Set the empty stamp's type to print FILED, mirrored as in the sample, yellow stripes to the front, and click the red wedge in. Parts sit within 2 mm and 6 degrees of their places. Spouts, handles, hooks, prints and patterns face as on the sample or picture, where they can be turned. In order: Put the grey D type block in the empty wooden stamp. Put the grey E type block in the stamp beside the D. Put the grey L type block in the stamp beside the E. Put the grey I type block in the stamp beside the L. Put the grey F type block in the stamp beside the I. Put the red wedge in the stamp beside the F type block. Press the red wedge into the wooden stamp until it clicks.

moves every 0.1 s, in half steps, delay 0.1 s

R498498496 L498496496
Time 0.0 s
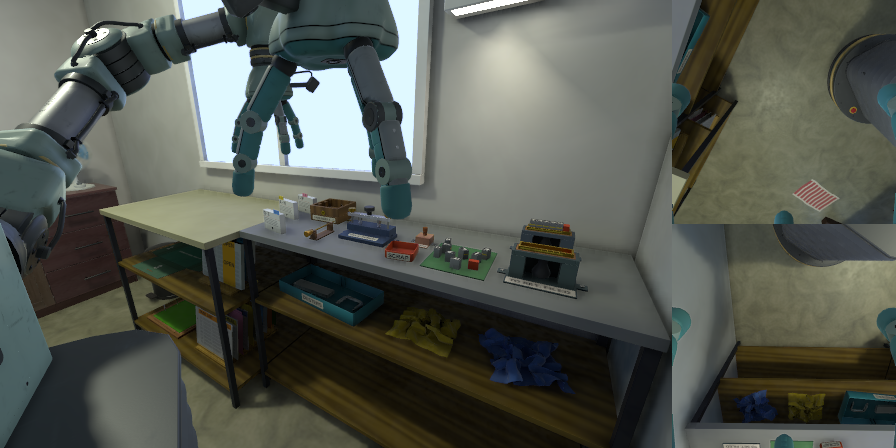C518 R501513316500600500456500590142t500418647i571541647m429541647e517473250 L467512418500600500545500410142t500582647i571459647m429459647e401472402

B502501502
B506502506
L499498498 B513505512
B521508518
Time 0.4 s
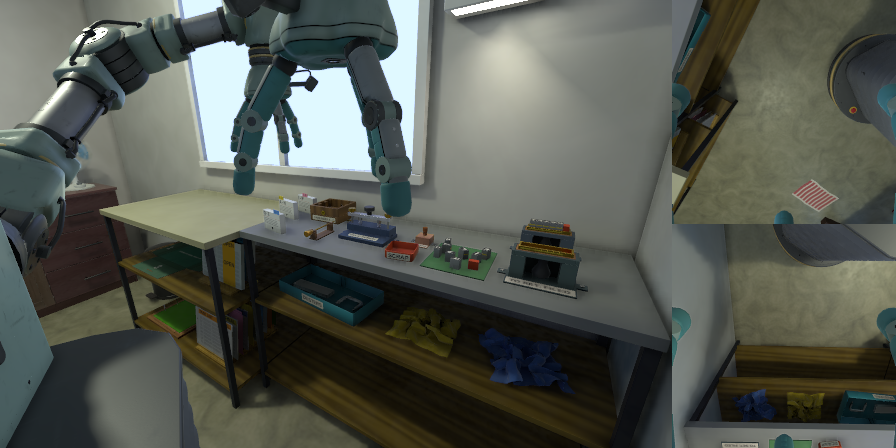C518 R501513317500600500455500589142t500418647i571541647m429541647e518473251 L466511419500600500545500411142t500582647i571459647m429459647e401472403

B528511524
B534514530
B539517536
B544519540
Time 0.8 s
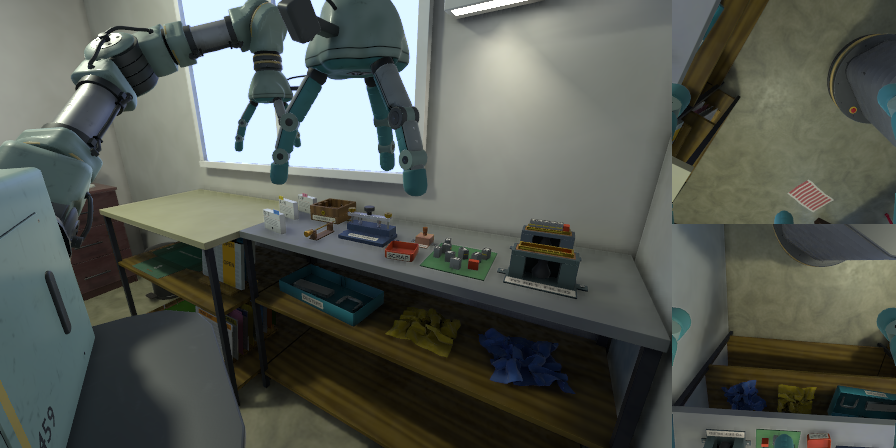C518 R507513334500600500448500586142t500418647i571541647m429541647e526473267 L465512433500600500552500414142t500582647i571459647m429459647e401472410

B548520544
B552522547
B555524551
B558525553
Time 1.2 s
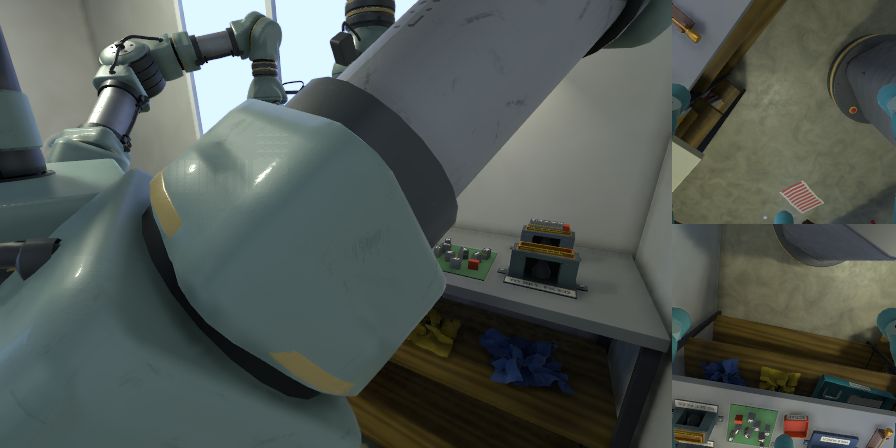C518 R512513362500600500438500578142t500418647i571541647m429541647e540473297 L458511455500600500562500422142t500582647i571459647m429459647e398472424

B559526554
B560526554
B559526554
B559525554
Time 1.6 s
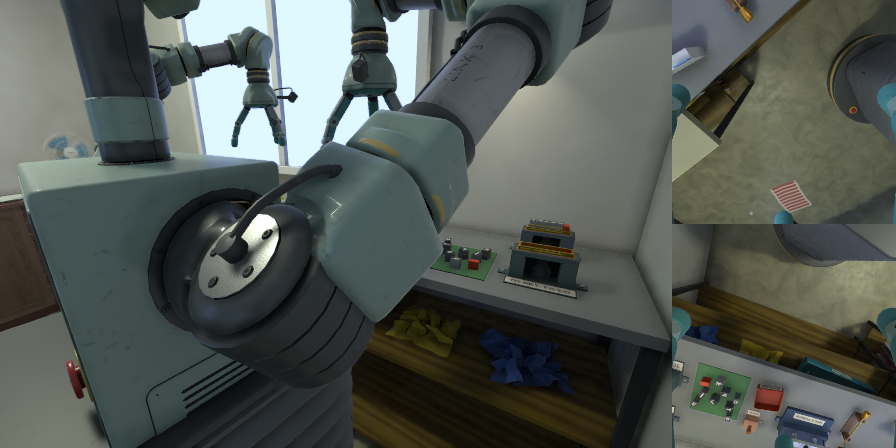C518 R515513397500600500427500568142t500418647i571541647m429541647e552473336 L447512481500600500573500432142t500582647i571459647m429459647e392472440

B557525552
B554524550
B550522546
B547520543
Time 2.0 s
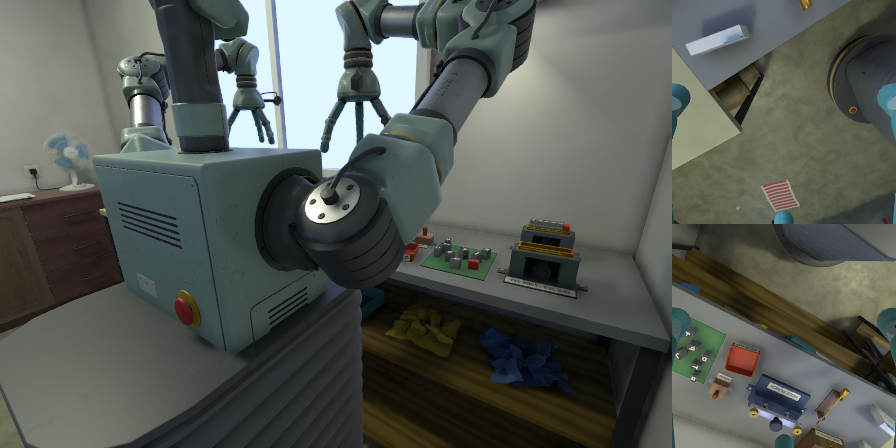C518 R512513430500600500418500557142t500418647i571541647m429541647e557473376 L432512503500600500583500444142t500582647i571459647m429459647e383472455

B543517539
B537515534
B531513528
B525510522
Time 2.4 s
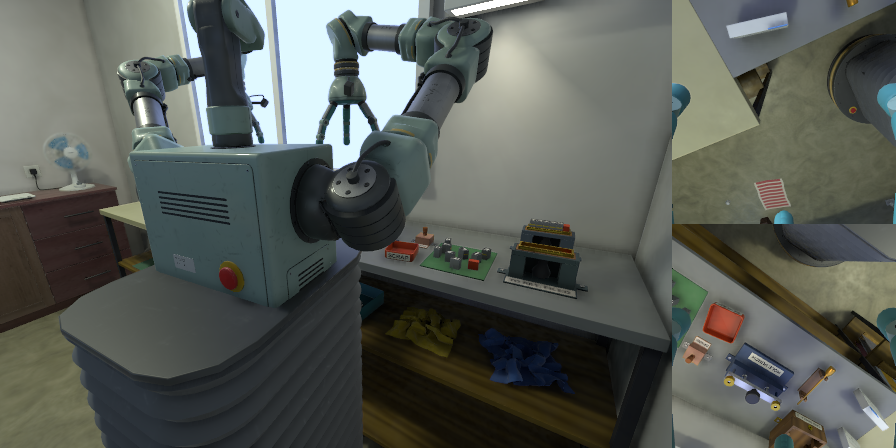C518 R507513454500600500412500547142t500418647i571541647m429541647e558473406 L420512518500600500588500453142t500582647i571459647m429459647e376472465

B518507516
B511504510
hold
hold
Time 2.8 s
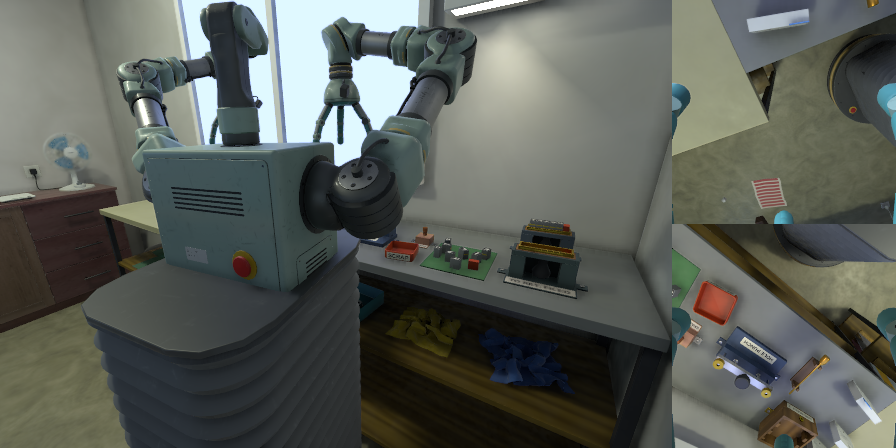C518 R504513463500600500410500544142t500418647i571541647m429541647e557473420 L415512523500600500590500456142t500582647i571459647m429459647e372472469

hold
hold
hold
hold
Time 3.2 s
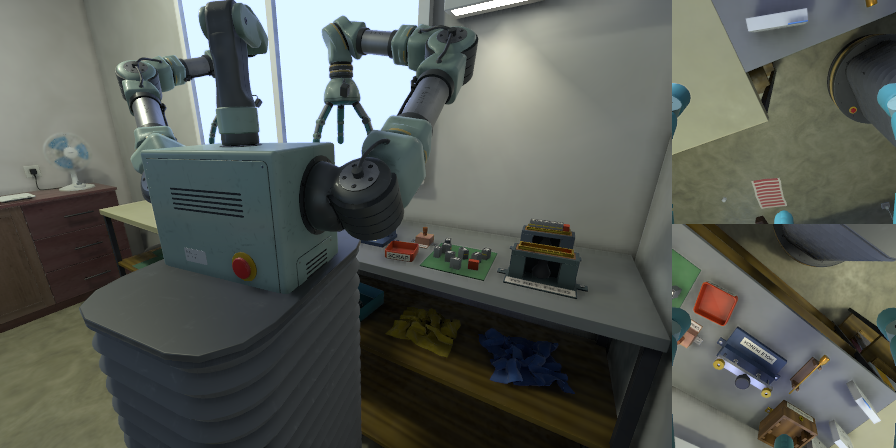C518 R504513462500600500410500544142t500418647i571541647m429541647e557473420 L415511522500600500590500456142t500582647i571459647m429459647e372472470

hold
hold
hold
R512508497500498500500t500505500i496498500m504498500
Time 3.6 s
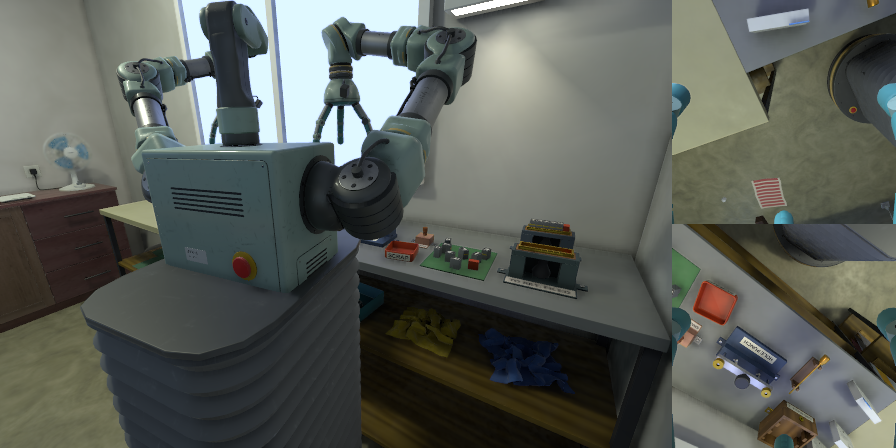C518 R504513462500600500410500544142t500418647i571541647m429541647e557473420 L415512523500600500590500456142t500582647i571459647m429459647e372472470

R523522498500492500500t500512500i490494500m510494500 L501498497
R541538499500480500500i490494500m510494500
R554550498500462500500t500509499i491495499m509495499
R563558498500440500500t500506500i491495500m509495500
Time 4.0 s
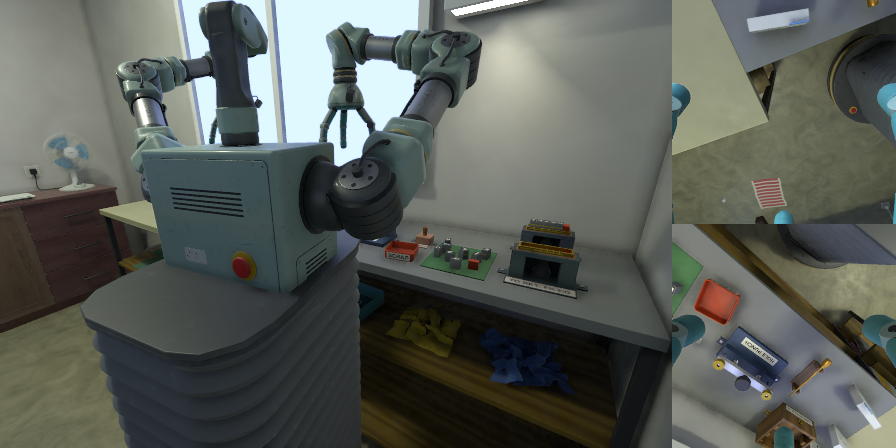C518 R508517463500600500408500539124t500430647i561535647m439535647e560475420 L415512523500600500590500456142t500582647i571459647m429459647e372472470

R569562498500418500500t500505500i490494500m510494500
R569562498500396500500t500506500i490494500m510494500
R567562499500380500500t500507500i490494500m510494500
R563560498500368500500t500508500i490494500m510494500
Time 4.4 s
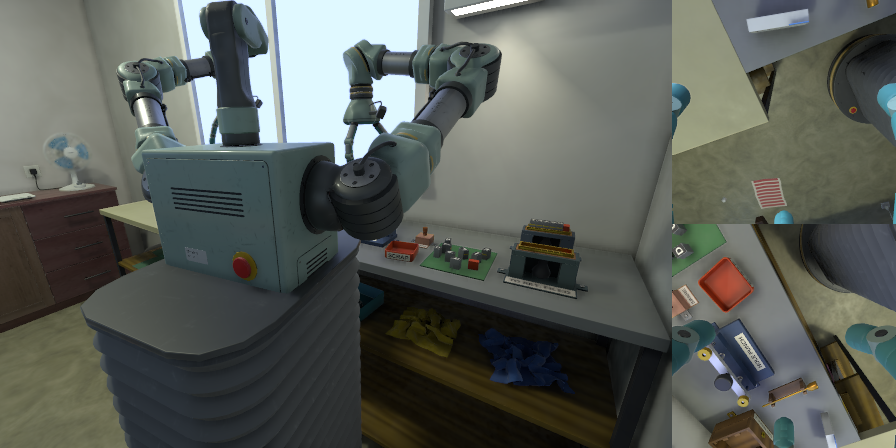C518 R518526463500600500400500496102t500437647i549528647m451528647e568481417 L415512523500600500590500456142t500582647i571459647m429459647e372472470

R561558499500364500500t500508500i490494500m510494500
R558554498500362500500t500508500i490494500m510494500
R556550499500362500500t500508500i490494500m510494500
R552548499500360500500t500509500i489494500m511494500
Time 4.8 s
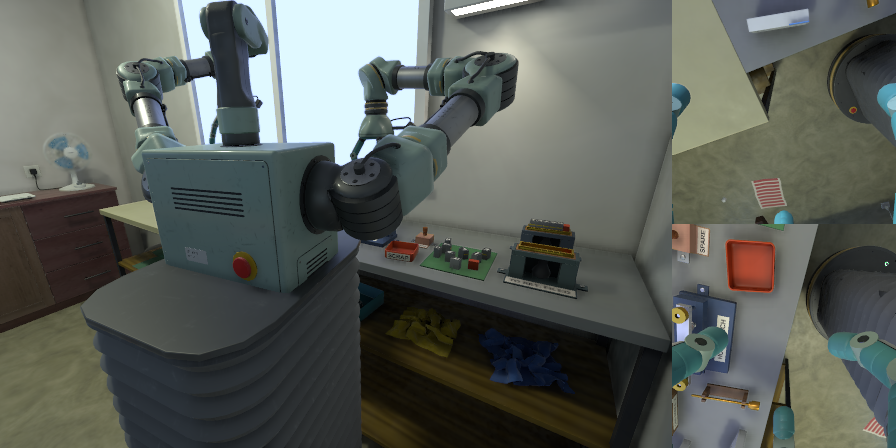C518 R527536463500600499427500431077t500447647i538522647m462522647e575486413 L415512523500600500590500456142t500582647i571459647m429459647e372472470

R550546500500360500500t500511500i489494500m511494500
R549546498500360500500t500512500i489494500m511494500
R549544498501360502500t500512500i495497500m505497500
R549544498501360502500t500512500i495497500m505497500
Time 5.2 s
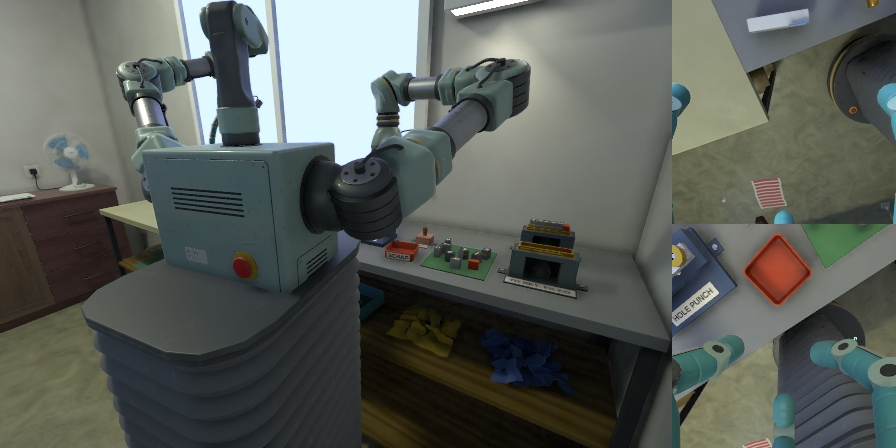C518 R535543463500600499493499400050t500460647i526515647m474515647e579489410 L415512523500600500590500456142t500582647i571459647m429459647e372472470

R549544498501360502500t500512500i497498500m503498500
R549546498500360500500t500503499i495497498m505497498
R549546498502360499500t500509497i485491494m515491494
R550546500502360499500t500502499i498499499m502499499
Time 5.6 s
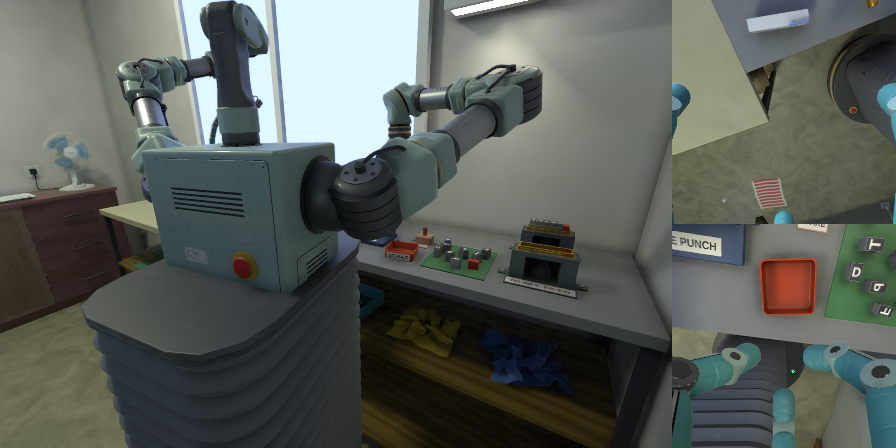C518 R543550464500600499562500422035t500471646i521512646m479512646e583492407 L415512523500600500590500456142t500582647i571459647m429459647e372472470

R552546499500360500500t500510497i491495496m509495496
R553548501500362500500t500499502i507504503m493504503
R556552499500362500500t500501500i499500500m501500500
R559556500500362500500t500497502i507504503m493504503
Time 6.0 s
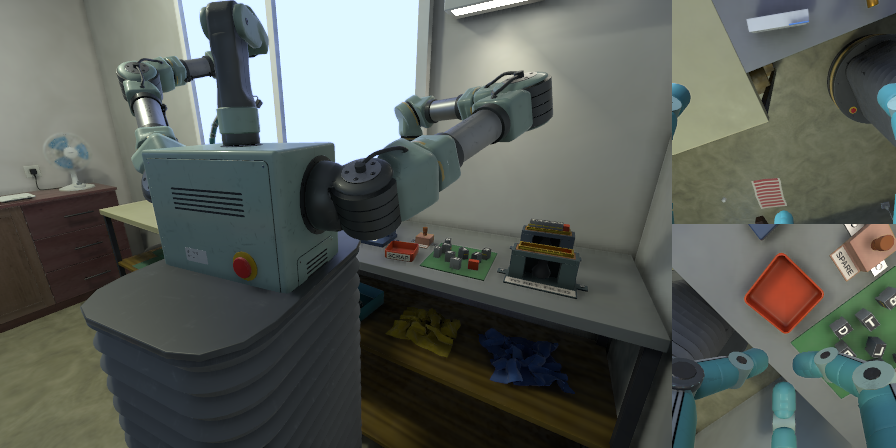C518 R550558464500600500599500484024t500477645i516509644m484509644e586495404 L415512523500600500590500456142t500582647i571459647m429459647e372472470

R563560498500364500500
R565562499500372500500
R567562499500382500500
R567564499500402500500
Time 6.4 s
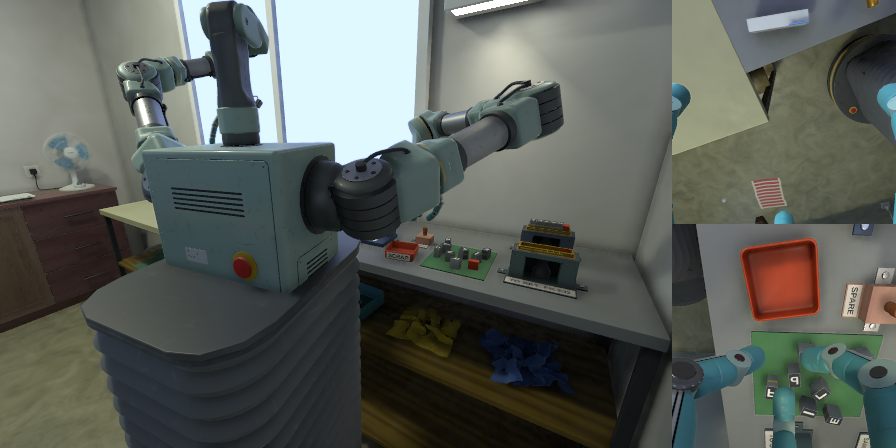C518 R560568464500600500585500552032t500475646i521512646m480512646e590499401 L415512523500600500590500456142t500582647i571459647m429459647e372472470

R565560499500424500500
R556552499502450499500
R548542499502470499500
R530526500
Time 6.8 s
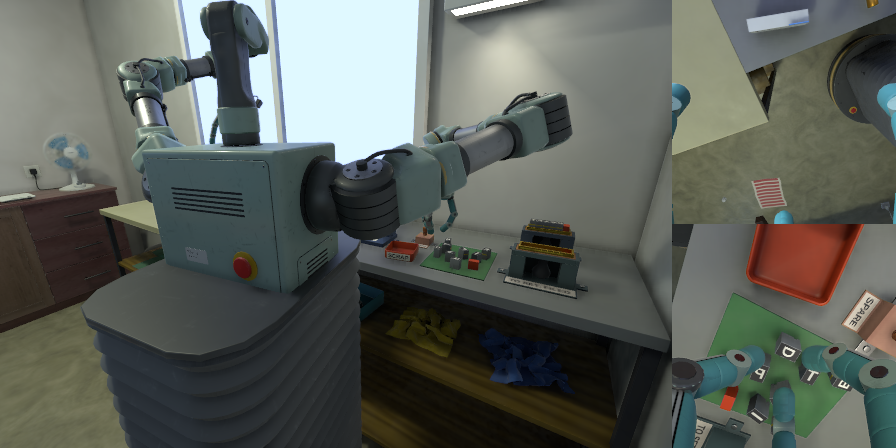C518 R570577464500600500558500582032t500475646i521512646m479512646e592505399 L415512523500600500590500456142t500582647i571459647m429459647e372472470

R516514497500494500500
hold
hold
hold
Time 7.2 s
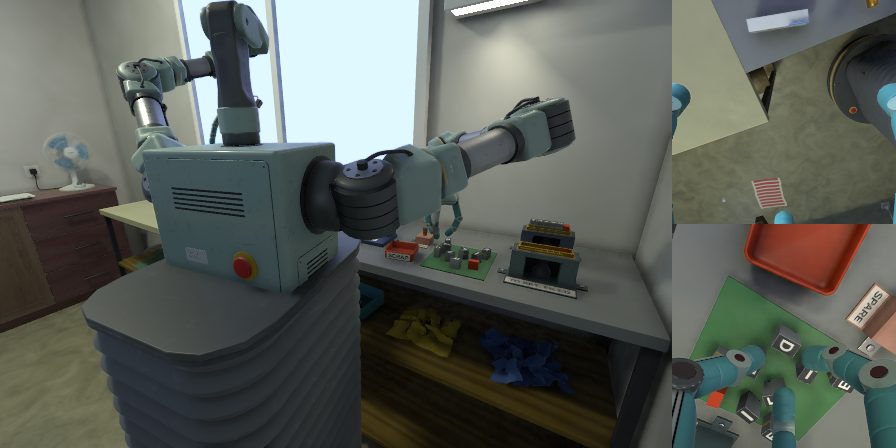C518 R573580464500600500554500584032t500475646i521512646m479512646e593507398 L415512523500600500590500456142t500582647i571459647m429459647e372472470

hold
hold
R499496498
R498494496
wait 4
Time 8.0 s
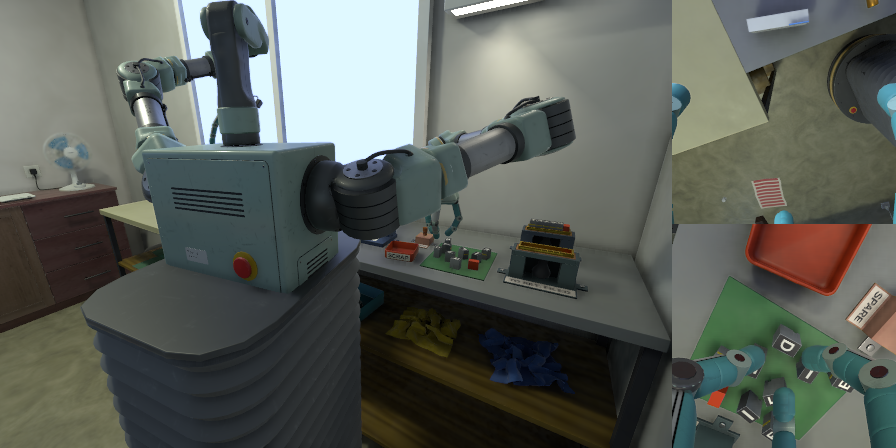C518 R573579464500600500554500584032t500475646i521512646m479512646e593506398 L415512523500600500590500456142t500582647i571459647m429459647e372472470

R498506496
R498516495
R494530492
R493540490500502500500
R493548490
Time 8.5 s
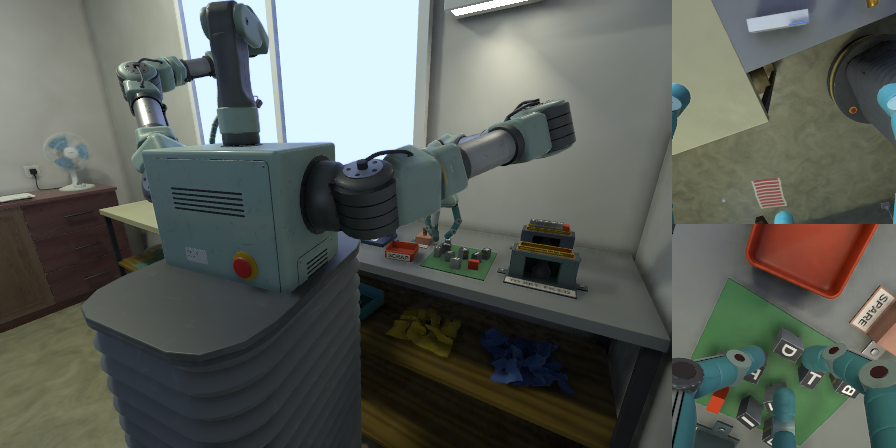C518 R572582464500600500554500584033t500475646i521512646m479512646e594508398 L415512523500600500590500456142t500582647i571459647m429459647e372472470

R494550492
R497544493
R498536495
R498522496
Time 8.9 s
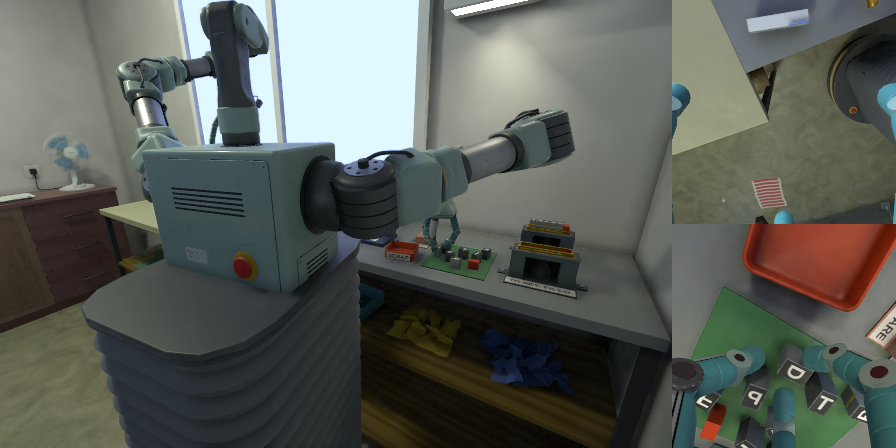C518 R571590463500600500555500584033t500475646i521512646m479512646e594512398 L415512523500600500590500456142t500582647i571459647m429459647e372472470

hold
hold
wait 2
Rt500505500i496498500m504498500
hold
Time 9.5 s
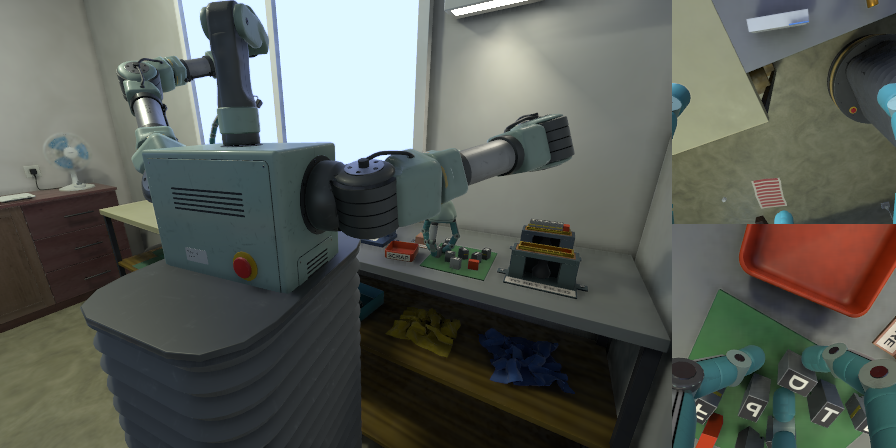C518 R571592462500600500555500584033t500475646i521512646m479512646e595514399 L415512523500600500590500456142t500582647i571459647m429459647e372472470

Rt500505500i496498500m504498500
Rt500505500i496498500m504498500
Rt500504500i496498500m504498500
Rt500505500i496498500m504497500
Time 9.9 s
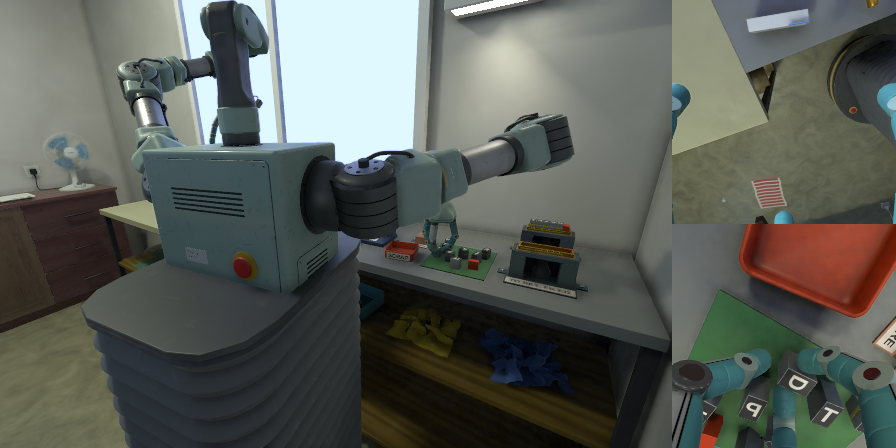C518 R571592462500600500555500584022t500481646i517510646m483510646e595514399 L415512523500600500590500456142t500582647i571459647m429459647e372472470

Rt500505500i500499500m500499500
Rt500505500i501500500m500500499
Rt500505500m500501499
Rt500505500i500501500m500501500
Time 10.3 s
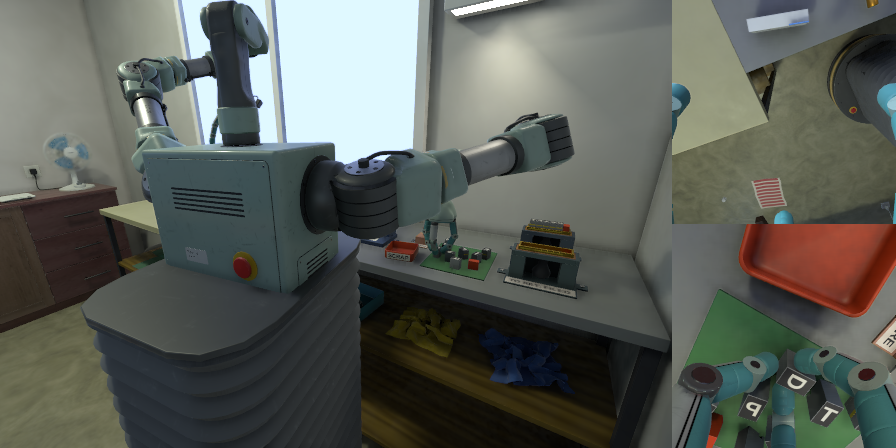C518 R571592463500600500555500584016t500487646i516508647m484508647e595514399 L415512523500600500590500456142t500582647i571459647m429459647e372472470

Rt500505500
Rt500505500
Rt500502499i498499499m501499499
Rt500502499i495497498m505497498
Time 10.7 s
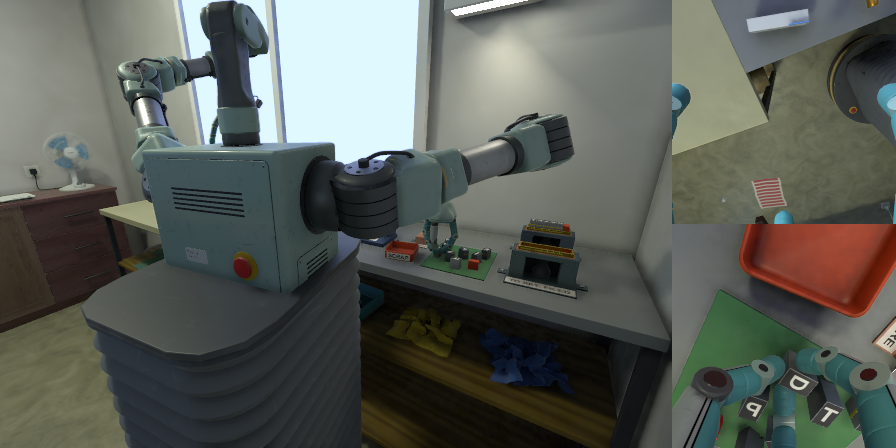C518 R571592462500600500555500584014t500493647i516509647m484509647e595514399 L415512523500600500590500456142t500582647i571459647m429459647e372472470

hold
Rt500502499i495497498
hold
hold
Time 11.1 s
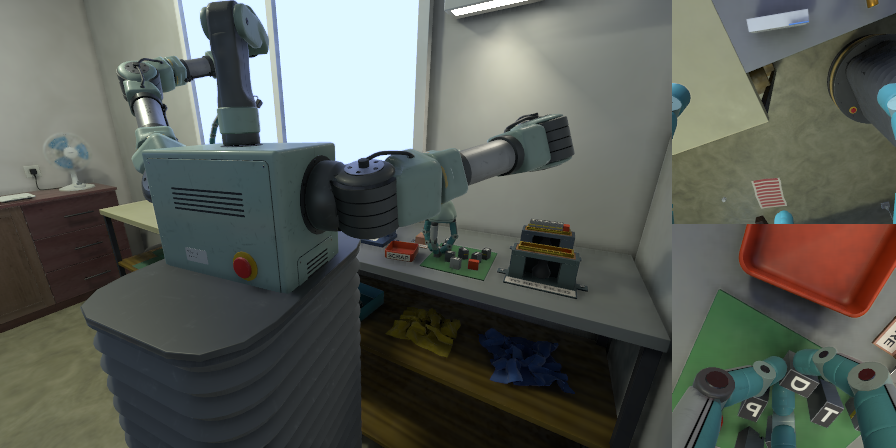C518 R571592462500600500555500584011t500494646i515508646m485508646e595514399 L415512523500600500590500456142t500582647i571459647m429459647e372472470

R499496498
R499492498
R499480498
R499466498
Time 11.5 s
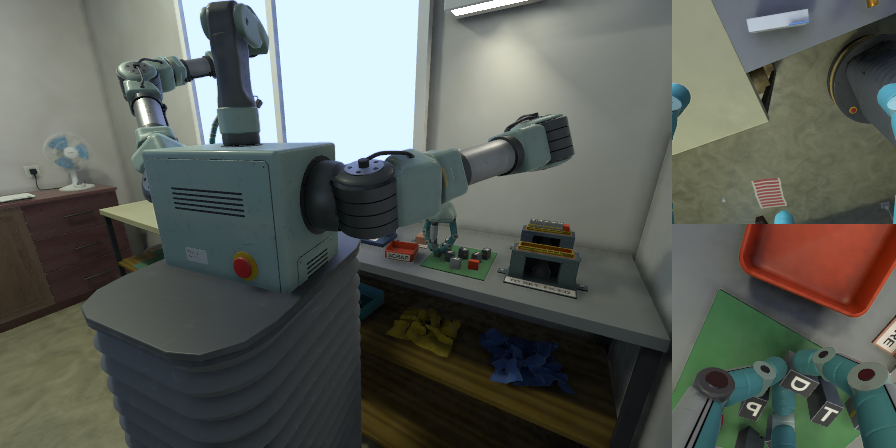C518 R571592462500600500555500584011t500494646i515508646m485508646e595513399 L415512523500600500590500456142t500582647i571459647m429459647e372472470

R499458498500506500500
R499458498500516500500
R499468498502532499500
R497478499502546499500
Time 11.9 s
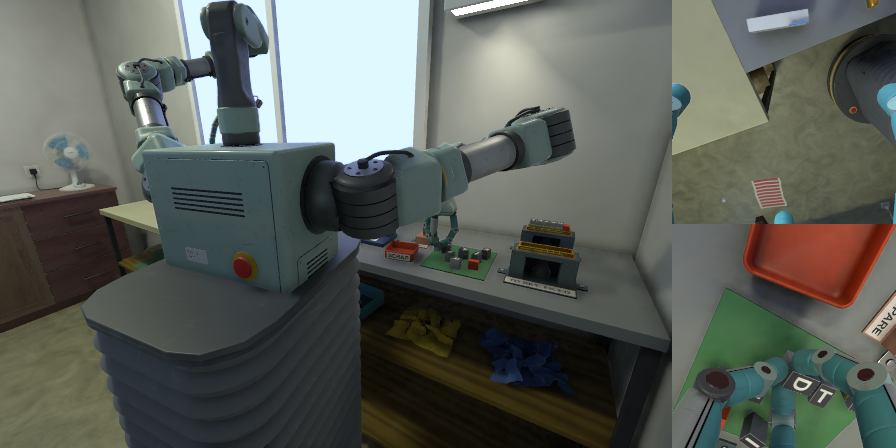C518 R571586463500600500558500581009t500495646i515507646m485508646e594511398 L415512523500600500590500456142t500582647i571459647m429459647e372472470

R497488497502556499500
R496492500502560499500
R496496500502562499500
R494496501501562497500
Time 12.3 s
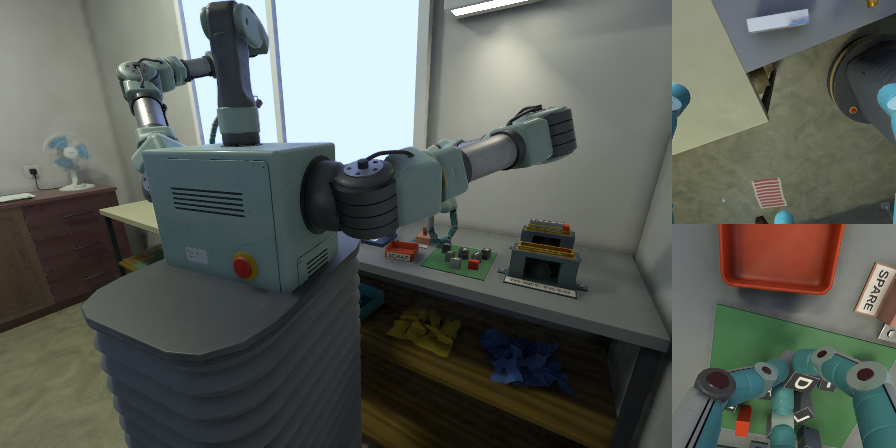C518 R571584463501600501579499561009t500495645i515507646m485507646e594510397 L415512523500600500590500456142t500582647i571459647m429459647e372472470

R494498501501564497500
R494498501501564497500
R496498500501564497500
R496500500501562497500
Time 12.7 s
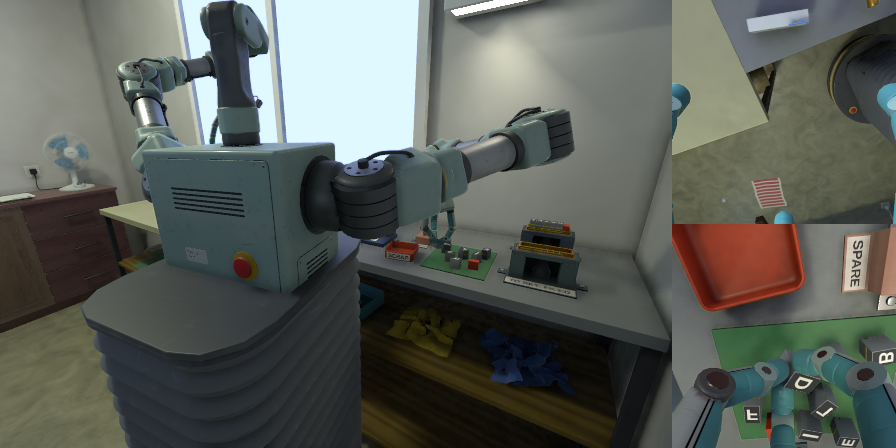C518 R570585463502600501595498531009t500495645i515507646m485507646e594511398 L415512523500600500590500456142t500582647i571459647m429459647e372472470

R495502498501562497500
R495506498501560497500
R497514499502550499500
R497522499500538500500
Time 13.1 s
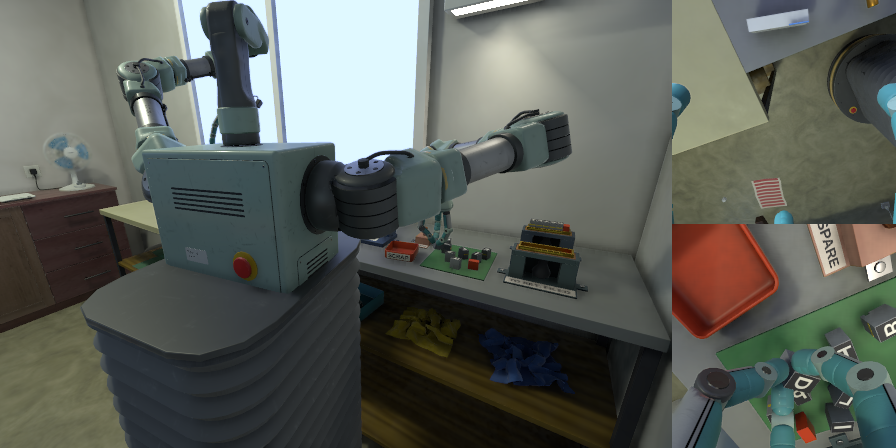C518 R569585463504600500600496499009t500495645i515507646m485507646e594512399 L415512523500600500590500456142t500582647i571459647m429459647e372472470

R499532498500522500500
R499538498500512500500
R499532498
R499520498
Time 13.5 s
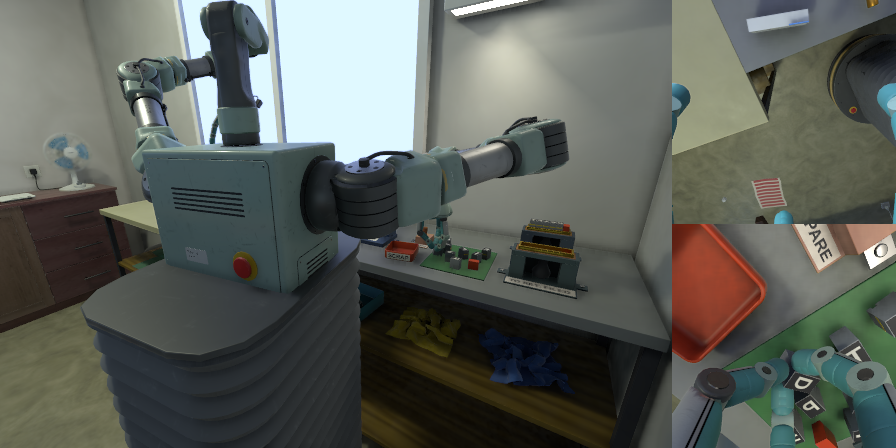C518 R569590463504600500599496486009t500495645i515507646m485507646e594515400 L415512523500600500590500456142t500582647i571459647m429459647e372472470

hold
R501504497
hold
hold
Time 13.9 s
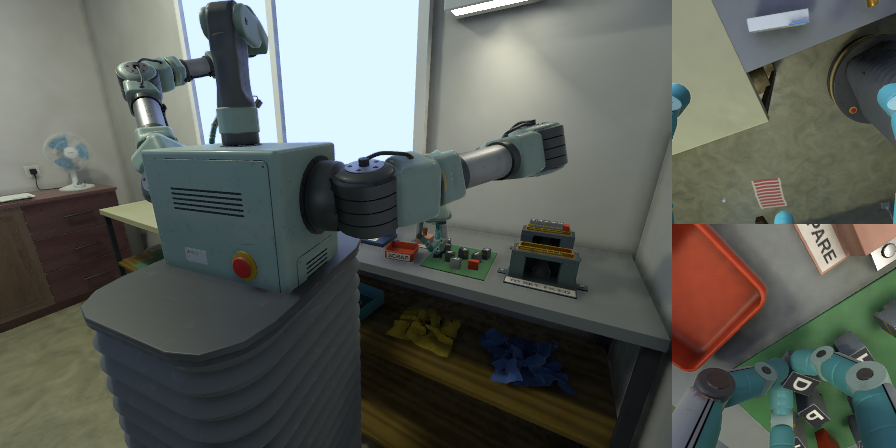C518 R569592464504600500599496485008t500495645i514506646m485507646e594517400 L415512523500600500590500456142t500582647i571459647m429459647e372472470

hold
R503502497i497500499m503500499
Ri499500500m501500500
Rt500499500i501501500m499501500
R503498497t500498500i502502500m498502500
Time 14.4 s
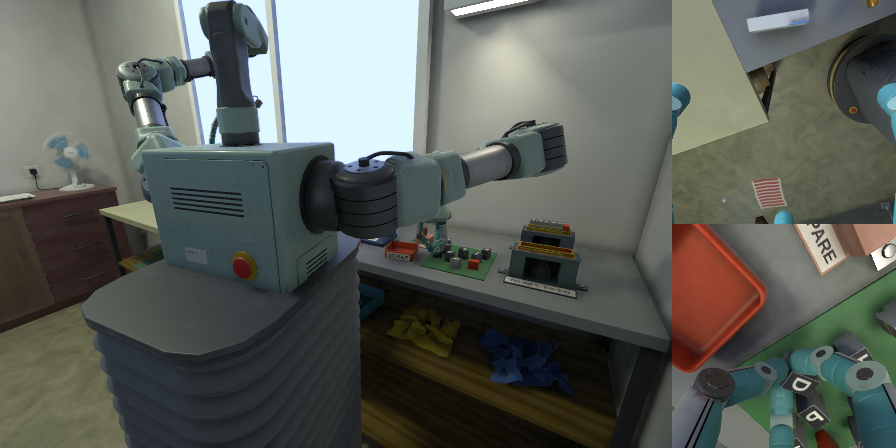C518 R569592464504600500599496485009t500495645i515506646m485506646e594517401 L415512523500600500590500456142t500582647i571459647m429459647e372472470

R503482497t500496500i503502500m497502500
R501466497500502500500t500495500i504503500m496503500
R501460497501512502500t500484501i508506501m492506501
R501466497501528502500t500485501i506505501m495505501
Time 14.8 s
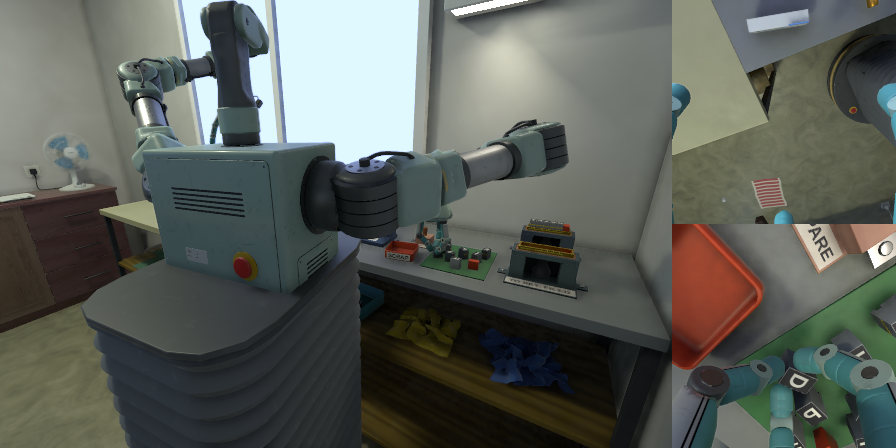C518 R569591463504600500599496485016t500491646i517508646m482508646e594516400 L415512523500600500590500456142t500582647i571459647m429459647e372472470

R504476498502552505500i502503500m498503500
R504482498503578507500i499501500m501500500
R505486498507604510500
R505488498508622512500t500499500m501500500
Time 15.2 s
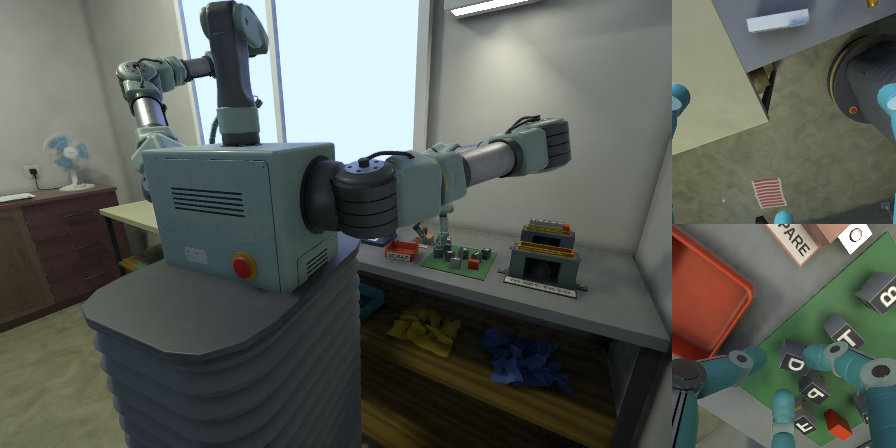C518 R570587463502600500593499464033t500476647i522512646m478512647e595515399 L415512523500600500590500456142t500582647i571459647m429459647e372472470

R505490498511634510500e514520472
R505490496513638510500
R503490497514632507500
R503490497513620505500
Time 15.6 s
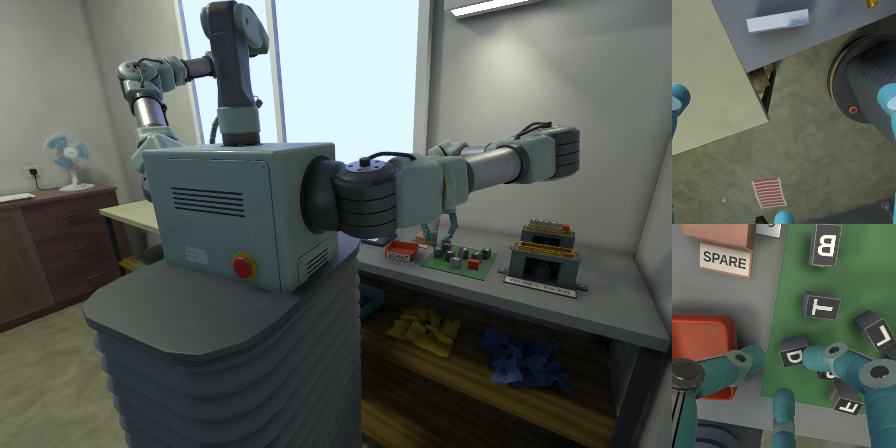C518 R571585464498600506551506414033t500475647i521512646m478512647e597518394 L415512523500600500590500456142t500582647i571459647m429459647e372472470

R505490498512598501500
R505490498509574500500
R504492498504546500500
hold
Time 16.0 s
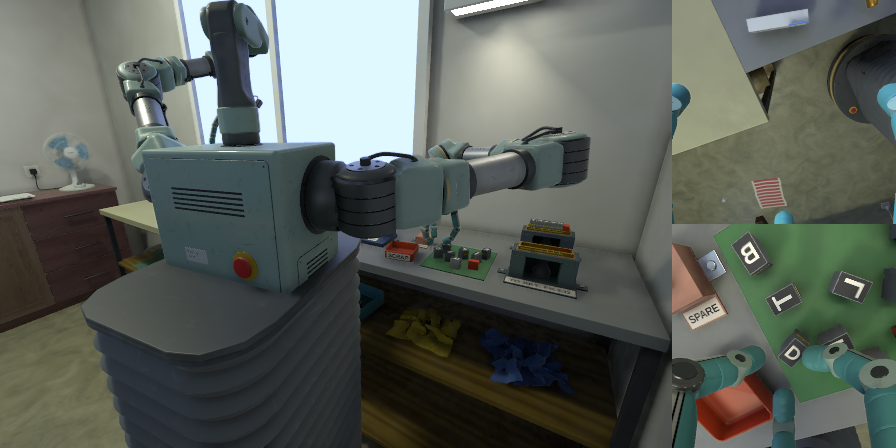C518 R571584464501599513496513401033t500475647i521512646m478512647e598520391 L415512523500600500590500456142t500582647i571459647m429459647e372472470

hold
hold
hold
hold
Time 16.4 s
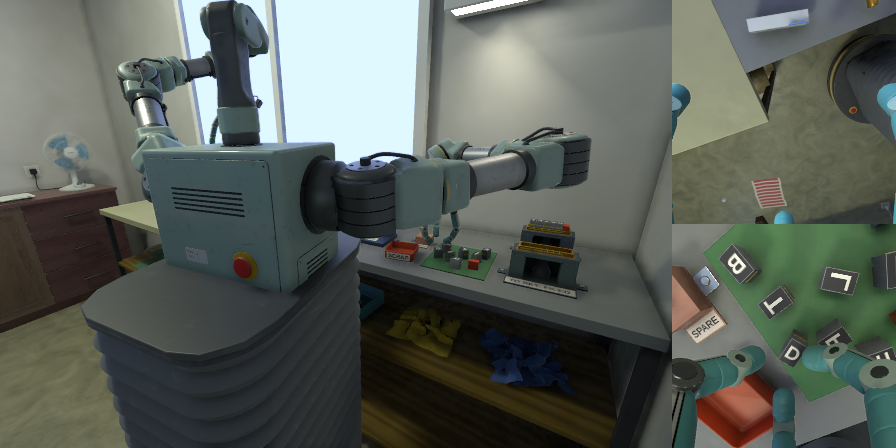C518 R572584464502599513485513402033t500475647i521512646m478512647e598521391 L415512523500600500590500456142t500582647i571459647m429459647e372472470

R503506501496500500500
R505516507490500502500
R507530510479500503500
R508538512476500504500
R504540509479500503500
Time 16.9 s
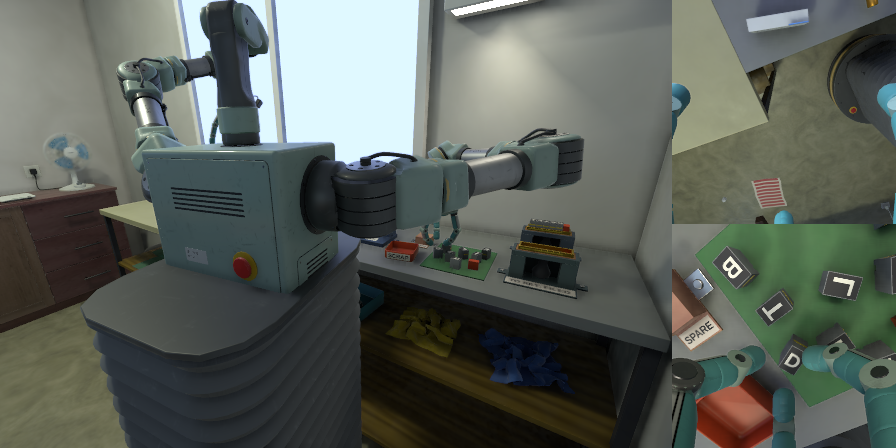C518 R572586465501600507485507401033t500475647i521512646m478512647e597521394 L415512523500600500590500456142t500582647i571459647m429459647e372472470

R502536505
R500526500
hold
hold
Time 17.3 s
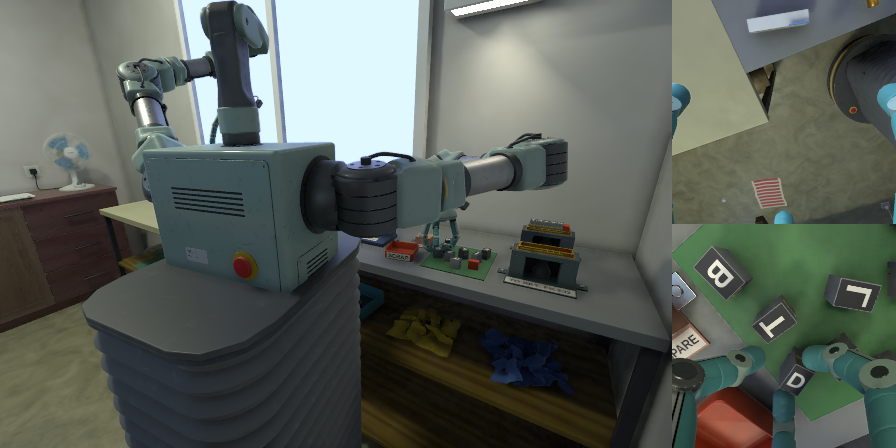C518 R573592466500600500485500401033t500475647i521512646m478512647e595523399 L415512523500600500590500456142t500582647i571459647m429459647e372472470

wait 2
Rt500504500i497498500m504498500
Rt500505500i496498500
Rt500505500i496498500m504498500
Rt500505500i500501500m500500499
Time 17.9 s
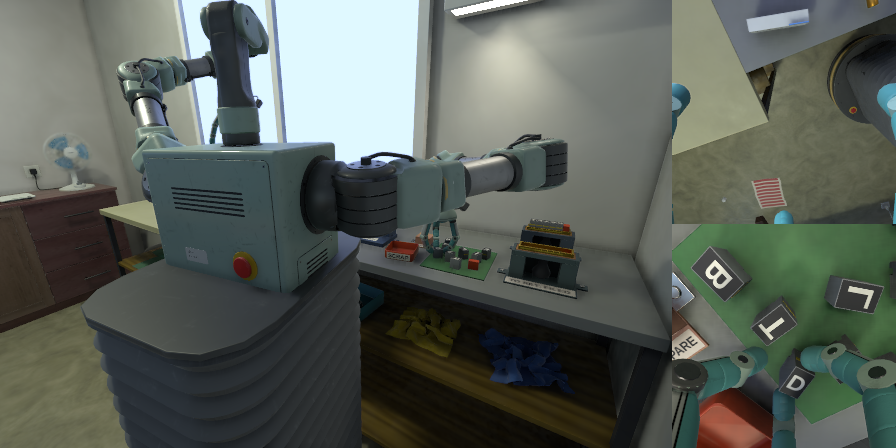C518 R573593466500600500485500401029t500478647i520511647m480511647e595523399 L415512523500600500590500456142t500582647i571459647m429459647e372472470

Rt500505500i500501500m500501500
Rt500505500
Rt500505500
Rt500505500
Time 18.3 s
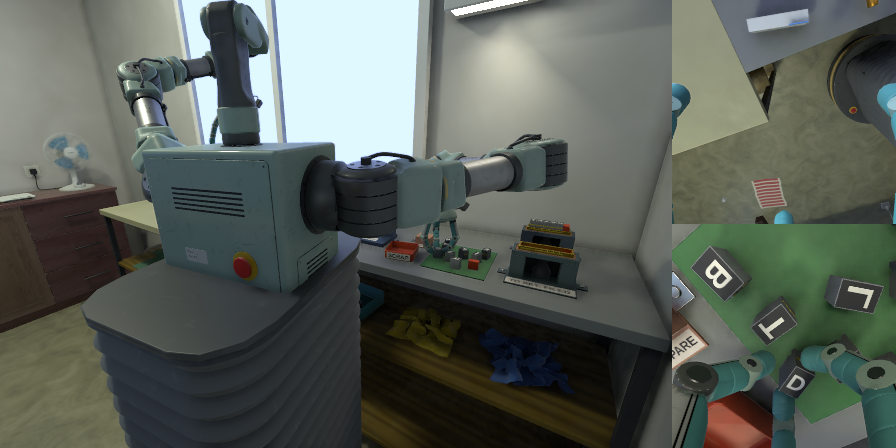C518 R573593466500600500485500401025t500484647i520512647m480512647e595523399 L415512523500600500590500456142t500582647i571459647m429459647e372472470

Rt500505500
Rt500505500
Rt500505500
Rt500505500
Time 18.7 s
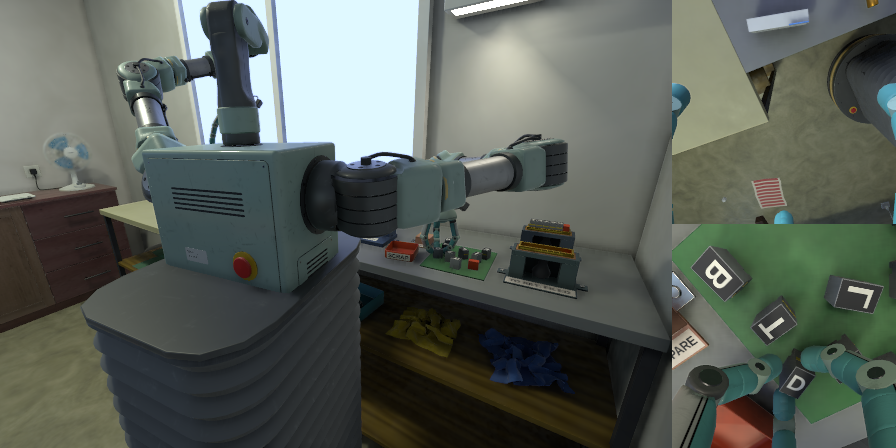C518 R573593466500600500485500401021t500490647i520512647m480512647e595523399 L415512523500600500590500456142t500582647i571459647m429459647e372472470

Rt500501499i496498499m504498499
Rt500501498i494497498m506497498
Rt500502499i493496498m507496498
Rt500502499i494497498m506497498
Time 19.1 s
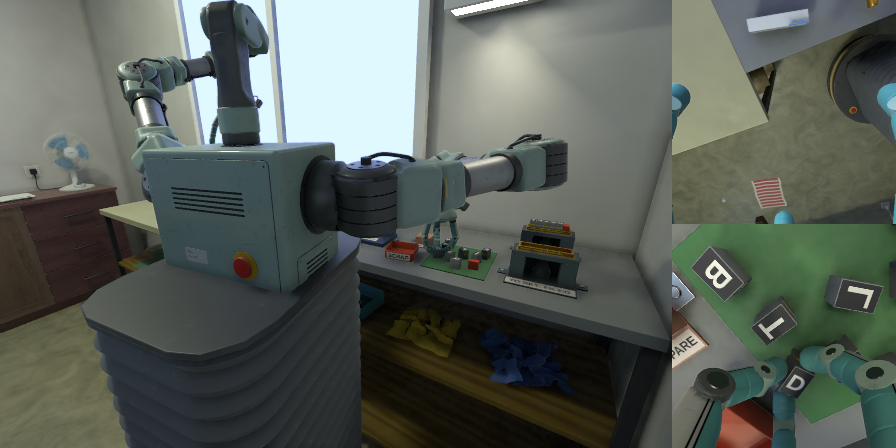C518 R573593466500600500485500401017t500494646i519511647m481511647e595523399 L415512523500600500590500456142t500582647i571459647m429459647e372472470

hold
hold
R501482497
R505464496
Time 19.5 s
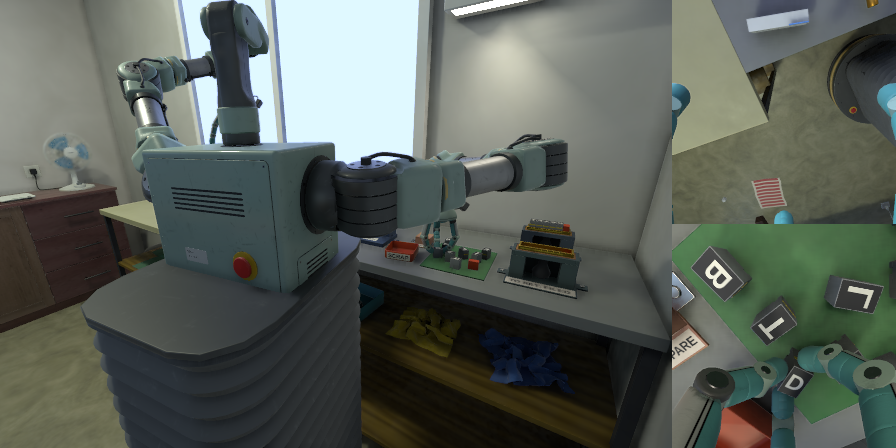C518 R573593466500600500485500401016t500495646i519510647m481510647e595523399 L415512523500600500590500456142t500582647i571459647m429459647e372472470

R514440487500504500500
R528426479500510500500
R542424466499526498500
R554428459499546498500
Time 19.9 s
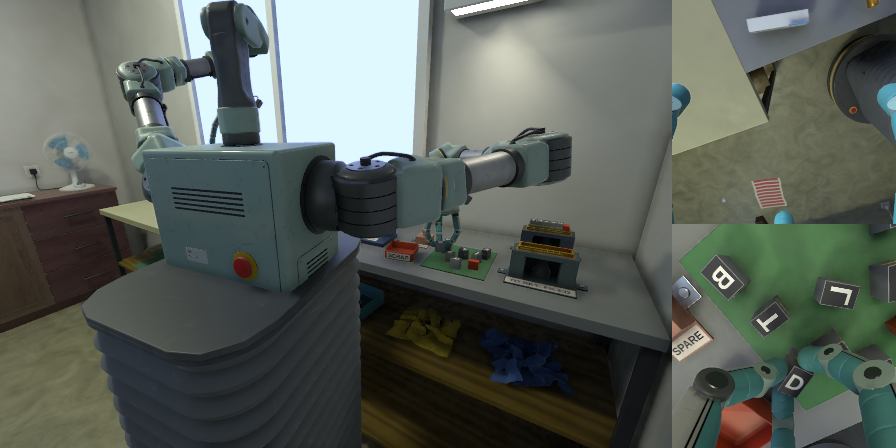C518 R575586464500600500484500401016t500495645i519510647m481510647e596520397 L415512523500600500590500456142t500582647i571459647m429459647e372472470

R564434452497570497500
R569440449496592495500
R573446448493610494500
R573450448491622495500
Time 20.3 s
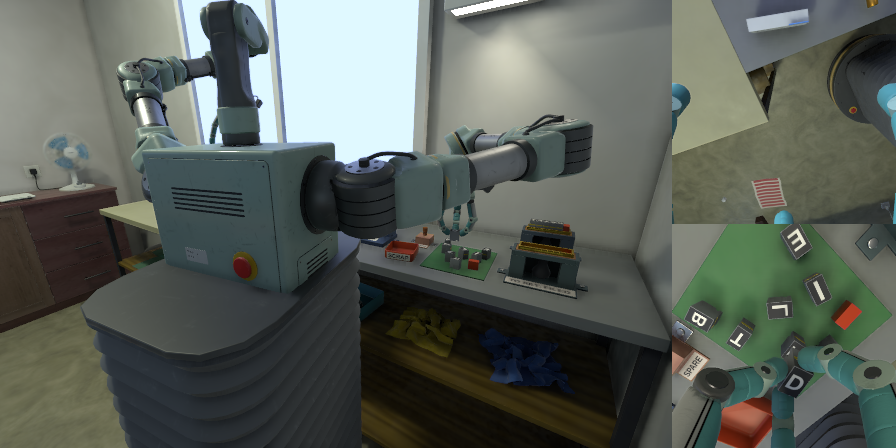C518 R584575458501600498455499411016t500495645i519510647m481510647e598515390 L415512523500600500590500456142t500582647i571459647m429459647e372472470

R571454449489630496500
R572456446490634498500
R574462445488634499500
R578466444489632500500
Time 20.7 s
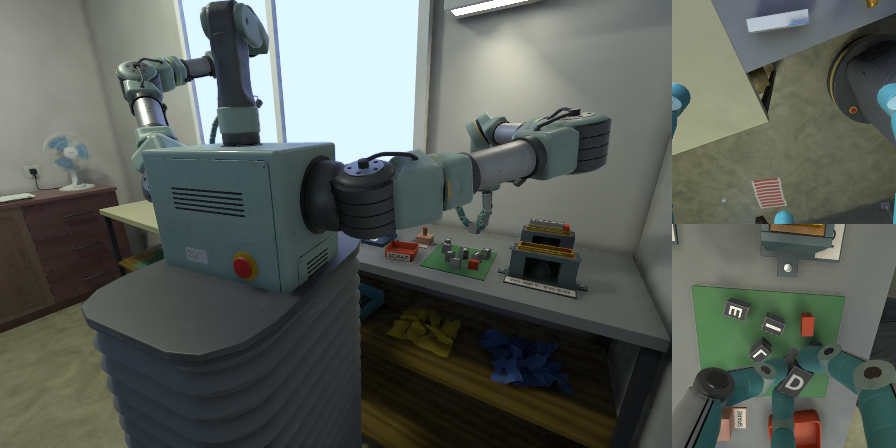C518 R595568450500600493409497459016t500495645i519510647m481510647e599513384 L415512523500600500590500456142t500582647i571459647m429459647e372472470

R579474441490624502500
R581482440493612503500
R579490441495592502500
R576496444495572502500
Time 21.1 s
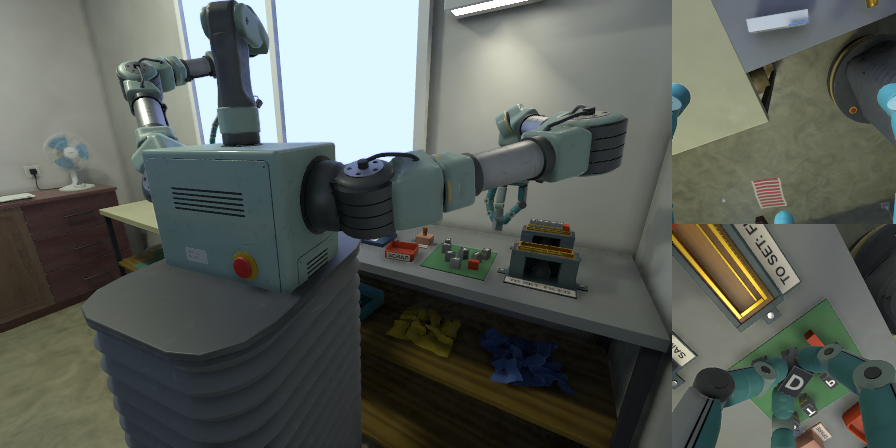C518 R607564441493599489403496525016t500495645i519510647m481510647e600513378 L415512523500600500590500456142t500582647i571459647m429459647e372472470

R564502452496548502500
R552504459498528501500
R533502475500514500500
hold
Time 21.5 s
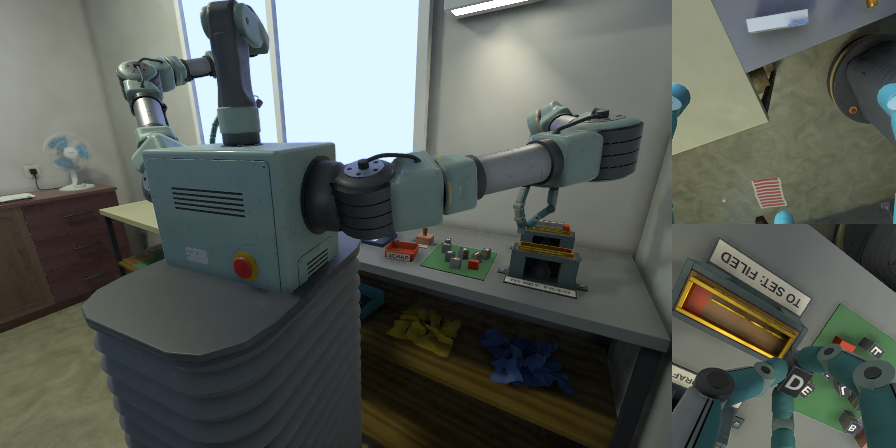C518 R618564434488599490417496555016t500495645i519510647m481510647e601514373 L415512523500600500590500456142t500582647i571459647m429459647e372472470

hold
hold
hold
R500504496499500498500
R503510492498500496500
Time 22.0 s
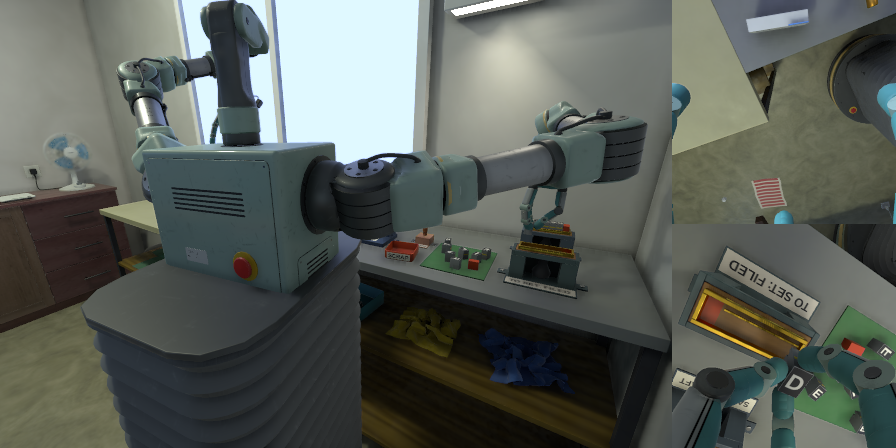C518 R620565432488599491418496557016t500495645i519510647m481510647e601514372 L415512523500600500590500456142t500582647i571459647m429459647e372472470

R501520493
R500526496
R497528499
R496526502
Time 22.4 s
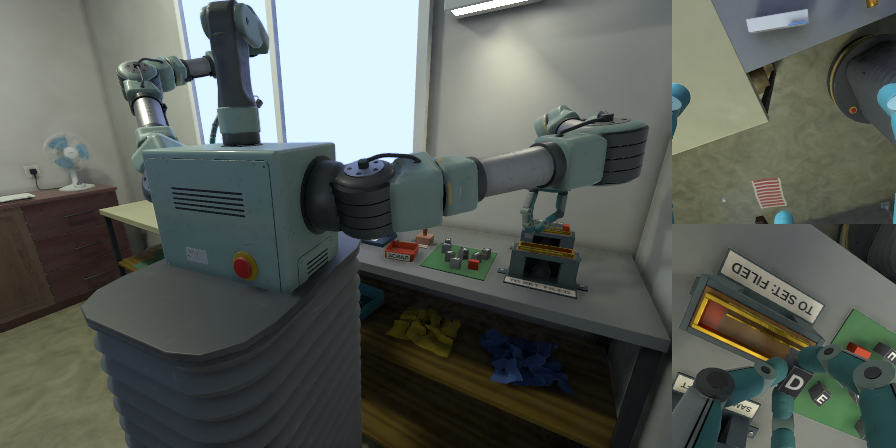C518 R621567431490599490418497558016t500495645i519510647m481510647e602516371 L415512523500600500590500456142t500582647i571459647m429459647e372472470

R496518502
R496512500
R498506501
R498502501
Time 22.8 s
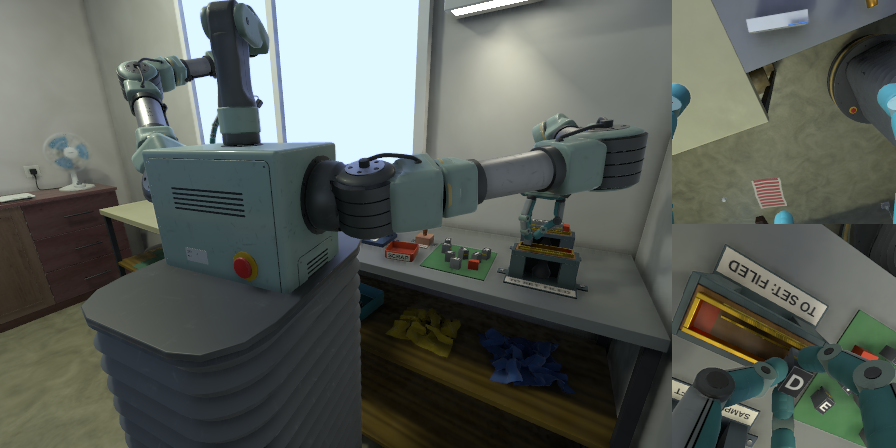C518 R621571432490599490418497557016t500495645i519510647m481510647e602518371 L415512523500600500590500456142t500582647i571459647m429459647e372472470

R498504501505500496500
R495504498512500492500
R492506492518500487500
R491506491520500487500
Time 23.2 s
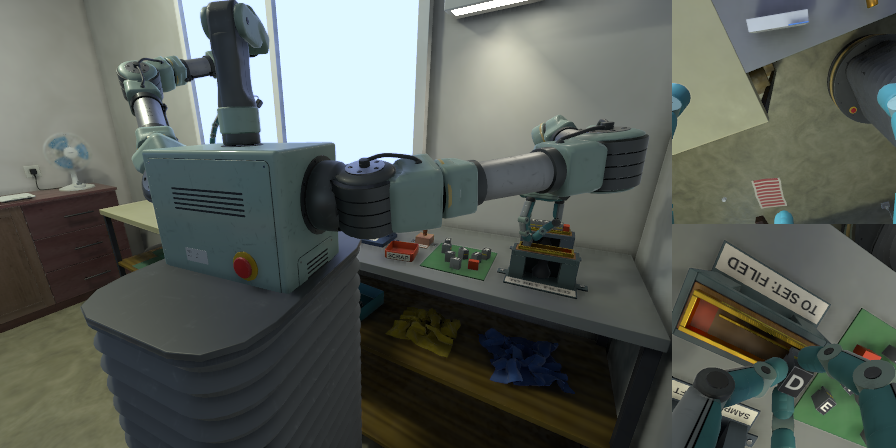C518 R621572432491599492418497557016t500495645i519510647m481510647e602519370 L415512523500600500590500456142t500582647i571459647m429459647e372472470

R492506492515500489500
R494504496i494499498m506499498
R495502498
R496500500502500499500
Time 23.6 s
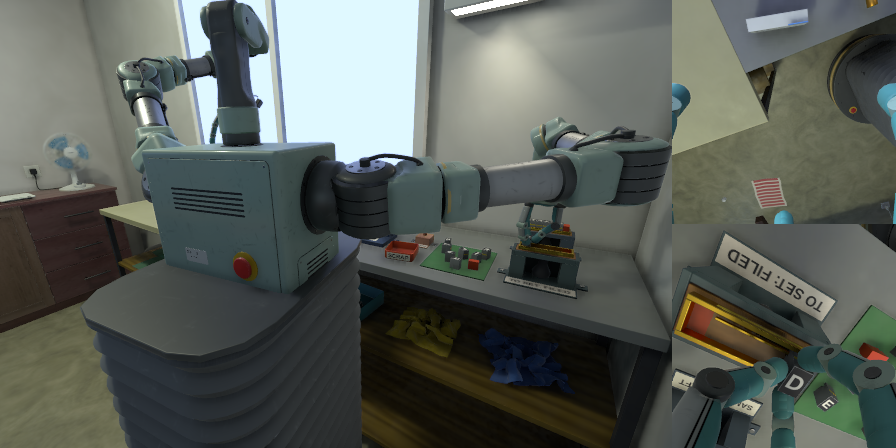C518 R620574431497600500418498557016t500495645i519510647m481510647e603521363 L415511522500600500590500456142t500582647i571459647m429459647e372472470

hold
hold
Rt500501500
hold
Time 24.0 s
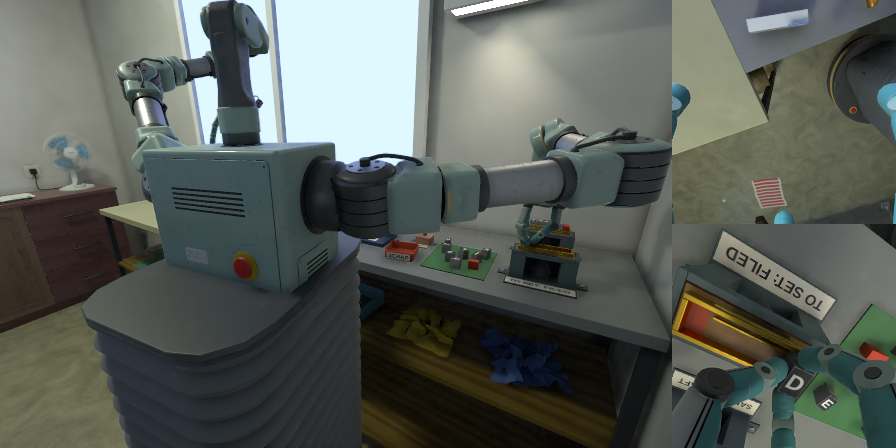C518 R619574432498600501418497557016t500495645i519510647m481510647e603522363 L415512523500600500590500456142t500582647i571459647m429459647e372472470

Ri495499499m505499499
Ri498500500m502500500
R499500498t500499500i501500500m499500500
Rt500498500i502501500m498501500
R499496498t500496500i503502500m497502500
R497482499t500495500i504503500m496503500
R497466503t500483500i506504499m494504499
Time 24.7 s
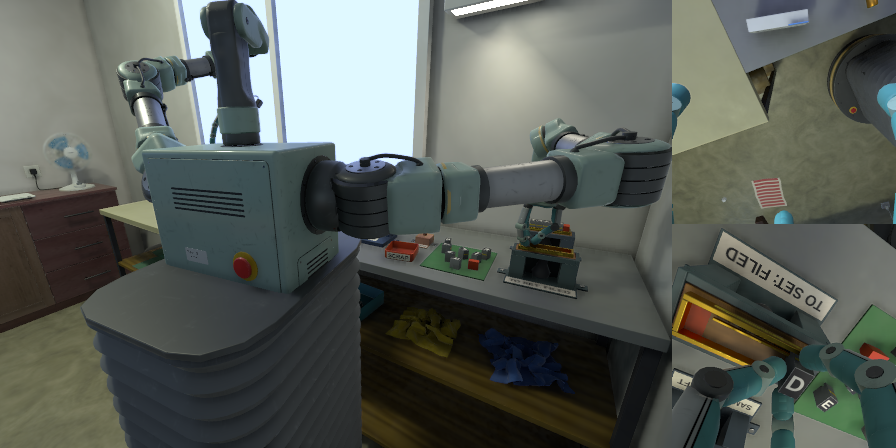C518 R620574431497600501418497557020t500493646i521511647m479511647e603522363 L415512523500600500590500456142t500582647i571459647m429459647e372472470

R489450520501502502500i503503499m497502499
R480446544499506503500t500488501i500501500m500501500
R467458574495514509500i497499500m503499500
R460484597493522514500
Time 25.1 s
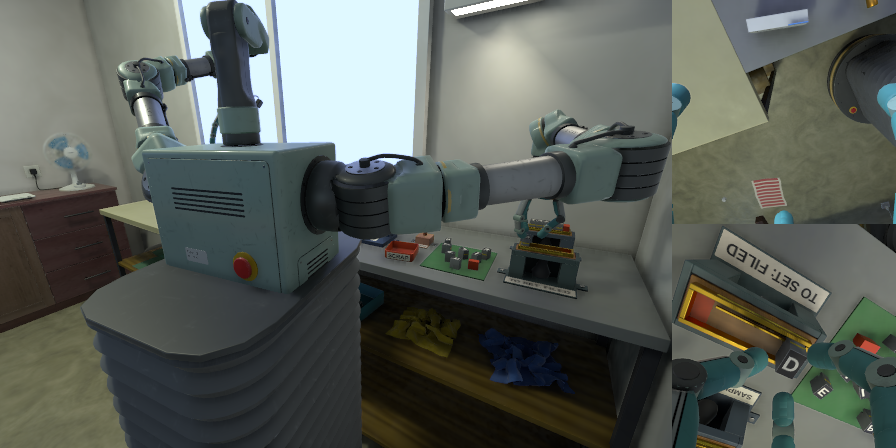C518 R619568434497600501419497558038t500477646i525514646m475514647e602519365 L415512523500600500590500456142t500582647i571459647m429459647e372472470

R459524604491528519500t500499500
R460560597490532522500
R467580578493528518500
R474586560496524515500
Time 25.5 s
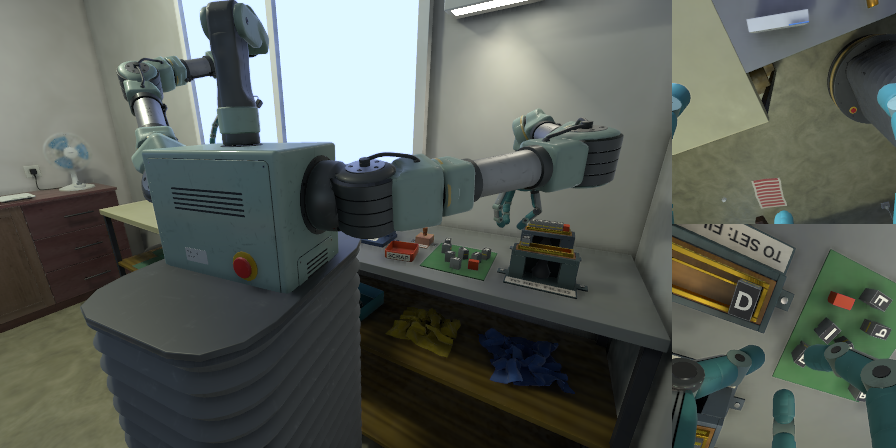C518 R613569449488599498427493568035t500475647i522513647m477513647e600519382 L415512523500600500590500456142t500582647i571459647m429459647e372472470

R481574541498516510500
R486558528
R489534516
R494516507
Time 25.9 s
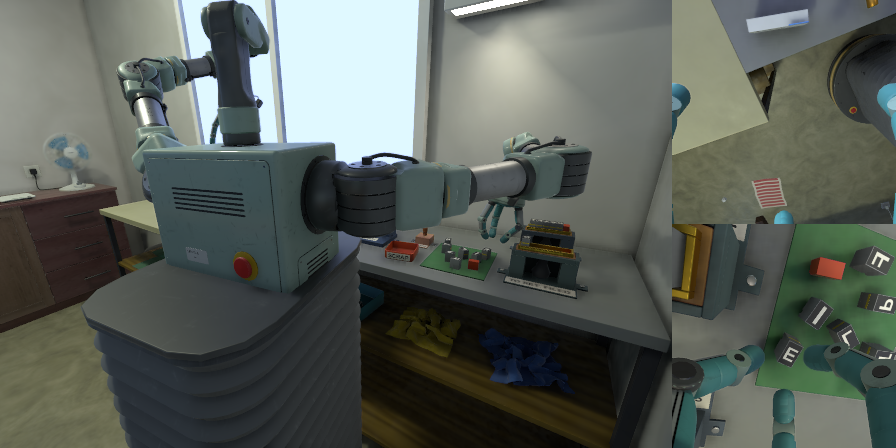C518 R609582457481598497436490576035t500475647i522513647m477513647e598526392 L415512523500600500590500456142t500582647i571459647m429459647e372472470

hold
hold
hold
R498508495
R499518492
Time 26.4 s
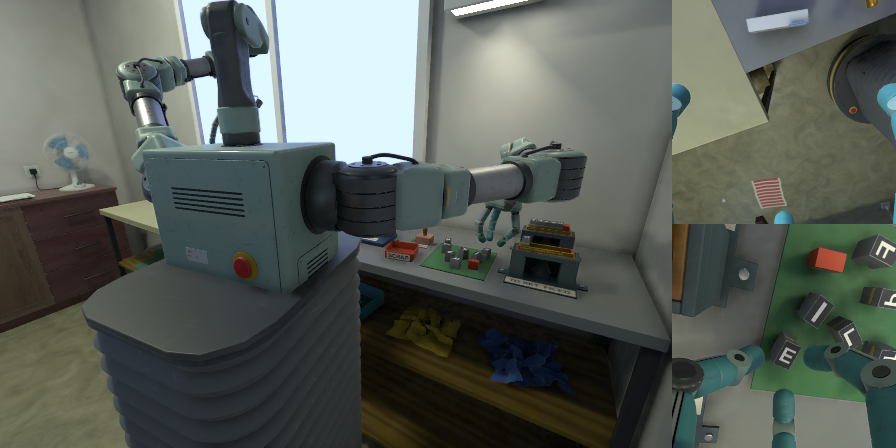C518 R609584458481598497436490576035t500475647i522513647m477513647e598527393 L415512523500600500590500456142t500582647i571459647m429459647e372472470

R498530490500502500500
R500538489
R499540492
R499536494
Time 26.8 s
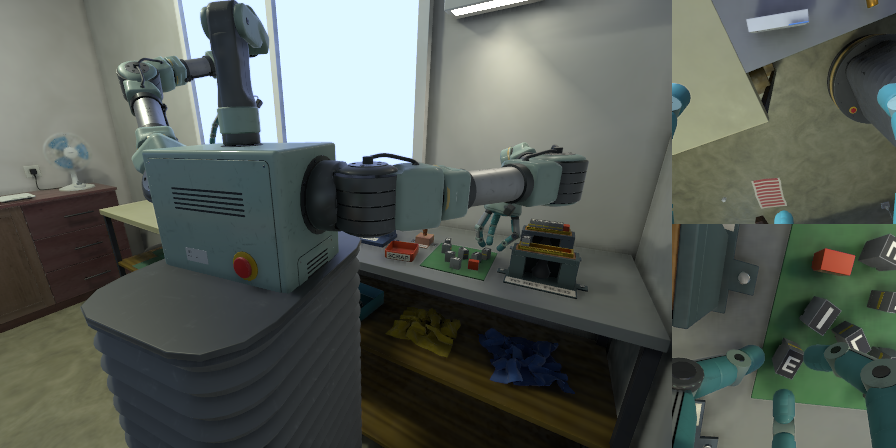C518 R608588457481598497436490576035t500475647i522513647m477513647e599529391 L415512523500600500590500456142t500582647i571459647m429459647e372472470

R498522496
hold
hold
hold
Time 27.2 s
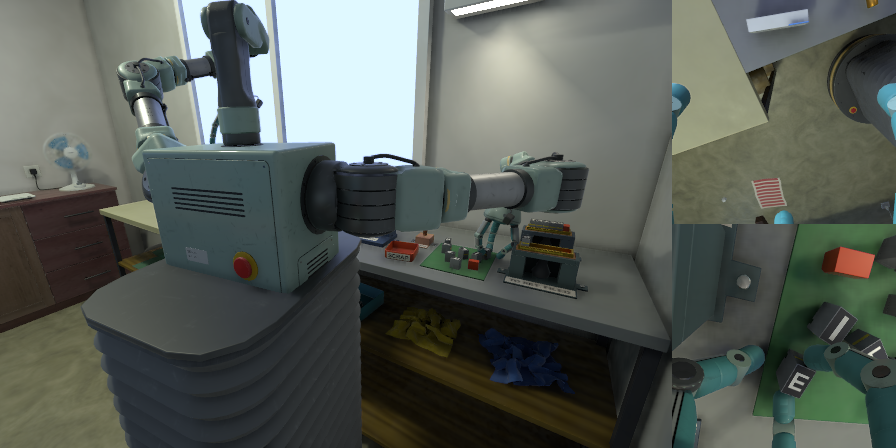C518 R608593457481598497437490577035t500475647i522513647m478513647e599532391 L415512523500600500590500456142t500582647i571459647m429459647e372472470

hold
Rt500505500i496498500m504498500
hold
Rt500505500i496498500m504498500
Rt500505500i500500499m501500500
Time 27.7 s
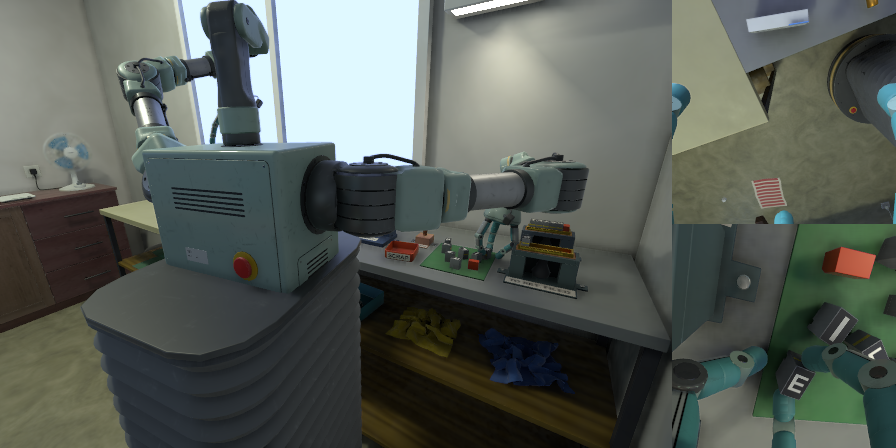C518 R608593457481598497437490577030t500478647i520512647m480512647e599532391 L415512523500600500590500456142t500582647i571459647m429459647e372472470

Rt500505500i500500499
Rt500505500
Rt500505500
Rt500505500i500501501
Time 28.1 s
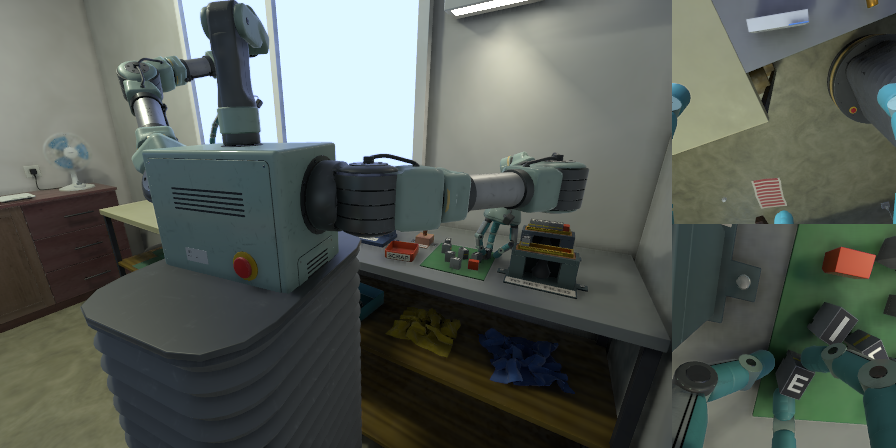C518 R608593457481598497437490577026t500484647i520512646m480512647e599532391 L415512523500600500590500456142t500582647i571459647m429459647e372472470

Rt500505500
Rt500505500
Rt500505500
Rt500505500
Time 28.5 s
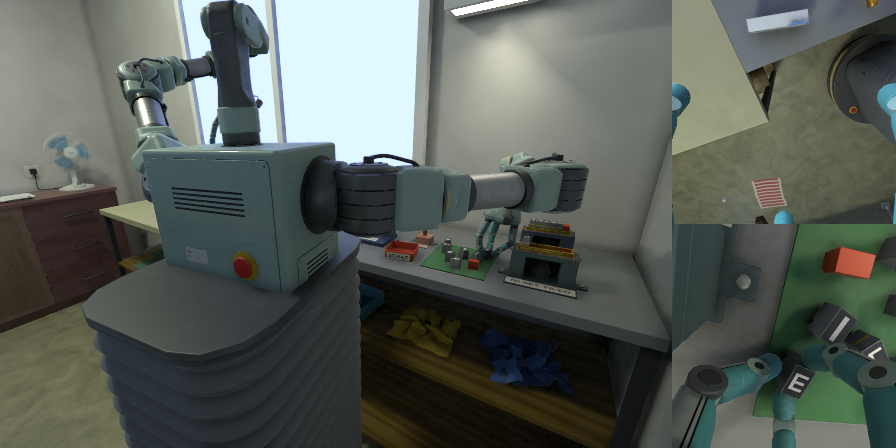C518 R608593457481598497437490577022t500490647i521512647m480512647e599532391 L415512523500600500590500456142t500582647i571459647m429459647e372472470

Rt500501499i496498499m503498499
Rt500502498i494496498m505497498
hold
Rt500502499i494497498m506497498
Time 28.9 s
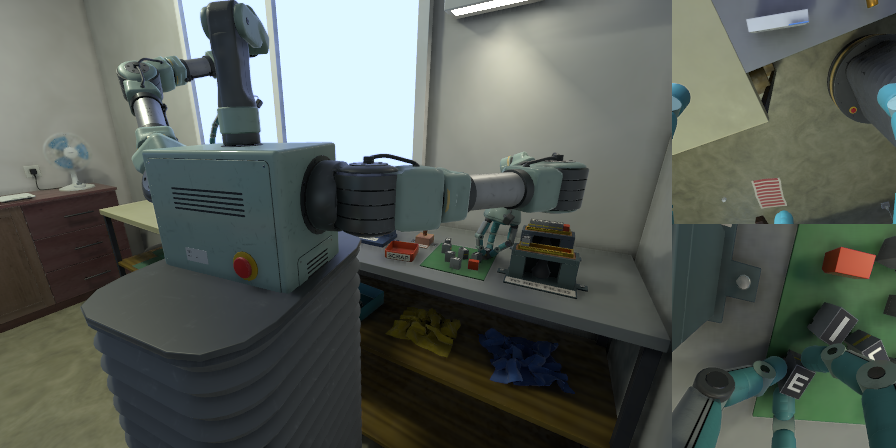C518 R608593457481598497437490577018t500494646i520511647m481511647e599532391 L415512523500600500590500456142t500582647i571459647m429459647e372472470

hold
hold
R499482498
R500464496
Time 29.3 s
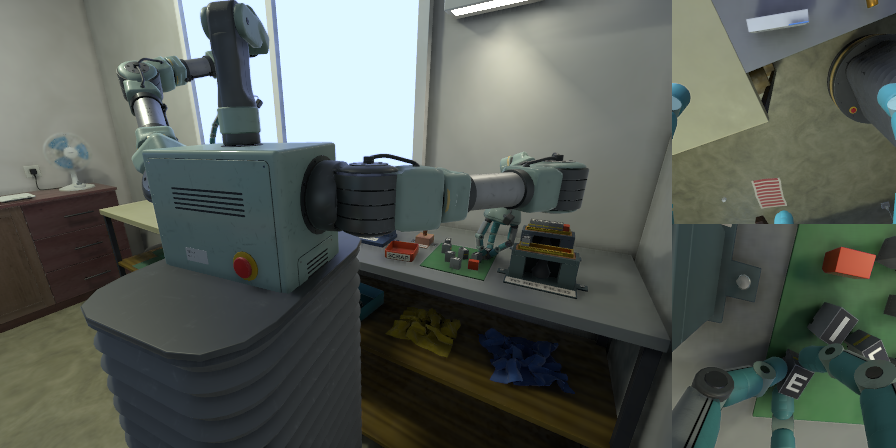C518 R608593457481598497437490577017t500494646i519510647m481510646e599532391 L415512523500600500590500456142t500582647i571459647m429459647e372472470

R505434487500498500500m505499498
R511410475501496502500
R522390460497488503500
R533380442496480506500
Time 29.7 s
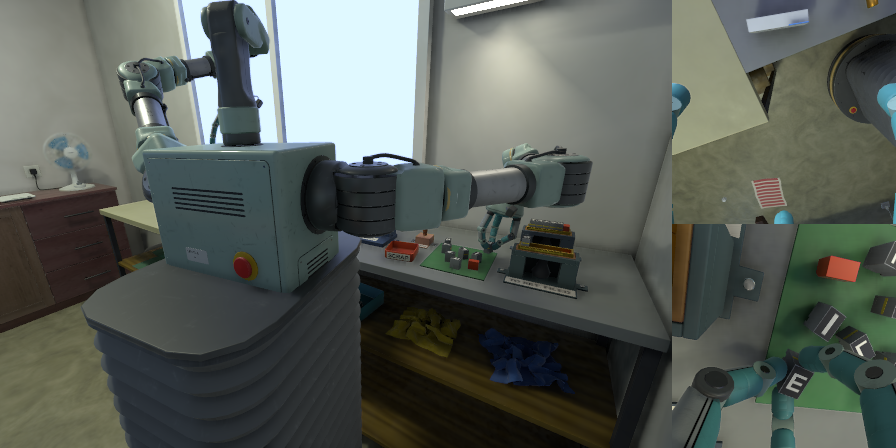C518 R609586456480598497436490576017t500494646i519510647m481510646e599528390 L415512523500600500590500456142t500582647i571459647m429459647e372472470

R545384423493472510500
R553398408494468511500
R557430401494470511500
R557462401495476509500
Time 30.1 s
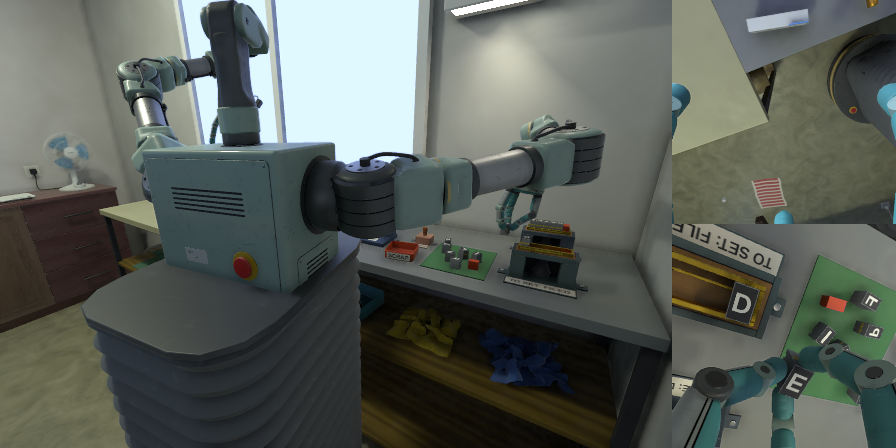C518 R615569445477597492428489568017t500494646i519510647m481510646e599517386 L415512523500600500590500456142t500582647i571459647m429459647e372472470

R548490415496484506500
R537504435497490503500
R522506460
hold
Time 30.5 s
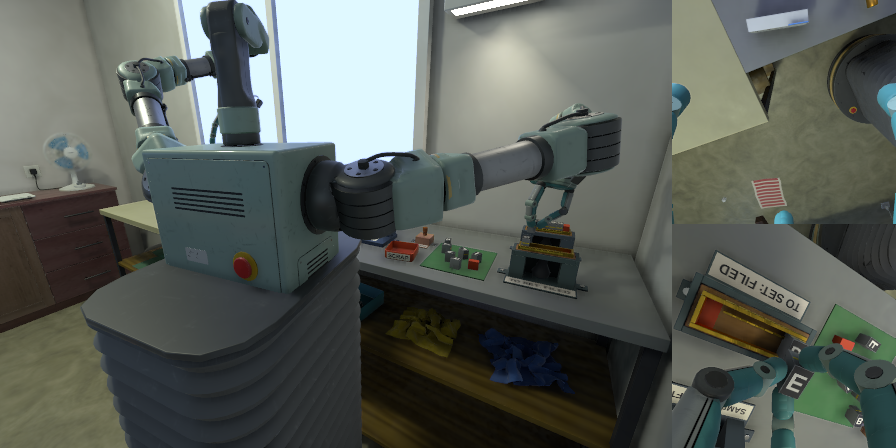C518 R623565432474596487421487560017t500494646i519510647m481510646e600513380 L415512523500600500590500456142t500582647i571459647m429459647e372472470

hold
hold
hold
hold
R497504497495500498500
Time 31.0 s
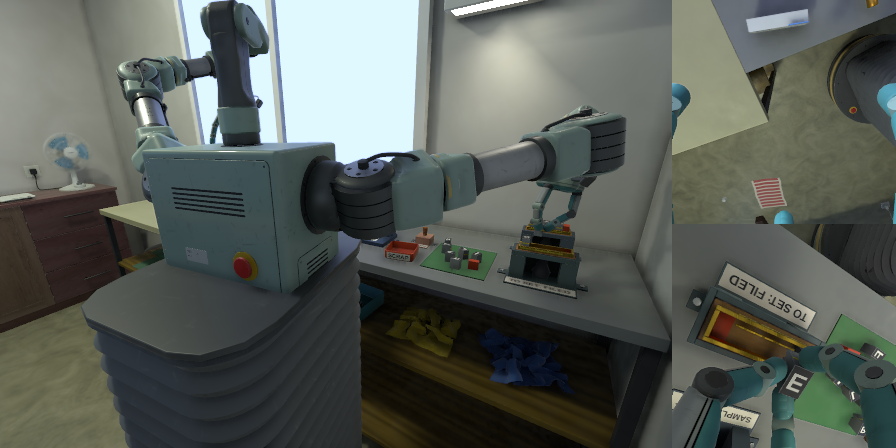C518 R625565429474596487421487559017t500494646i519510647m481510646e600513379 L415512523500600500590500456142t500582647i571459647m429459647e372472470

R497512497492498497500
R496522500492498497500
R496526500
R496528500497500499500
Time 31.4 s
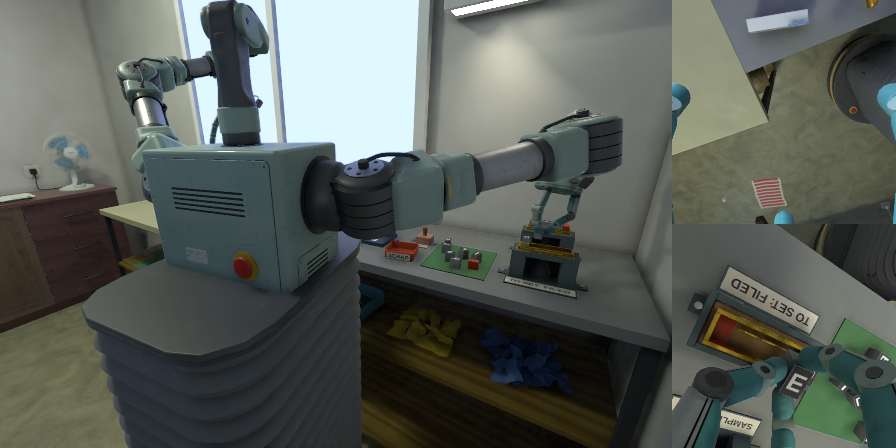C518 R625567429476595483420490559017t500494646i519510647m481510646e600514380 L415512523500600500590500456142t500582647i571459647m429459647e372472470

R496524500
R496518500
R496512500
R496506502
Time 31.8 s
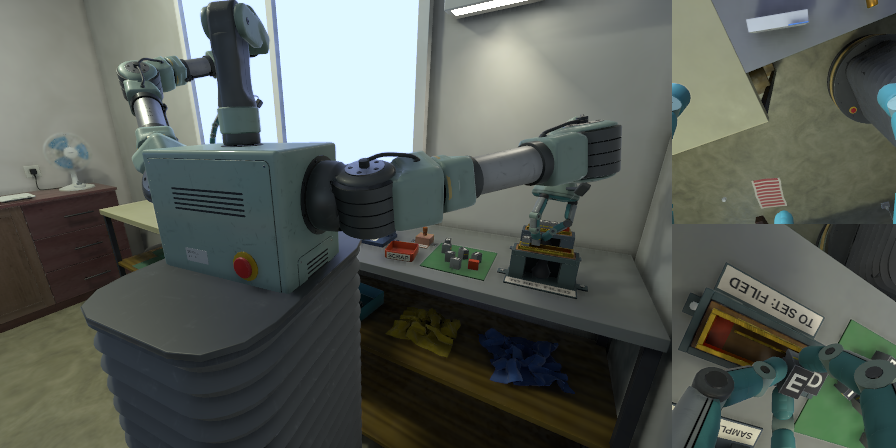C518 R624571429476595482420491559017t500494646i519510647m481510646e600516380 L415512523500600500590500456142t500582647i571459647m429459647e372472470

R499504503502500499500
R498504501507500495500
R495504498513500490500
R492506492518500487500
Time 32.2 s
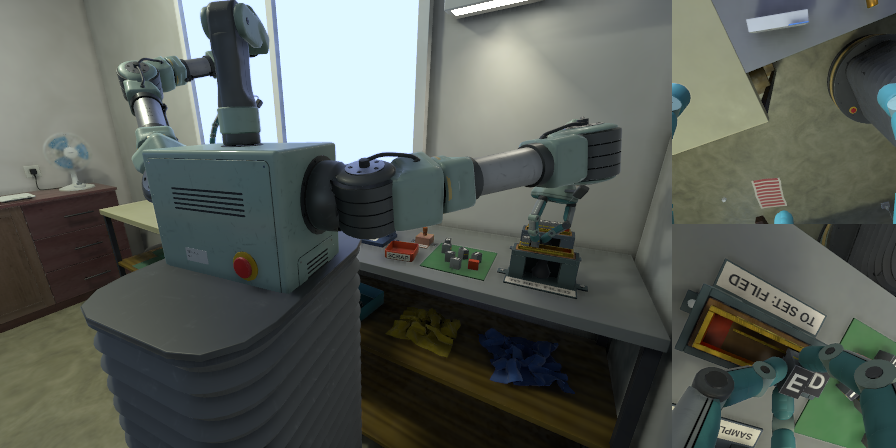C518 R624573430477596484420491559017t500494646i520510647m481510646e601517380 L415512523500600500590500456142t500582647i571459647m429459647e372472470

R491506491520500487500
R492506492
R494504496
R496502500504500498500
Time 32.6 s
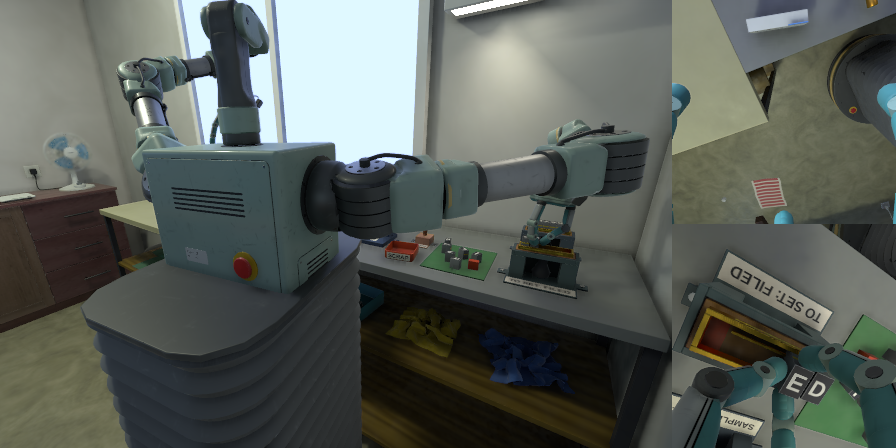C518 R624574429483598493419490558017t500494646i520510647m481510646e602519371 L415512523500600500590500456142t500582647i571459647m429459647e372472470

R496500500
hold
hold
hold
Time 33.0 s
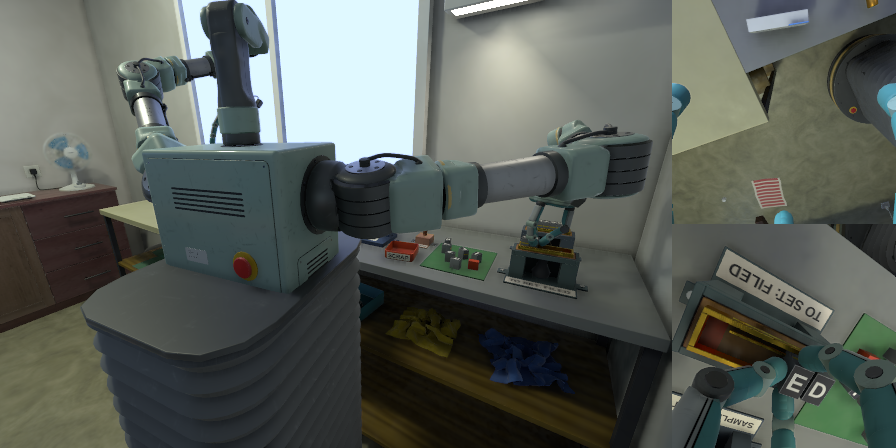C518 R623574429483598493419490558017t500494646i520510647m481510646e602520369 L415512523500600500590500456142t500582647i571459647m429459647e372472470

hold
Ri495499498m504499499
R497500499t500501500i498500500m501500500
Rt500499500i501500500m499500500
R497496499t500498500i502501500m498501500
R497482499t500496500i503502500m497502500
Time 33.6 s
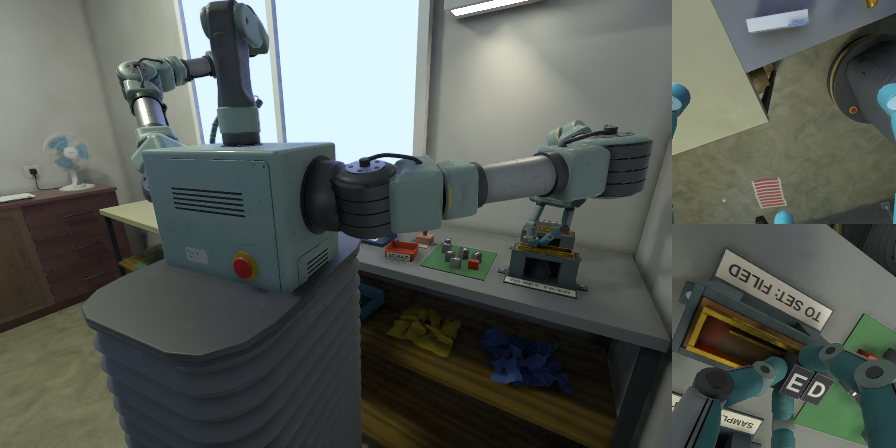C518 R623574429483598494419490558017t500494646i520510647m481510646e602520369 L415512523500600500590500456142t500582647i571459647m429459647e372472470

R493466503t500495500i504503500m496503500
R478450519501494497500t500484501i506504500m493505500
R458444538503486497500i502502500m496503501
R434454562504470494500i499500499m500501500
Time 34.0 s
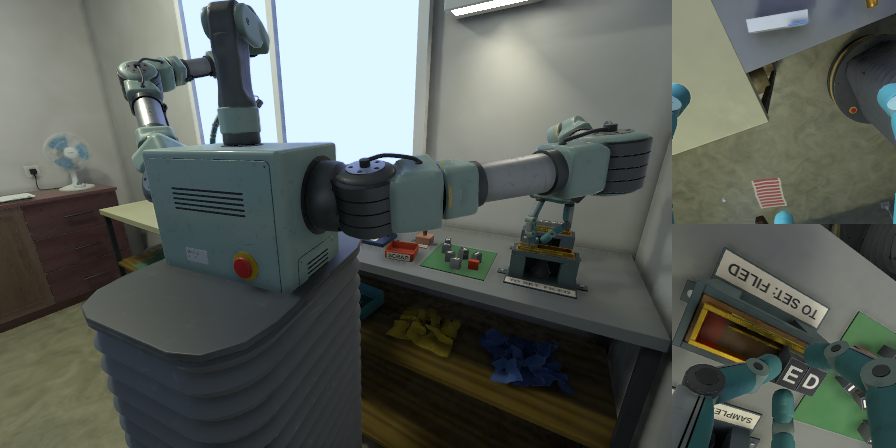C518 R622571430483598494419490558029t500486646i524513647m477513646e602518370 L415512523500600500590500456142t500582647i571459647m429459647e372472470

R419472578505454491500t500496500i496499500m504498500
R406494588508434488500t500498500m504498500
R403514591511420486500
R405538586513414485500
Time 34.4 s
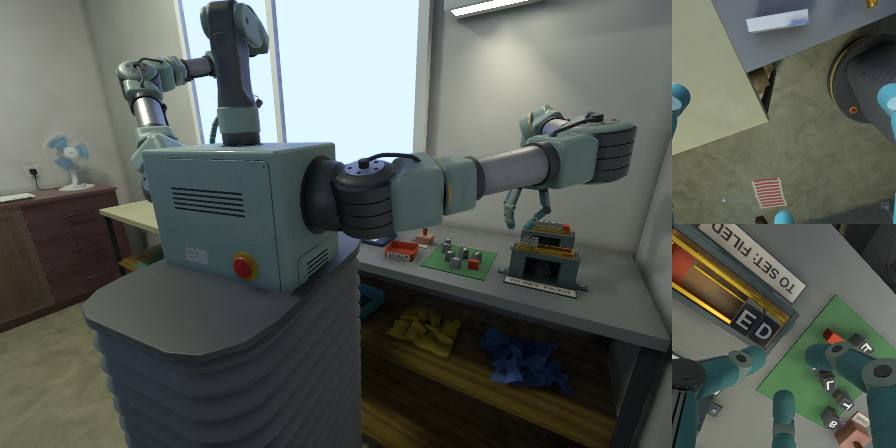C518 R612566441489599493409493540035t500476647i523513647m477513647e601515377 L415512523500600500590500456142t500582647i571459647m429459647e372472470

R412558578514416487500
R424572566514430492500
R437576556511446495500
R451566543508464499500
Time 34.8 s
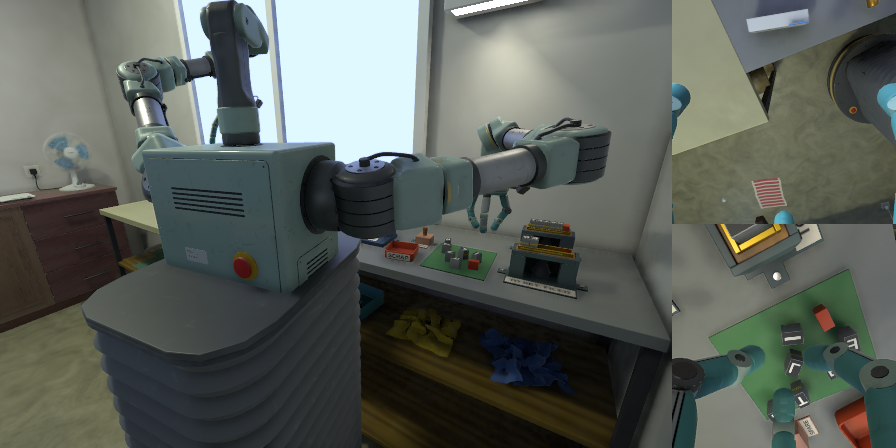C518 R598574454499600497400499496034t500475647i522513647m478512647e600518385 L415512523500600500590500456142t500582647i571459647m429459647e372472470

R464552533
R478532519
R488516508502496499500
hold
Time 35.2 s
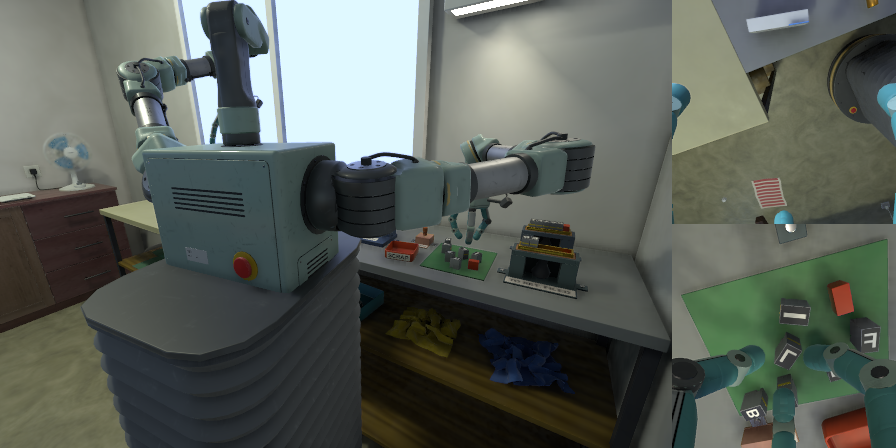C518 R592583460500600499402499481034t500475647i522513647m478512647e599523390 L415512523500600500590500456142t500582647i571459647m429459647e372472470

R497500499
hold
hold
R502506499
R506516499
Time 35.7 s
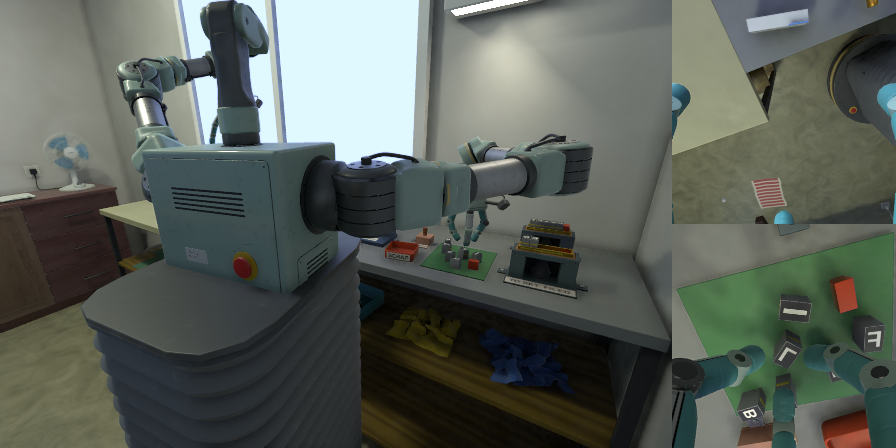C518 R591584461500600500402500480034t500475647i522513647m478512647e599524390 L415512523500600500590500456142t500582647i571459647m429459647e372472470

R509530500
R511538500500502500500
R506540499e498514505
R504536498e499516507
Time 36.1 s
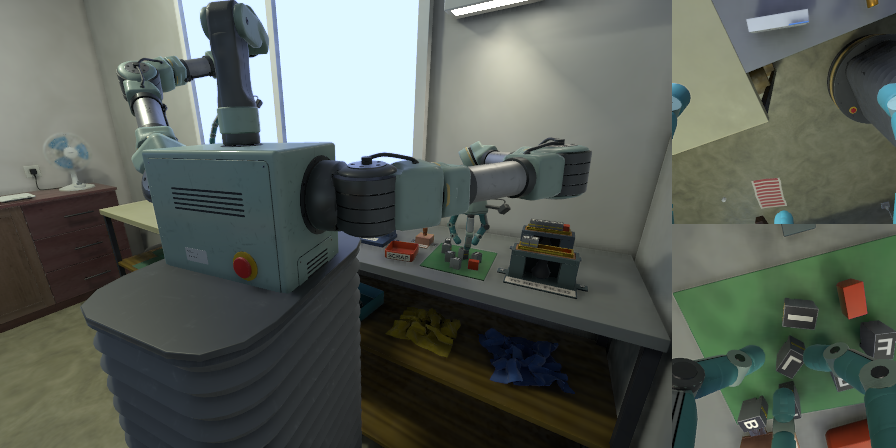C518 R593588461500600500402500480034t500475647i522513647m478512647e599526391 L415512523500600500590500456142t500582647i571459647m429459647e372472470

Re498508505
R499510498
hold
hold
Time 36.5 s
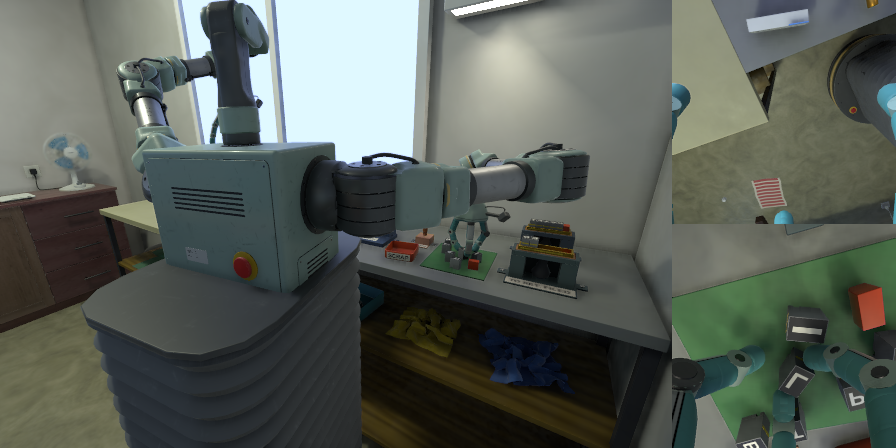C518 R593593461500600500402500480034t500475647i522513647m478512647e599527391 L415512523500600500590500456142t500582647i571459647m429459647e372472470

R499498498
hold
Rt500505500i496497500m504498500
Ri495497500m505498500
Rt500505500i495497500m505497500
Rt500505500i499500500m501500500
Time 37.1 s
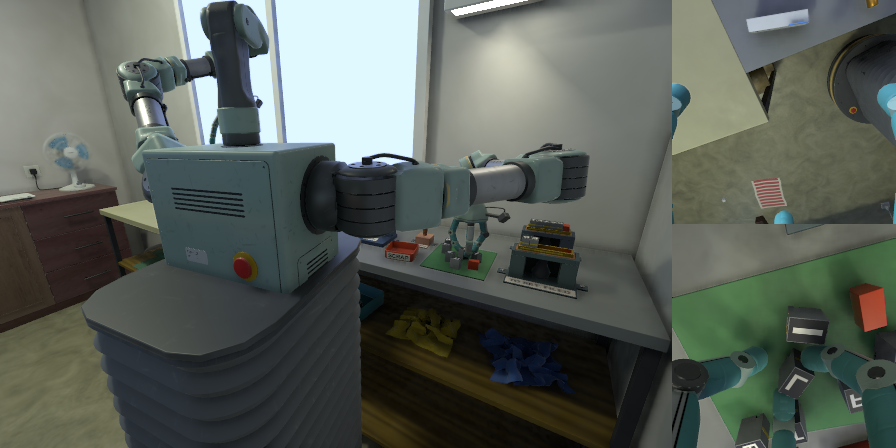C518 R593593461500600500402500480028t500478647i520511647m480511647e599527391 L415512523500600500590500456142t500582647i571459647m429459647e372472470

Rt500505500i499500499m500500499
Rt500505500
Rt500505500
Rt500505500
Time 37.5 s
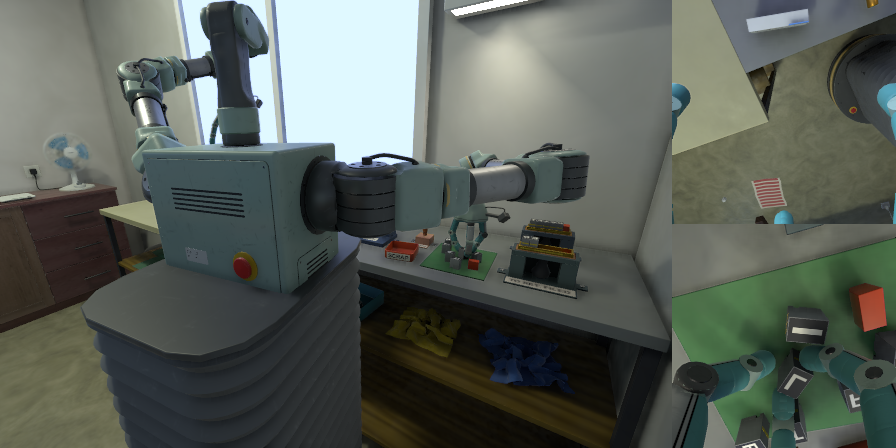C518 R593593461500600500402500480024t500484647i520511647m480511647e599527391 L415512523500600500590500456142t500582647i571459647m429459647e372472470

Rt500505500
Rt500505500m501500500
Rt500505500
Rt500505500
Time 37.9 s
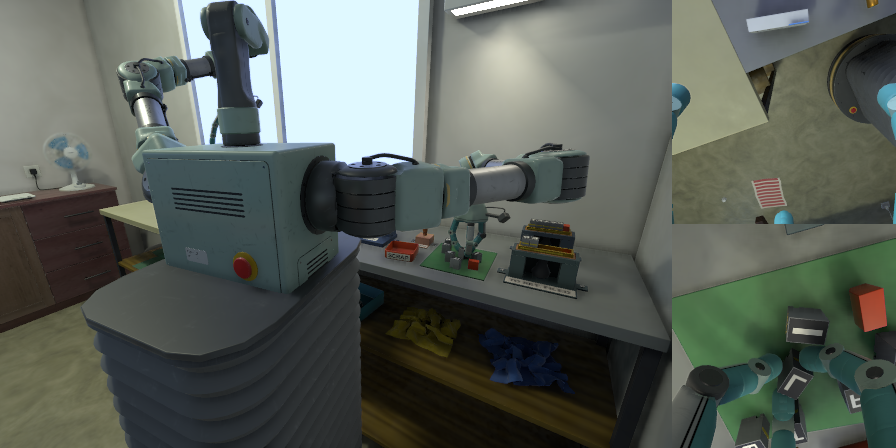C518 R593593461500600500402500480020t500490647i520511647m480511647e599528391 L415512523500600500590500456142t500582647i571459647m429459647e372472470

Rt500502498i495498498m504498498
Rt500501498i494497498m505498498
Rt500502498i493497498m506497498
Ri494498498
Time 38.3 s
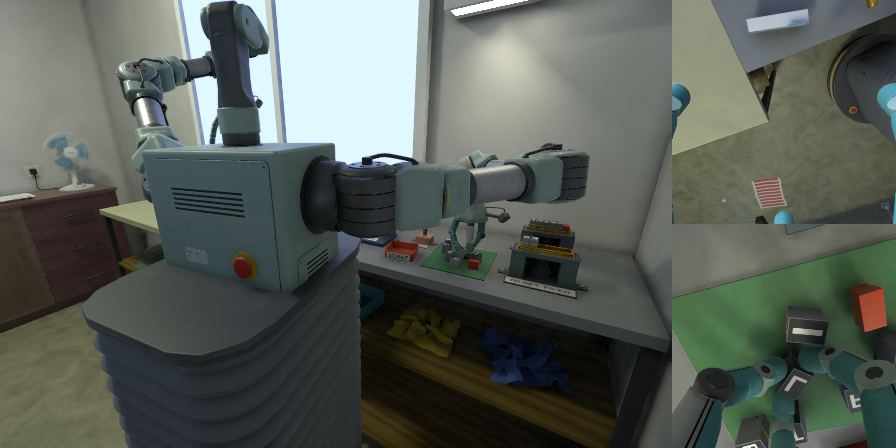C518 R593593461500600500402500480017t500494646i519510647m480511646e599528391 L415512523500600500590500456142t500582647i571459647m429459647e372472470

hold
hold
R499482498i495498498
R501466497
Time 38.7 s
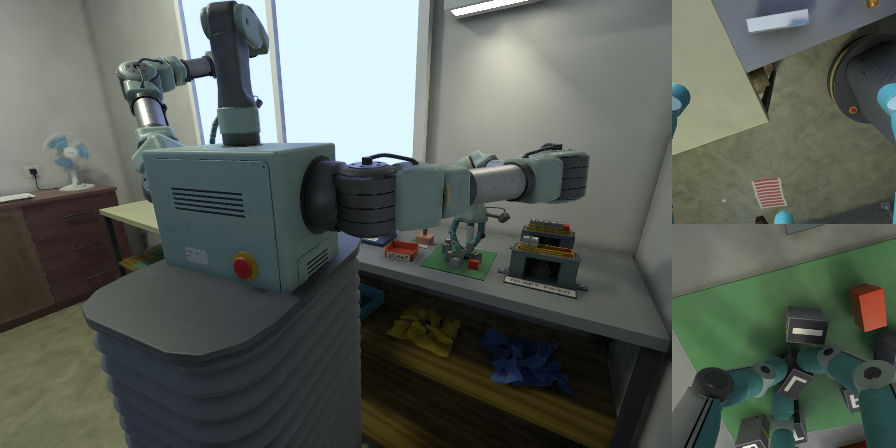C518 R593593461500600500402500480016t500494646i518510647m480510646e599527391 L415512523500600500590500456142t500582647i571459647m429459647e372472470

R509440490
R519422478500504500500
R532410464498516501500
R546404451494528501500
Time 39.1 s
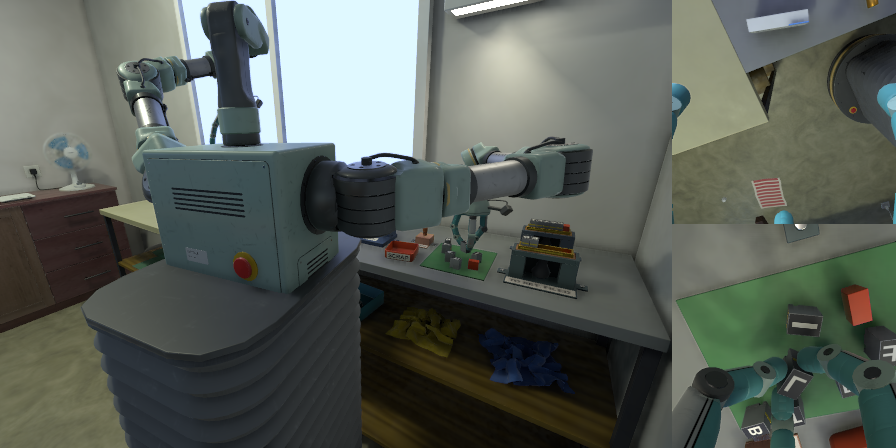C518 R594586460500600500402500481016t500494646i518510647m480510646e599524389 L415512523500600500590500456142t500582647i571459647m429459647e372472470

R558406439492546501500
R568410432488558503500
R576420425487572506500
R584432417487578506500
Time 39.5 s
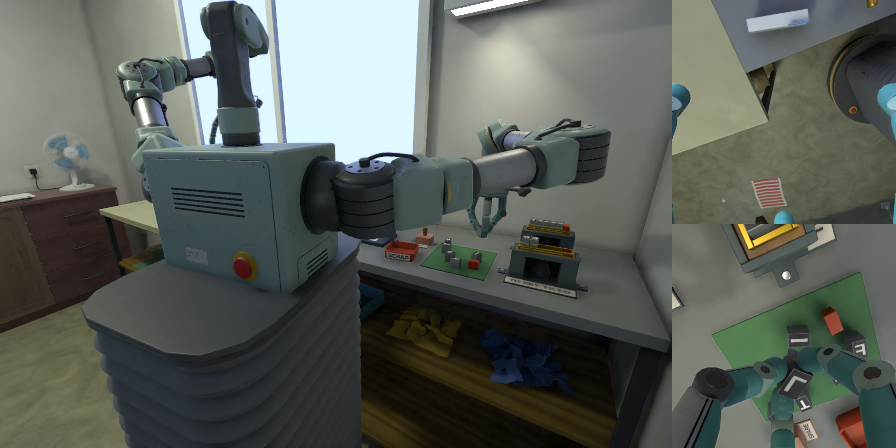C518 R602572452499600497400499500016t500494646i518510647m480510646e600517383 L415512523500600500590500456142t500582647i571459647m429459647e372472470

R587452411488576508500
R589470410490570507500
R583488415492556506500
R575500423493542505500
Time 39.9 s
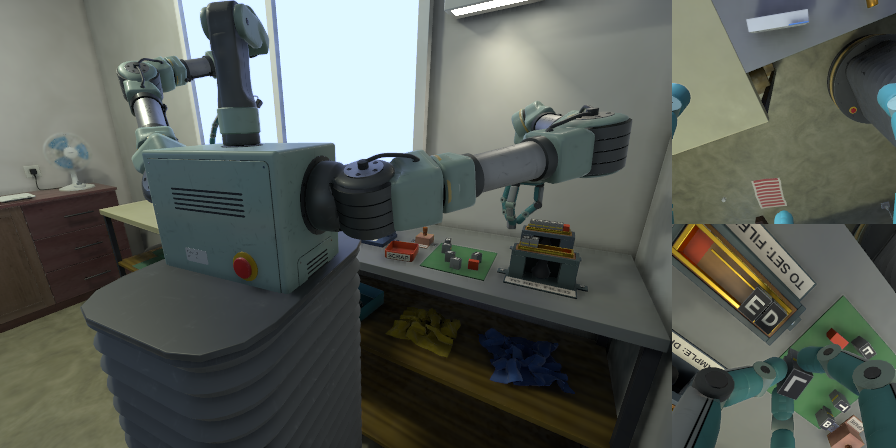C518 R615564439493599492408496540016t500494646i518510647m480510646e601513376 L415512523500600500590500456142t500582647i571459647m429459647e372472470

R561508436495526502500
R546508451498516501500
R527506468
hold
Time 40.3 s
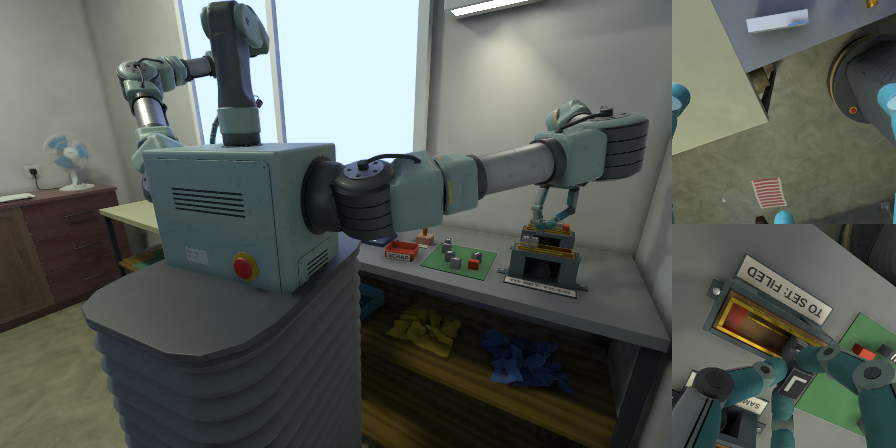C518 R626564429489599491418496556016t500494646i518510647m480510646e601514371 L415512523500600500590500456142t500582647i571459647m429459647e372472470

hold
hold
hold
Rt500501500i495497498
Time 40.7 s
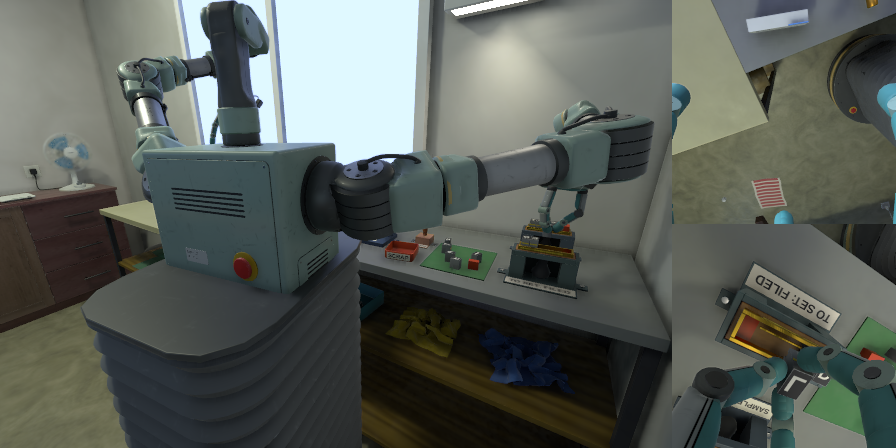C518 R628565427489599491418496558016t500494646i518510647m480510646e601514370 L415512523500600500590500456142t500582647i571459647m429459647e372472470

hold
R497496499
hold
hold
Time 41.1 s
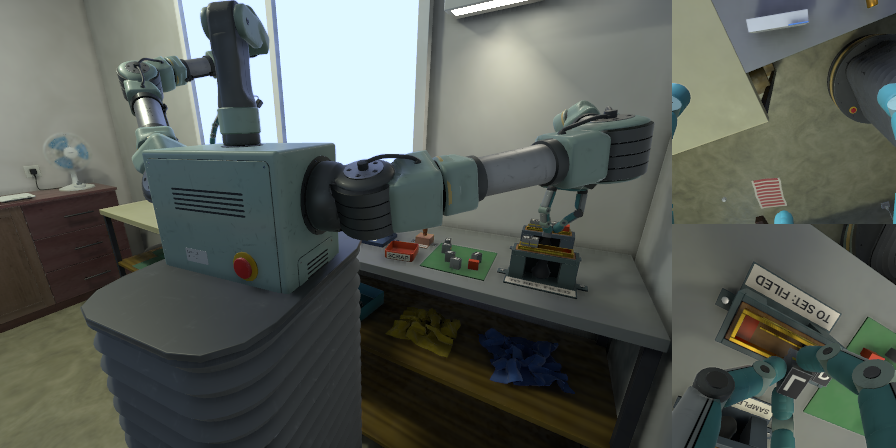C518 R628565427489599491418496558016t500493646i519509647m481510646e601514370 L415512523500600500590500456142t500582647i571459647m429459647e372472470

R495504498499504498500
R494512496498508496500
R494522496498510496500
R495528498
R496528500
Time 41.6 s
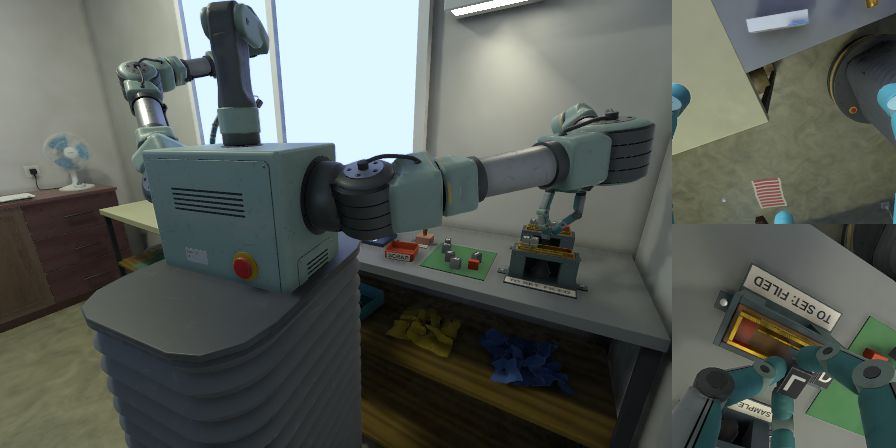C518 R627566427490599491420497560016t500493646i519509647m481510646e602515369 L415512523500600500590500456142t500582647i571459647m429459647e372472470

R496524500
R496518500
R496512500
R496506502
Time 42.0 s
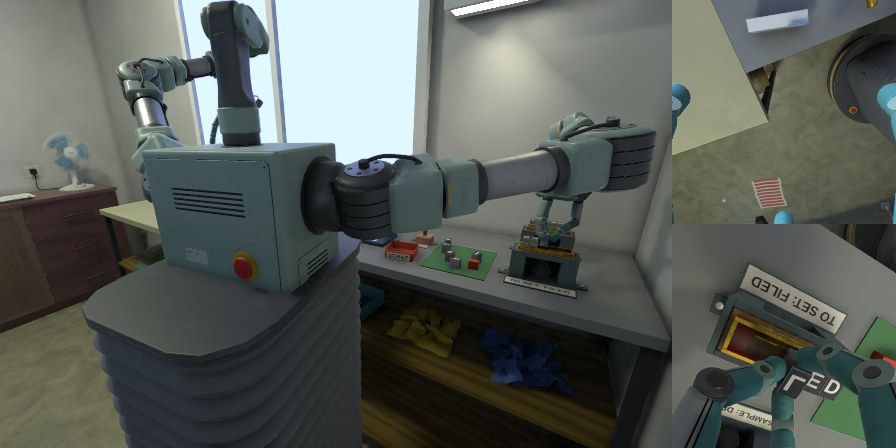C518 R627571427490599491421498561016t500493646i519509647m481510646e602517368 L415512523500600500590500456142t500582647i571459647m429459647e372472470

R499502503t500502499i494498498m505497498
R498504501507500495500
R495504498513500490500
R492508492518500487500
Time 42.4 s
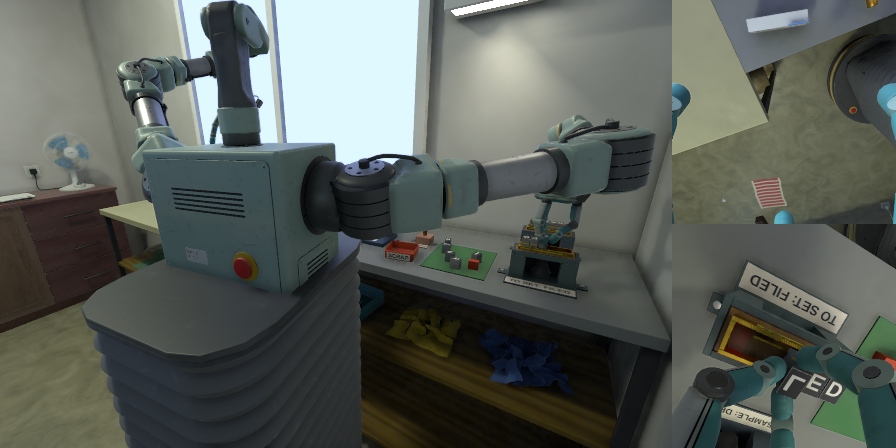C518 R627572427490599491421498561016t500493646i518509647m480509646e602518369 L415512523500600500590500456142t500582647i571459647m429459647e372472470

R491506491520500487500
R492506492
R494504496508500494500
hold
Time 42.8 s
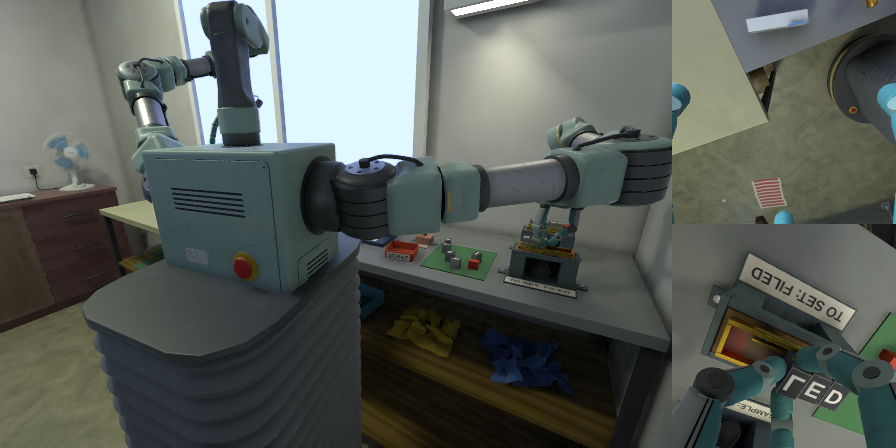C518 R626574426497600500421497561016t500493646i518509647m480509646e602521360 L415512523500600500590500456142t500582647i571459647m429459647e372472470

hold
R497498499
hold
hold
Rt500501499i497499499m503499499
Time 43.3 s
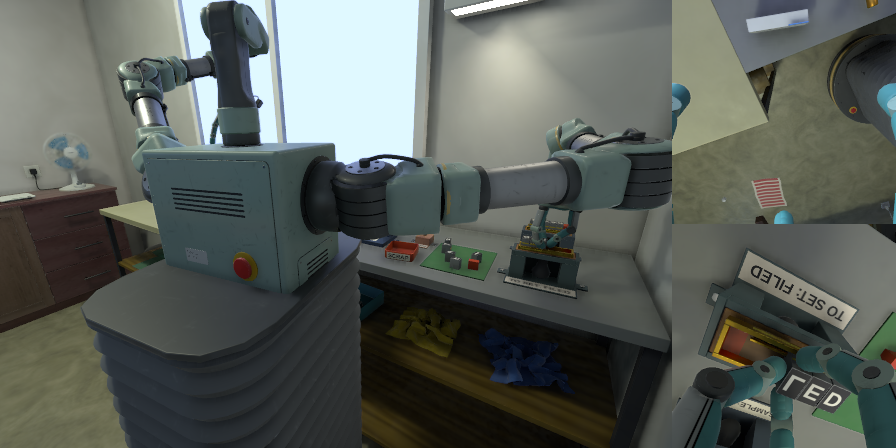C518 R626574427498600502421497561016t500493646i518509647m480509646e602522359 L415512523500600500590500456142t500582647i571459647m429459647e372472470

R497500499t500499500i500500501m501500500
Rt500498500i501501500m499501500
R497496499t500497500i503502500m497502500
R497480499t500496500i503502499m496502500
R495464502500498500500t500488500i507505500m493505500
R483452512500490500500t500485500i505504500m495504500
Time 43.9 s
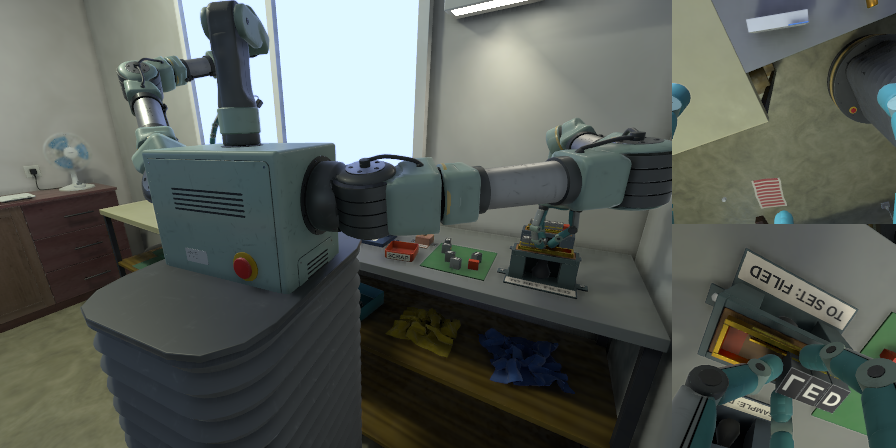C518 R626574427498600502421497561024t500489646i521510647m477511647e602522359 L415512523500600500590500456142t500582647i571459647m429459647e372472470

R470450522500476500500i501502500m499503500
R457458532500452500500i497500500m503500500
R452470539499428498500m505498500
R449482542499404498500m504498500
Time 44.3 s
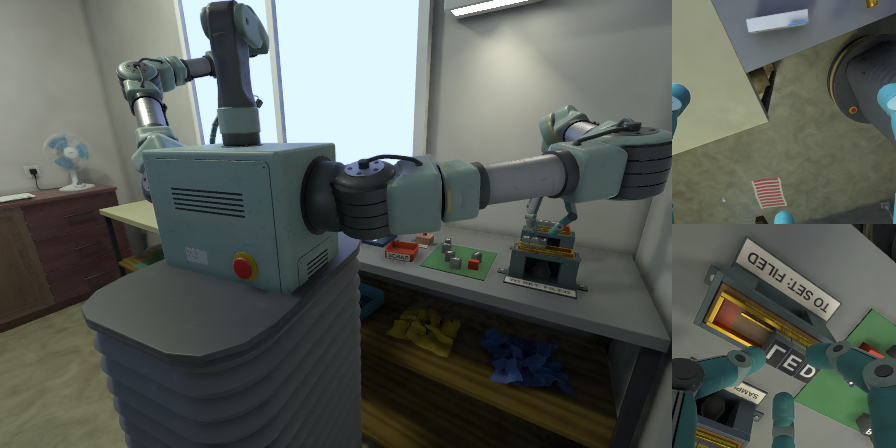C518 R622567430498600502413497549037t500475646i523513647m475514647e602518362 L415512523500600500590500456142t500582647i571459647m429459647e372472470

R447490543499384498500
R448496541500368500500m501500500
R450500540502362499500
R453504536502358499500
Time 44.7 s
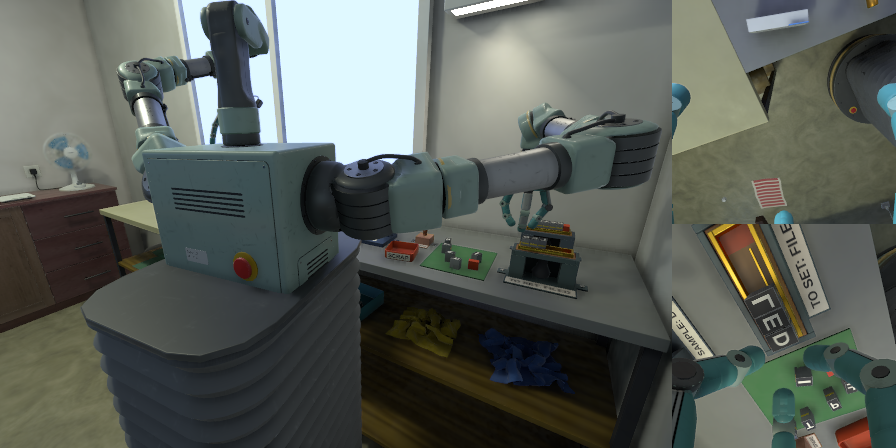C518 R614566437498600500401498490034t500475646i522513647m478512647e602516367 L415512523500600500590500456142t500582647i571459647m429459647e372472470

R456510535502358499500
R459516531502356499500
R461522530502356499500e495488533
R461530530502356499500
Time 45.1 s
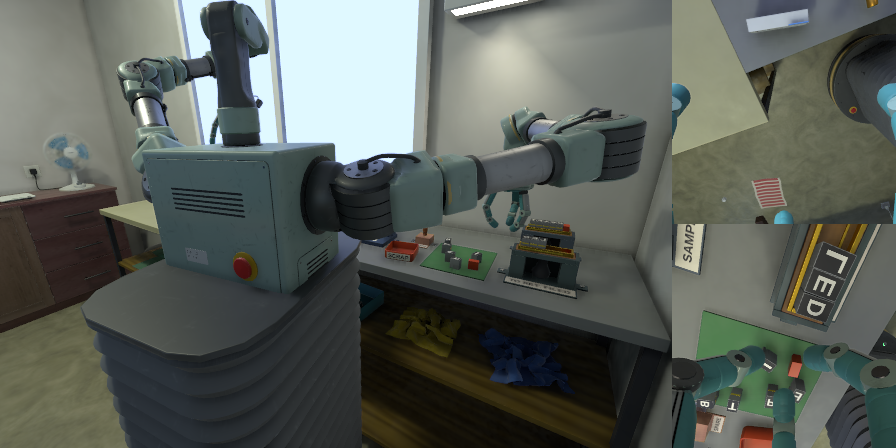C518 R608568443499600499435499424034t500475646i522513647m478513647e601514372 L415512523500600500590500456142t500582647i571459647m429459647e372472470

R462534528502358499500
R462540528502362499500
R466546526502368499500
R466548526502384499500
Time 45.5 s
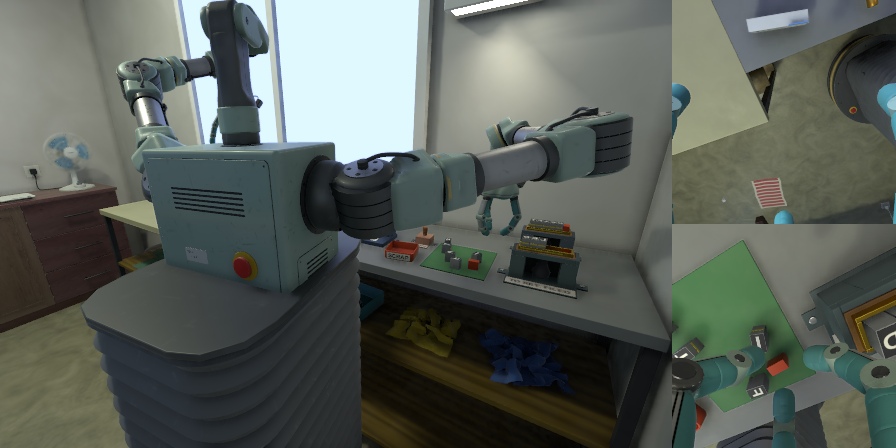C518 R602573447500600499504499400034t500475646i522513647m478513647e601513376 L415512523500600500590500456142t500582647i571459647m429459647e372472470

R469550525500404500500
R470546522500432500500
R473540518501456502500
R482526513
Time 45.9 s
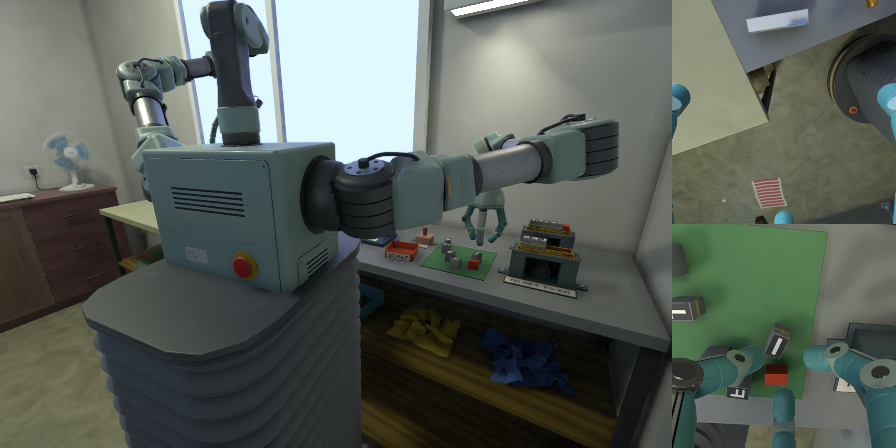C518 R597581451500600499552499415034t500475646i522513647m478513647e600515381 L415512523500600500590500456142t500582647i571459647m429459647e372472470

R490514507503490501500
R496502502
hold
hold
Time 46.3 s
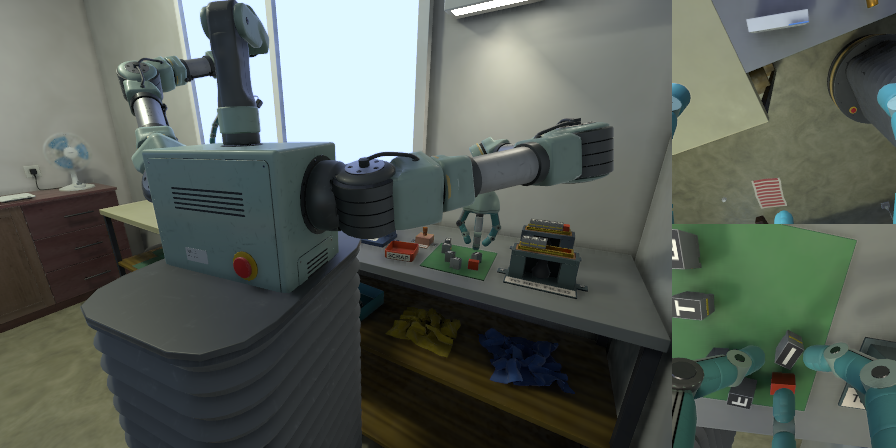C518 R596584453500600500558500419034t500475646i522513647m478513647e600517382 L415512523500600500590500456142t500582647i571459647m429459647e372472470

hold
hold
hold
R501498497
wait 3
R498506501
R495516502
R493528505
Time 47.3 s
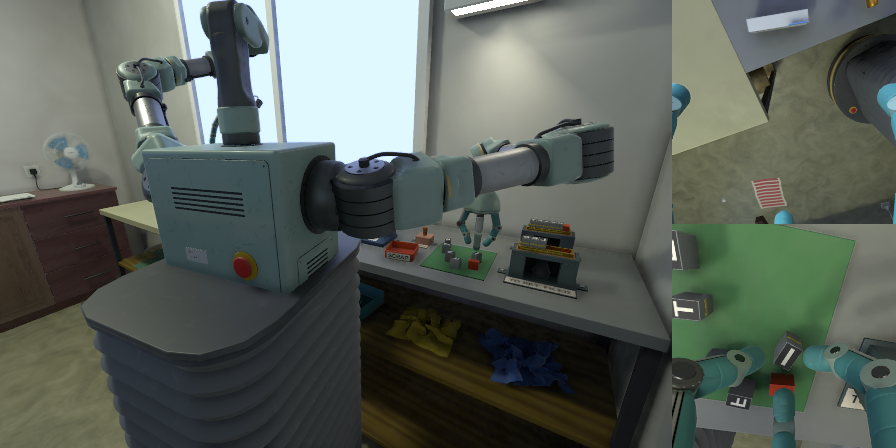C518 R596584453500600500558500418034t500475646i522513647m478513647e600517382 L415512523500600500590500456142t500582647i571459647m429459647e372472470

R492536506
R493538505
R496534502
R497522499
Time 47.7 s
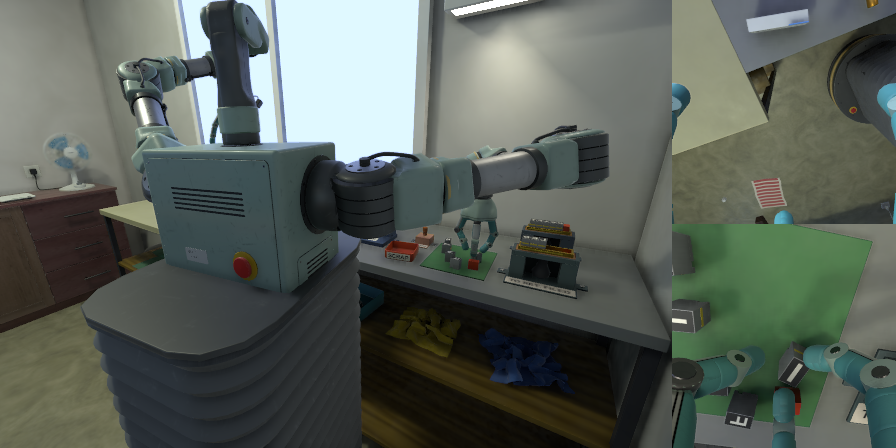C518 R595590454500600500558500418034t500475646i522513647m478513647e600519384 L415512523500600500590500456142t500582647i571459647m429459647e372472470

R499510498
hold
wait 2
Rt500504500i496497500m504498500
R499498498
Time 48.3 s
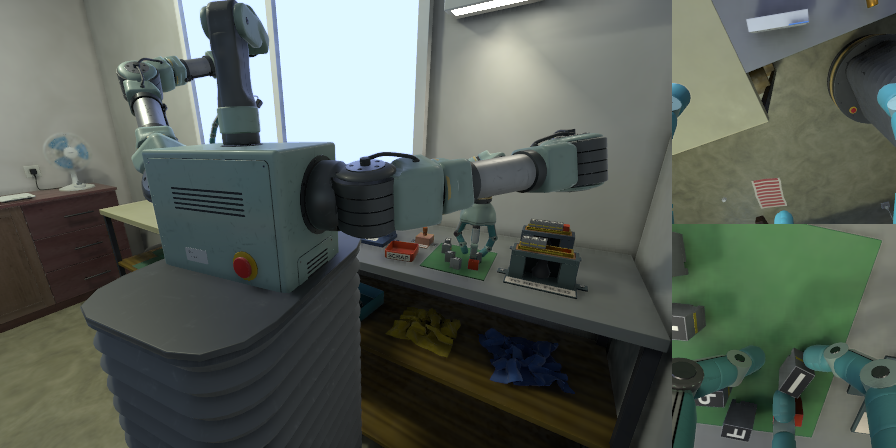C518 R595592454500600500558500418034t500475646i522513647m478513647e600521384 L415512523500600500590500456142t500582647i571459647m429459647e372472470

Rt500504500i495497500m504497500
Rt500504501i499500500m500500499
Rt500504500m500500499
Rt500505500i500501499
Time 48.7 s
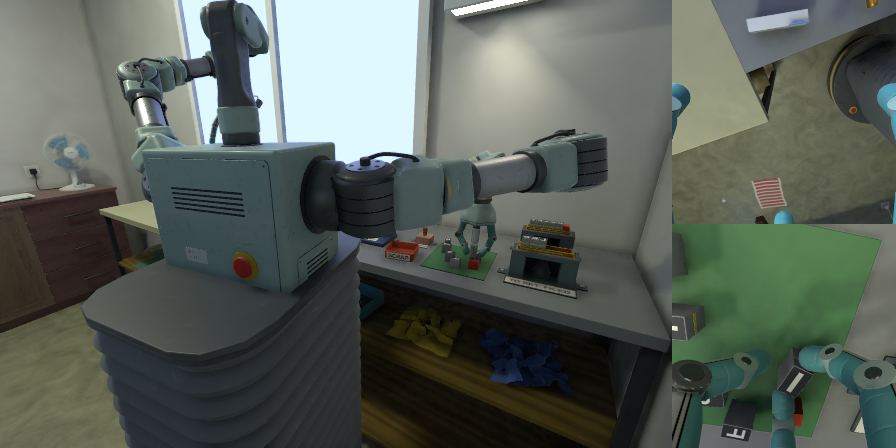C518 R595592454500600500558500418027t500481647i520511647m480511647e600521384 L415512523500600500590500456142t500582647i571459647m429459647e372472470

Rt500505500m500501500
Rt500505500
Rt500505500
Rt500505500
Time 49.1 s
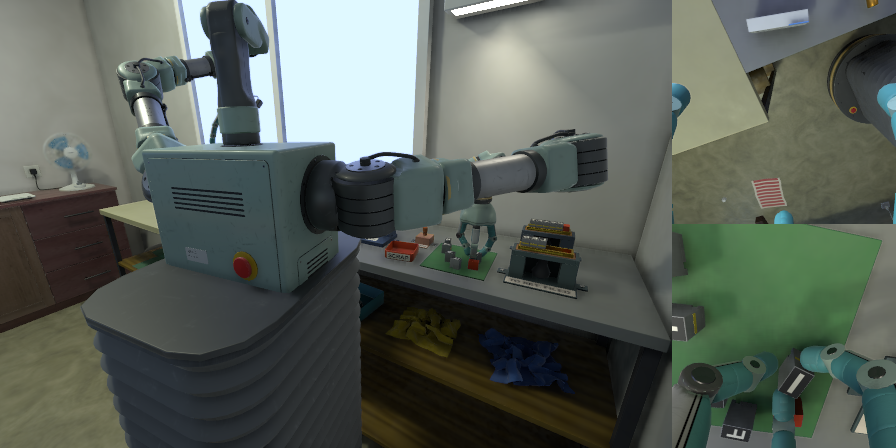C518 R595593454500600500558500418024t500487647i520511647m479512646e600521384 L415512523500600500590500456142t500582647i571459647m429459647e372472470

Rt500505500
Rt500505500
Rt500505500
Rt500502499i497498499m503498499
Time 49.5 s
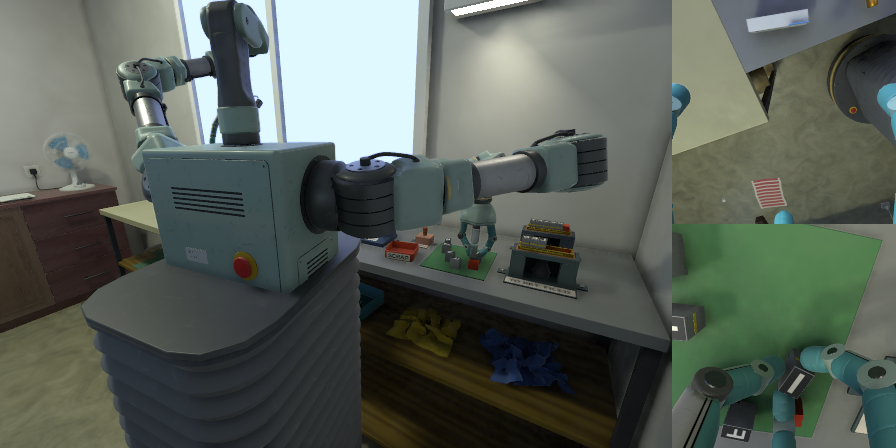C518 R595593454500600500558500418020t500493647i520511647m479512646e600521384 L415512523500600500590500456142t500582647i571459647m429459647e372472470

Rt500501498i496498498m504498498
Rt500502498i494497498m506497498
hold
Ri495498499
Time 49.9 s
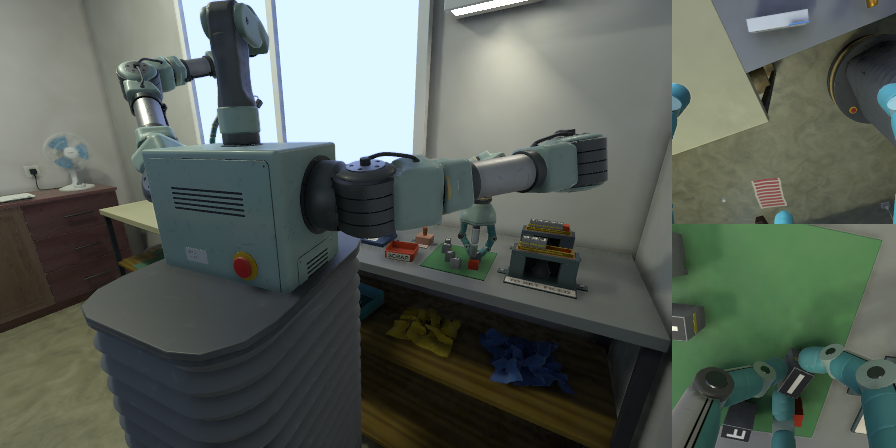C518 R595593454500600500558500418017t500494645i519510646m481511646e600521384 L415512523500600500590500456142t500582647i571459647m429459647e372472470

hold
hold
R499482498
R501466497
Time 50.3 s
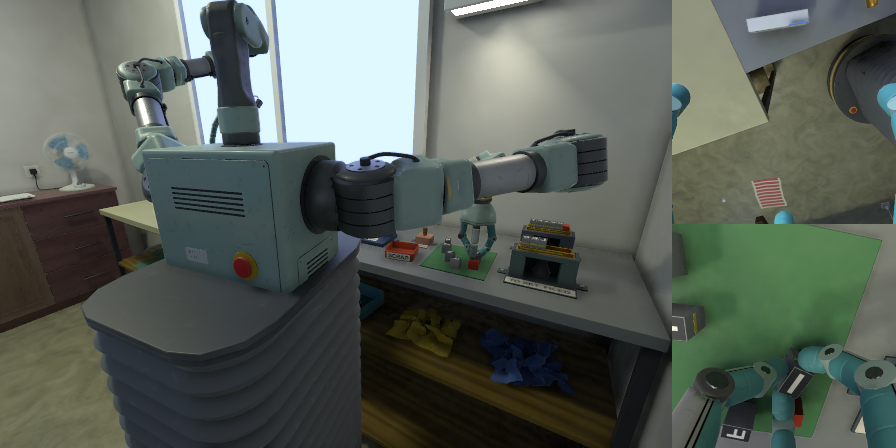C518 R595593454500600500558500418016t500495646i519510646m481511646e600521384 L415512523500600500590500456142t500582647i571459647m429459647e372472470

R508442492499504498500
R515428485499510498500
R523426477499526498500
R529430472499544498500
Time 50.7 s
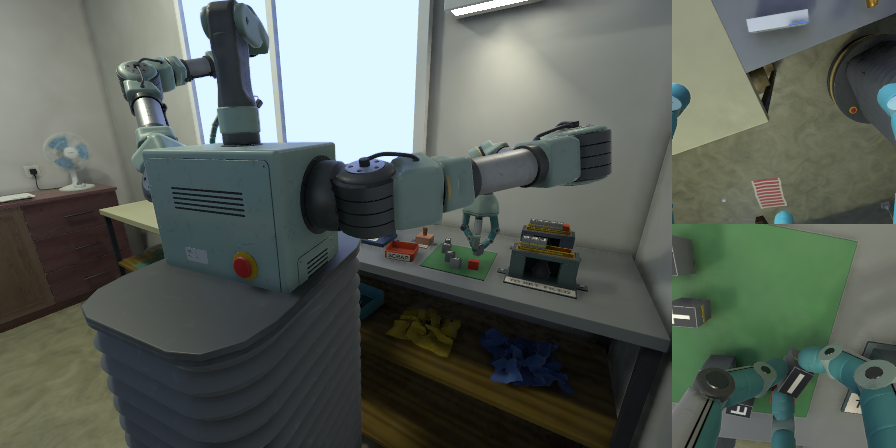C518 R596585453500600500556500417016t500495646i519510646m481511646e600518383 L415512523500600500590500456142t500582647i571459647m429459647e372472470

R535436469501570497500
R538440468500592496500
R539444465499610494500
R539450465499622494500
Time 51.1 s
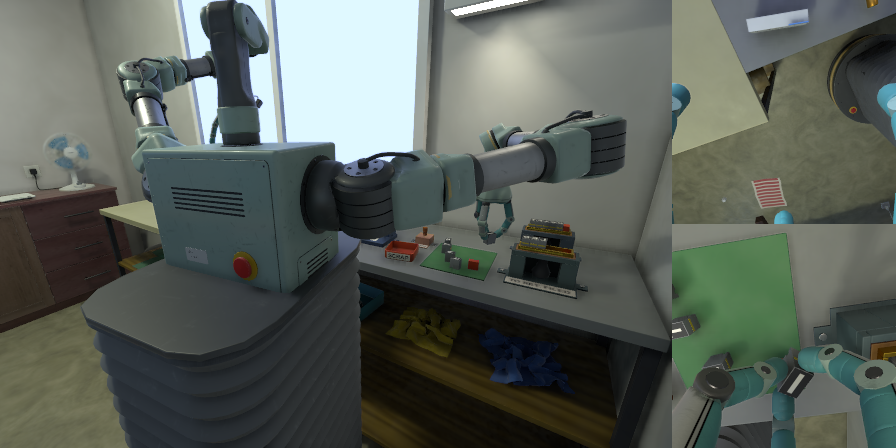C518 R602575449502600500522500402016t500495646i519510646m481511646e600514378 L415512523500600500590500456142t500582647i571459647m429459647e372472470

R539454465499630494500
R538458468497632493500
R540460467495634493500
R540464467493634494500
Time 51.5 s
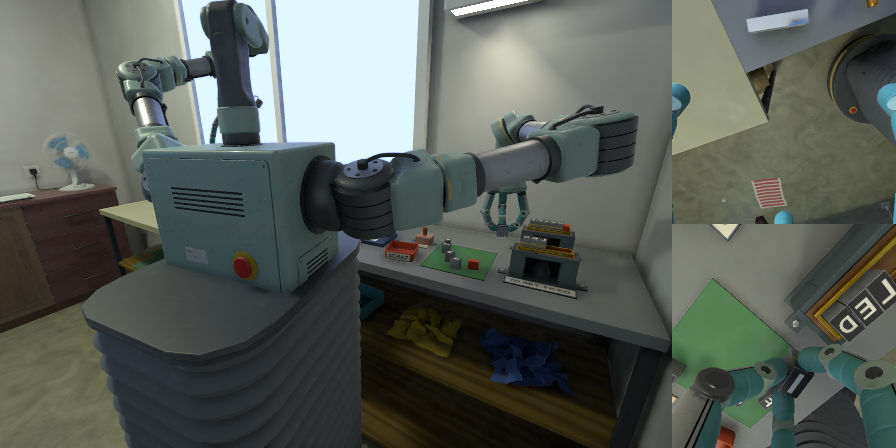C518 R608568443504600497456499410016t500495646i519510646m481511646e601512375 L415512523500600500590500456142t500582647i571459647m429459647e372472470

R541470464494634496500
R545474463494634496500
R548480459493634499500
R551484458493632499500
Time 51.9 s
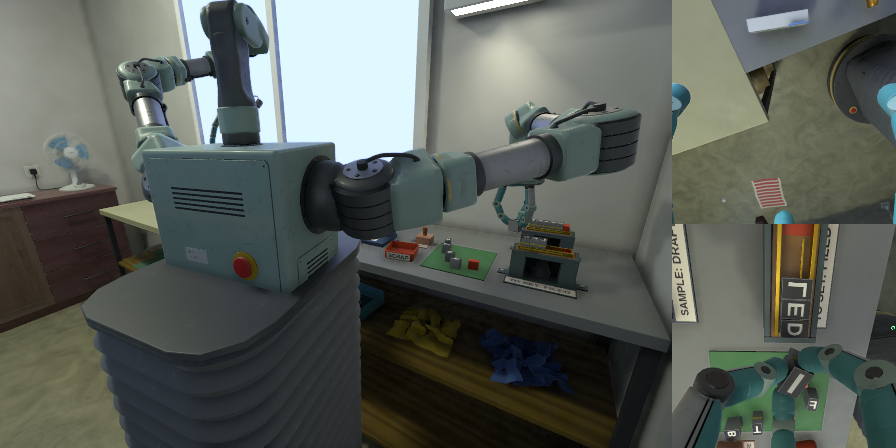C518 R615564438502600491408498462016t500495646i519510646m481511646e601512374 L415512523500600500590500456142t500582647i571459647m429459647e372472470

R554490454494626501500
R556496453494618501500
R555502452494600501500
R553508452496580500500t500501500
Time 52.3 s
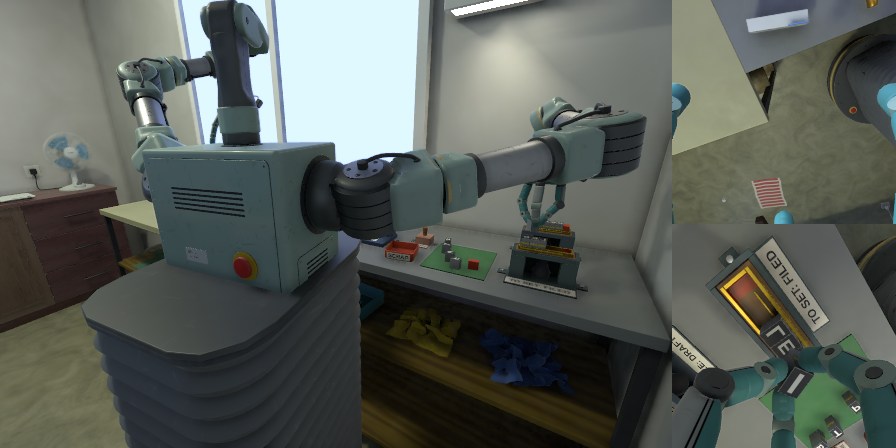C518 R623563431494599489404498528016t500495646i519510646m481510646e601513372 L415512523500600500590500456142t500582647i571459647m429459647e372472470

R547508457496554502500
R539508465498534501500
R525504478m504498499
hold
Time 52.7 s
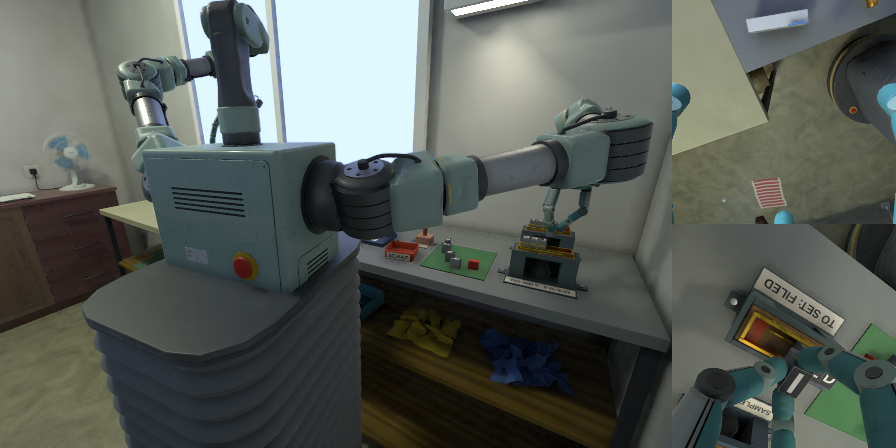C518 R630564425490599490417498556016t500494646i519510646m481510646e601514370 L415512523500600500590500456142t500582647i571459647m429459647e372472470

R504498494i495498498
hold
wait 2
R497504497502500499500
R497512497504502498500
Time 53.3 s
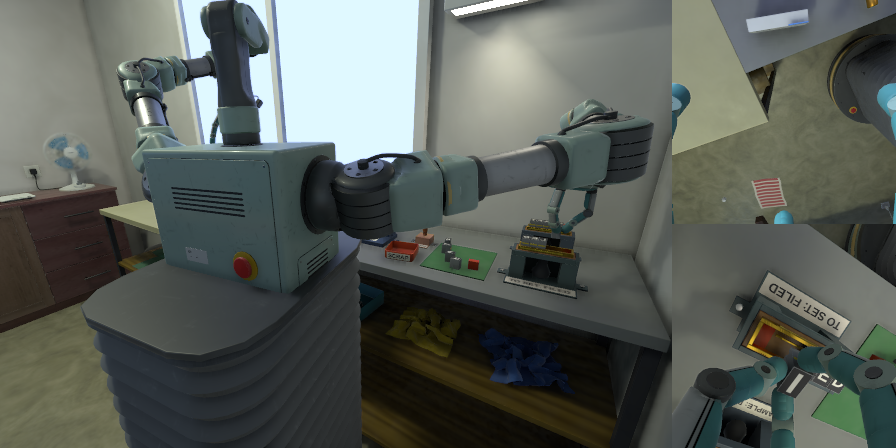C518 R632564424490599489418498557016t500494646i519510646m480510646e601515370 L415512523500600500590500456142t500582647i571459647m429459647e372472470

R497522497m505499498
R497528497
R496528500
R496524500
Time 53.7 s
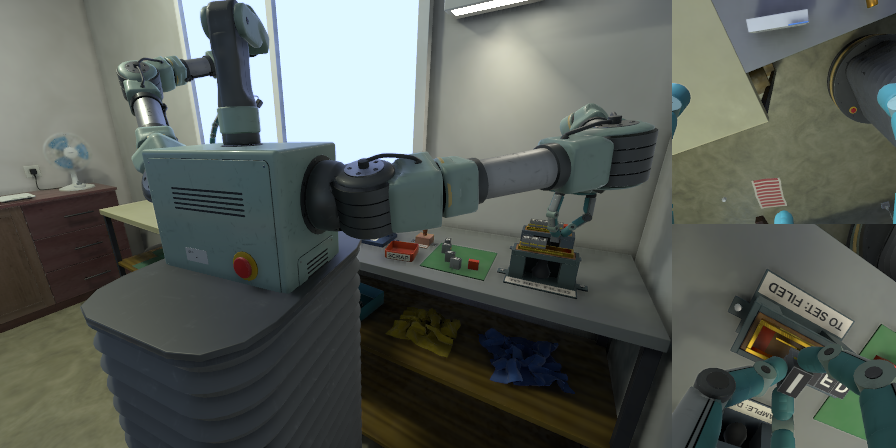C518 R632567424491599491418498557016t500494646i519510646m481510646e602517368 L415512523500600500590500456142t500582647i571459647m429459647e372472470

R496516502
R496512500
R496506502
R498504501
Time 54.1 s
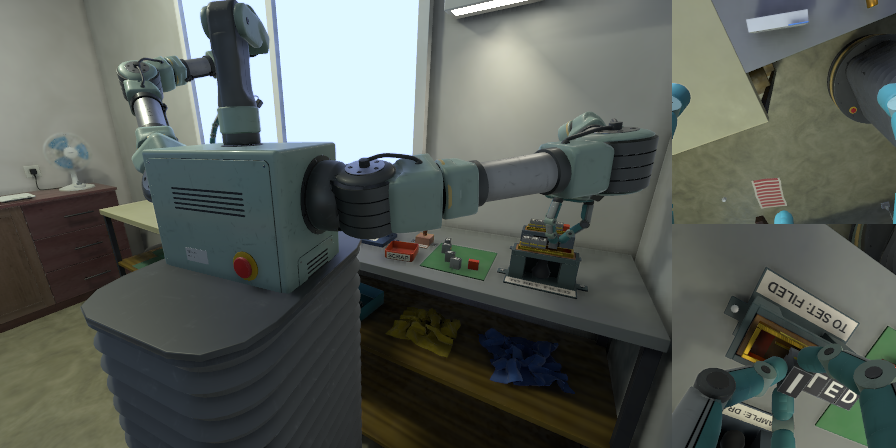C518 R631571424491599491418497558016t500494646i519510646m481510646e602518368 L415512523500600500590500456142t500582647i571459647m429459647e372472470

R497504499507498497500
R495504498514498492500
R492506492518500487500
R490506491520500487500
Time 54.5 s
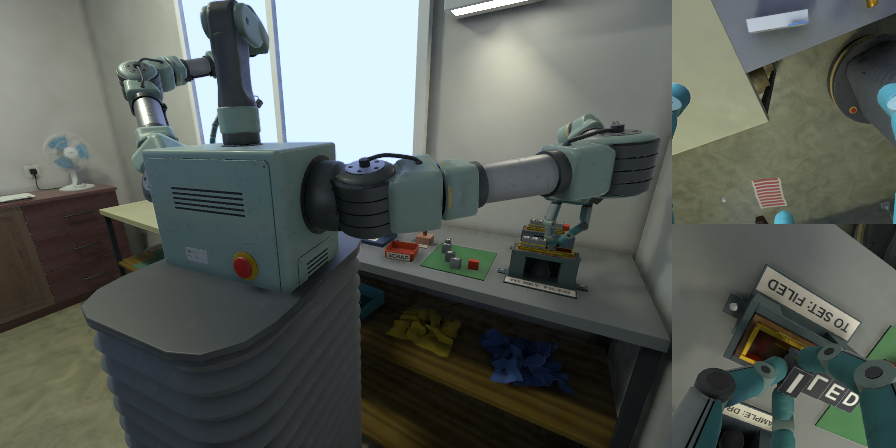C518 R631572425492599493418497557016t500494646i519510646m481510646e602520366 L415512523500600500590500456142t500582647i571459647m429459647e372472470

R490506493
R494504496508500494500
R496502500
hold
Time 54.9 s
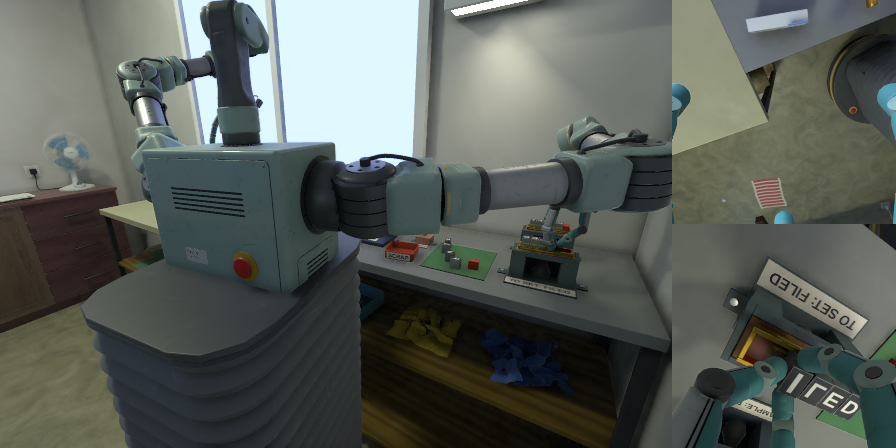C518 R630574424498600502418497557016t500494646i519510646m481510646e602522359 L415511522500600500590500456142t500582647i571459647m429459647e372472470

Rm504499499
hold
hold
hold
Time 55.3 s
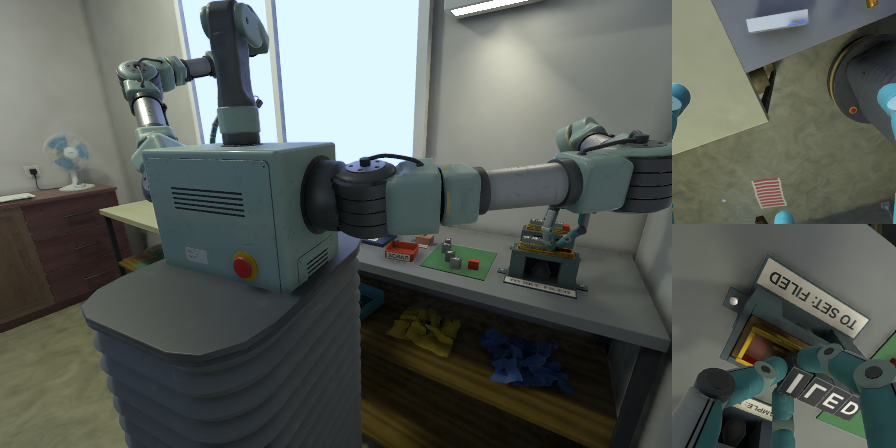C518 R630574424498600502418497557016t500494646i519509646m480510646e602522358 L415512523500600500590500456142t500582647i571459647m429459647e372472470

hold
R497498499
hold
hold
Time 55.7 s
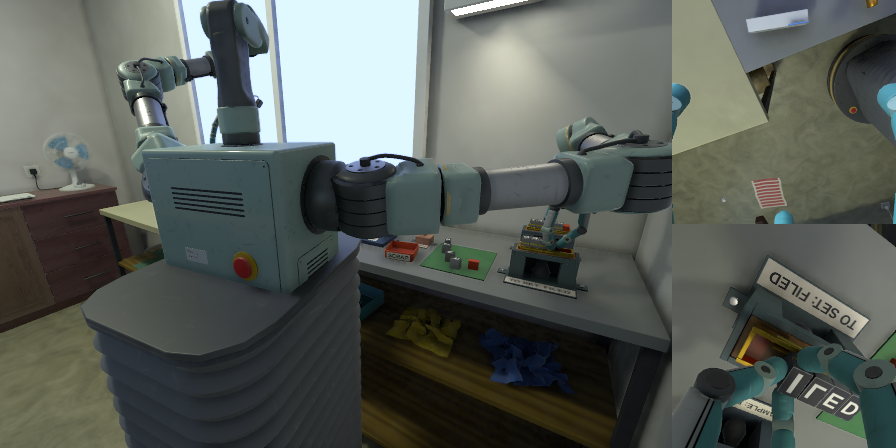C518 R630574424498600502418497557016t500494646i519509646m480510646e602522358 L415512523500600500590500456142t500582647i571459647m429459647e372472470

R497500499i497499499m502499499
Rt500500501i500500501m501500500
Rt500498500i501501500m499501500
R497496499t500497500i503502500m497502500
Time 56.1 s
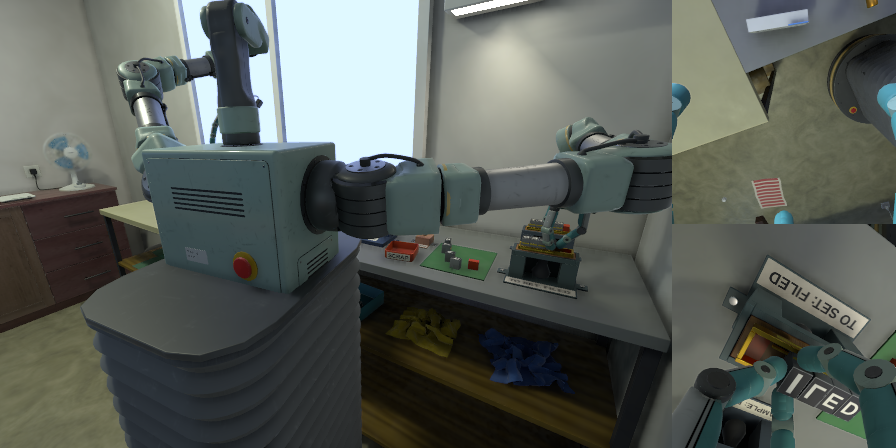C518 R630574424498600502418497557017t500493647i519509647m480510646e602522358 L415512523500600500590500456142t500582647i571459647m429459647e372472470

R496482500t500496499i503502499m496503500
R490466502t500488500i507505500m493505500
R477456508502490499500t500484500i505504500m495504500
R460456513500478500500i502502500m499502500
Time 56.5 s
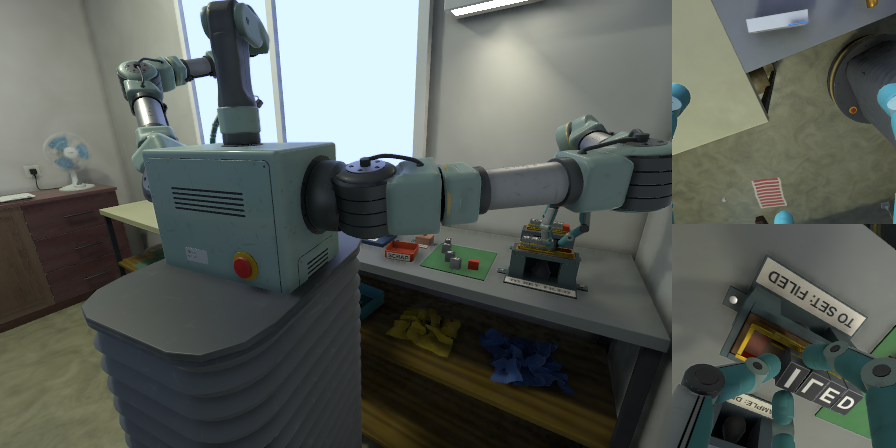C518 R629572424498600502418497557031t500485646i524513646m475514646e602522359 L415512523500600500590500456142t500582647i571459647m429459647e372472470

R449466518500456500500i498500500m503499500e498478510
R443476519500434500500i496498500m505497500
R441486520500408500500i497499500m504498500
R441492520500388500500
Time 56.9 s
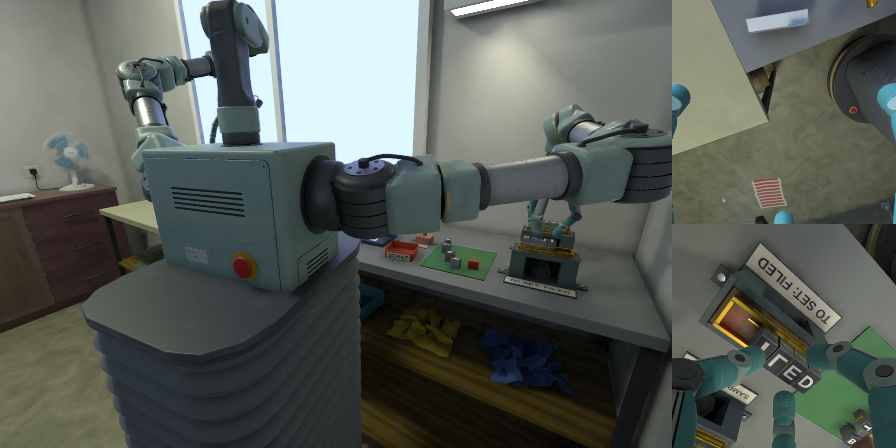C518 R622567427498600502407497536036t500475646i523513646m477513646e602519359 L415512523500600500590500456142t500582647i571459647m429459647e372472470

R444496521500374500500
R447500519500366500500
R451502517500362500500
R455502516502362499500
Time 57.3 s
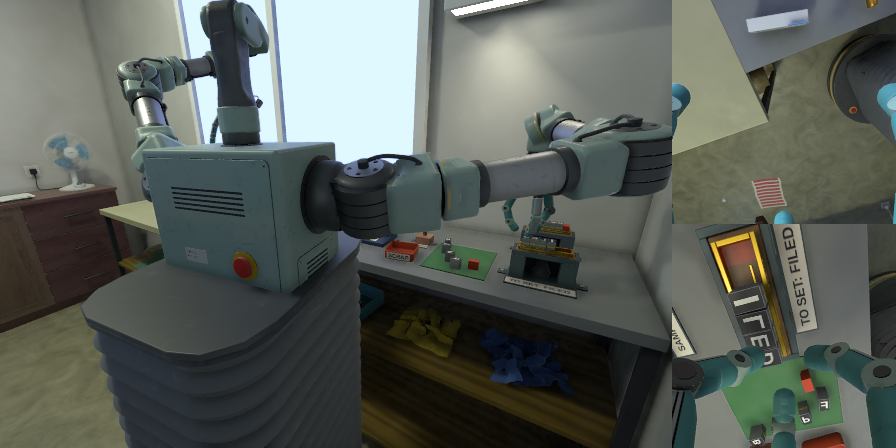C518 R614567431497600500404498471034t500475646i522513646m479513646e602517361 L415512523500600500590500456142t500582647i571459647m429459647e372472470

R456506515502362499500
R458506514502362499500
R460508513500360500500
R462510513502360499500
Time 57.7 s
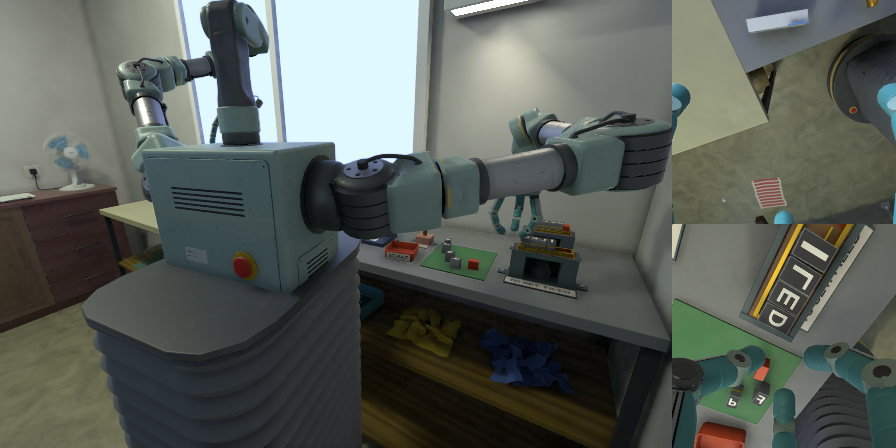C518 R607568433498600499449498414034t500475646i522513646m479513646e602516363 L415512523500600500590500456142t500582647i571459647m429459647e372472470

R462512513502360499500e497486519
R461514511502360499500
R461514511502360499500
R464514512502360499500
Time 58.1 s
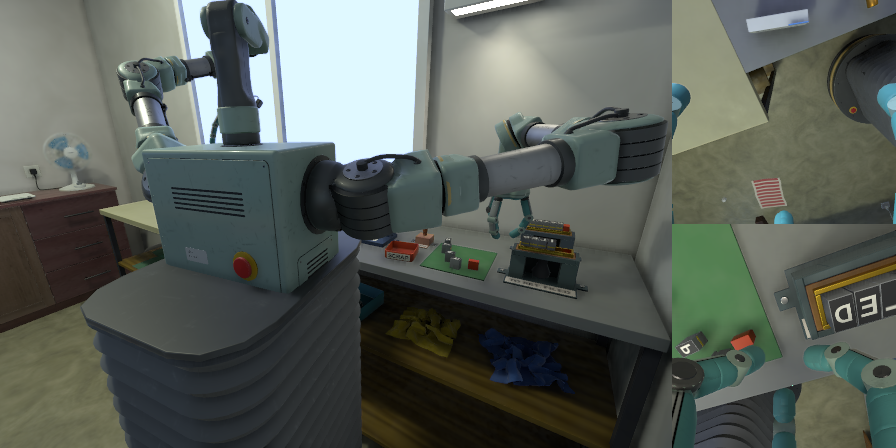C518 R602570435500600499521499402034t500475646i522513646m479513646e602514365 L415512523500600500590500456142t500582647i571459647m429459647e372472470

R464516512500362500500
R464516512500362500500
R464518512501362502500
R462520513501360502500
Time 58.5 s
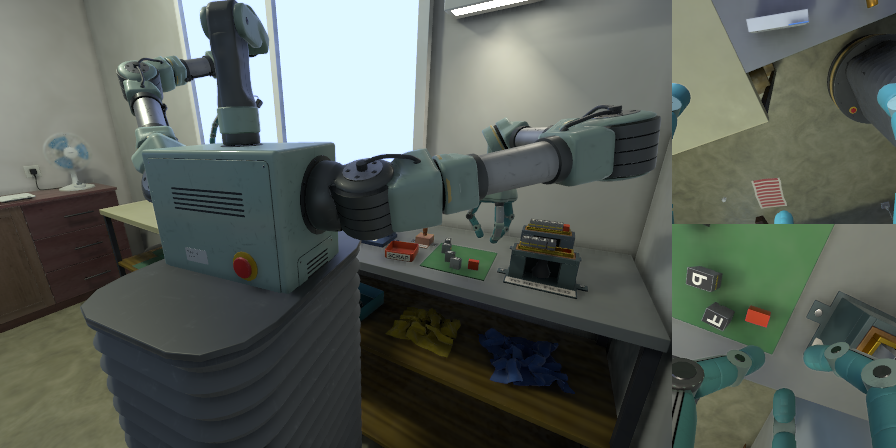C518 R596573437501600499581499442034t500475646i522513646m479513646e601513367 L415512523500600500590500456142t500582647i571459647m429459647e372472470

R460522513501360502500
R457524512501360502500
R455524516501366502500
R452526515501372502500e495492533
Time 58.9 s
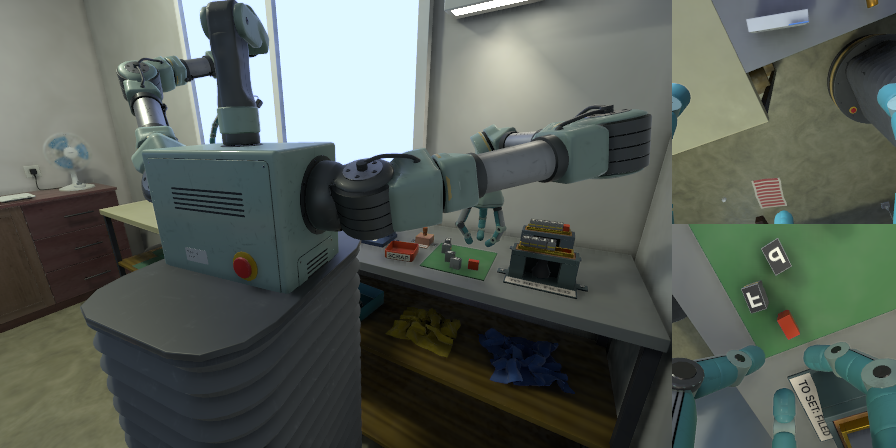C518 R590577440500600500599500513034t500475646i522513646m479513646e601512370 L415512523500600500590500456142t500582647i571459647m429459647e372472470

R451526517500388500500
R451528517500408500500
R455524516500434500500
R460522513500458500500
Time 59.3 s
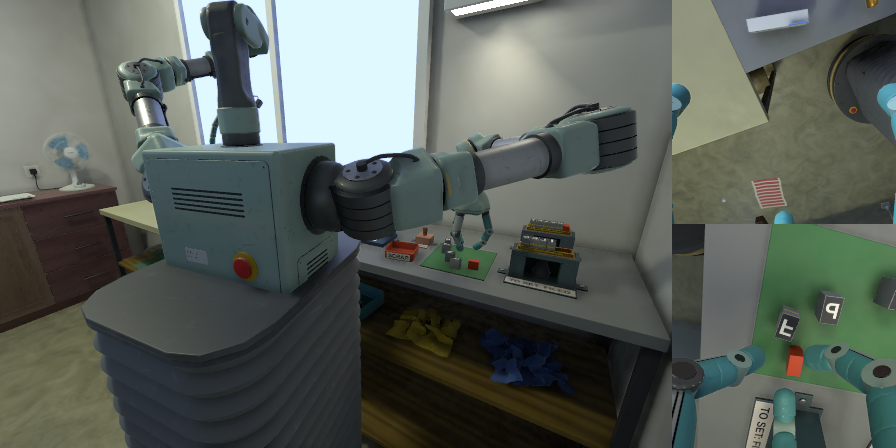C518 R583581443500600500575500566034t500475646i522513646m479513646e600511375 L415512523500600500590500456142t500582647i571459647m429459647e372472470

R471514509
R484506503501490502500
hold
hold
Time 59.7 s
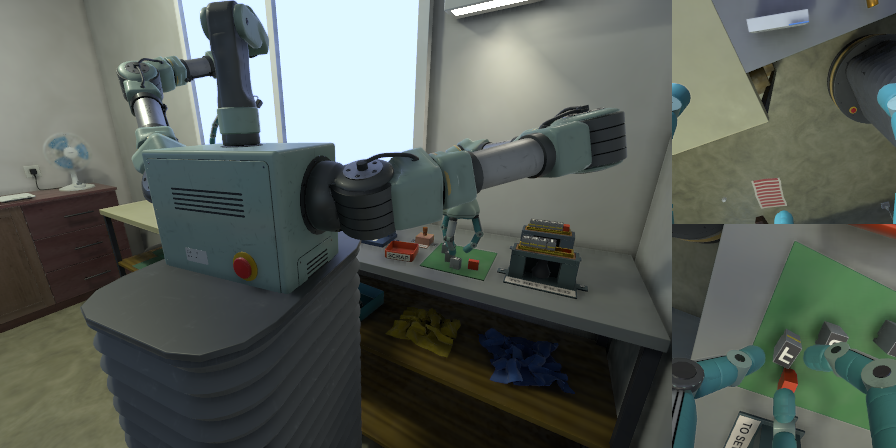C518 R578584444500600500566500575034t500475646i522513646m479513646e600512378 L415512523500600500590500456142t500582647i571459647m429459647e372472470

R499498498
hold
R499500498
R497506497
R495516493
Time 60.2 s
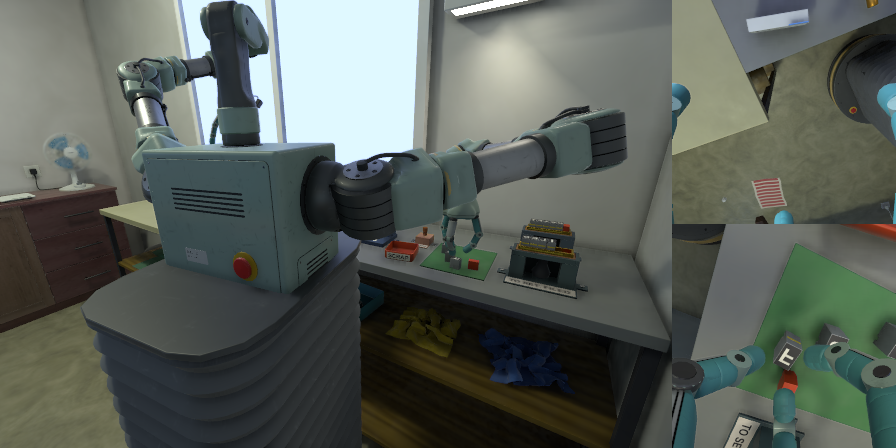C518 R578584444500600500565500576034t500475646i522513646m479513646e600512378 L415512523500600500590500456142t500582647i571459647m429459647e372472470

R494528492
R493538490
R494538492
R495534493
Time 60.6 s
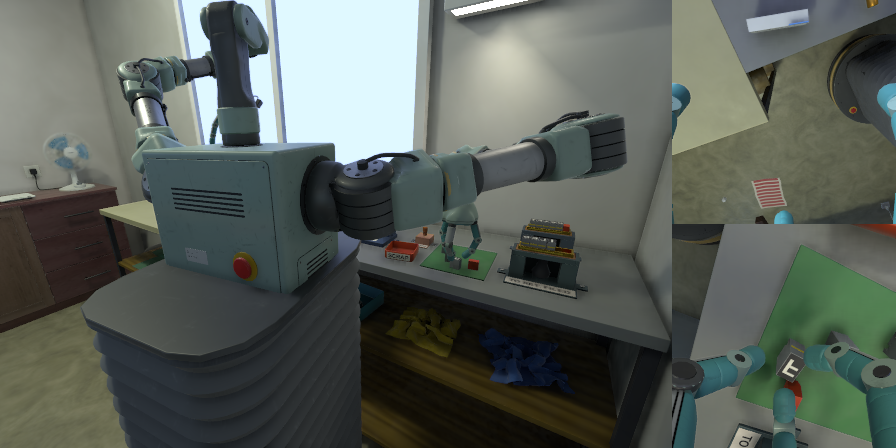C518 R577589443500600500565500576034t500475646i522513646m479513646e600514378 L415512523500600500590500456142t500582647i571459647m429459647e372472470

R498520496
hold
R499502498
hold
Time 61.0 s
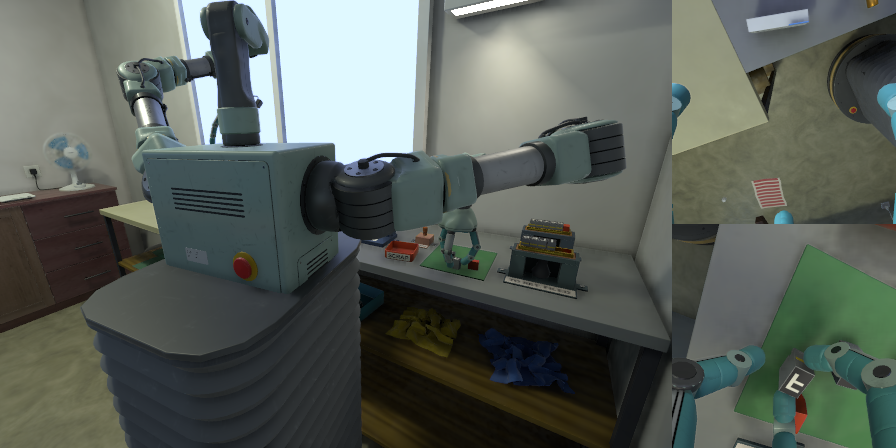C518 R577592443500600500565500576034t500475646i522513646m479513646e601516378 L415512523500600500590500456142t500582647i571459647m429459647e372472470

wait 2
Rt500504500i496498500m504498500
hold
Rt500504500i496498500m504498500
Rt500504500i501500500m499500500
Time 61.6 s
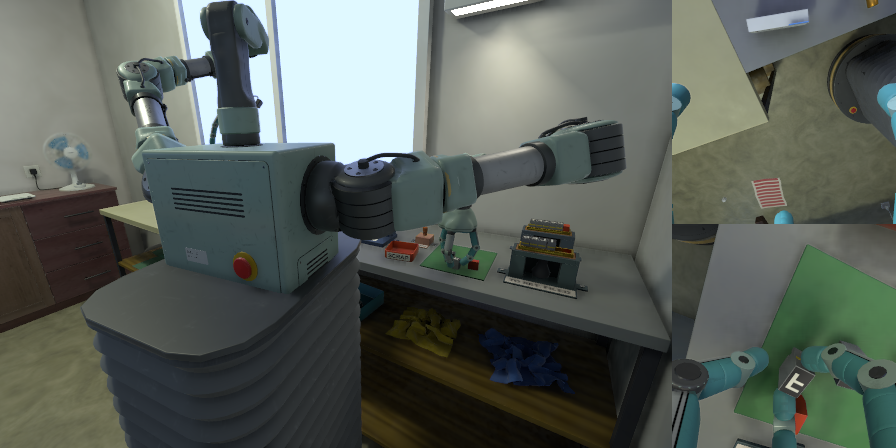C518 R577592443500600500565500576029t500479646i520511647m481511647e601516378 L415512523500600500590500456142t500582647i571459647m429459647e372472470

Rt500504500i501500500m499500500
Rt500504500
Rt500504500
Rt500504500
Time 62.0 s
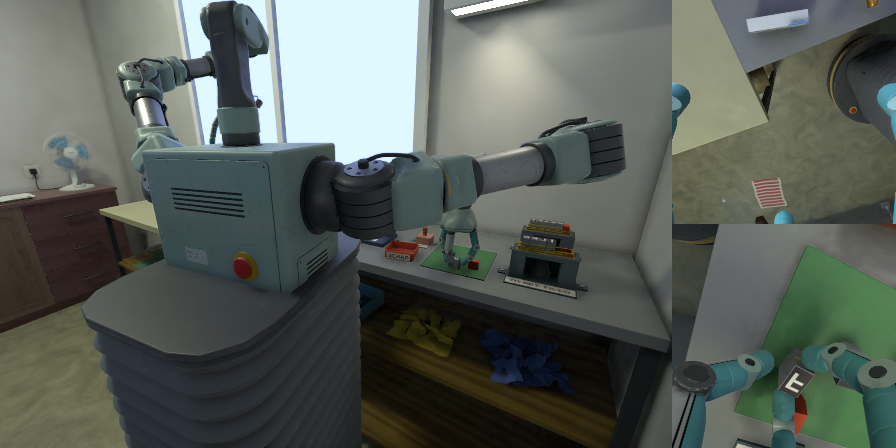C518 R577592443500600500565500576026t500483646i521511647m480511647e601516378 L415512523500600500590500456142t500582647i571459647m429459647e372472470

Rt500504500
Rt500504500
Rt500504500
Rt500504500
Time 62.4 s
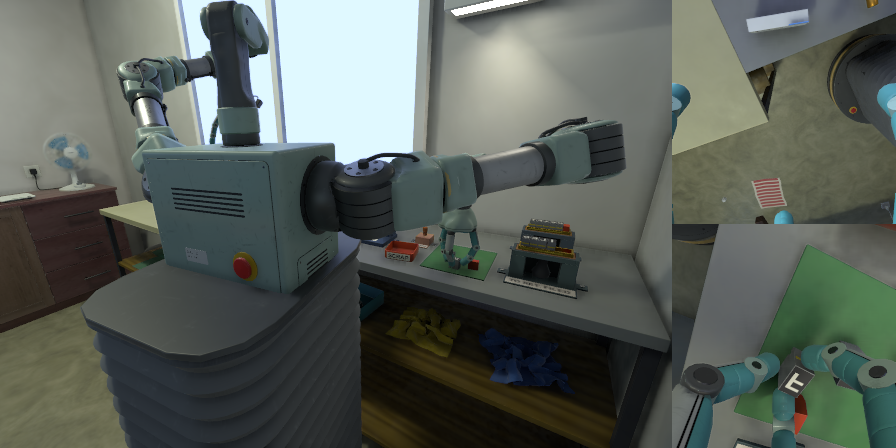C518 R577592443500600500565500576023t500488646i521511647m480511647e601516378 L415512523500600500590500456142t500582647i571459647m429459647e372472470

Rt500504500
Rt500505500
Rt500505500
Rt500501499i496498499m504498499
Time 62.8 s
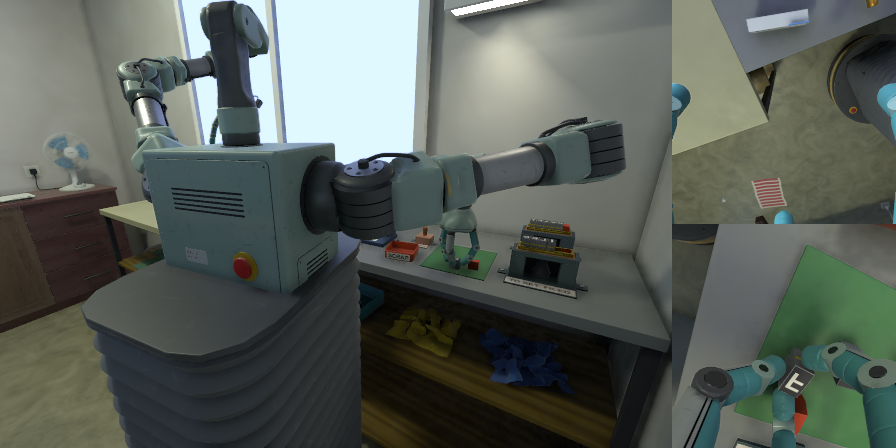C518 R577592443500600500565500576020t500493647i521511647m480511647e601516378 L415512523500600500590500456142t500582647i571459647m429459647e372472470

Rt500502498i494497498m506497498
Ri494497498m506497498
hold
hold
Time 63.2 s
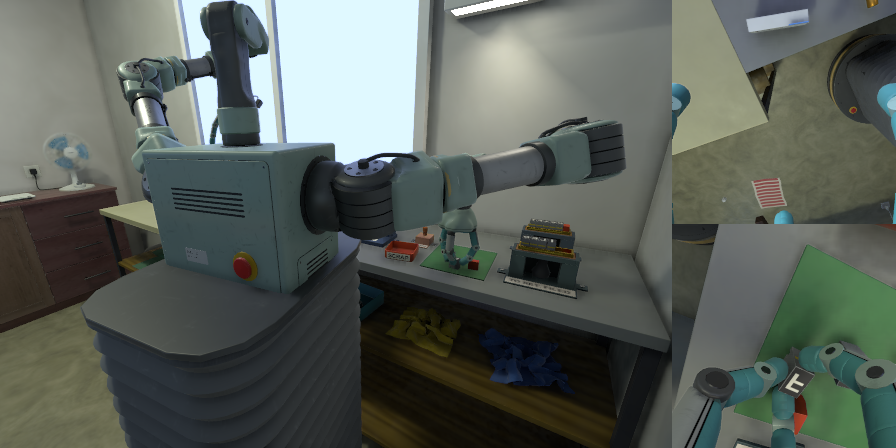C518 R577592443500600500565500576016t500495645i519510646m481510646e601516378 L415512523500600500590500456142t500582647i571459647m429459647e372472470

hold
hold
R501498497
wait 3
R501480497
R503464497t500501500
R515442494502506499500
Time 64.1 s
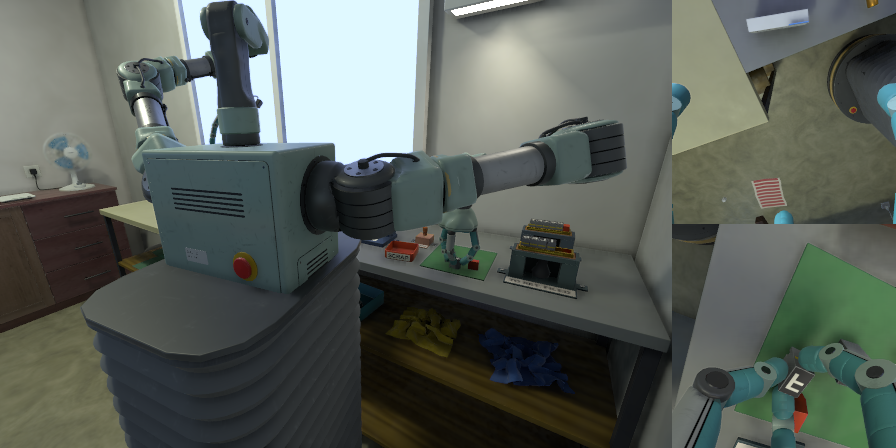C518 R577592443500600500565500576016t500495645i519510646m481510646e601516378 L415512523500600500590500456142t500582647i571459647m429459647e372472470

R527432488502514499500
R538432483502534499500
R546440480500554500500
R552450479501582502500
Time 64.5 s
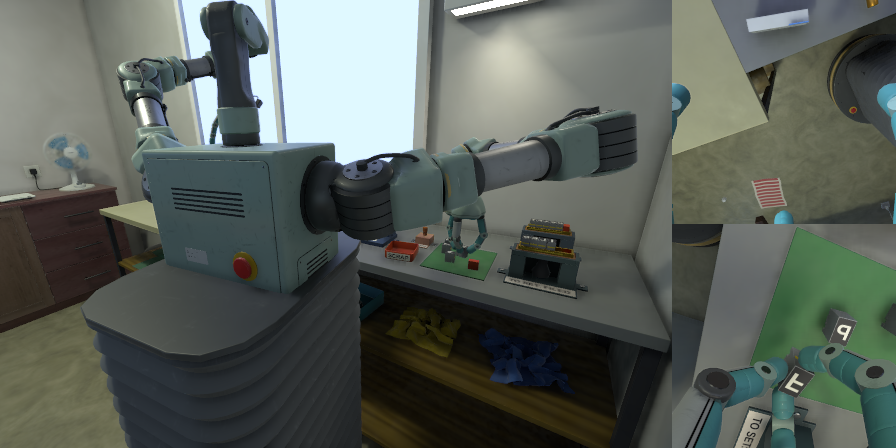C518 R582582441500600501572499569016t500495646i519510646m481510646e601513374 L415512523500600500590500456142t500582647i571459647m429459647e372472470

R554456478503606501500t500502499
R554462478503624501500
R551466477504634500500
R548470479504638498500
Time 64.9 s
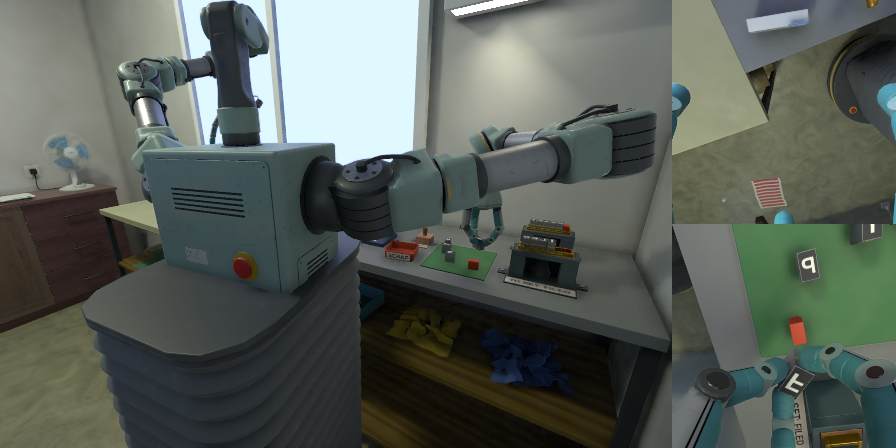C518 R590576438500600502598500521016t500495646i519510646m481510646e601512368 L415512523500600500590500456142t500582647i571459647m429459647e372472470

R546472480504640498500e501502478
R542474481503642497500e500498485
R543474483503642497500
R538476483502644495500
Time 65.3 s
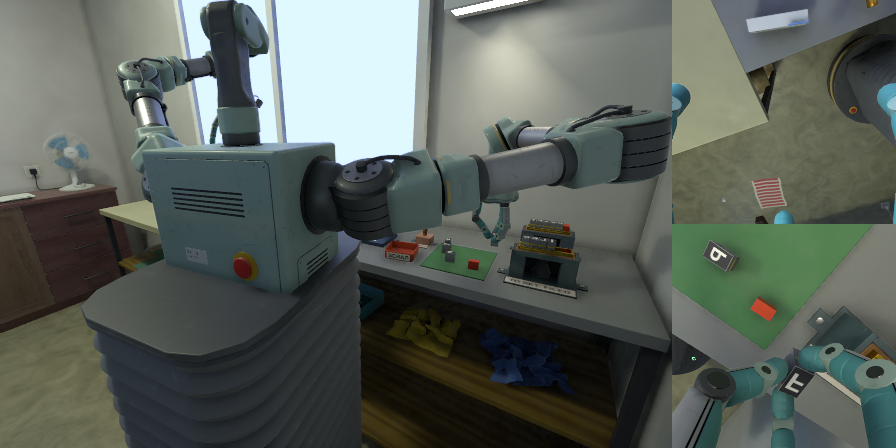C518 R597572435503600503586499449016t500495646i519510646m481510646e601513364 L415512523500600500590500456142t500582647i571459647m429459647e372472470

R539476485502644495500
R539478485502644495500
R539478485502642495500
R539480485499642494500
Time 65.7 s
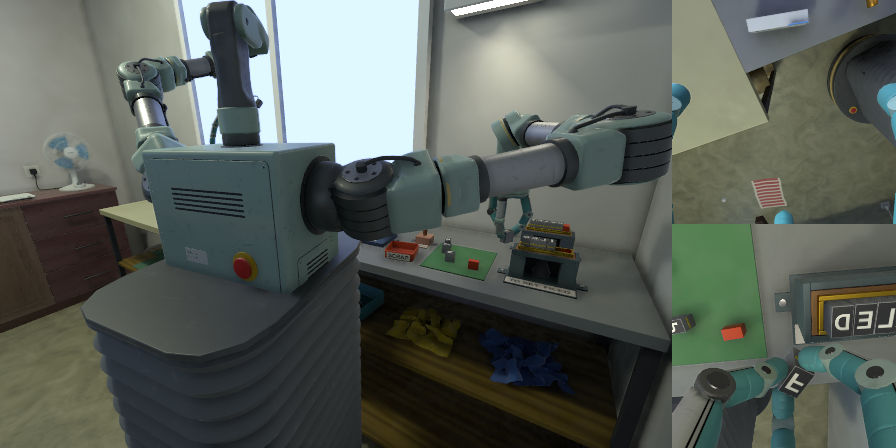C518 R604568433506600500526499404016t500495646i519510646m481510646e601513362 L415512523500600500590500456142t500582647i571459647m429459647e372472470

R539480485498642495500i495499498
R541482484498642495500
R543482483498642495500
R545484482498642496500
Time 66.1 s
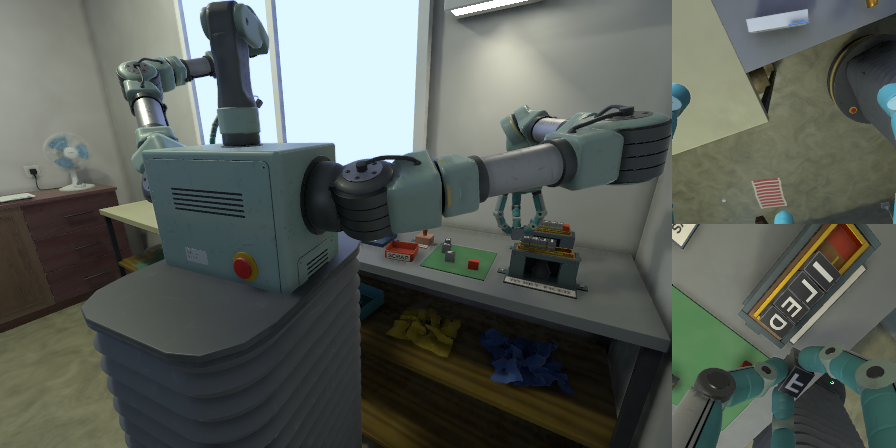C518 R610566431507600494453498412016t500495646i519510646m481510646e601513364 L415512523500600500590500456142t500582647i571459647m429459647e372472470

R547486482497642497500
R550488480495642498500
R554490478496642500500
R557492477496638500500i495499499
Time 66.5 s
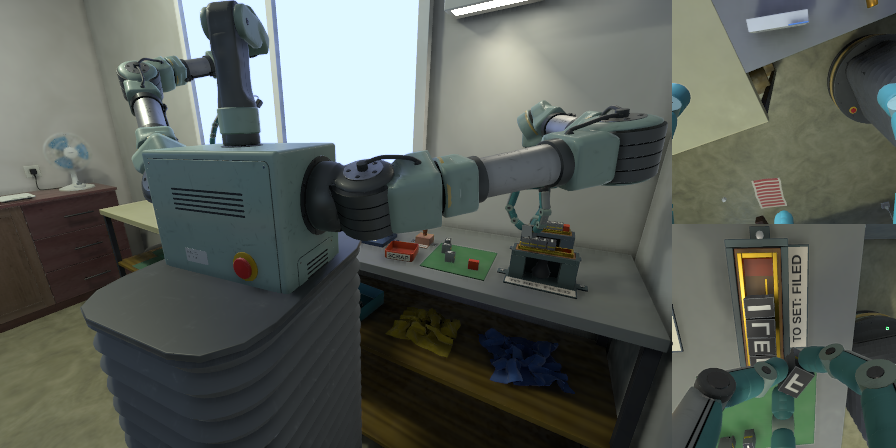C518 R618564428501599489405498469016t500495646i519510646m481510646e602514366 L415512523500600500590500456142t500582647i571459647m429459647e372472470

R561494475496630500500
R563498474496614500500m506499498
R563500474496592500500i495498498
R557502477498564501500
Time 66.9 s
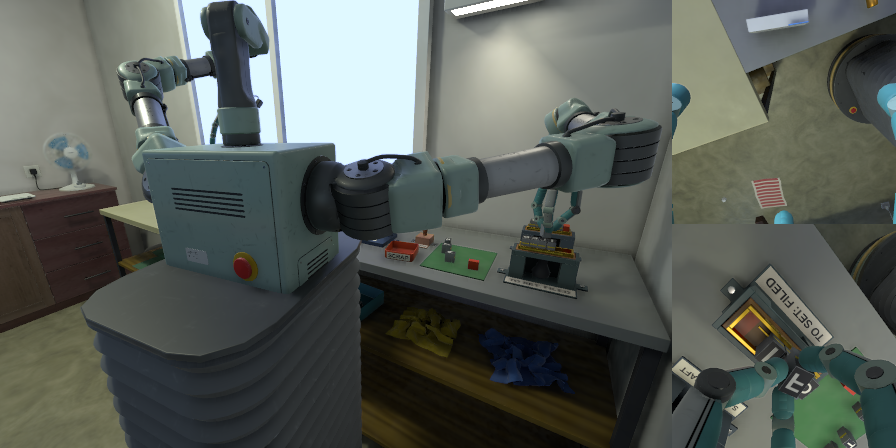C518 R627564424493599488407498536016t500495646i519510647m481510646e602515367 L415512523500600500590500456142t500582647i571459647m429459647e372472470

R550504480500540500500
R533502485500522500500
hold
hold
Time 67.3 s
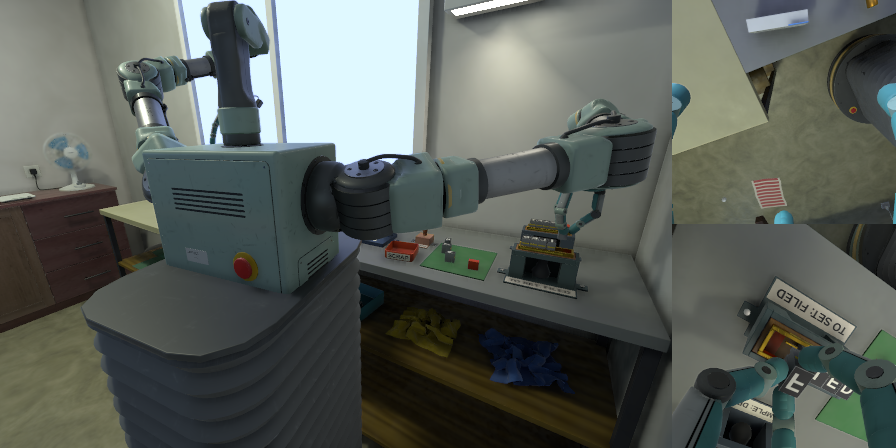C518 R635565422490599490418497557016t500495646i519510646m481510646e602516369 L415512523500600500590500456142t500582647i571459647m429459647e372472470

Rm505498498
hold
hold
hold
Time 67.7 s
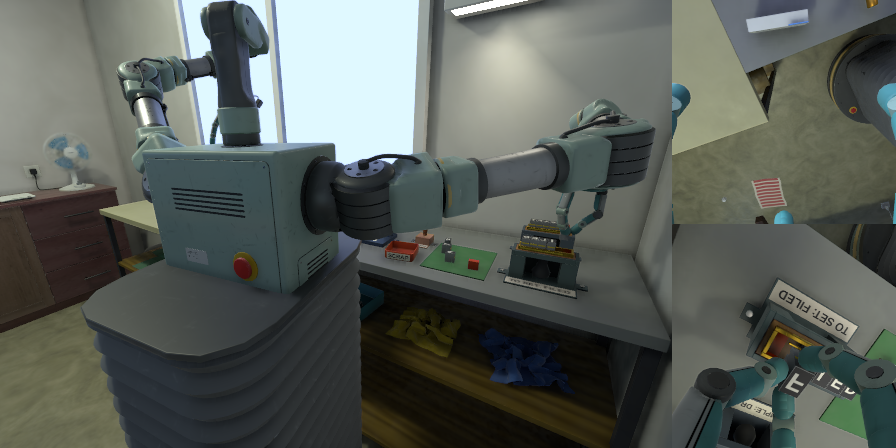C518 R635565421490599490418498557016t500495646i519510646m481510646e602516369 L415512523500600500590500456142t500582647i571459647m429459647e372472470

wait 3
R497504499
R499512498501500502500
R499522498
R499526498
R496526500
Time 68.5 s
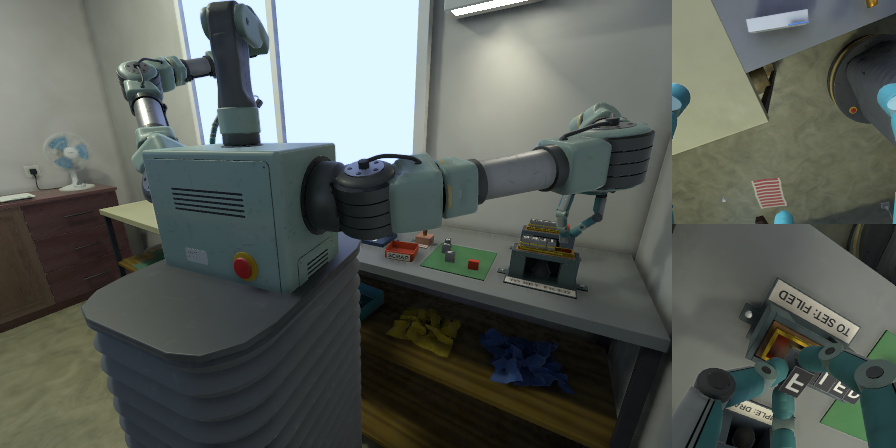C518 R635567421489599490418497557016t500495646i519510646m481510646e602517369 L415512523500600500590500456142t500582647i571459647m429459647e372472470

R495524502
R495516502
R496512502
R498506501
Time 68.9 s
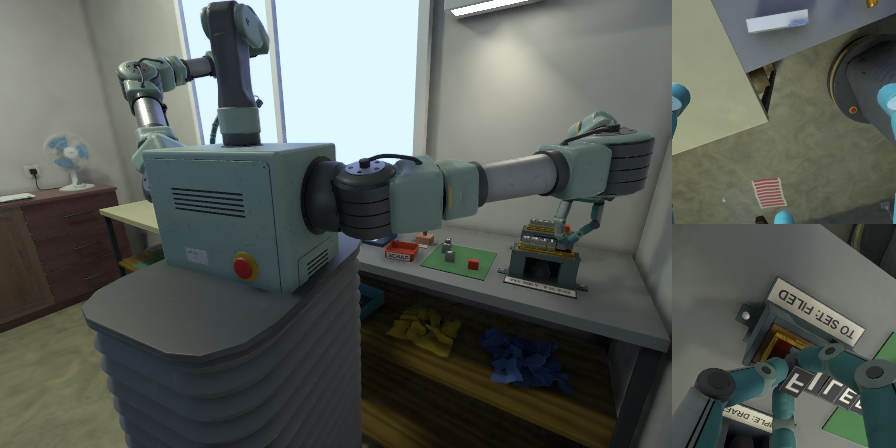C518 R635571422489599490418497557016t500495646i519510646m481510646e602519369 L415512523500600500590500456142t500582647i571459647m429459647e372472470

R498504501
R497502499507500495500
R495504498514500492500
R492506492518500487500
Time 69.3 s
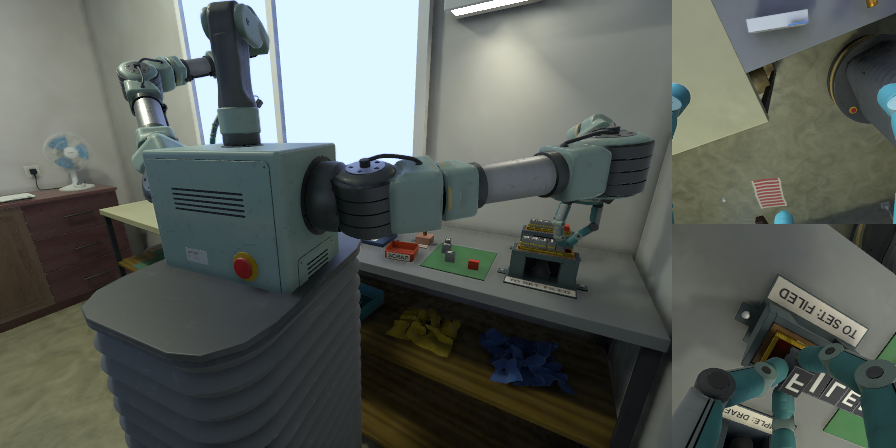C518 R635572422490599491418497557016t500495646i519510646m481510646e602520369 L415512523500600500590500456142t500582647i571459647m429459647e372472470

R490506491520500487500
R490504493
R492504497
R496502500504500498500
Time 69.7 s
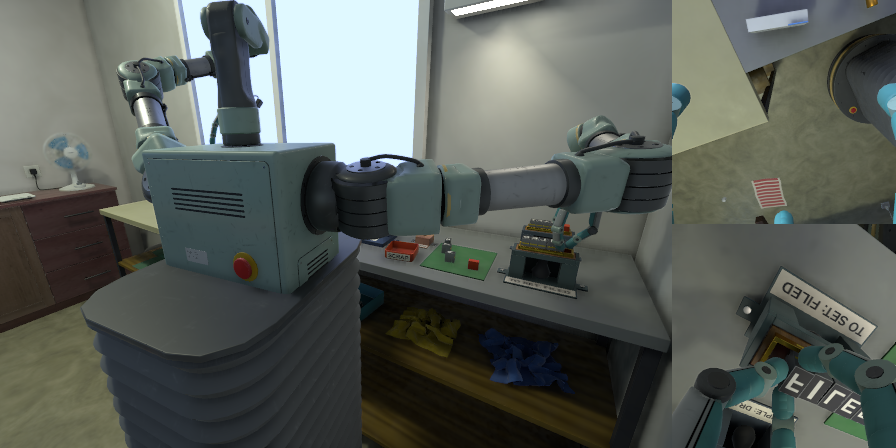C518 R634574422496600500418497557016t500495646i519510646m481510646e603523360 L415511522500600500590500456142t500582647i571459647m429459647e372472470

R497500499
hold
hold
R497498499i496499499m504499499
R497500499t500501500i499500500m501500500
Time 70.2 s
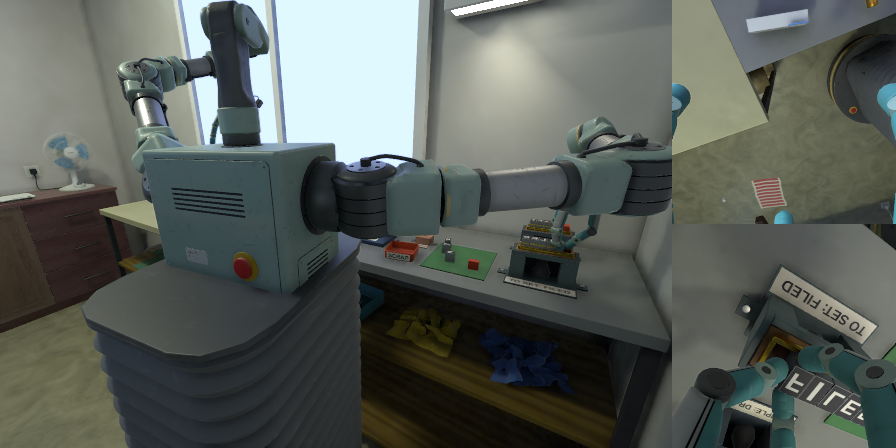C518 R634574422497600501418496557016t500495646i519510647m481510646e603523359 L415512523500600500590500456142t500582647i571459647m429459647e373472470

R497498499t500499500i501500500m499500500
R497496499t500498500i502501500m498501500
R497484499t500496500i503502500m497502500
R494468501t500495500i504503500m496503500
R479452507499506498500t500483501i506504500m494504500
R460446518499512498500i503503500m497503500e498474510
R438454528498528496500i500501500m500501500
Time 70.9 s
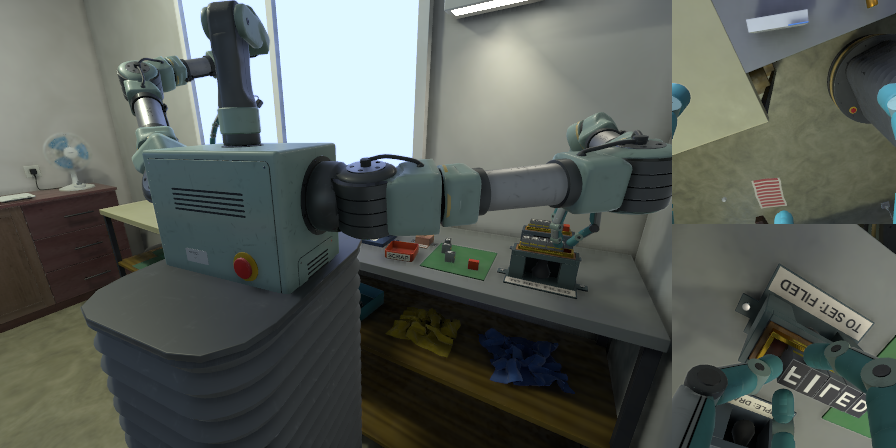C518 R633571422496600501418496557028t500487646i524513647m477513647e602522359 L415512523500600500590500456142t500582647i571459647m429459647e372472470

R421468535498544495500t500495500i496499500m503499500
R413482541495566493500
R406492544493584494500
R405502547491602495500i499499500
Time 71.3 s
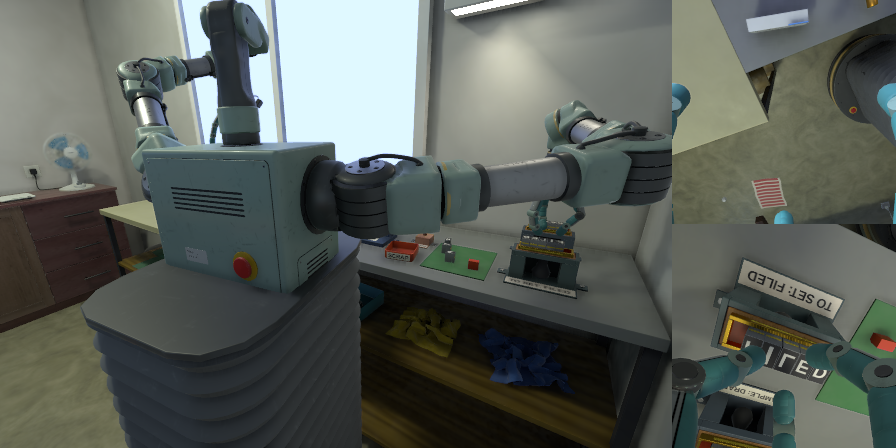C518 R623565427499600500431499572036t500475647i523513647m477513647e602520360 L415512523500600500590500456142t500582647i571459647m429459647e372472470

R404512545489612496500
R408528543488618497500
R413542541486618498500
R422556537487610499500
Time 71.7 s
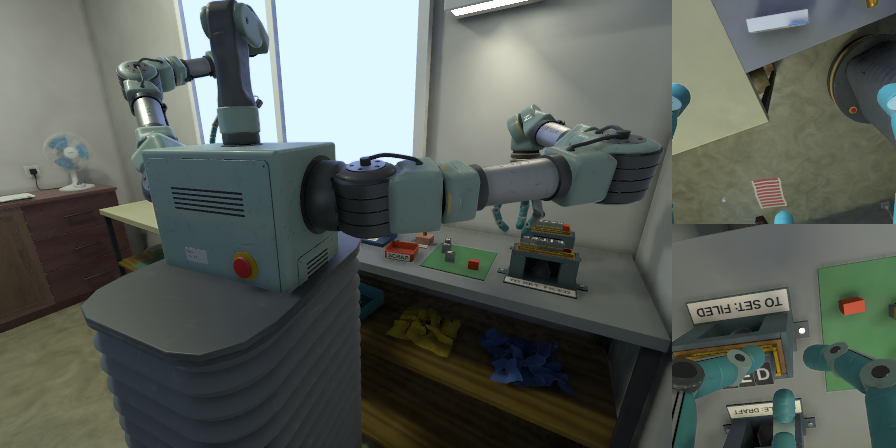C518 R609567434501600495479505598034t500475647i522513647m478513647e602522368 L415512523500600500590500456142t500582647i571459647m429459647e372472470

R430564533487598501500
R439566529492580501500
R445564524495560502500
R454556520496540502500
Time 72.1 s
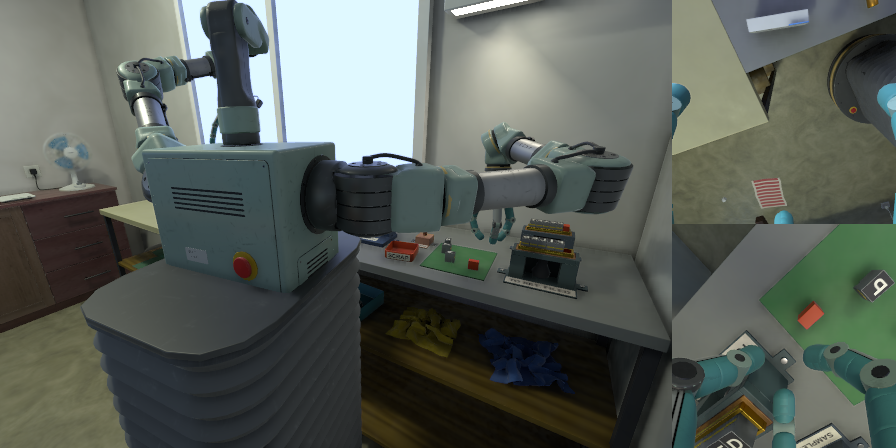C518 R597576440496599488533512594034t500475647i522512647m478513647e602528377 L415512523500600500590500456142t500582647i571459647m429459647e372472470

R464544514e493556523
R475528509500512500500
hold
hold
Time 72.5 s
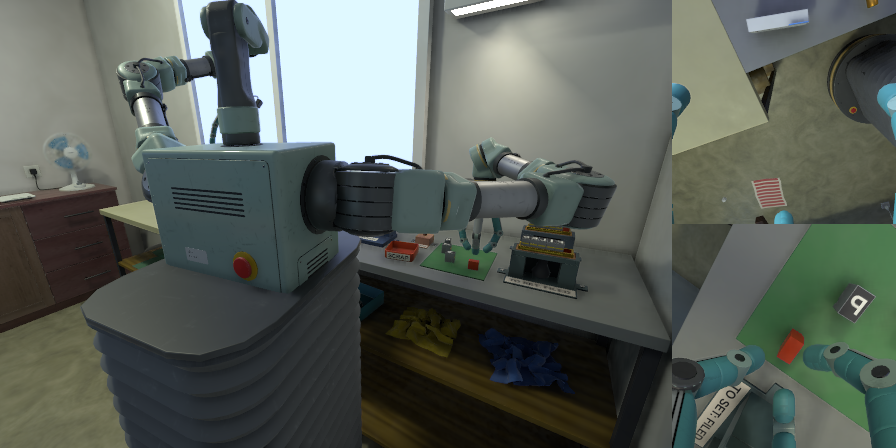C518 R591584443494599487549514586034t500475647i522512647m478513647e601536380 L415512523500600500590500456142t500582647i571459647m429459647e372472470

hold
hold
R498504495
R496514491
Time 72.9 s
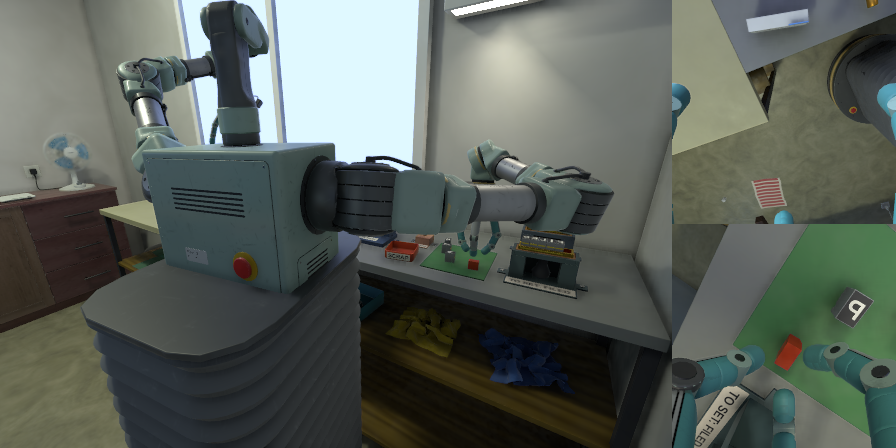C518 R590585443494599488550514586034t500475647i522512647m478513647e601538381 L415512523500600500590500456142t500582647i571459647m429459647e372472470

R494526485
R493536484
R494536487
R497534493
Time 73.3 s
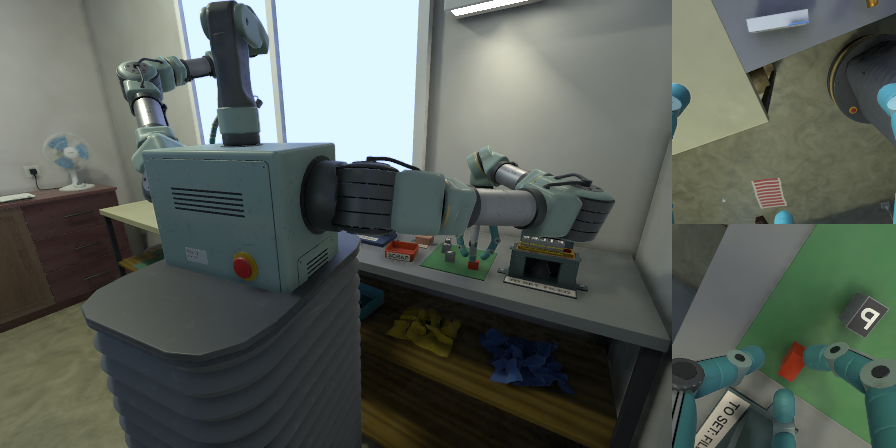C518 R589589441494599488550514586034t500475647i522512647m478513647e601541379 L415512523500600500590500456142t500582647i571459647m429459647e372472470

R498522496
hold
hold
hold
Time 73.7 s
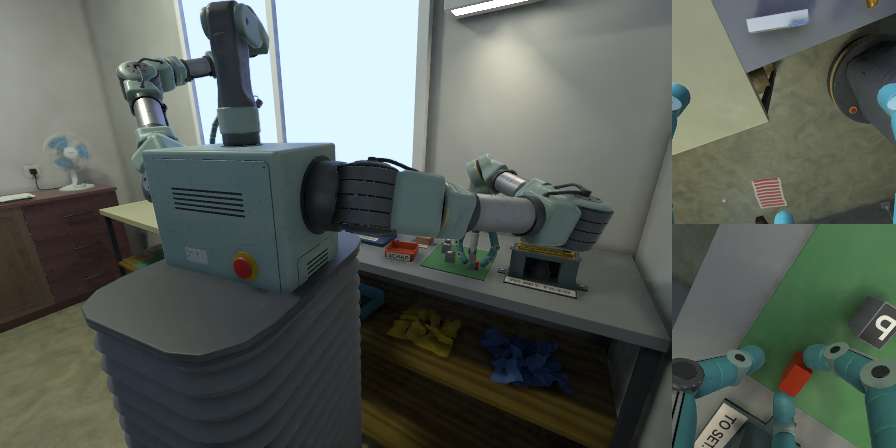C518 R589593441494599488550514586034t500475647i522512647m478513647e600545378 L415512523500600500590500456142t500582647i571459647m429459647e372472470

hold
Rt500505500i495498500m504498500
hold
Rt500505500i495497500m504497500
Rt500505500i500500499m501500500
Rt500505500m500500499
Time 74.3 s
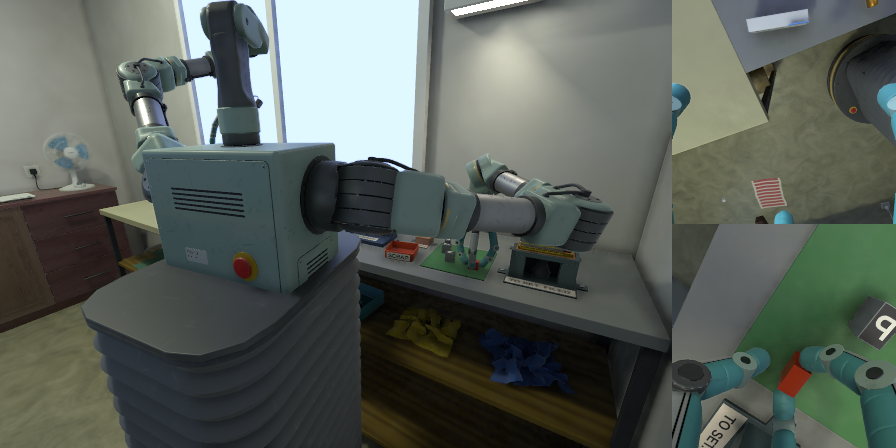C518 R589593441494599488550514586027t500480647i519511647m480511647e600545378 L415512523500600500590500456142t500582647i571459647m429459647e372472470

Rt500505500
Rt500505500
Rt500505500i500501500
Rt500505500m500501500
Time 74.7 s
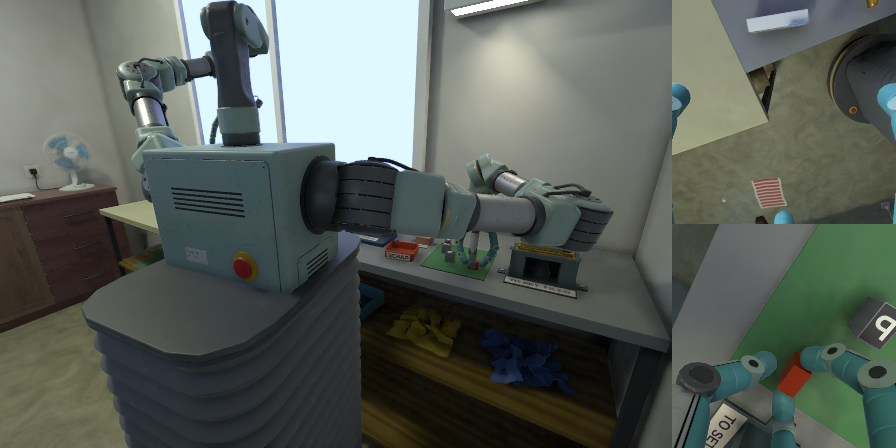C518 R589593441494599488550514586024t500486647i520511646m480511646e600545378 L415512523500600500590500456142t500582647i571459647m429459647e372472470

Rt500505500
Rt500505500
Rt500505500
Rt500502498i498498499m503498499
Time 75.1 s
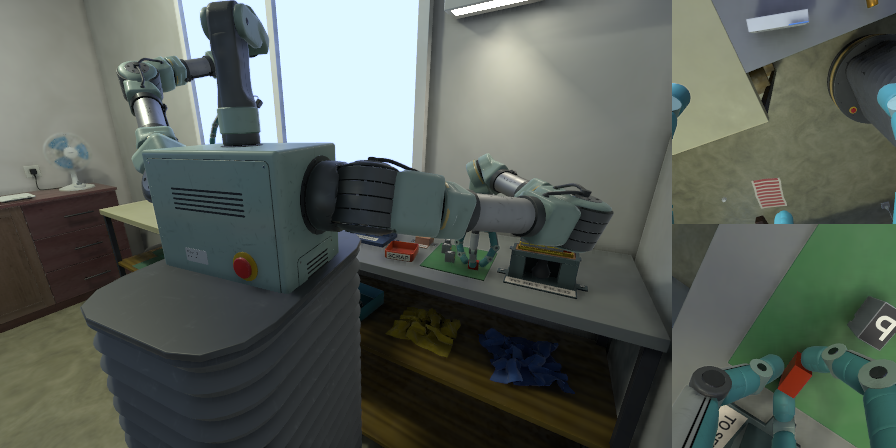C518 R589593441494599488550514586021t500492647i520512646m479512646e600545378 L415512523500600500590500456142t500582647i571459647m429459647e372472470

Rt500501498i496498499m504498499
Rt500502499i495497499m505497499
hold
hold
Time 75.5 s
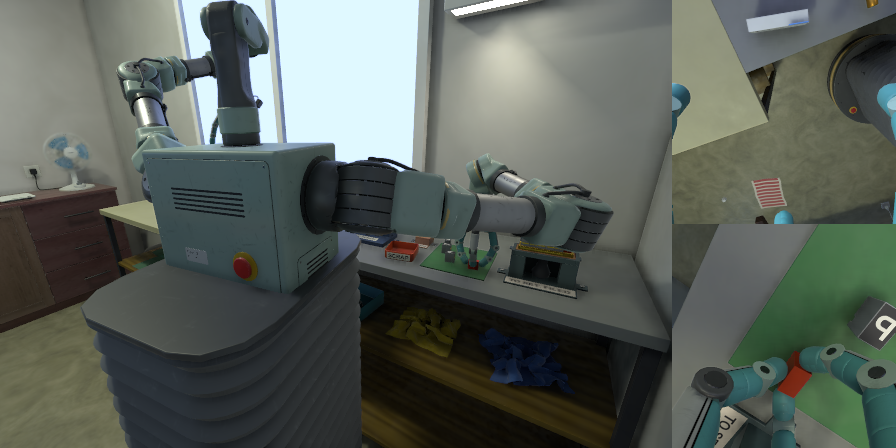C518 R589593441494599488550514586017t500494645i519511646m481511646e600545378 L415512523500600500590500456142t500582647i571459647m429459647e372472470

hold
hold
R499482498
R501462497
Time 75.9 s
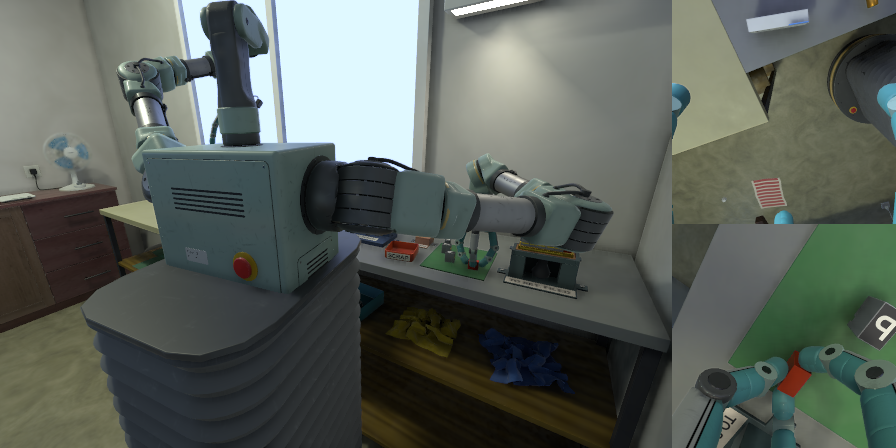C518 R589593441494599488550514586016t500495646i519510647m481511647e600545378 L415512523500600500590500456142t500582647i571459647m429459647e372472470

R507434495501498502500
R517412488501494502500
R532400484503480501500
R547400477503464503500
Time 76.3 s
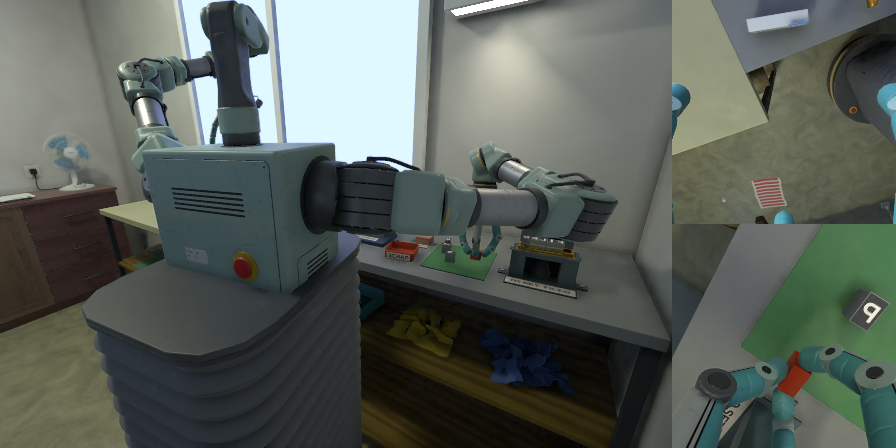C518 R591584440493599488548514587016t500495646i519510647m481511647e601540378 L415512523500600500590500456142t500582647i571459647m429459647e372472470

R560404471506442504500
R570410467509422505500t500502498
R583418461510402507500
R592430457511388510500
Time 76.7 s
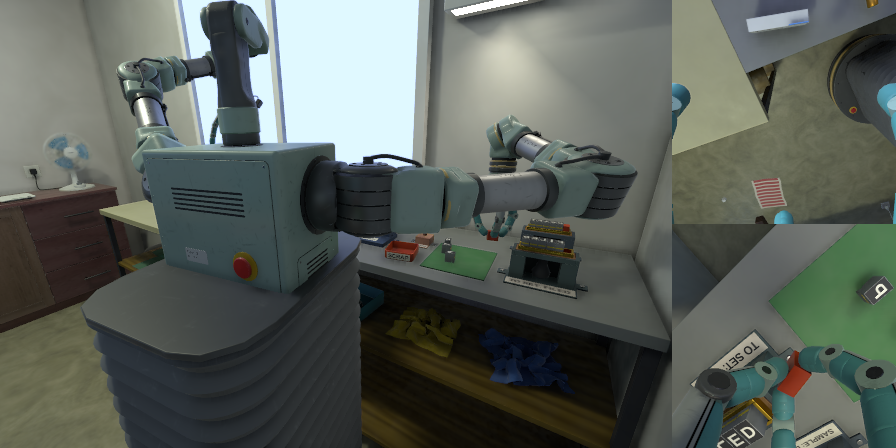C518 R600569436495599490520511597016t500495646i519510647m481511647e602529374 L415512523500600500590500456142t500582647i571459647m429459647e372472470

R600450454510380513500
R607470450508378514500
R609492450508384514500t500501500
R609504450506394513500
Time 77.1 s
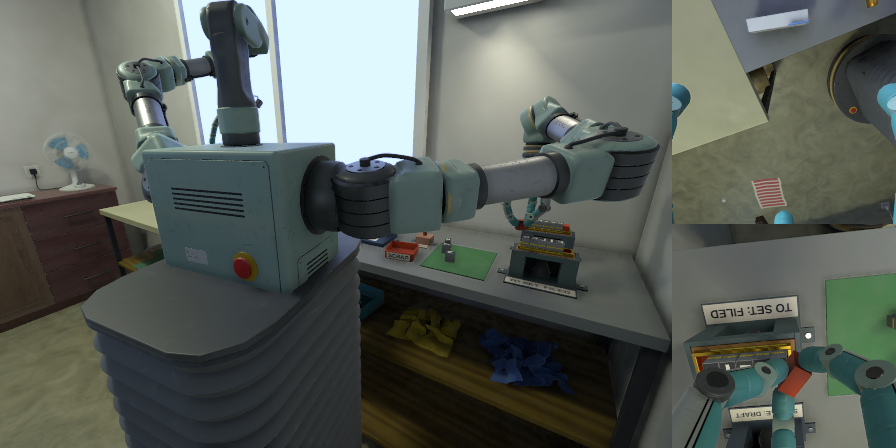C518 R616562429493599491458505591016t500495645i519510647m481511647e602520368 L415512523500600500590500456142t500582647i571459647m429459647e372472470

R602512453502412510500
R594514456501432506500i496499498m504499498
R578512463500456504500
R561508471501474502500
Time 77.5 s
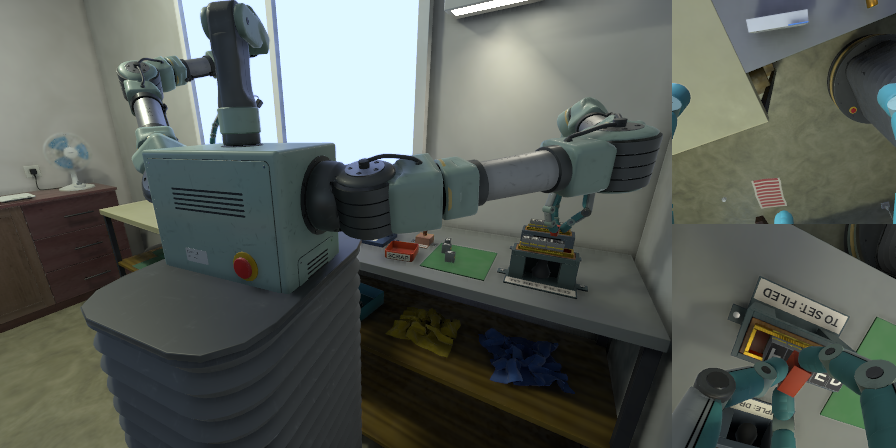C518 R632564422492599490422500563016t500495646i519510646m481510646e602517367 L415512523500600500590500456142t500582647i571459647m429459647e372472470

R538502481
hold
R505498496
hold
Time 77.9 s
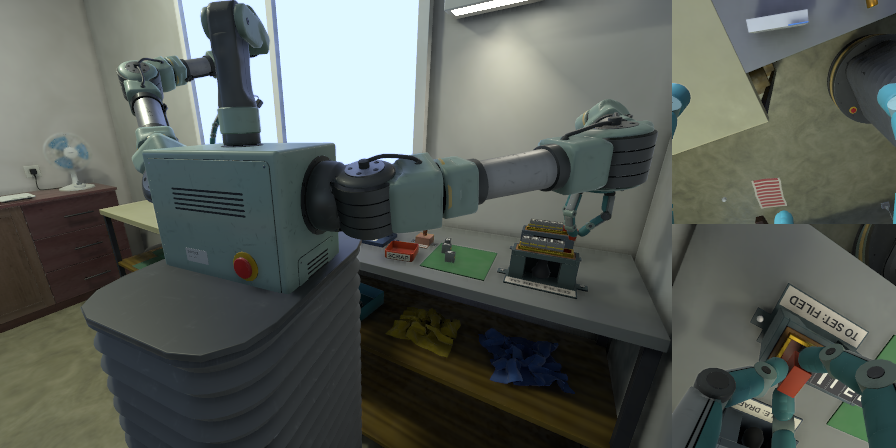C518 R638565419492599489418499557016t500495646i519510646m481511646e602516369 L415512523500600500590500456142t500582647i571459647m429459647e372472470

hold
R499506498501498502500
R499514498
R499524498502496504500
R497530499503498501500
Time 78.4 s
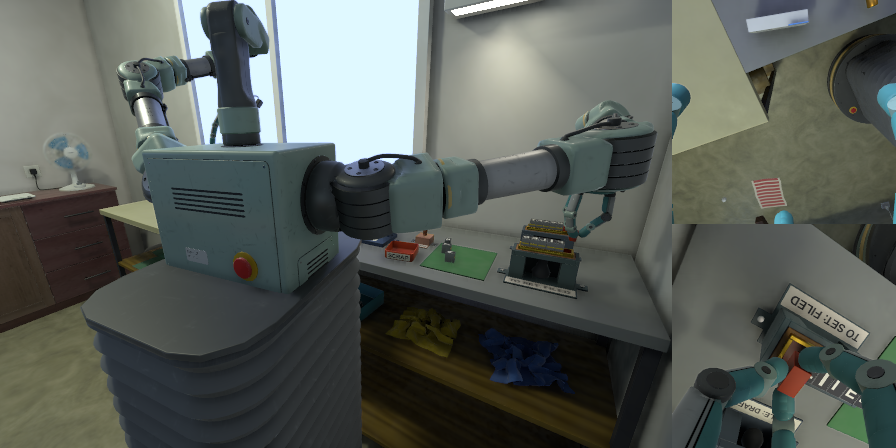C518 R638566419491599489417499556016t500495646i519510646m481511646e602517369 L415512523500600500590500456142t500582647i571459647m429459647e372472470

R494530501
R492524501
R492518501t500502499
R494512501
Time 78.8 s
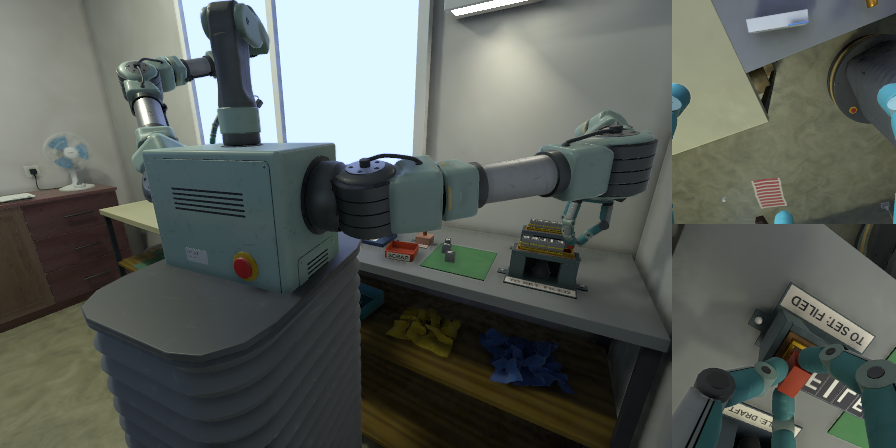C518 R638571420491599490417498555016t500495646i519510646m481511646e602520368 L415512523500600500590500456142t500582647i571459647m429459647e372472470

R496508502
R499504503
R498502501503500492500
R495502498505500482500
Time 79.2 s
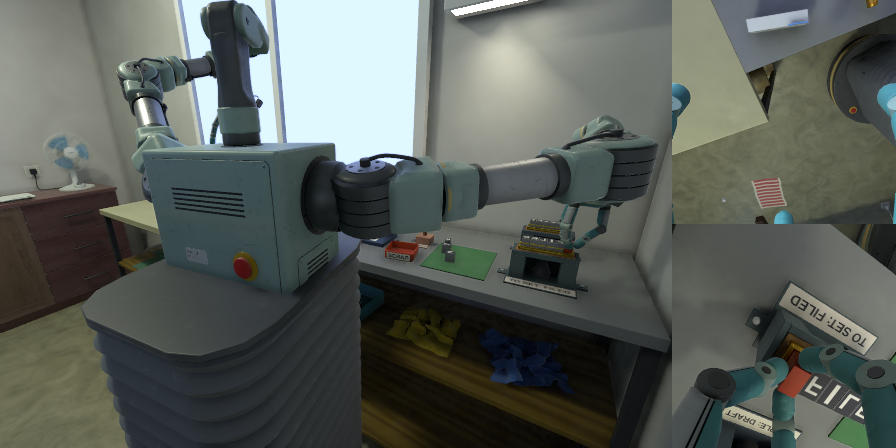C518 R638573420491599490417498555016t500495646i519510646m481511646e602521368 L415512523500600500590500456142t500582647i571459647m429459647e372472470

R490504493508500474500
R490504493509500472500i495499499m504499499
R490504493508500479500
R494502496505500487500
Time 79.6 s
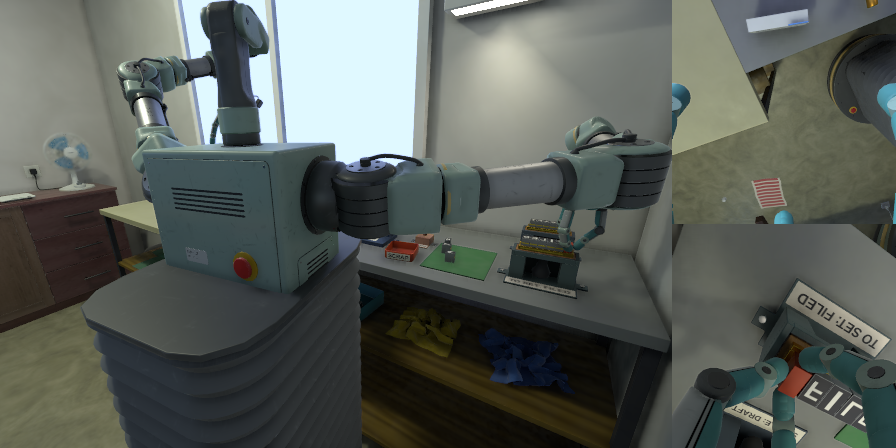C518 R637574420501600494417505555016t500495646i519511646m481511646e603523362 L415512523500600500590500456142t500582647i571459647m429459647e372472470

hold
R497500499
hold
hold
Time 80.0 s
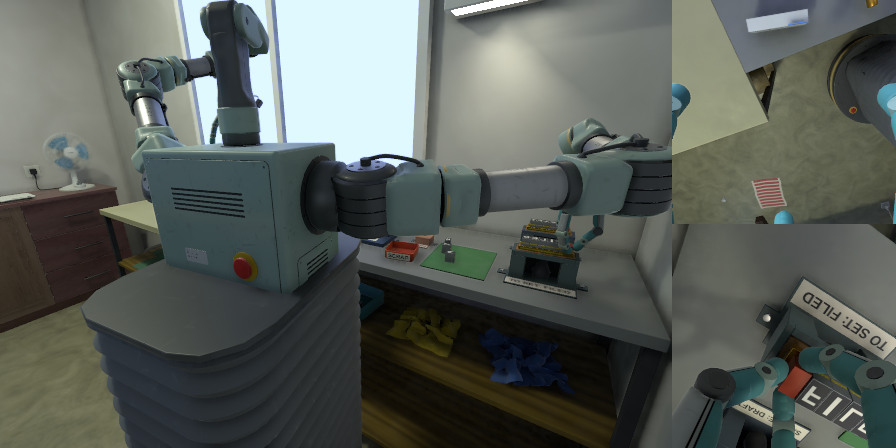C518 R637575420507600496417508555016t500495646i519511646m481511646e603524358 L415512523500600500590500456142t500582647i571459647m429459647e372472470

R499500498t500501499i497499499m503500499
R499502498t500501500i499500500m501500500
Rt500499500i501500500m499500500
R499498498t500498500i502501500m498501500
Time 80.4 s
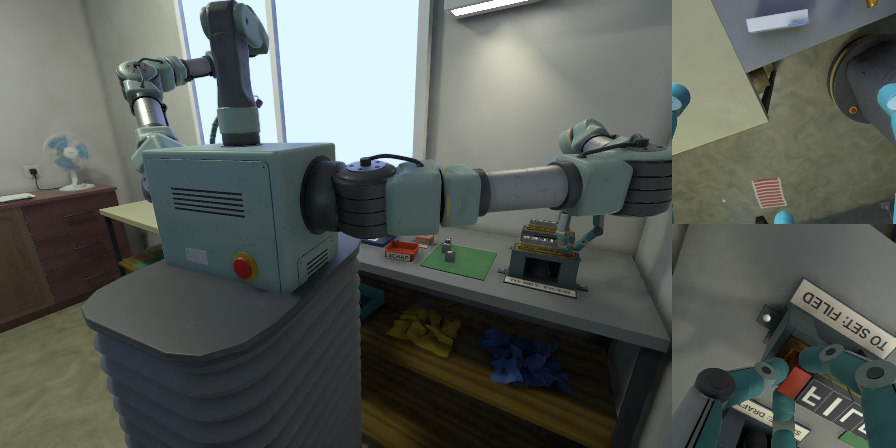C518 R637575420507600496417508555017t500495646i519511646m480511646e603524358 L415512523500600500590500456142t500582647i571459647m429459647e372472470

R499486498t500496500i503502500m497502500
R499474498501500502500t500495500i504503500m496503500
R497466499506502508500t500486500i505503500m495504500
R494466501508502514500t500487501i502501500m498502500
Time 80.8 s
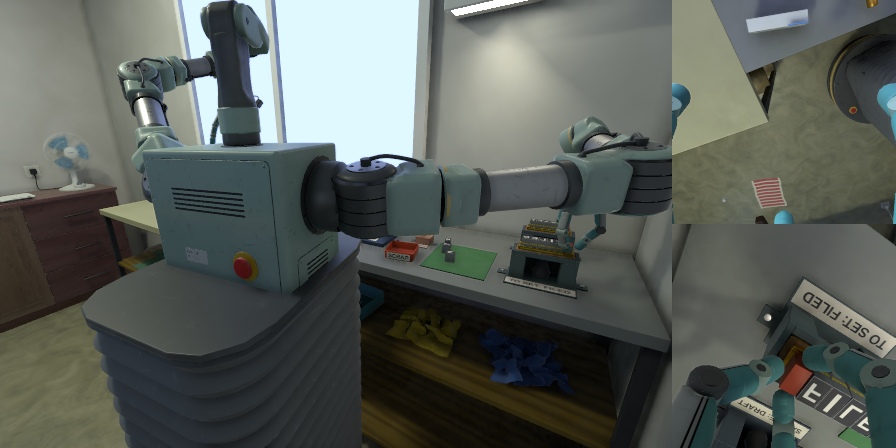C518 R637573419507600496417508555025t500490646i522513646m477513646e603523359 L415512523500600500590500456142t500582647i571459647m429459647e372472470

R494474501508502514500t500490501i499499500m501500500
R496484500506502508500i496498500m504498500
Rm505497500
Rt500499500
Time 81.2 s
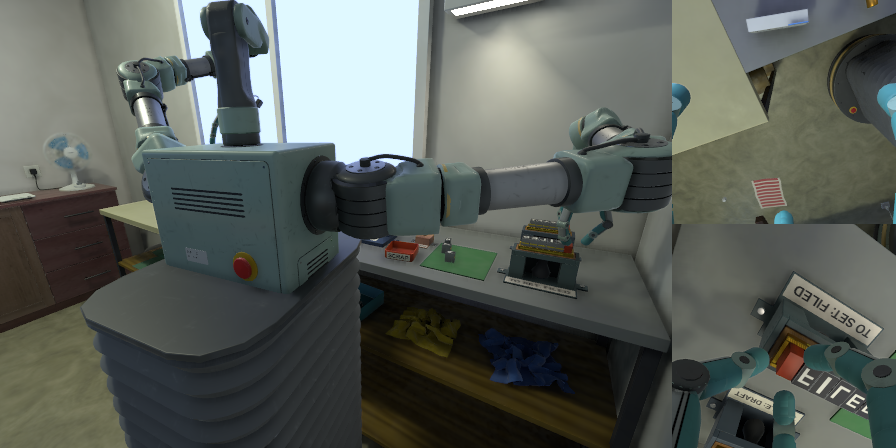C518 R636570420500600500417500556032t500478647i522512646m477513646e602522359 L415512523500600500590500456142t500582647i571459647m429459647e372472470

hold
hold
R499498498t500505500i497498500m504498500
R499500498
Rt500505500i496498500m504498500
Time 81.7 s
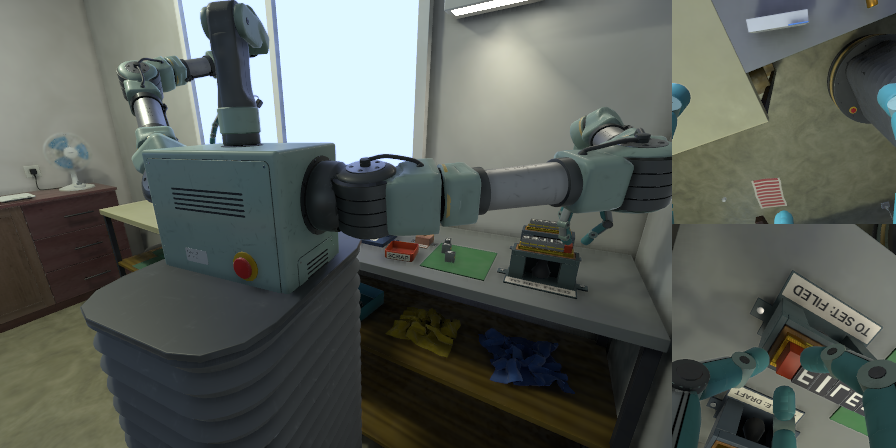C518 R636569420500600500418500557026t500480647i519511646m482511646e602522359 L415512523500600500590500456142t500582647i571459647m429459647e372472470

R497502499t500505500i496498500m504498500
Rt500505500m504498500
R497500499t500505500i496498500m504498500
R497500499t500505500i496498500m504497500
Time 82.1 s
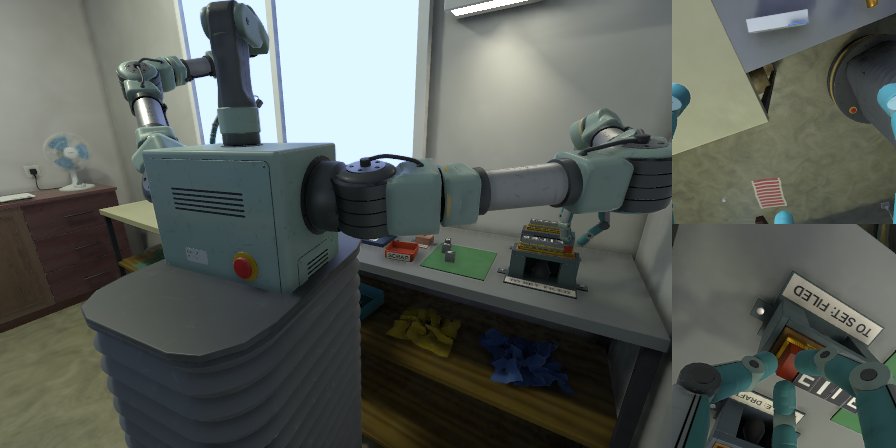C518 R636570420500600500418500557015t500486647i515509646m486508646e602522359 L415512523500600500590500456142t500582647i571459647m429459647e372472470

R497500499t500505500i496498500m504497500
R497504499t500505500i496498500m504497500
R499506498t500505500i496498500m504498500
R499510498t500504500i496497500m504498500
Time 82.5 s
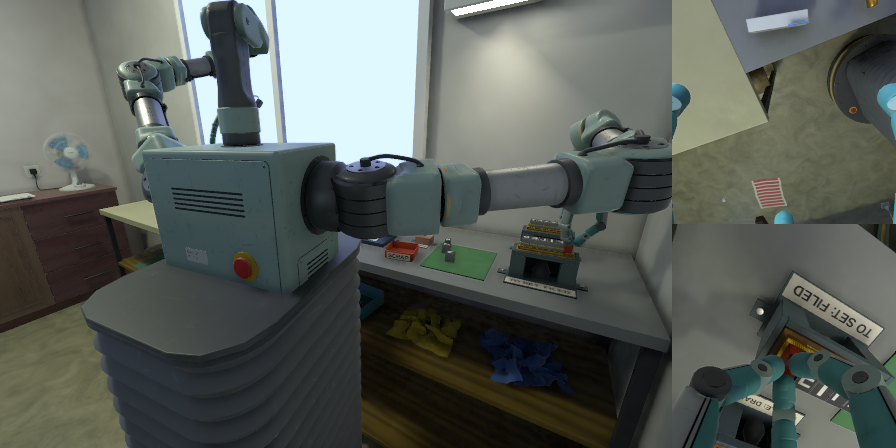C518 R636571420500600500418500557004t500492647i511506646m491505646e602523359 L415512523500600500590500456142t500582647i571459647m429459647e372472470

R499514498t500503500i496498500m504498500
R499520498i497498500m504498500
R499526498i496498500m503498500
R501530497
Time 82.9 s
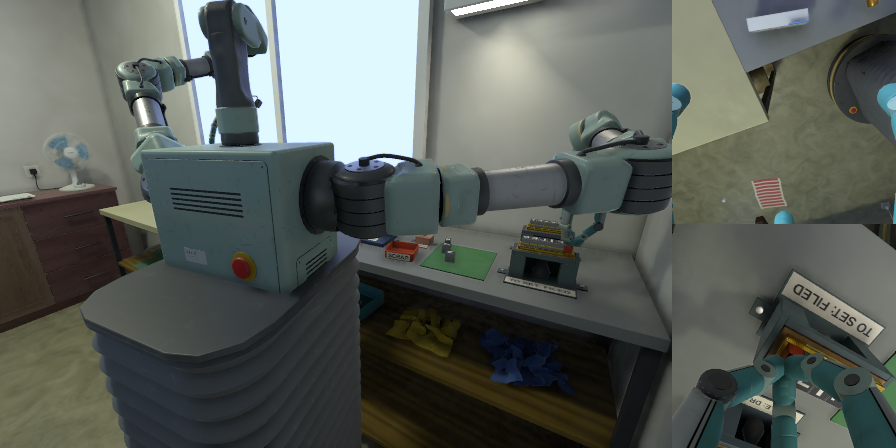C518 R636571420500600501418500557000t500493648i507504646m494503646e603523359 L415512523500600500590500456142t500582647i571459647m429459647e372472470

R502534495t500506497i497499499m503498499
Rt500511494i492497495m509496495
Rt500520488i481491487m519490486
R504532494t500527481i472486477m528485476
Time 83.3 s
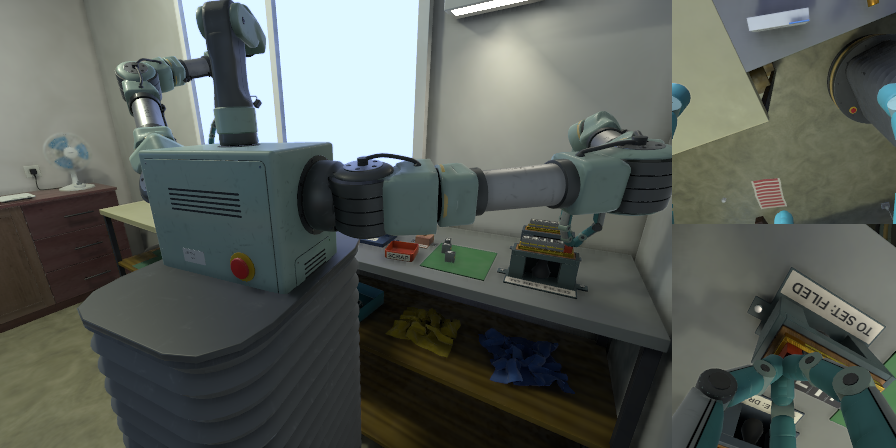C518 R636571420501600502418500557000t500493648i507502645m494502645e603523359 L414512523500600500590500456142t500582647i571459647m429459647e373472470

Rt500527482m528485477
hold
Ri474486479m527485478
R501526493t500525483m527485479
R501516493t500514490i484492488m517491488
R501502493t500492498i504503498m496503498
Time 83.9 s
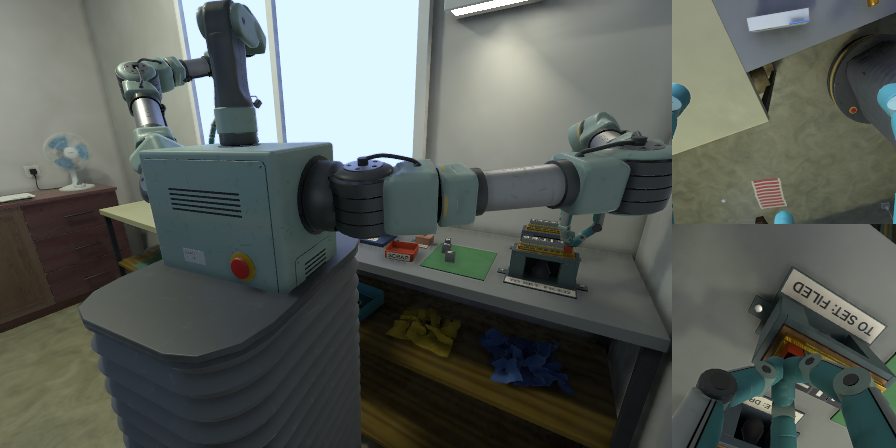C518 R636572421501600502418500557000t500494647i505502644m495502644e603524359 L414512523500600500590500456142t500582647i571459647m429459647e373472470

R499480498t500480500i519512502m481512502
R498450505t500482500i520513503m478514503
R490418522t500483501i518511504m480512504
R483398536m491505501
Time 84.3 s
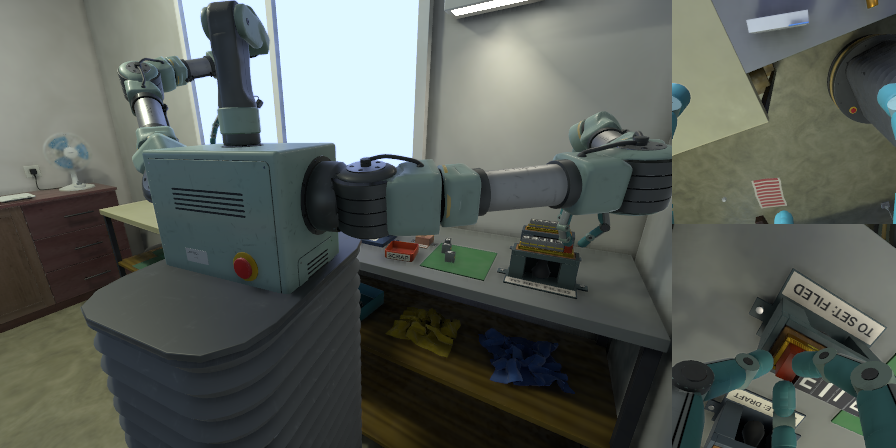C518 R636571421500600500418500557026t500478646i518510645m482511645e602522359 L416512523500600500590500456142t500582647i571459647m429459647e373472470

R477398543i503502500m498501500
R479408542i501500500
R483426536
R487446525
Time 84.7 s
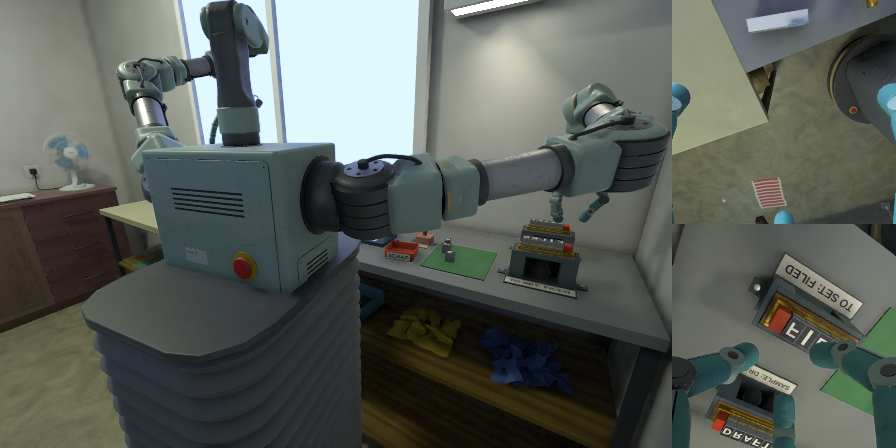C518 R634556427500600500418500557044t500470646i526515646m473516646e602515366 L415512523500600500590500456142t500582647i571459647m429459647e372472470

R491466515
hold
R498490501
hold
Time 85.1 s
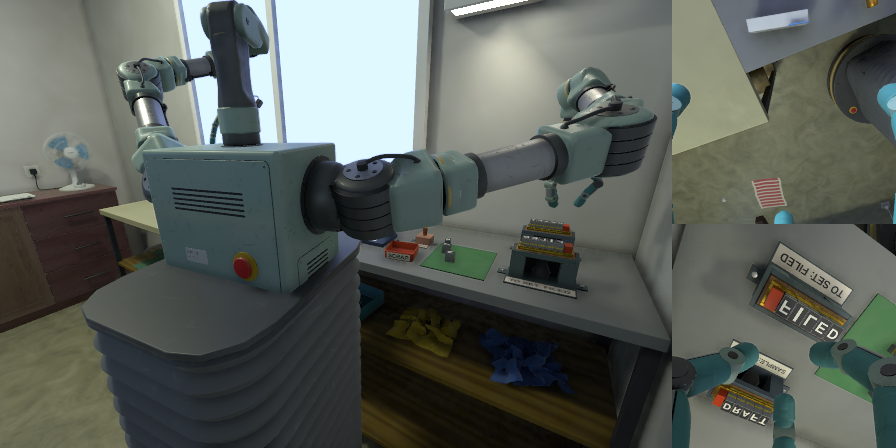C518 R633549430500600500418500557044t500470646i527515646m474515646e601511370 L415512523500600500590500456142t500582647i571459647m429459647e372472470

hold
hold
hold
hold
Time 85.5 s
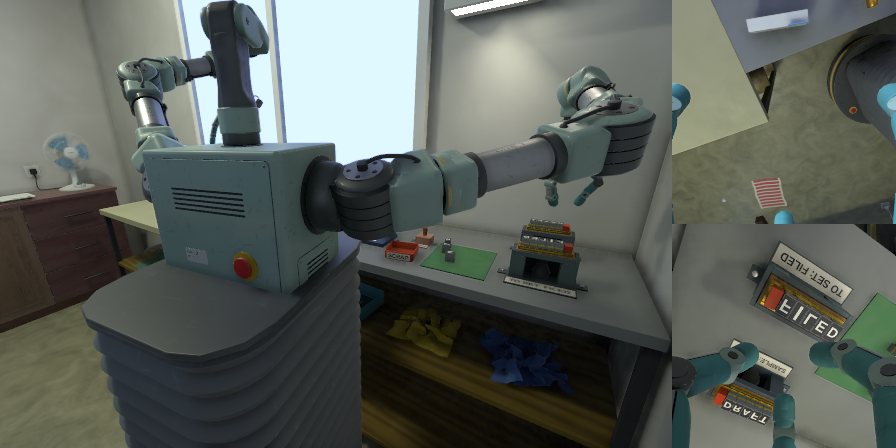C518 R633549430500600500418500557044t500470646i527515646m474515646e601511370 L415512523500600500590500456142t500582647i571459647m429459647e372472470

hold
hold
hold
hold
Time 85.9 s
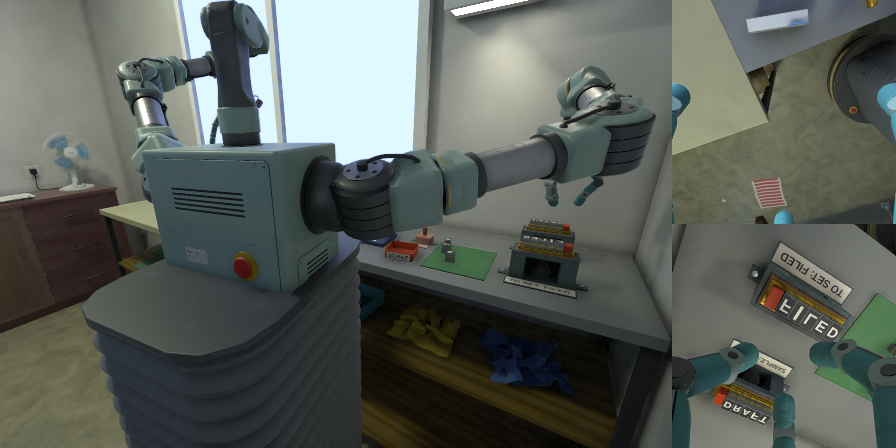C518 R633549430500600500418500557044t500470646i527515646m474515646e601511370 L415512523500600500590500456142t500582647i571459647m429459647e372472470

done
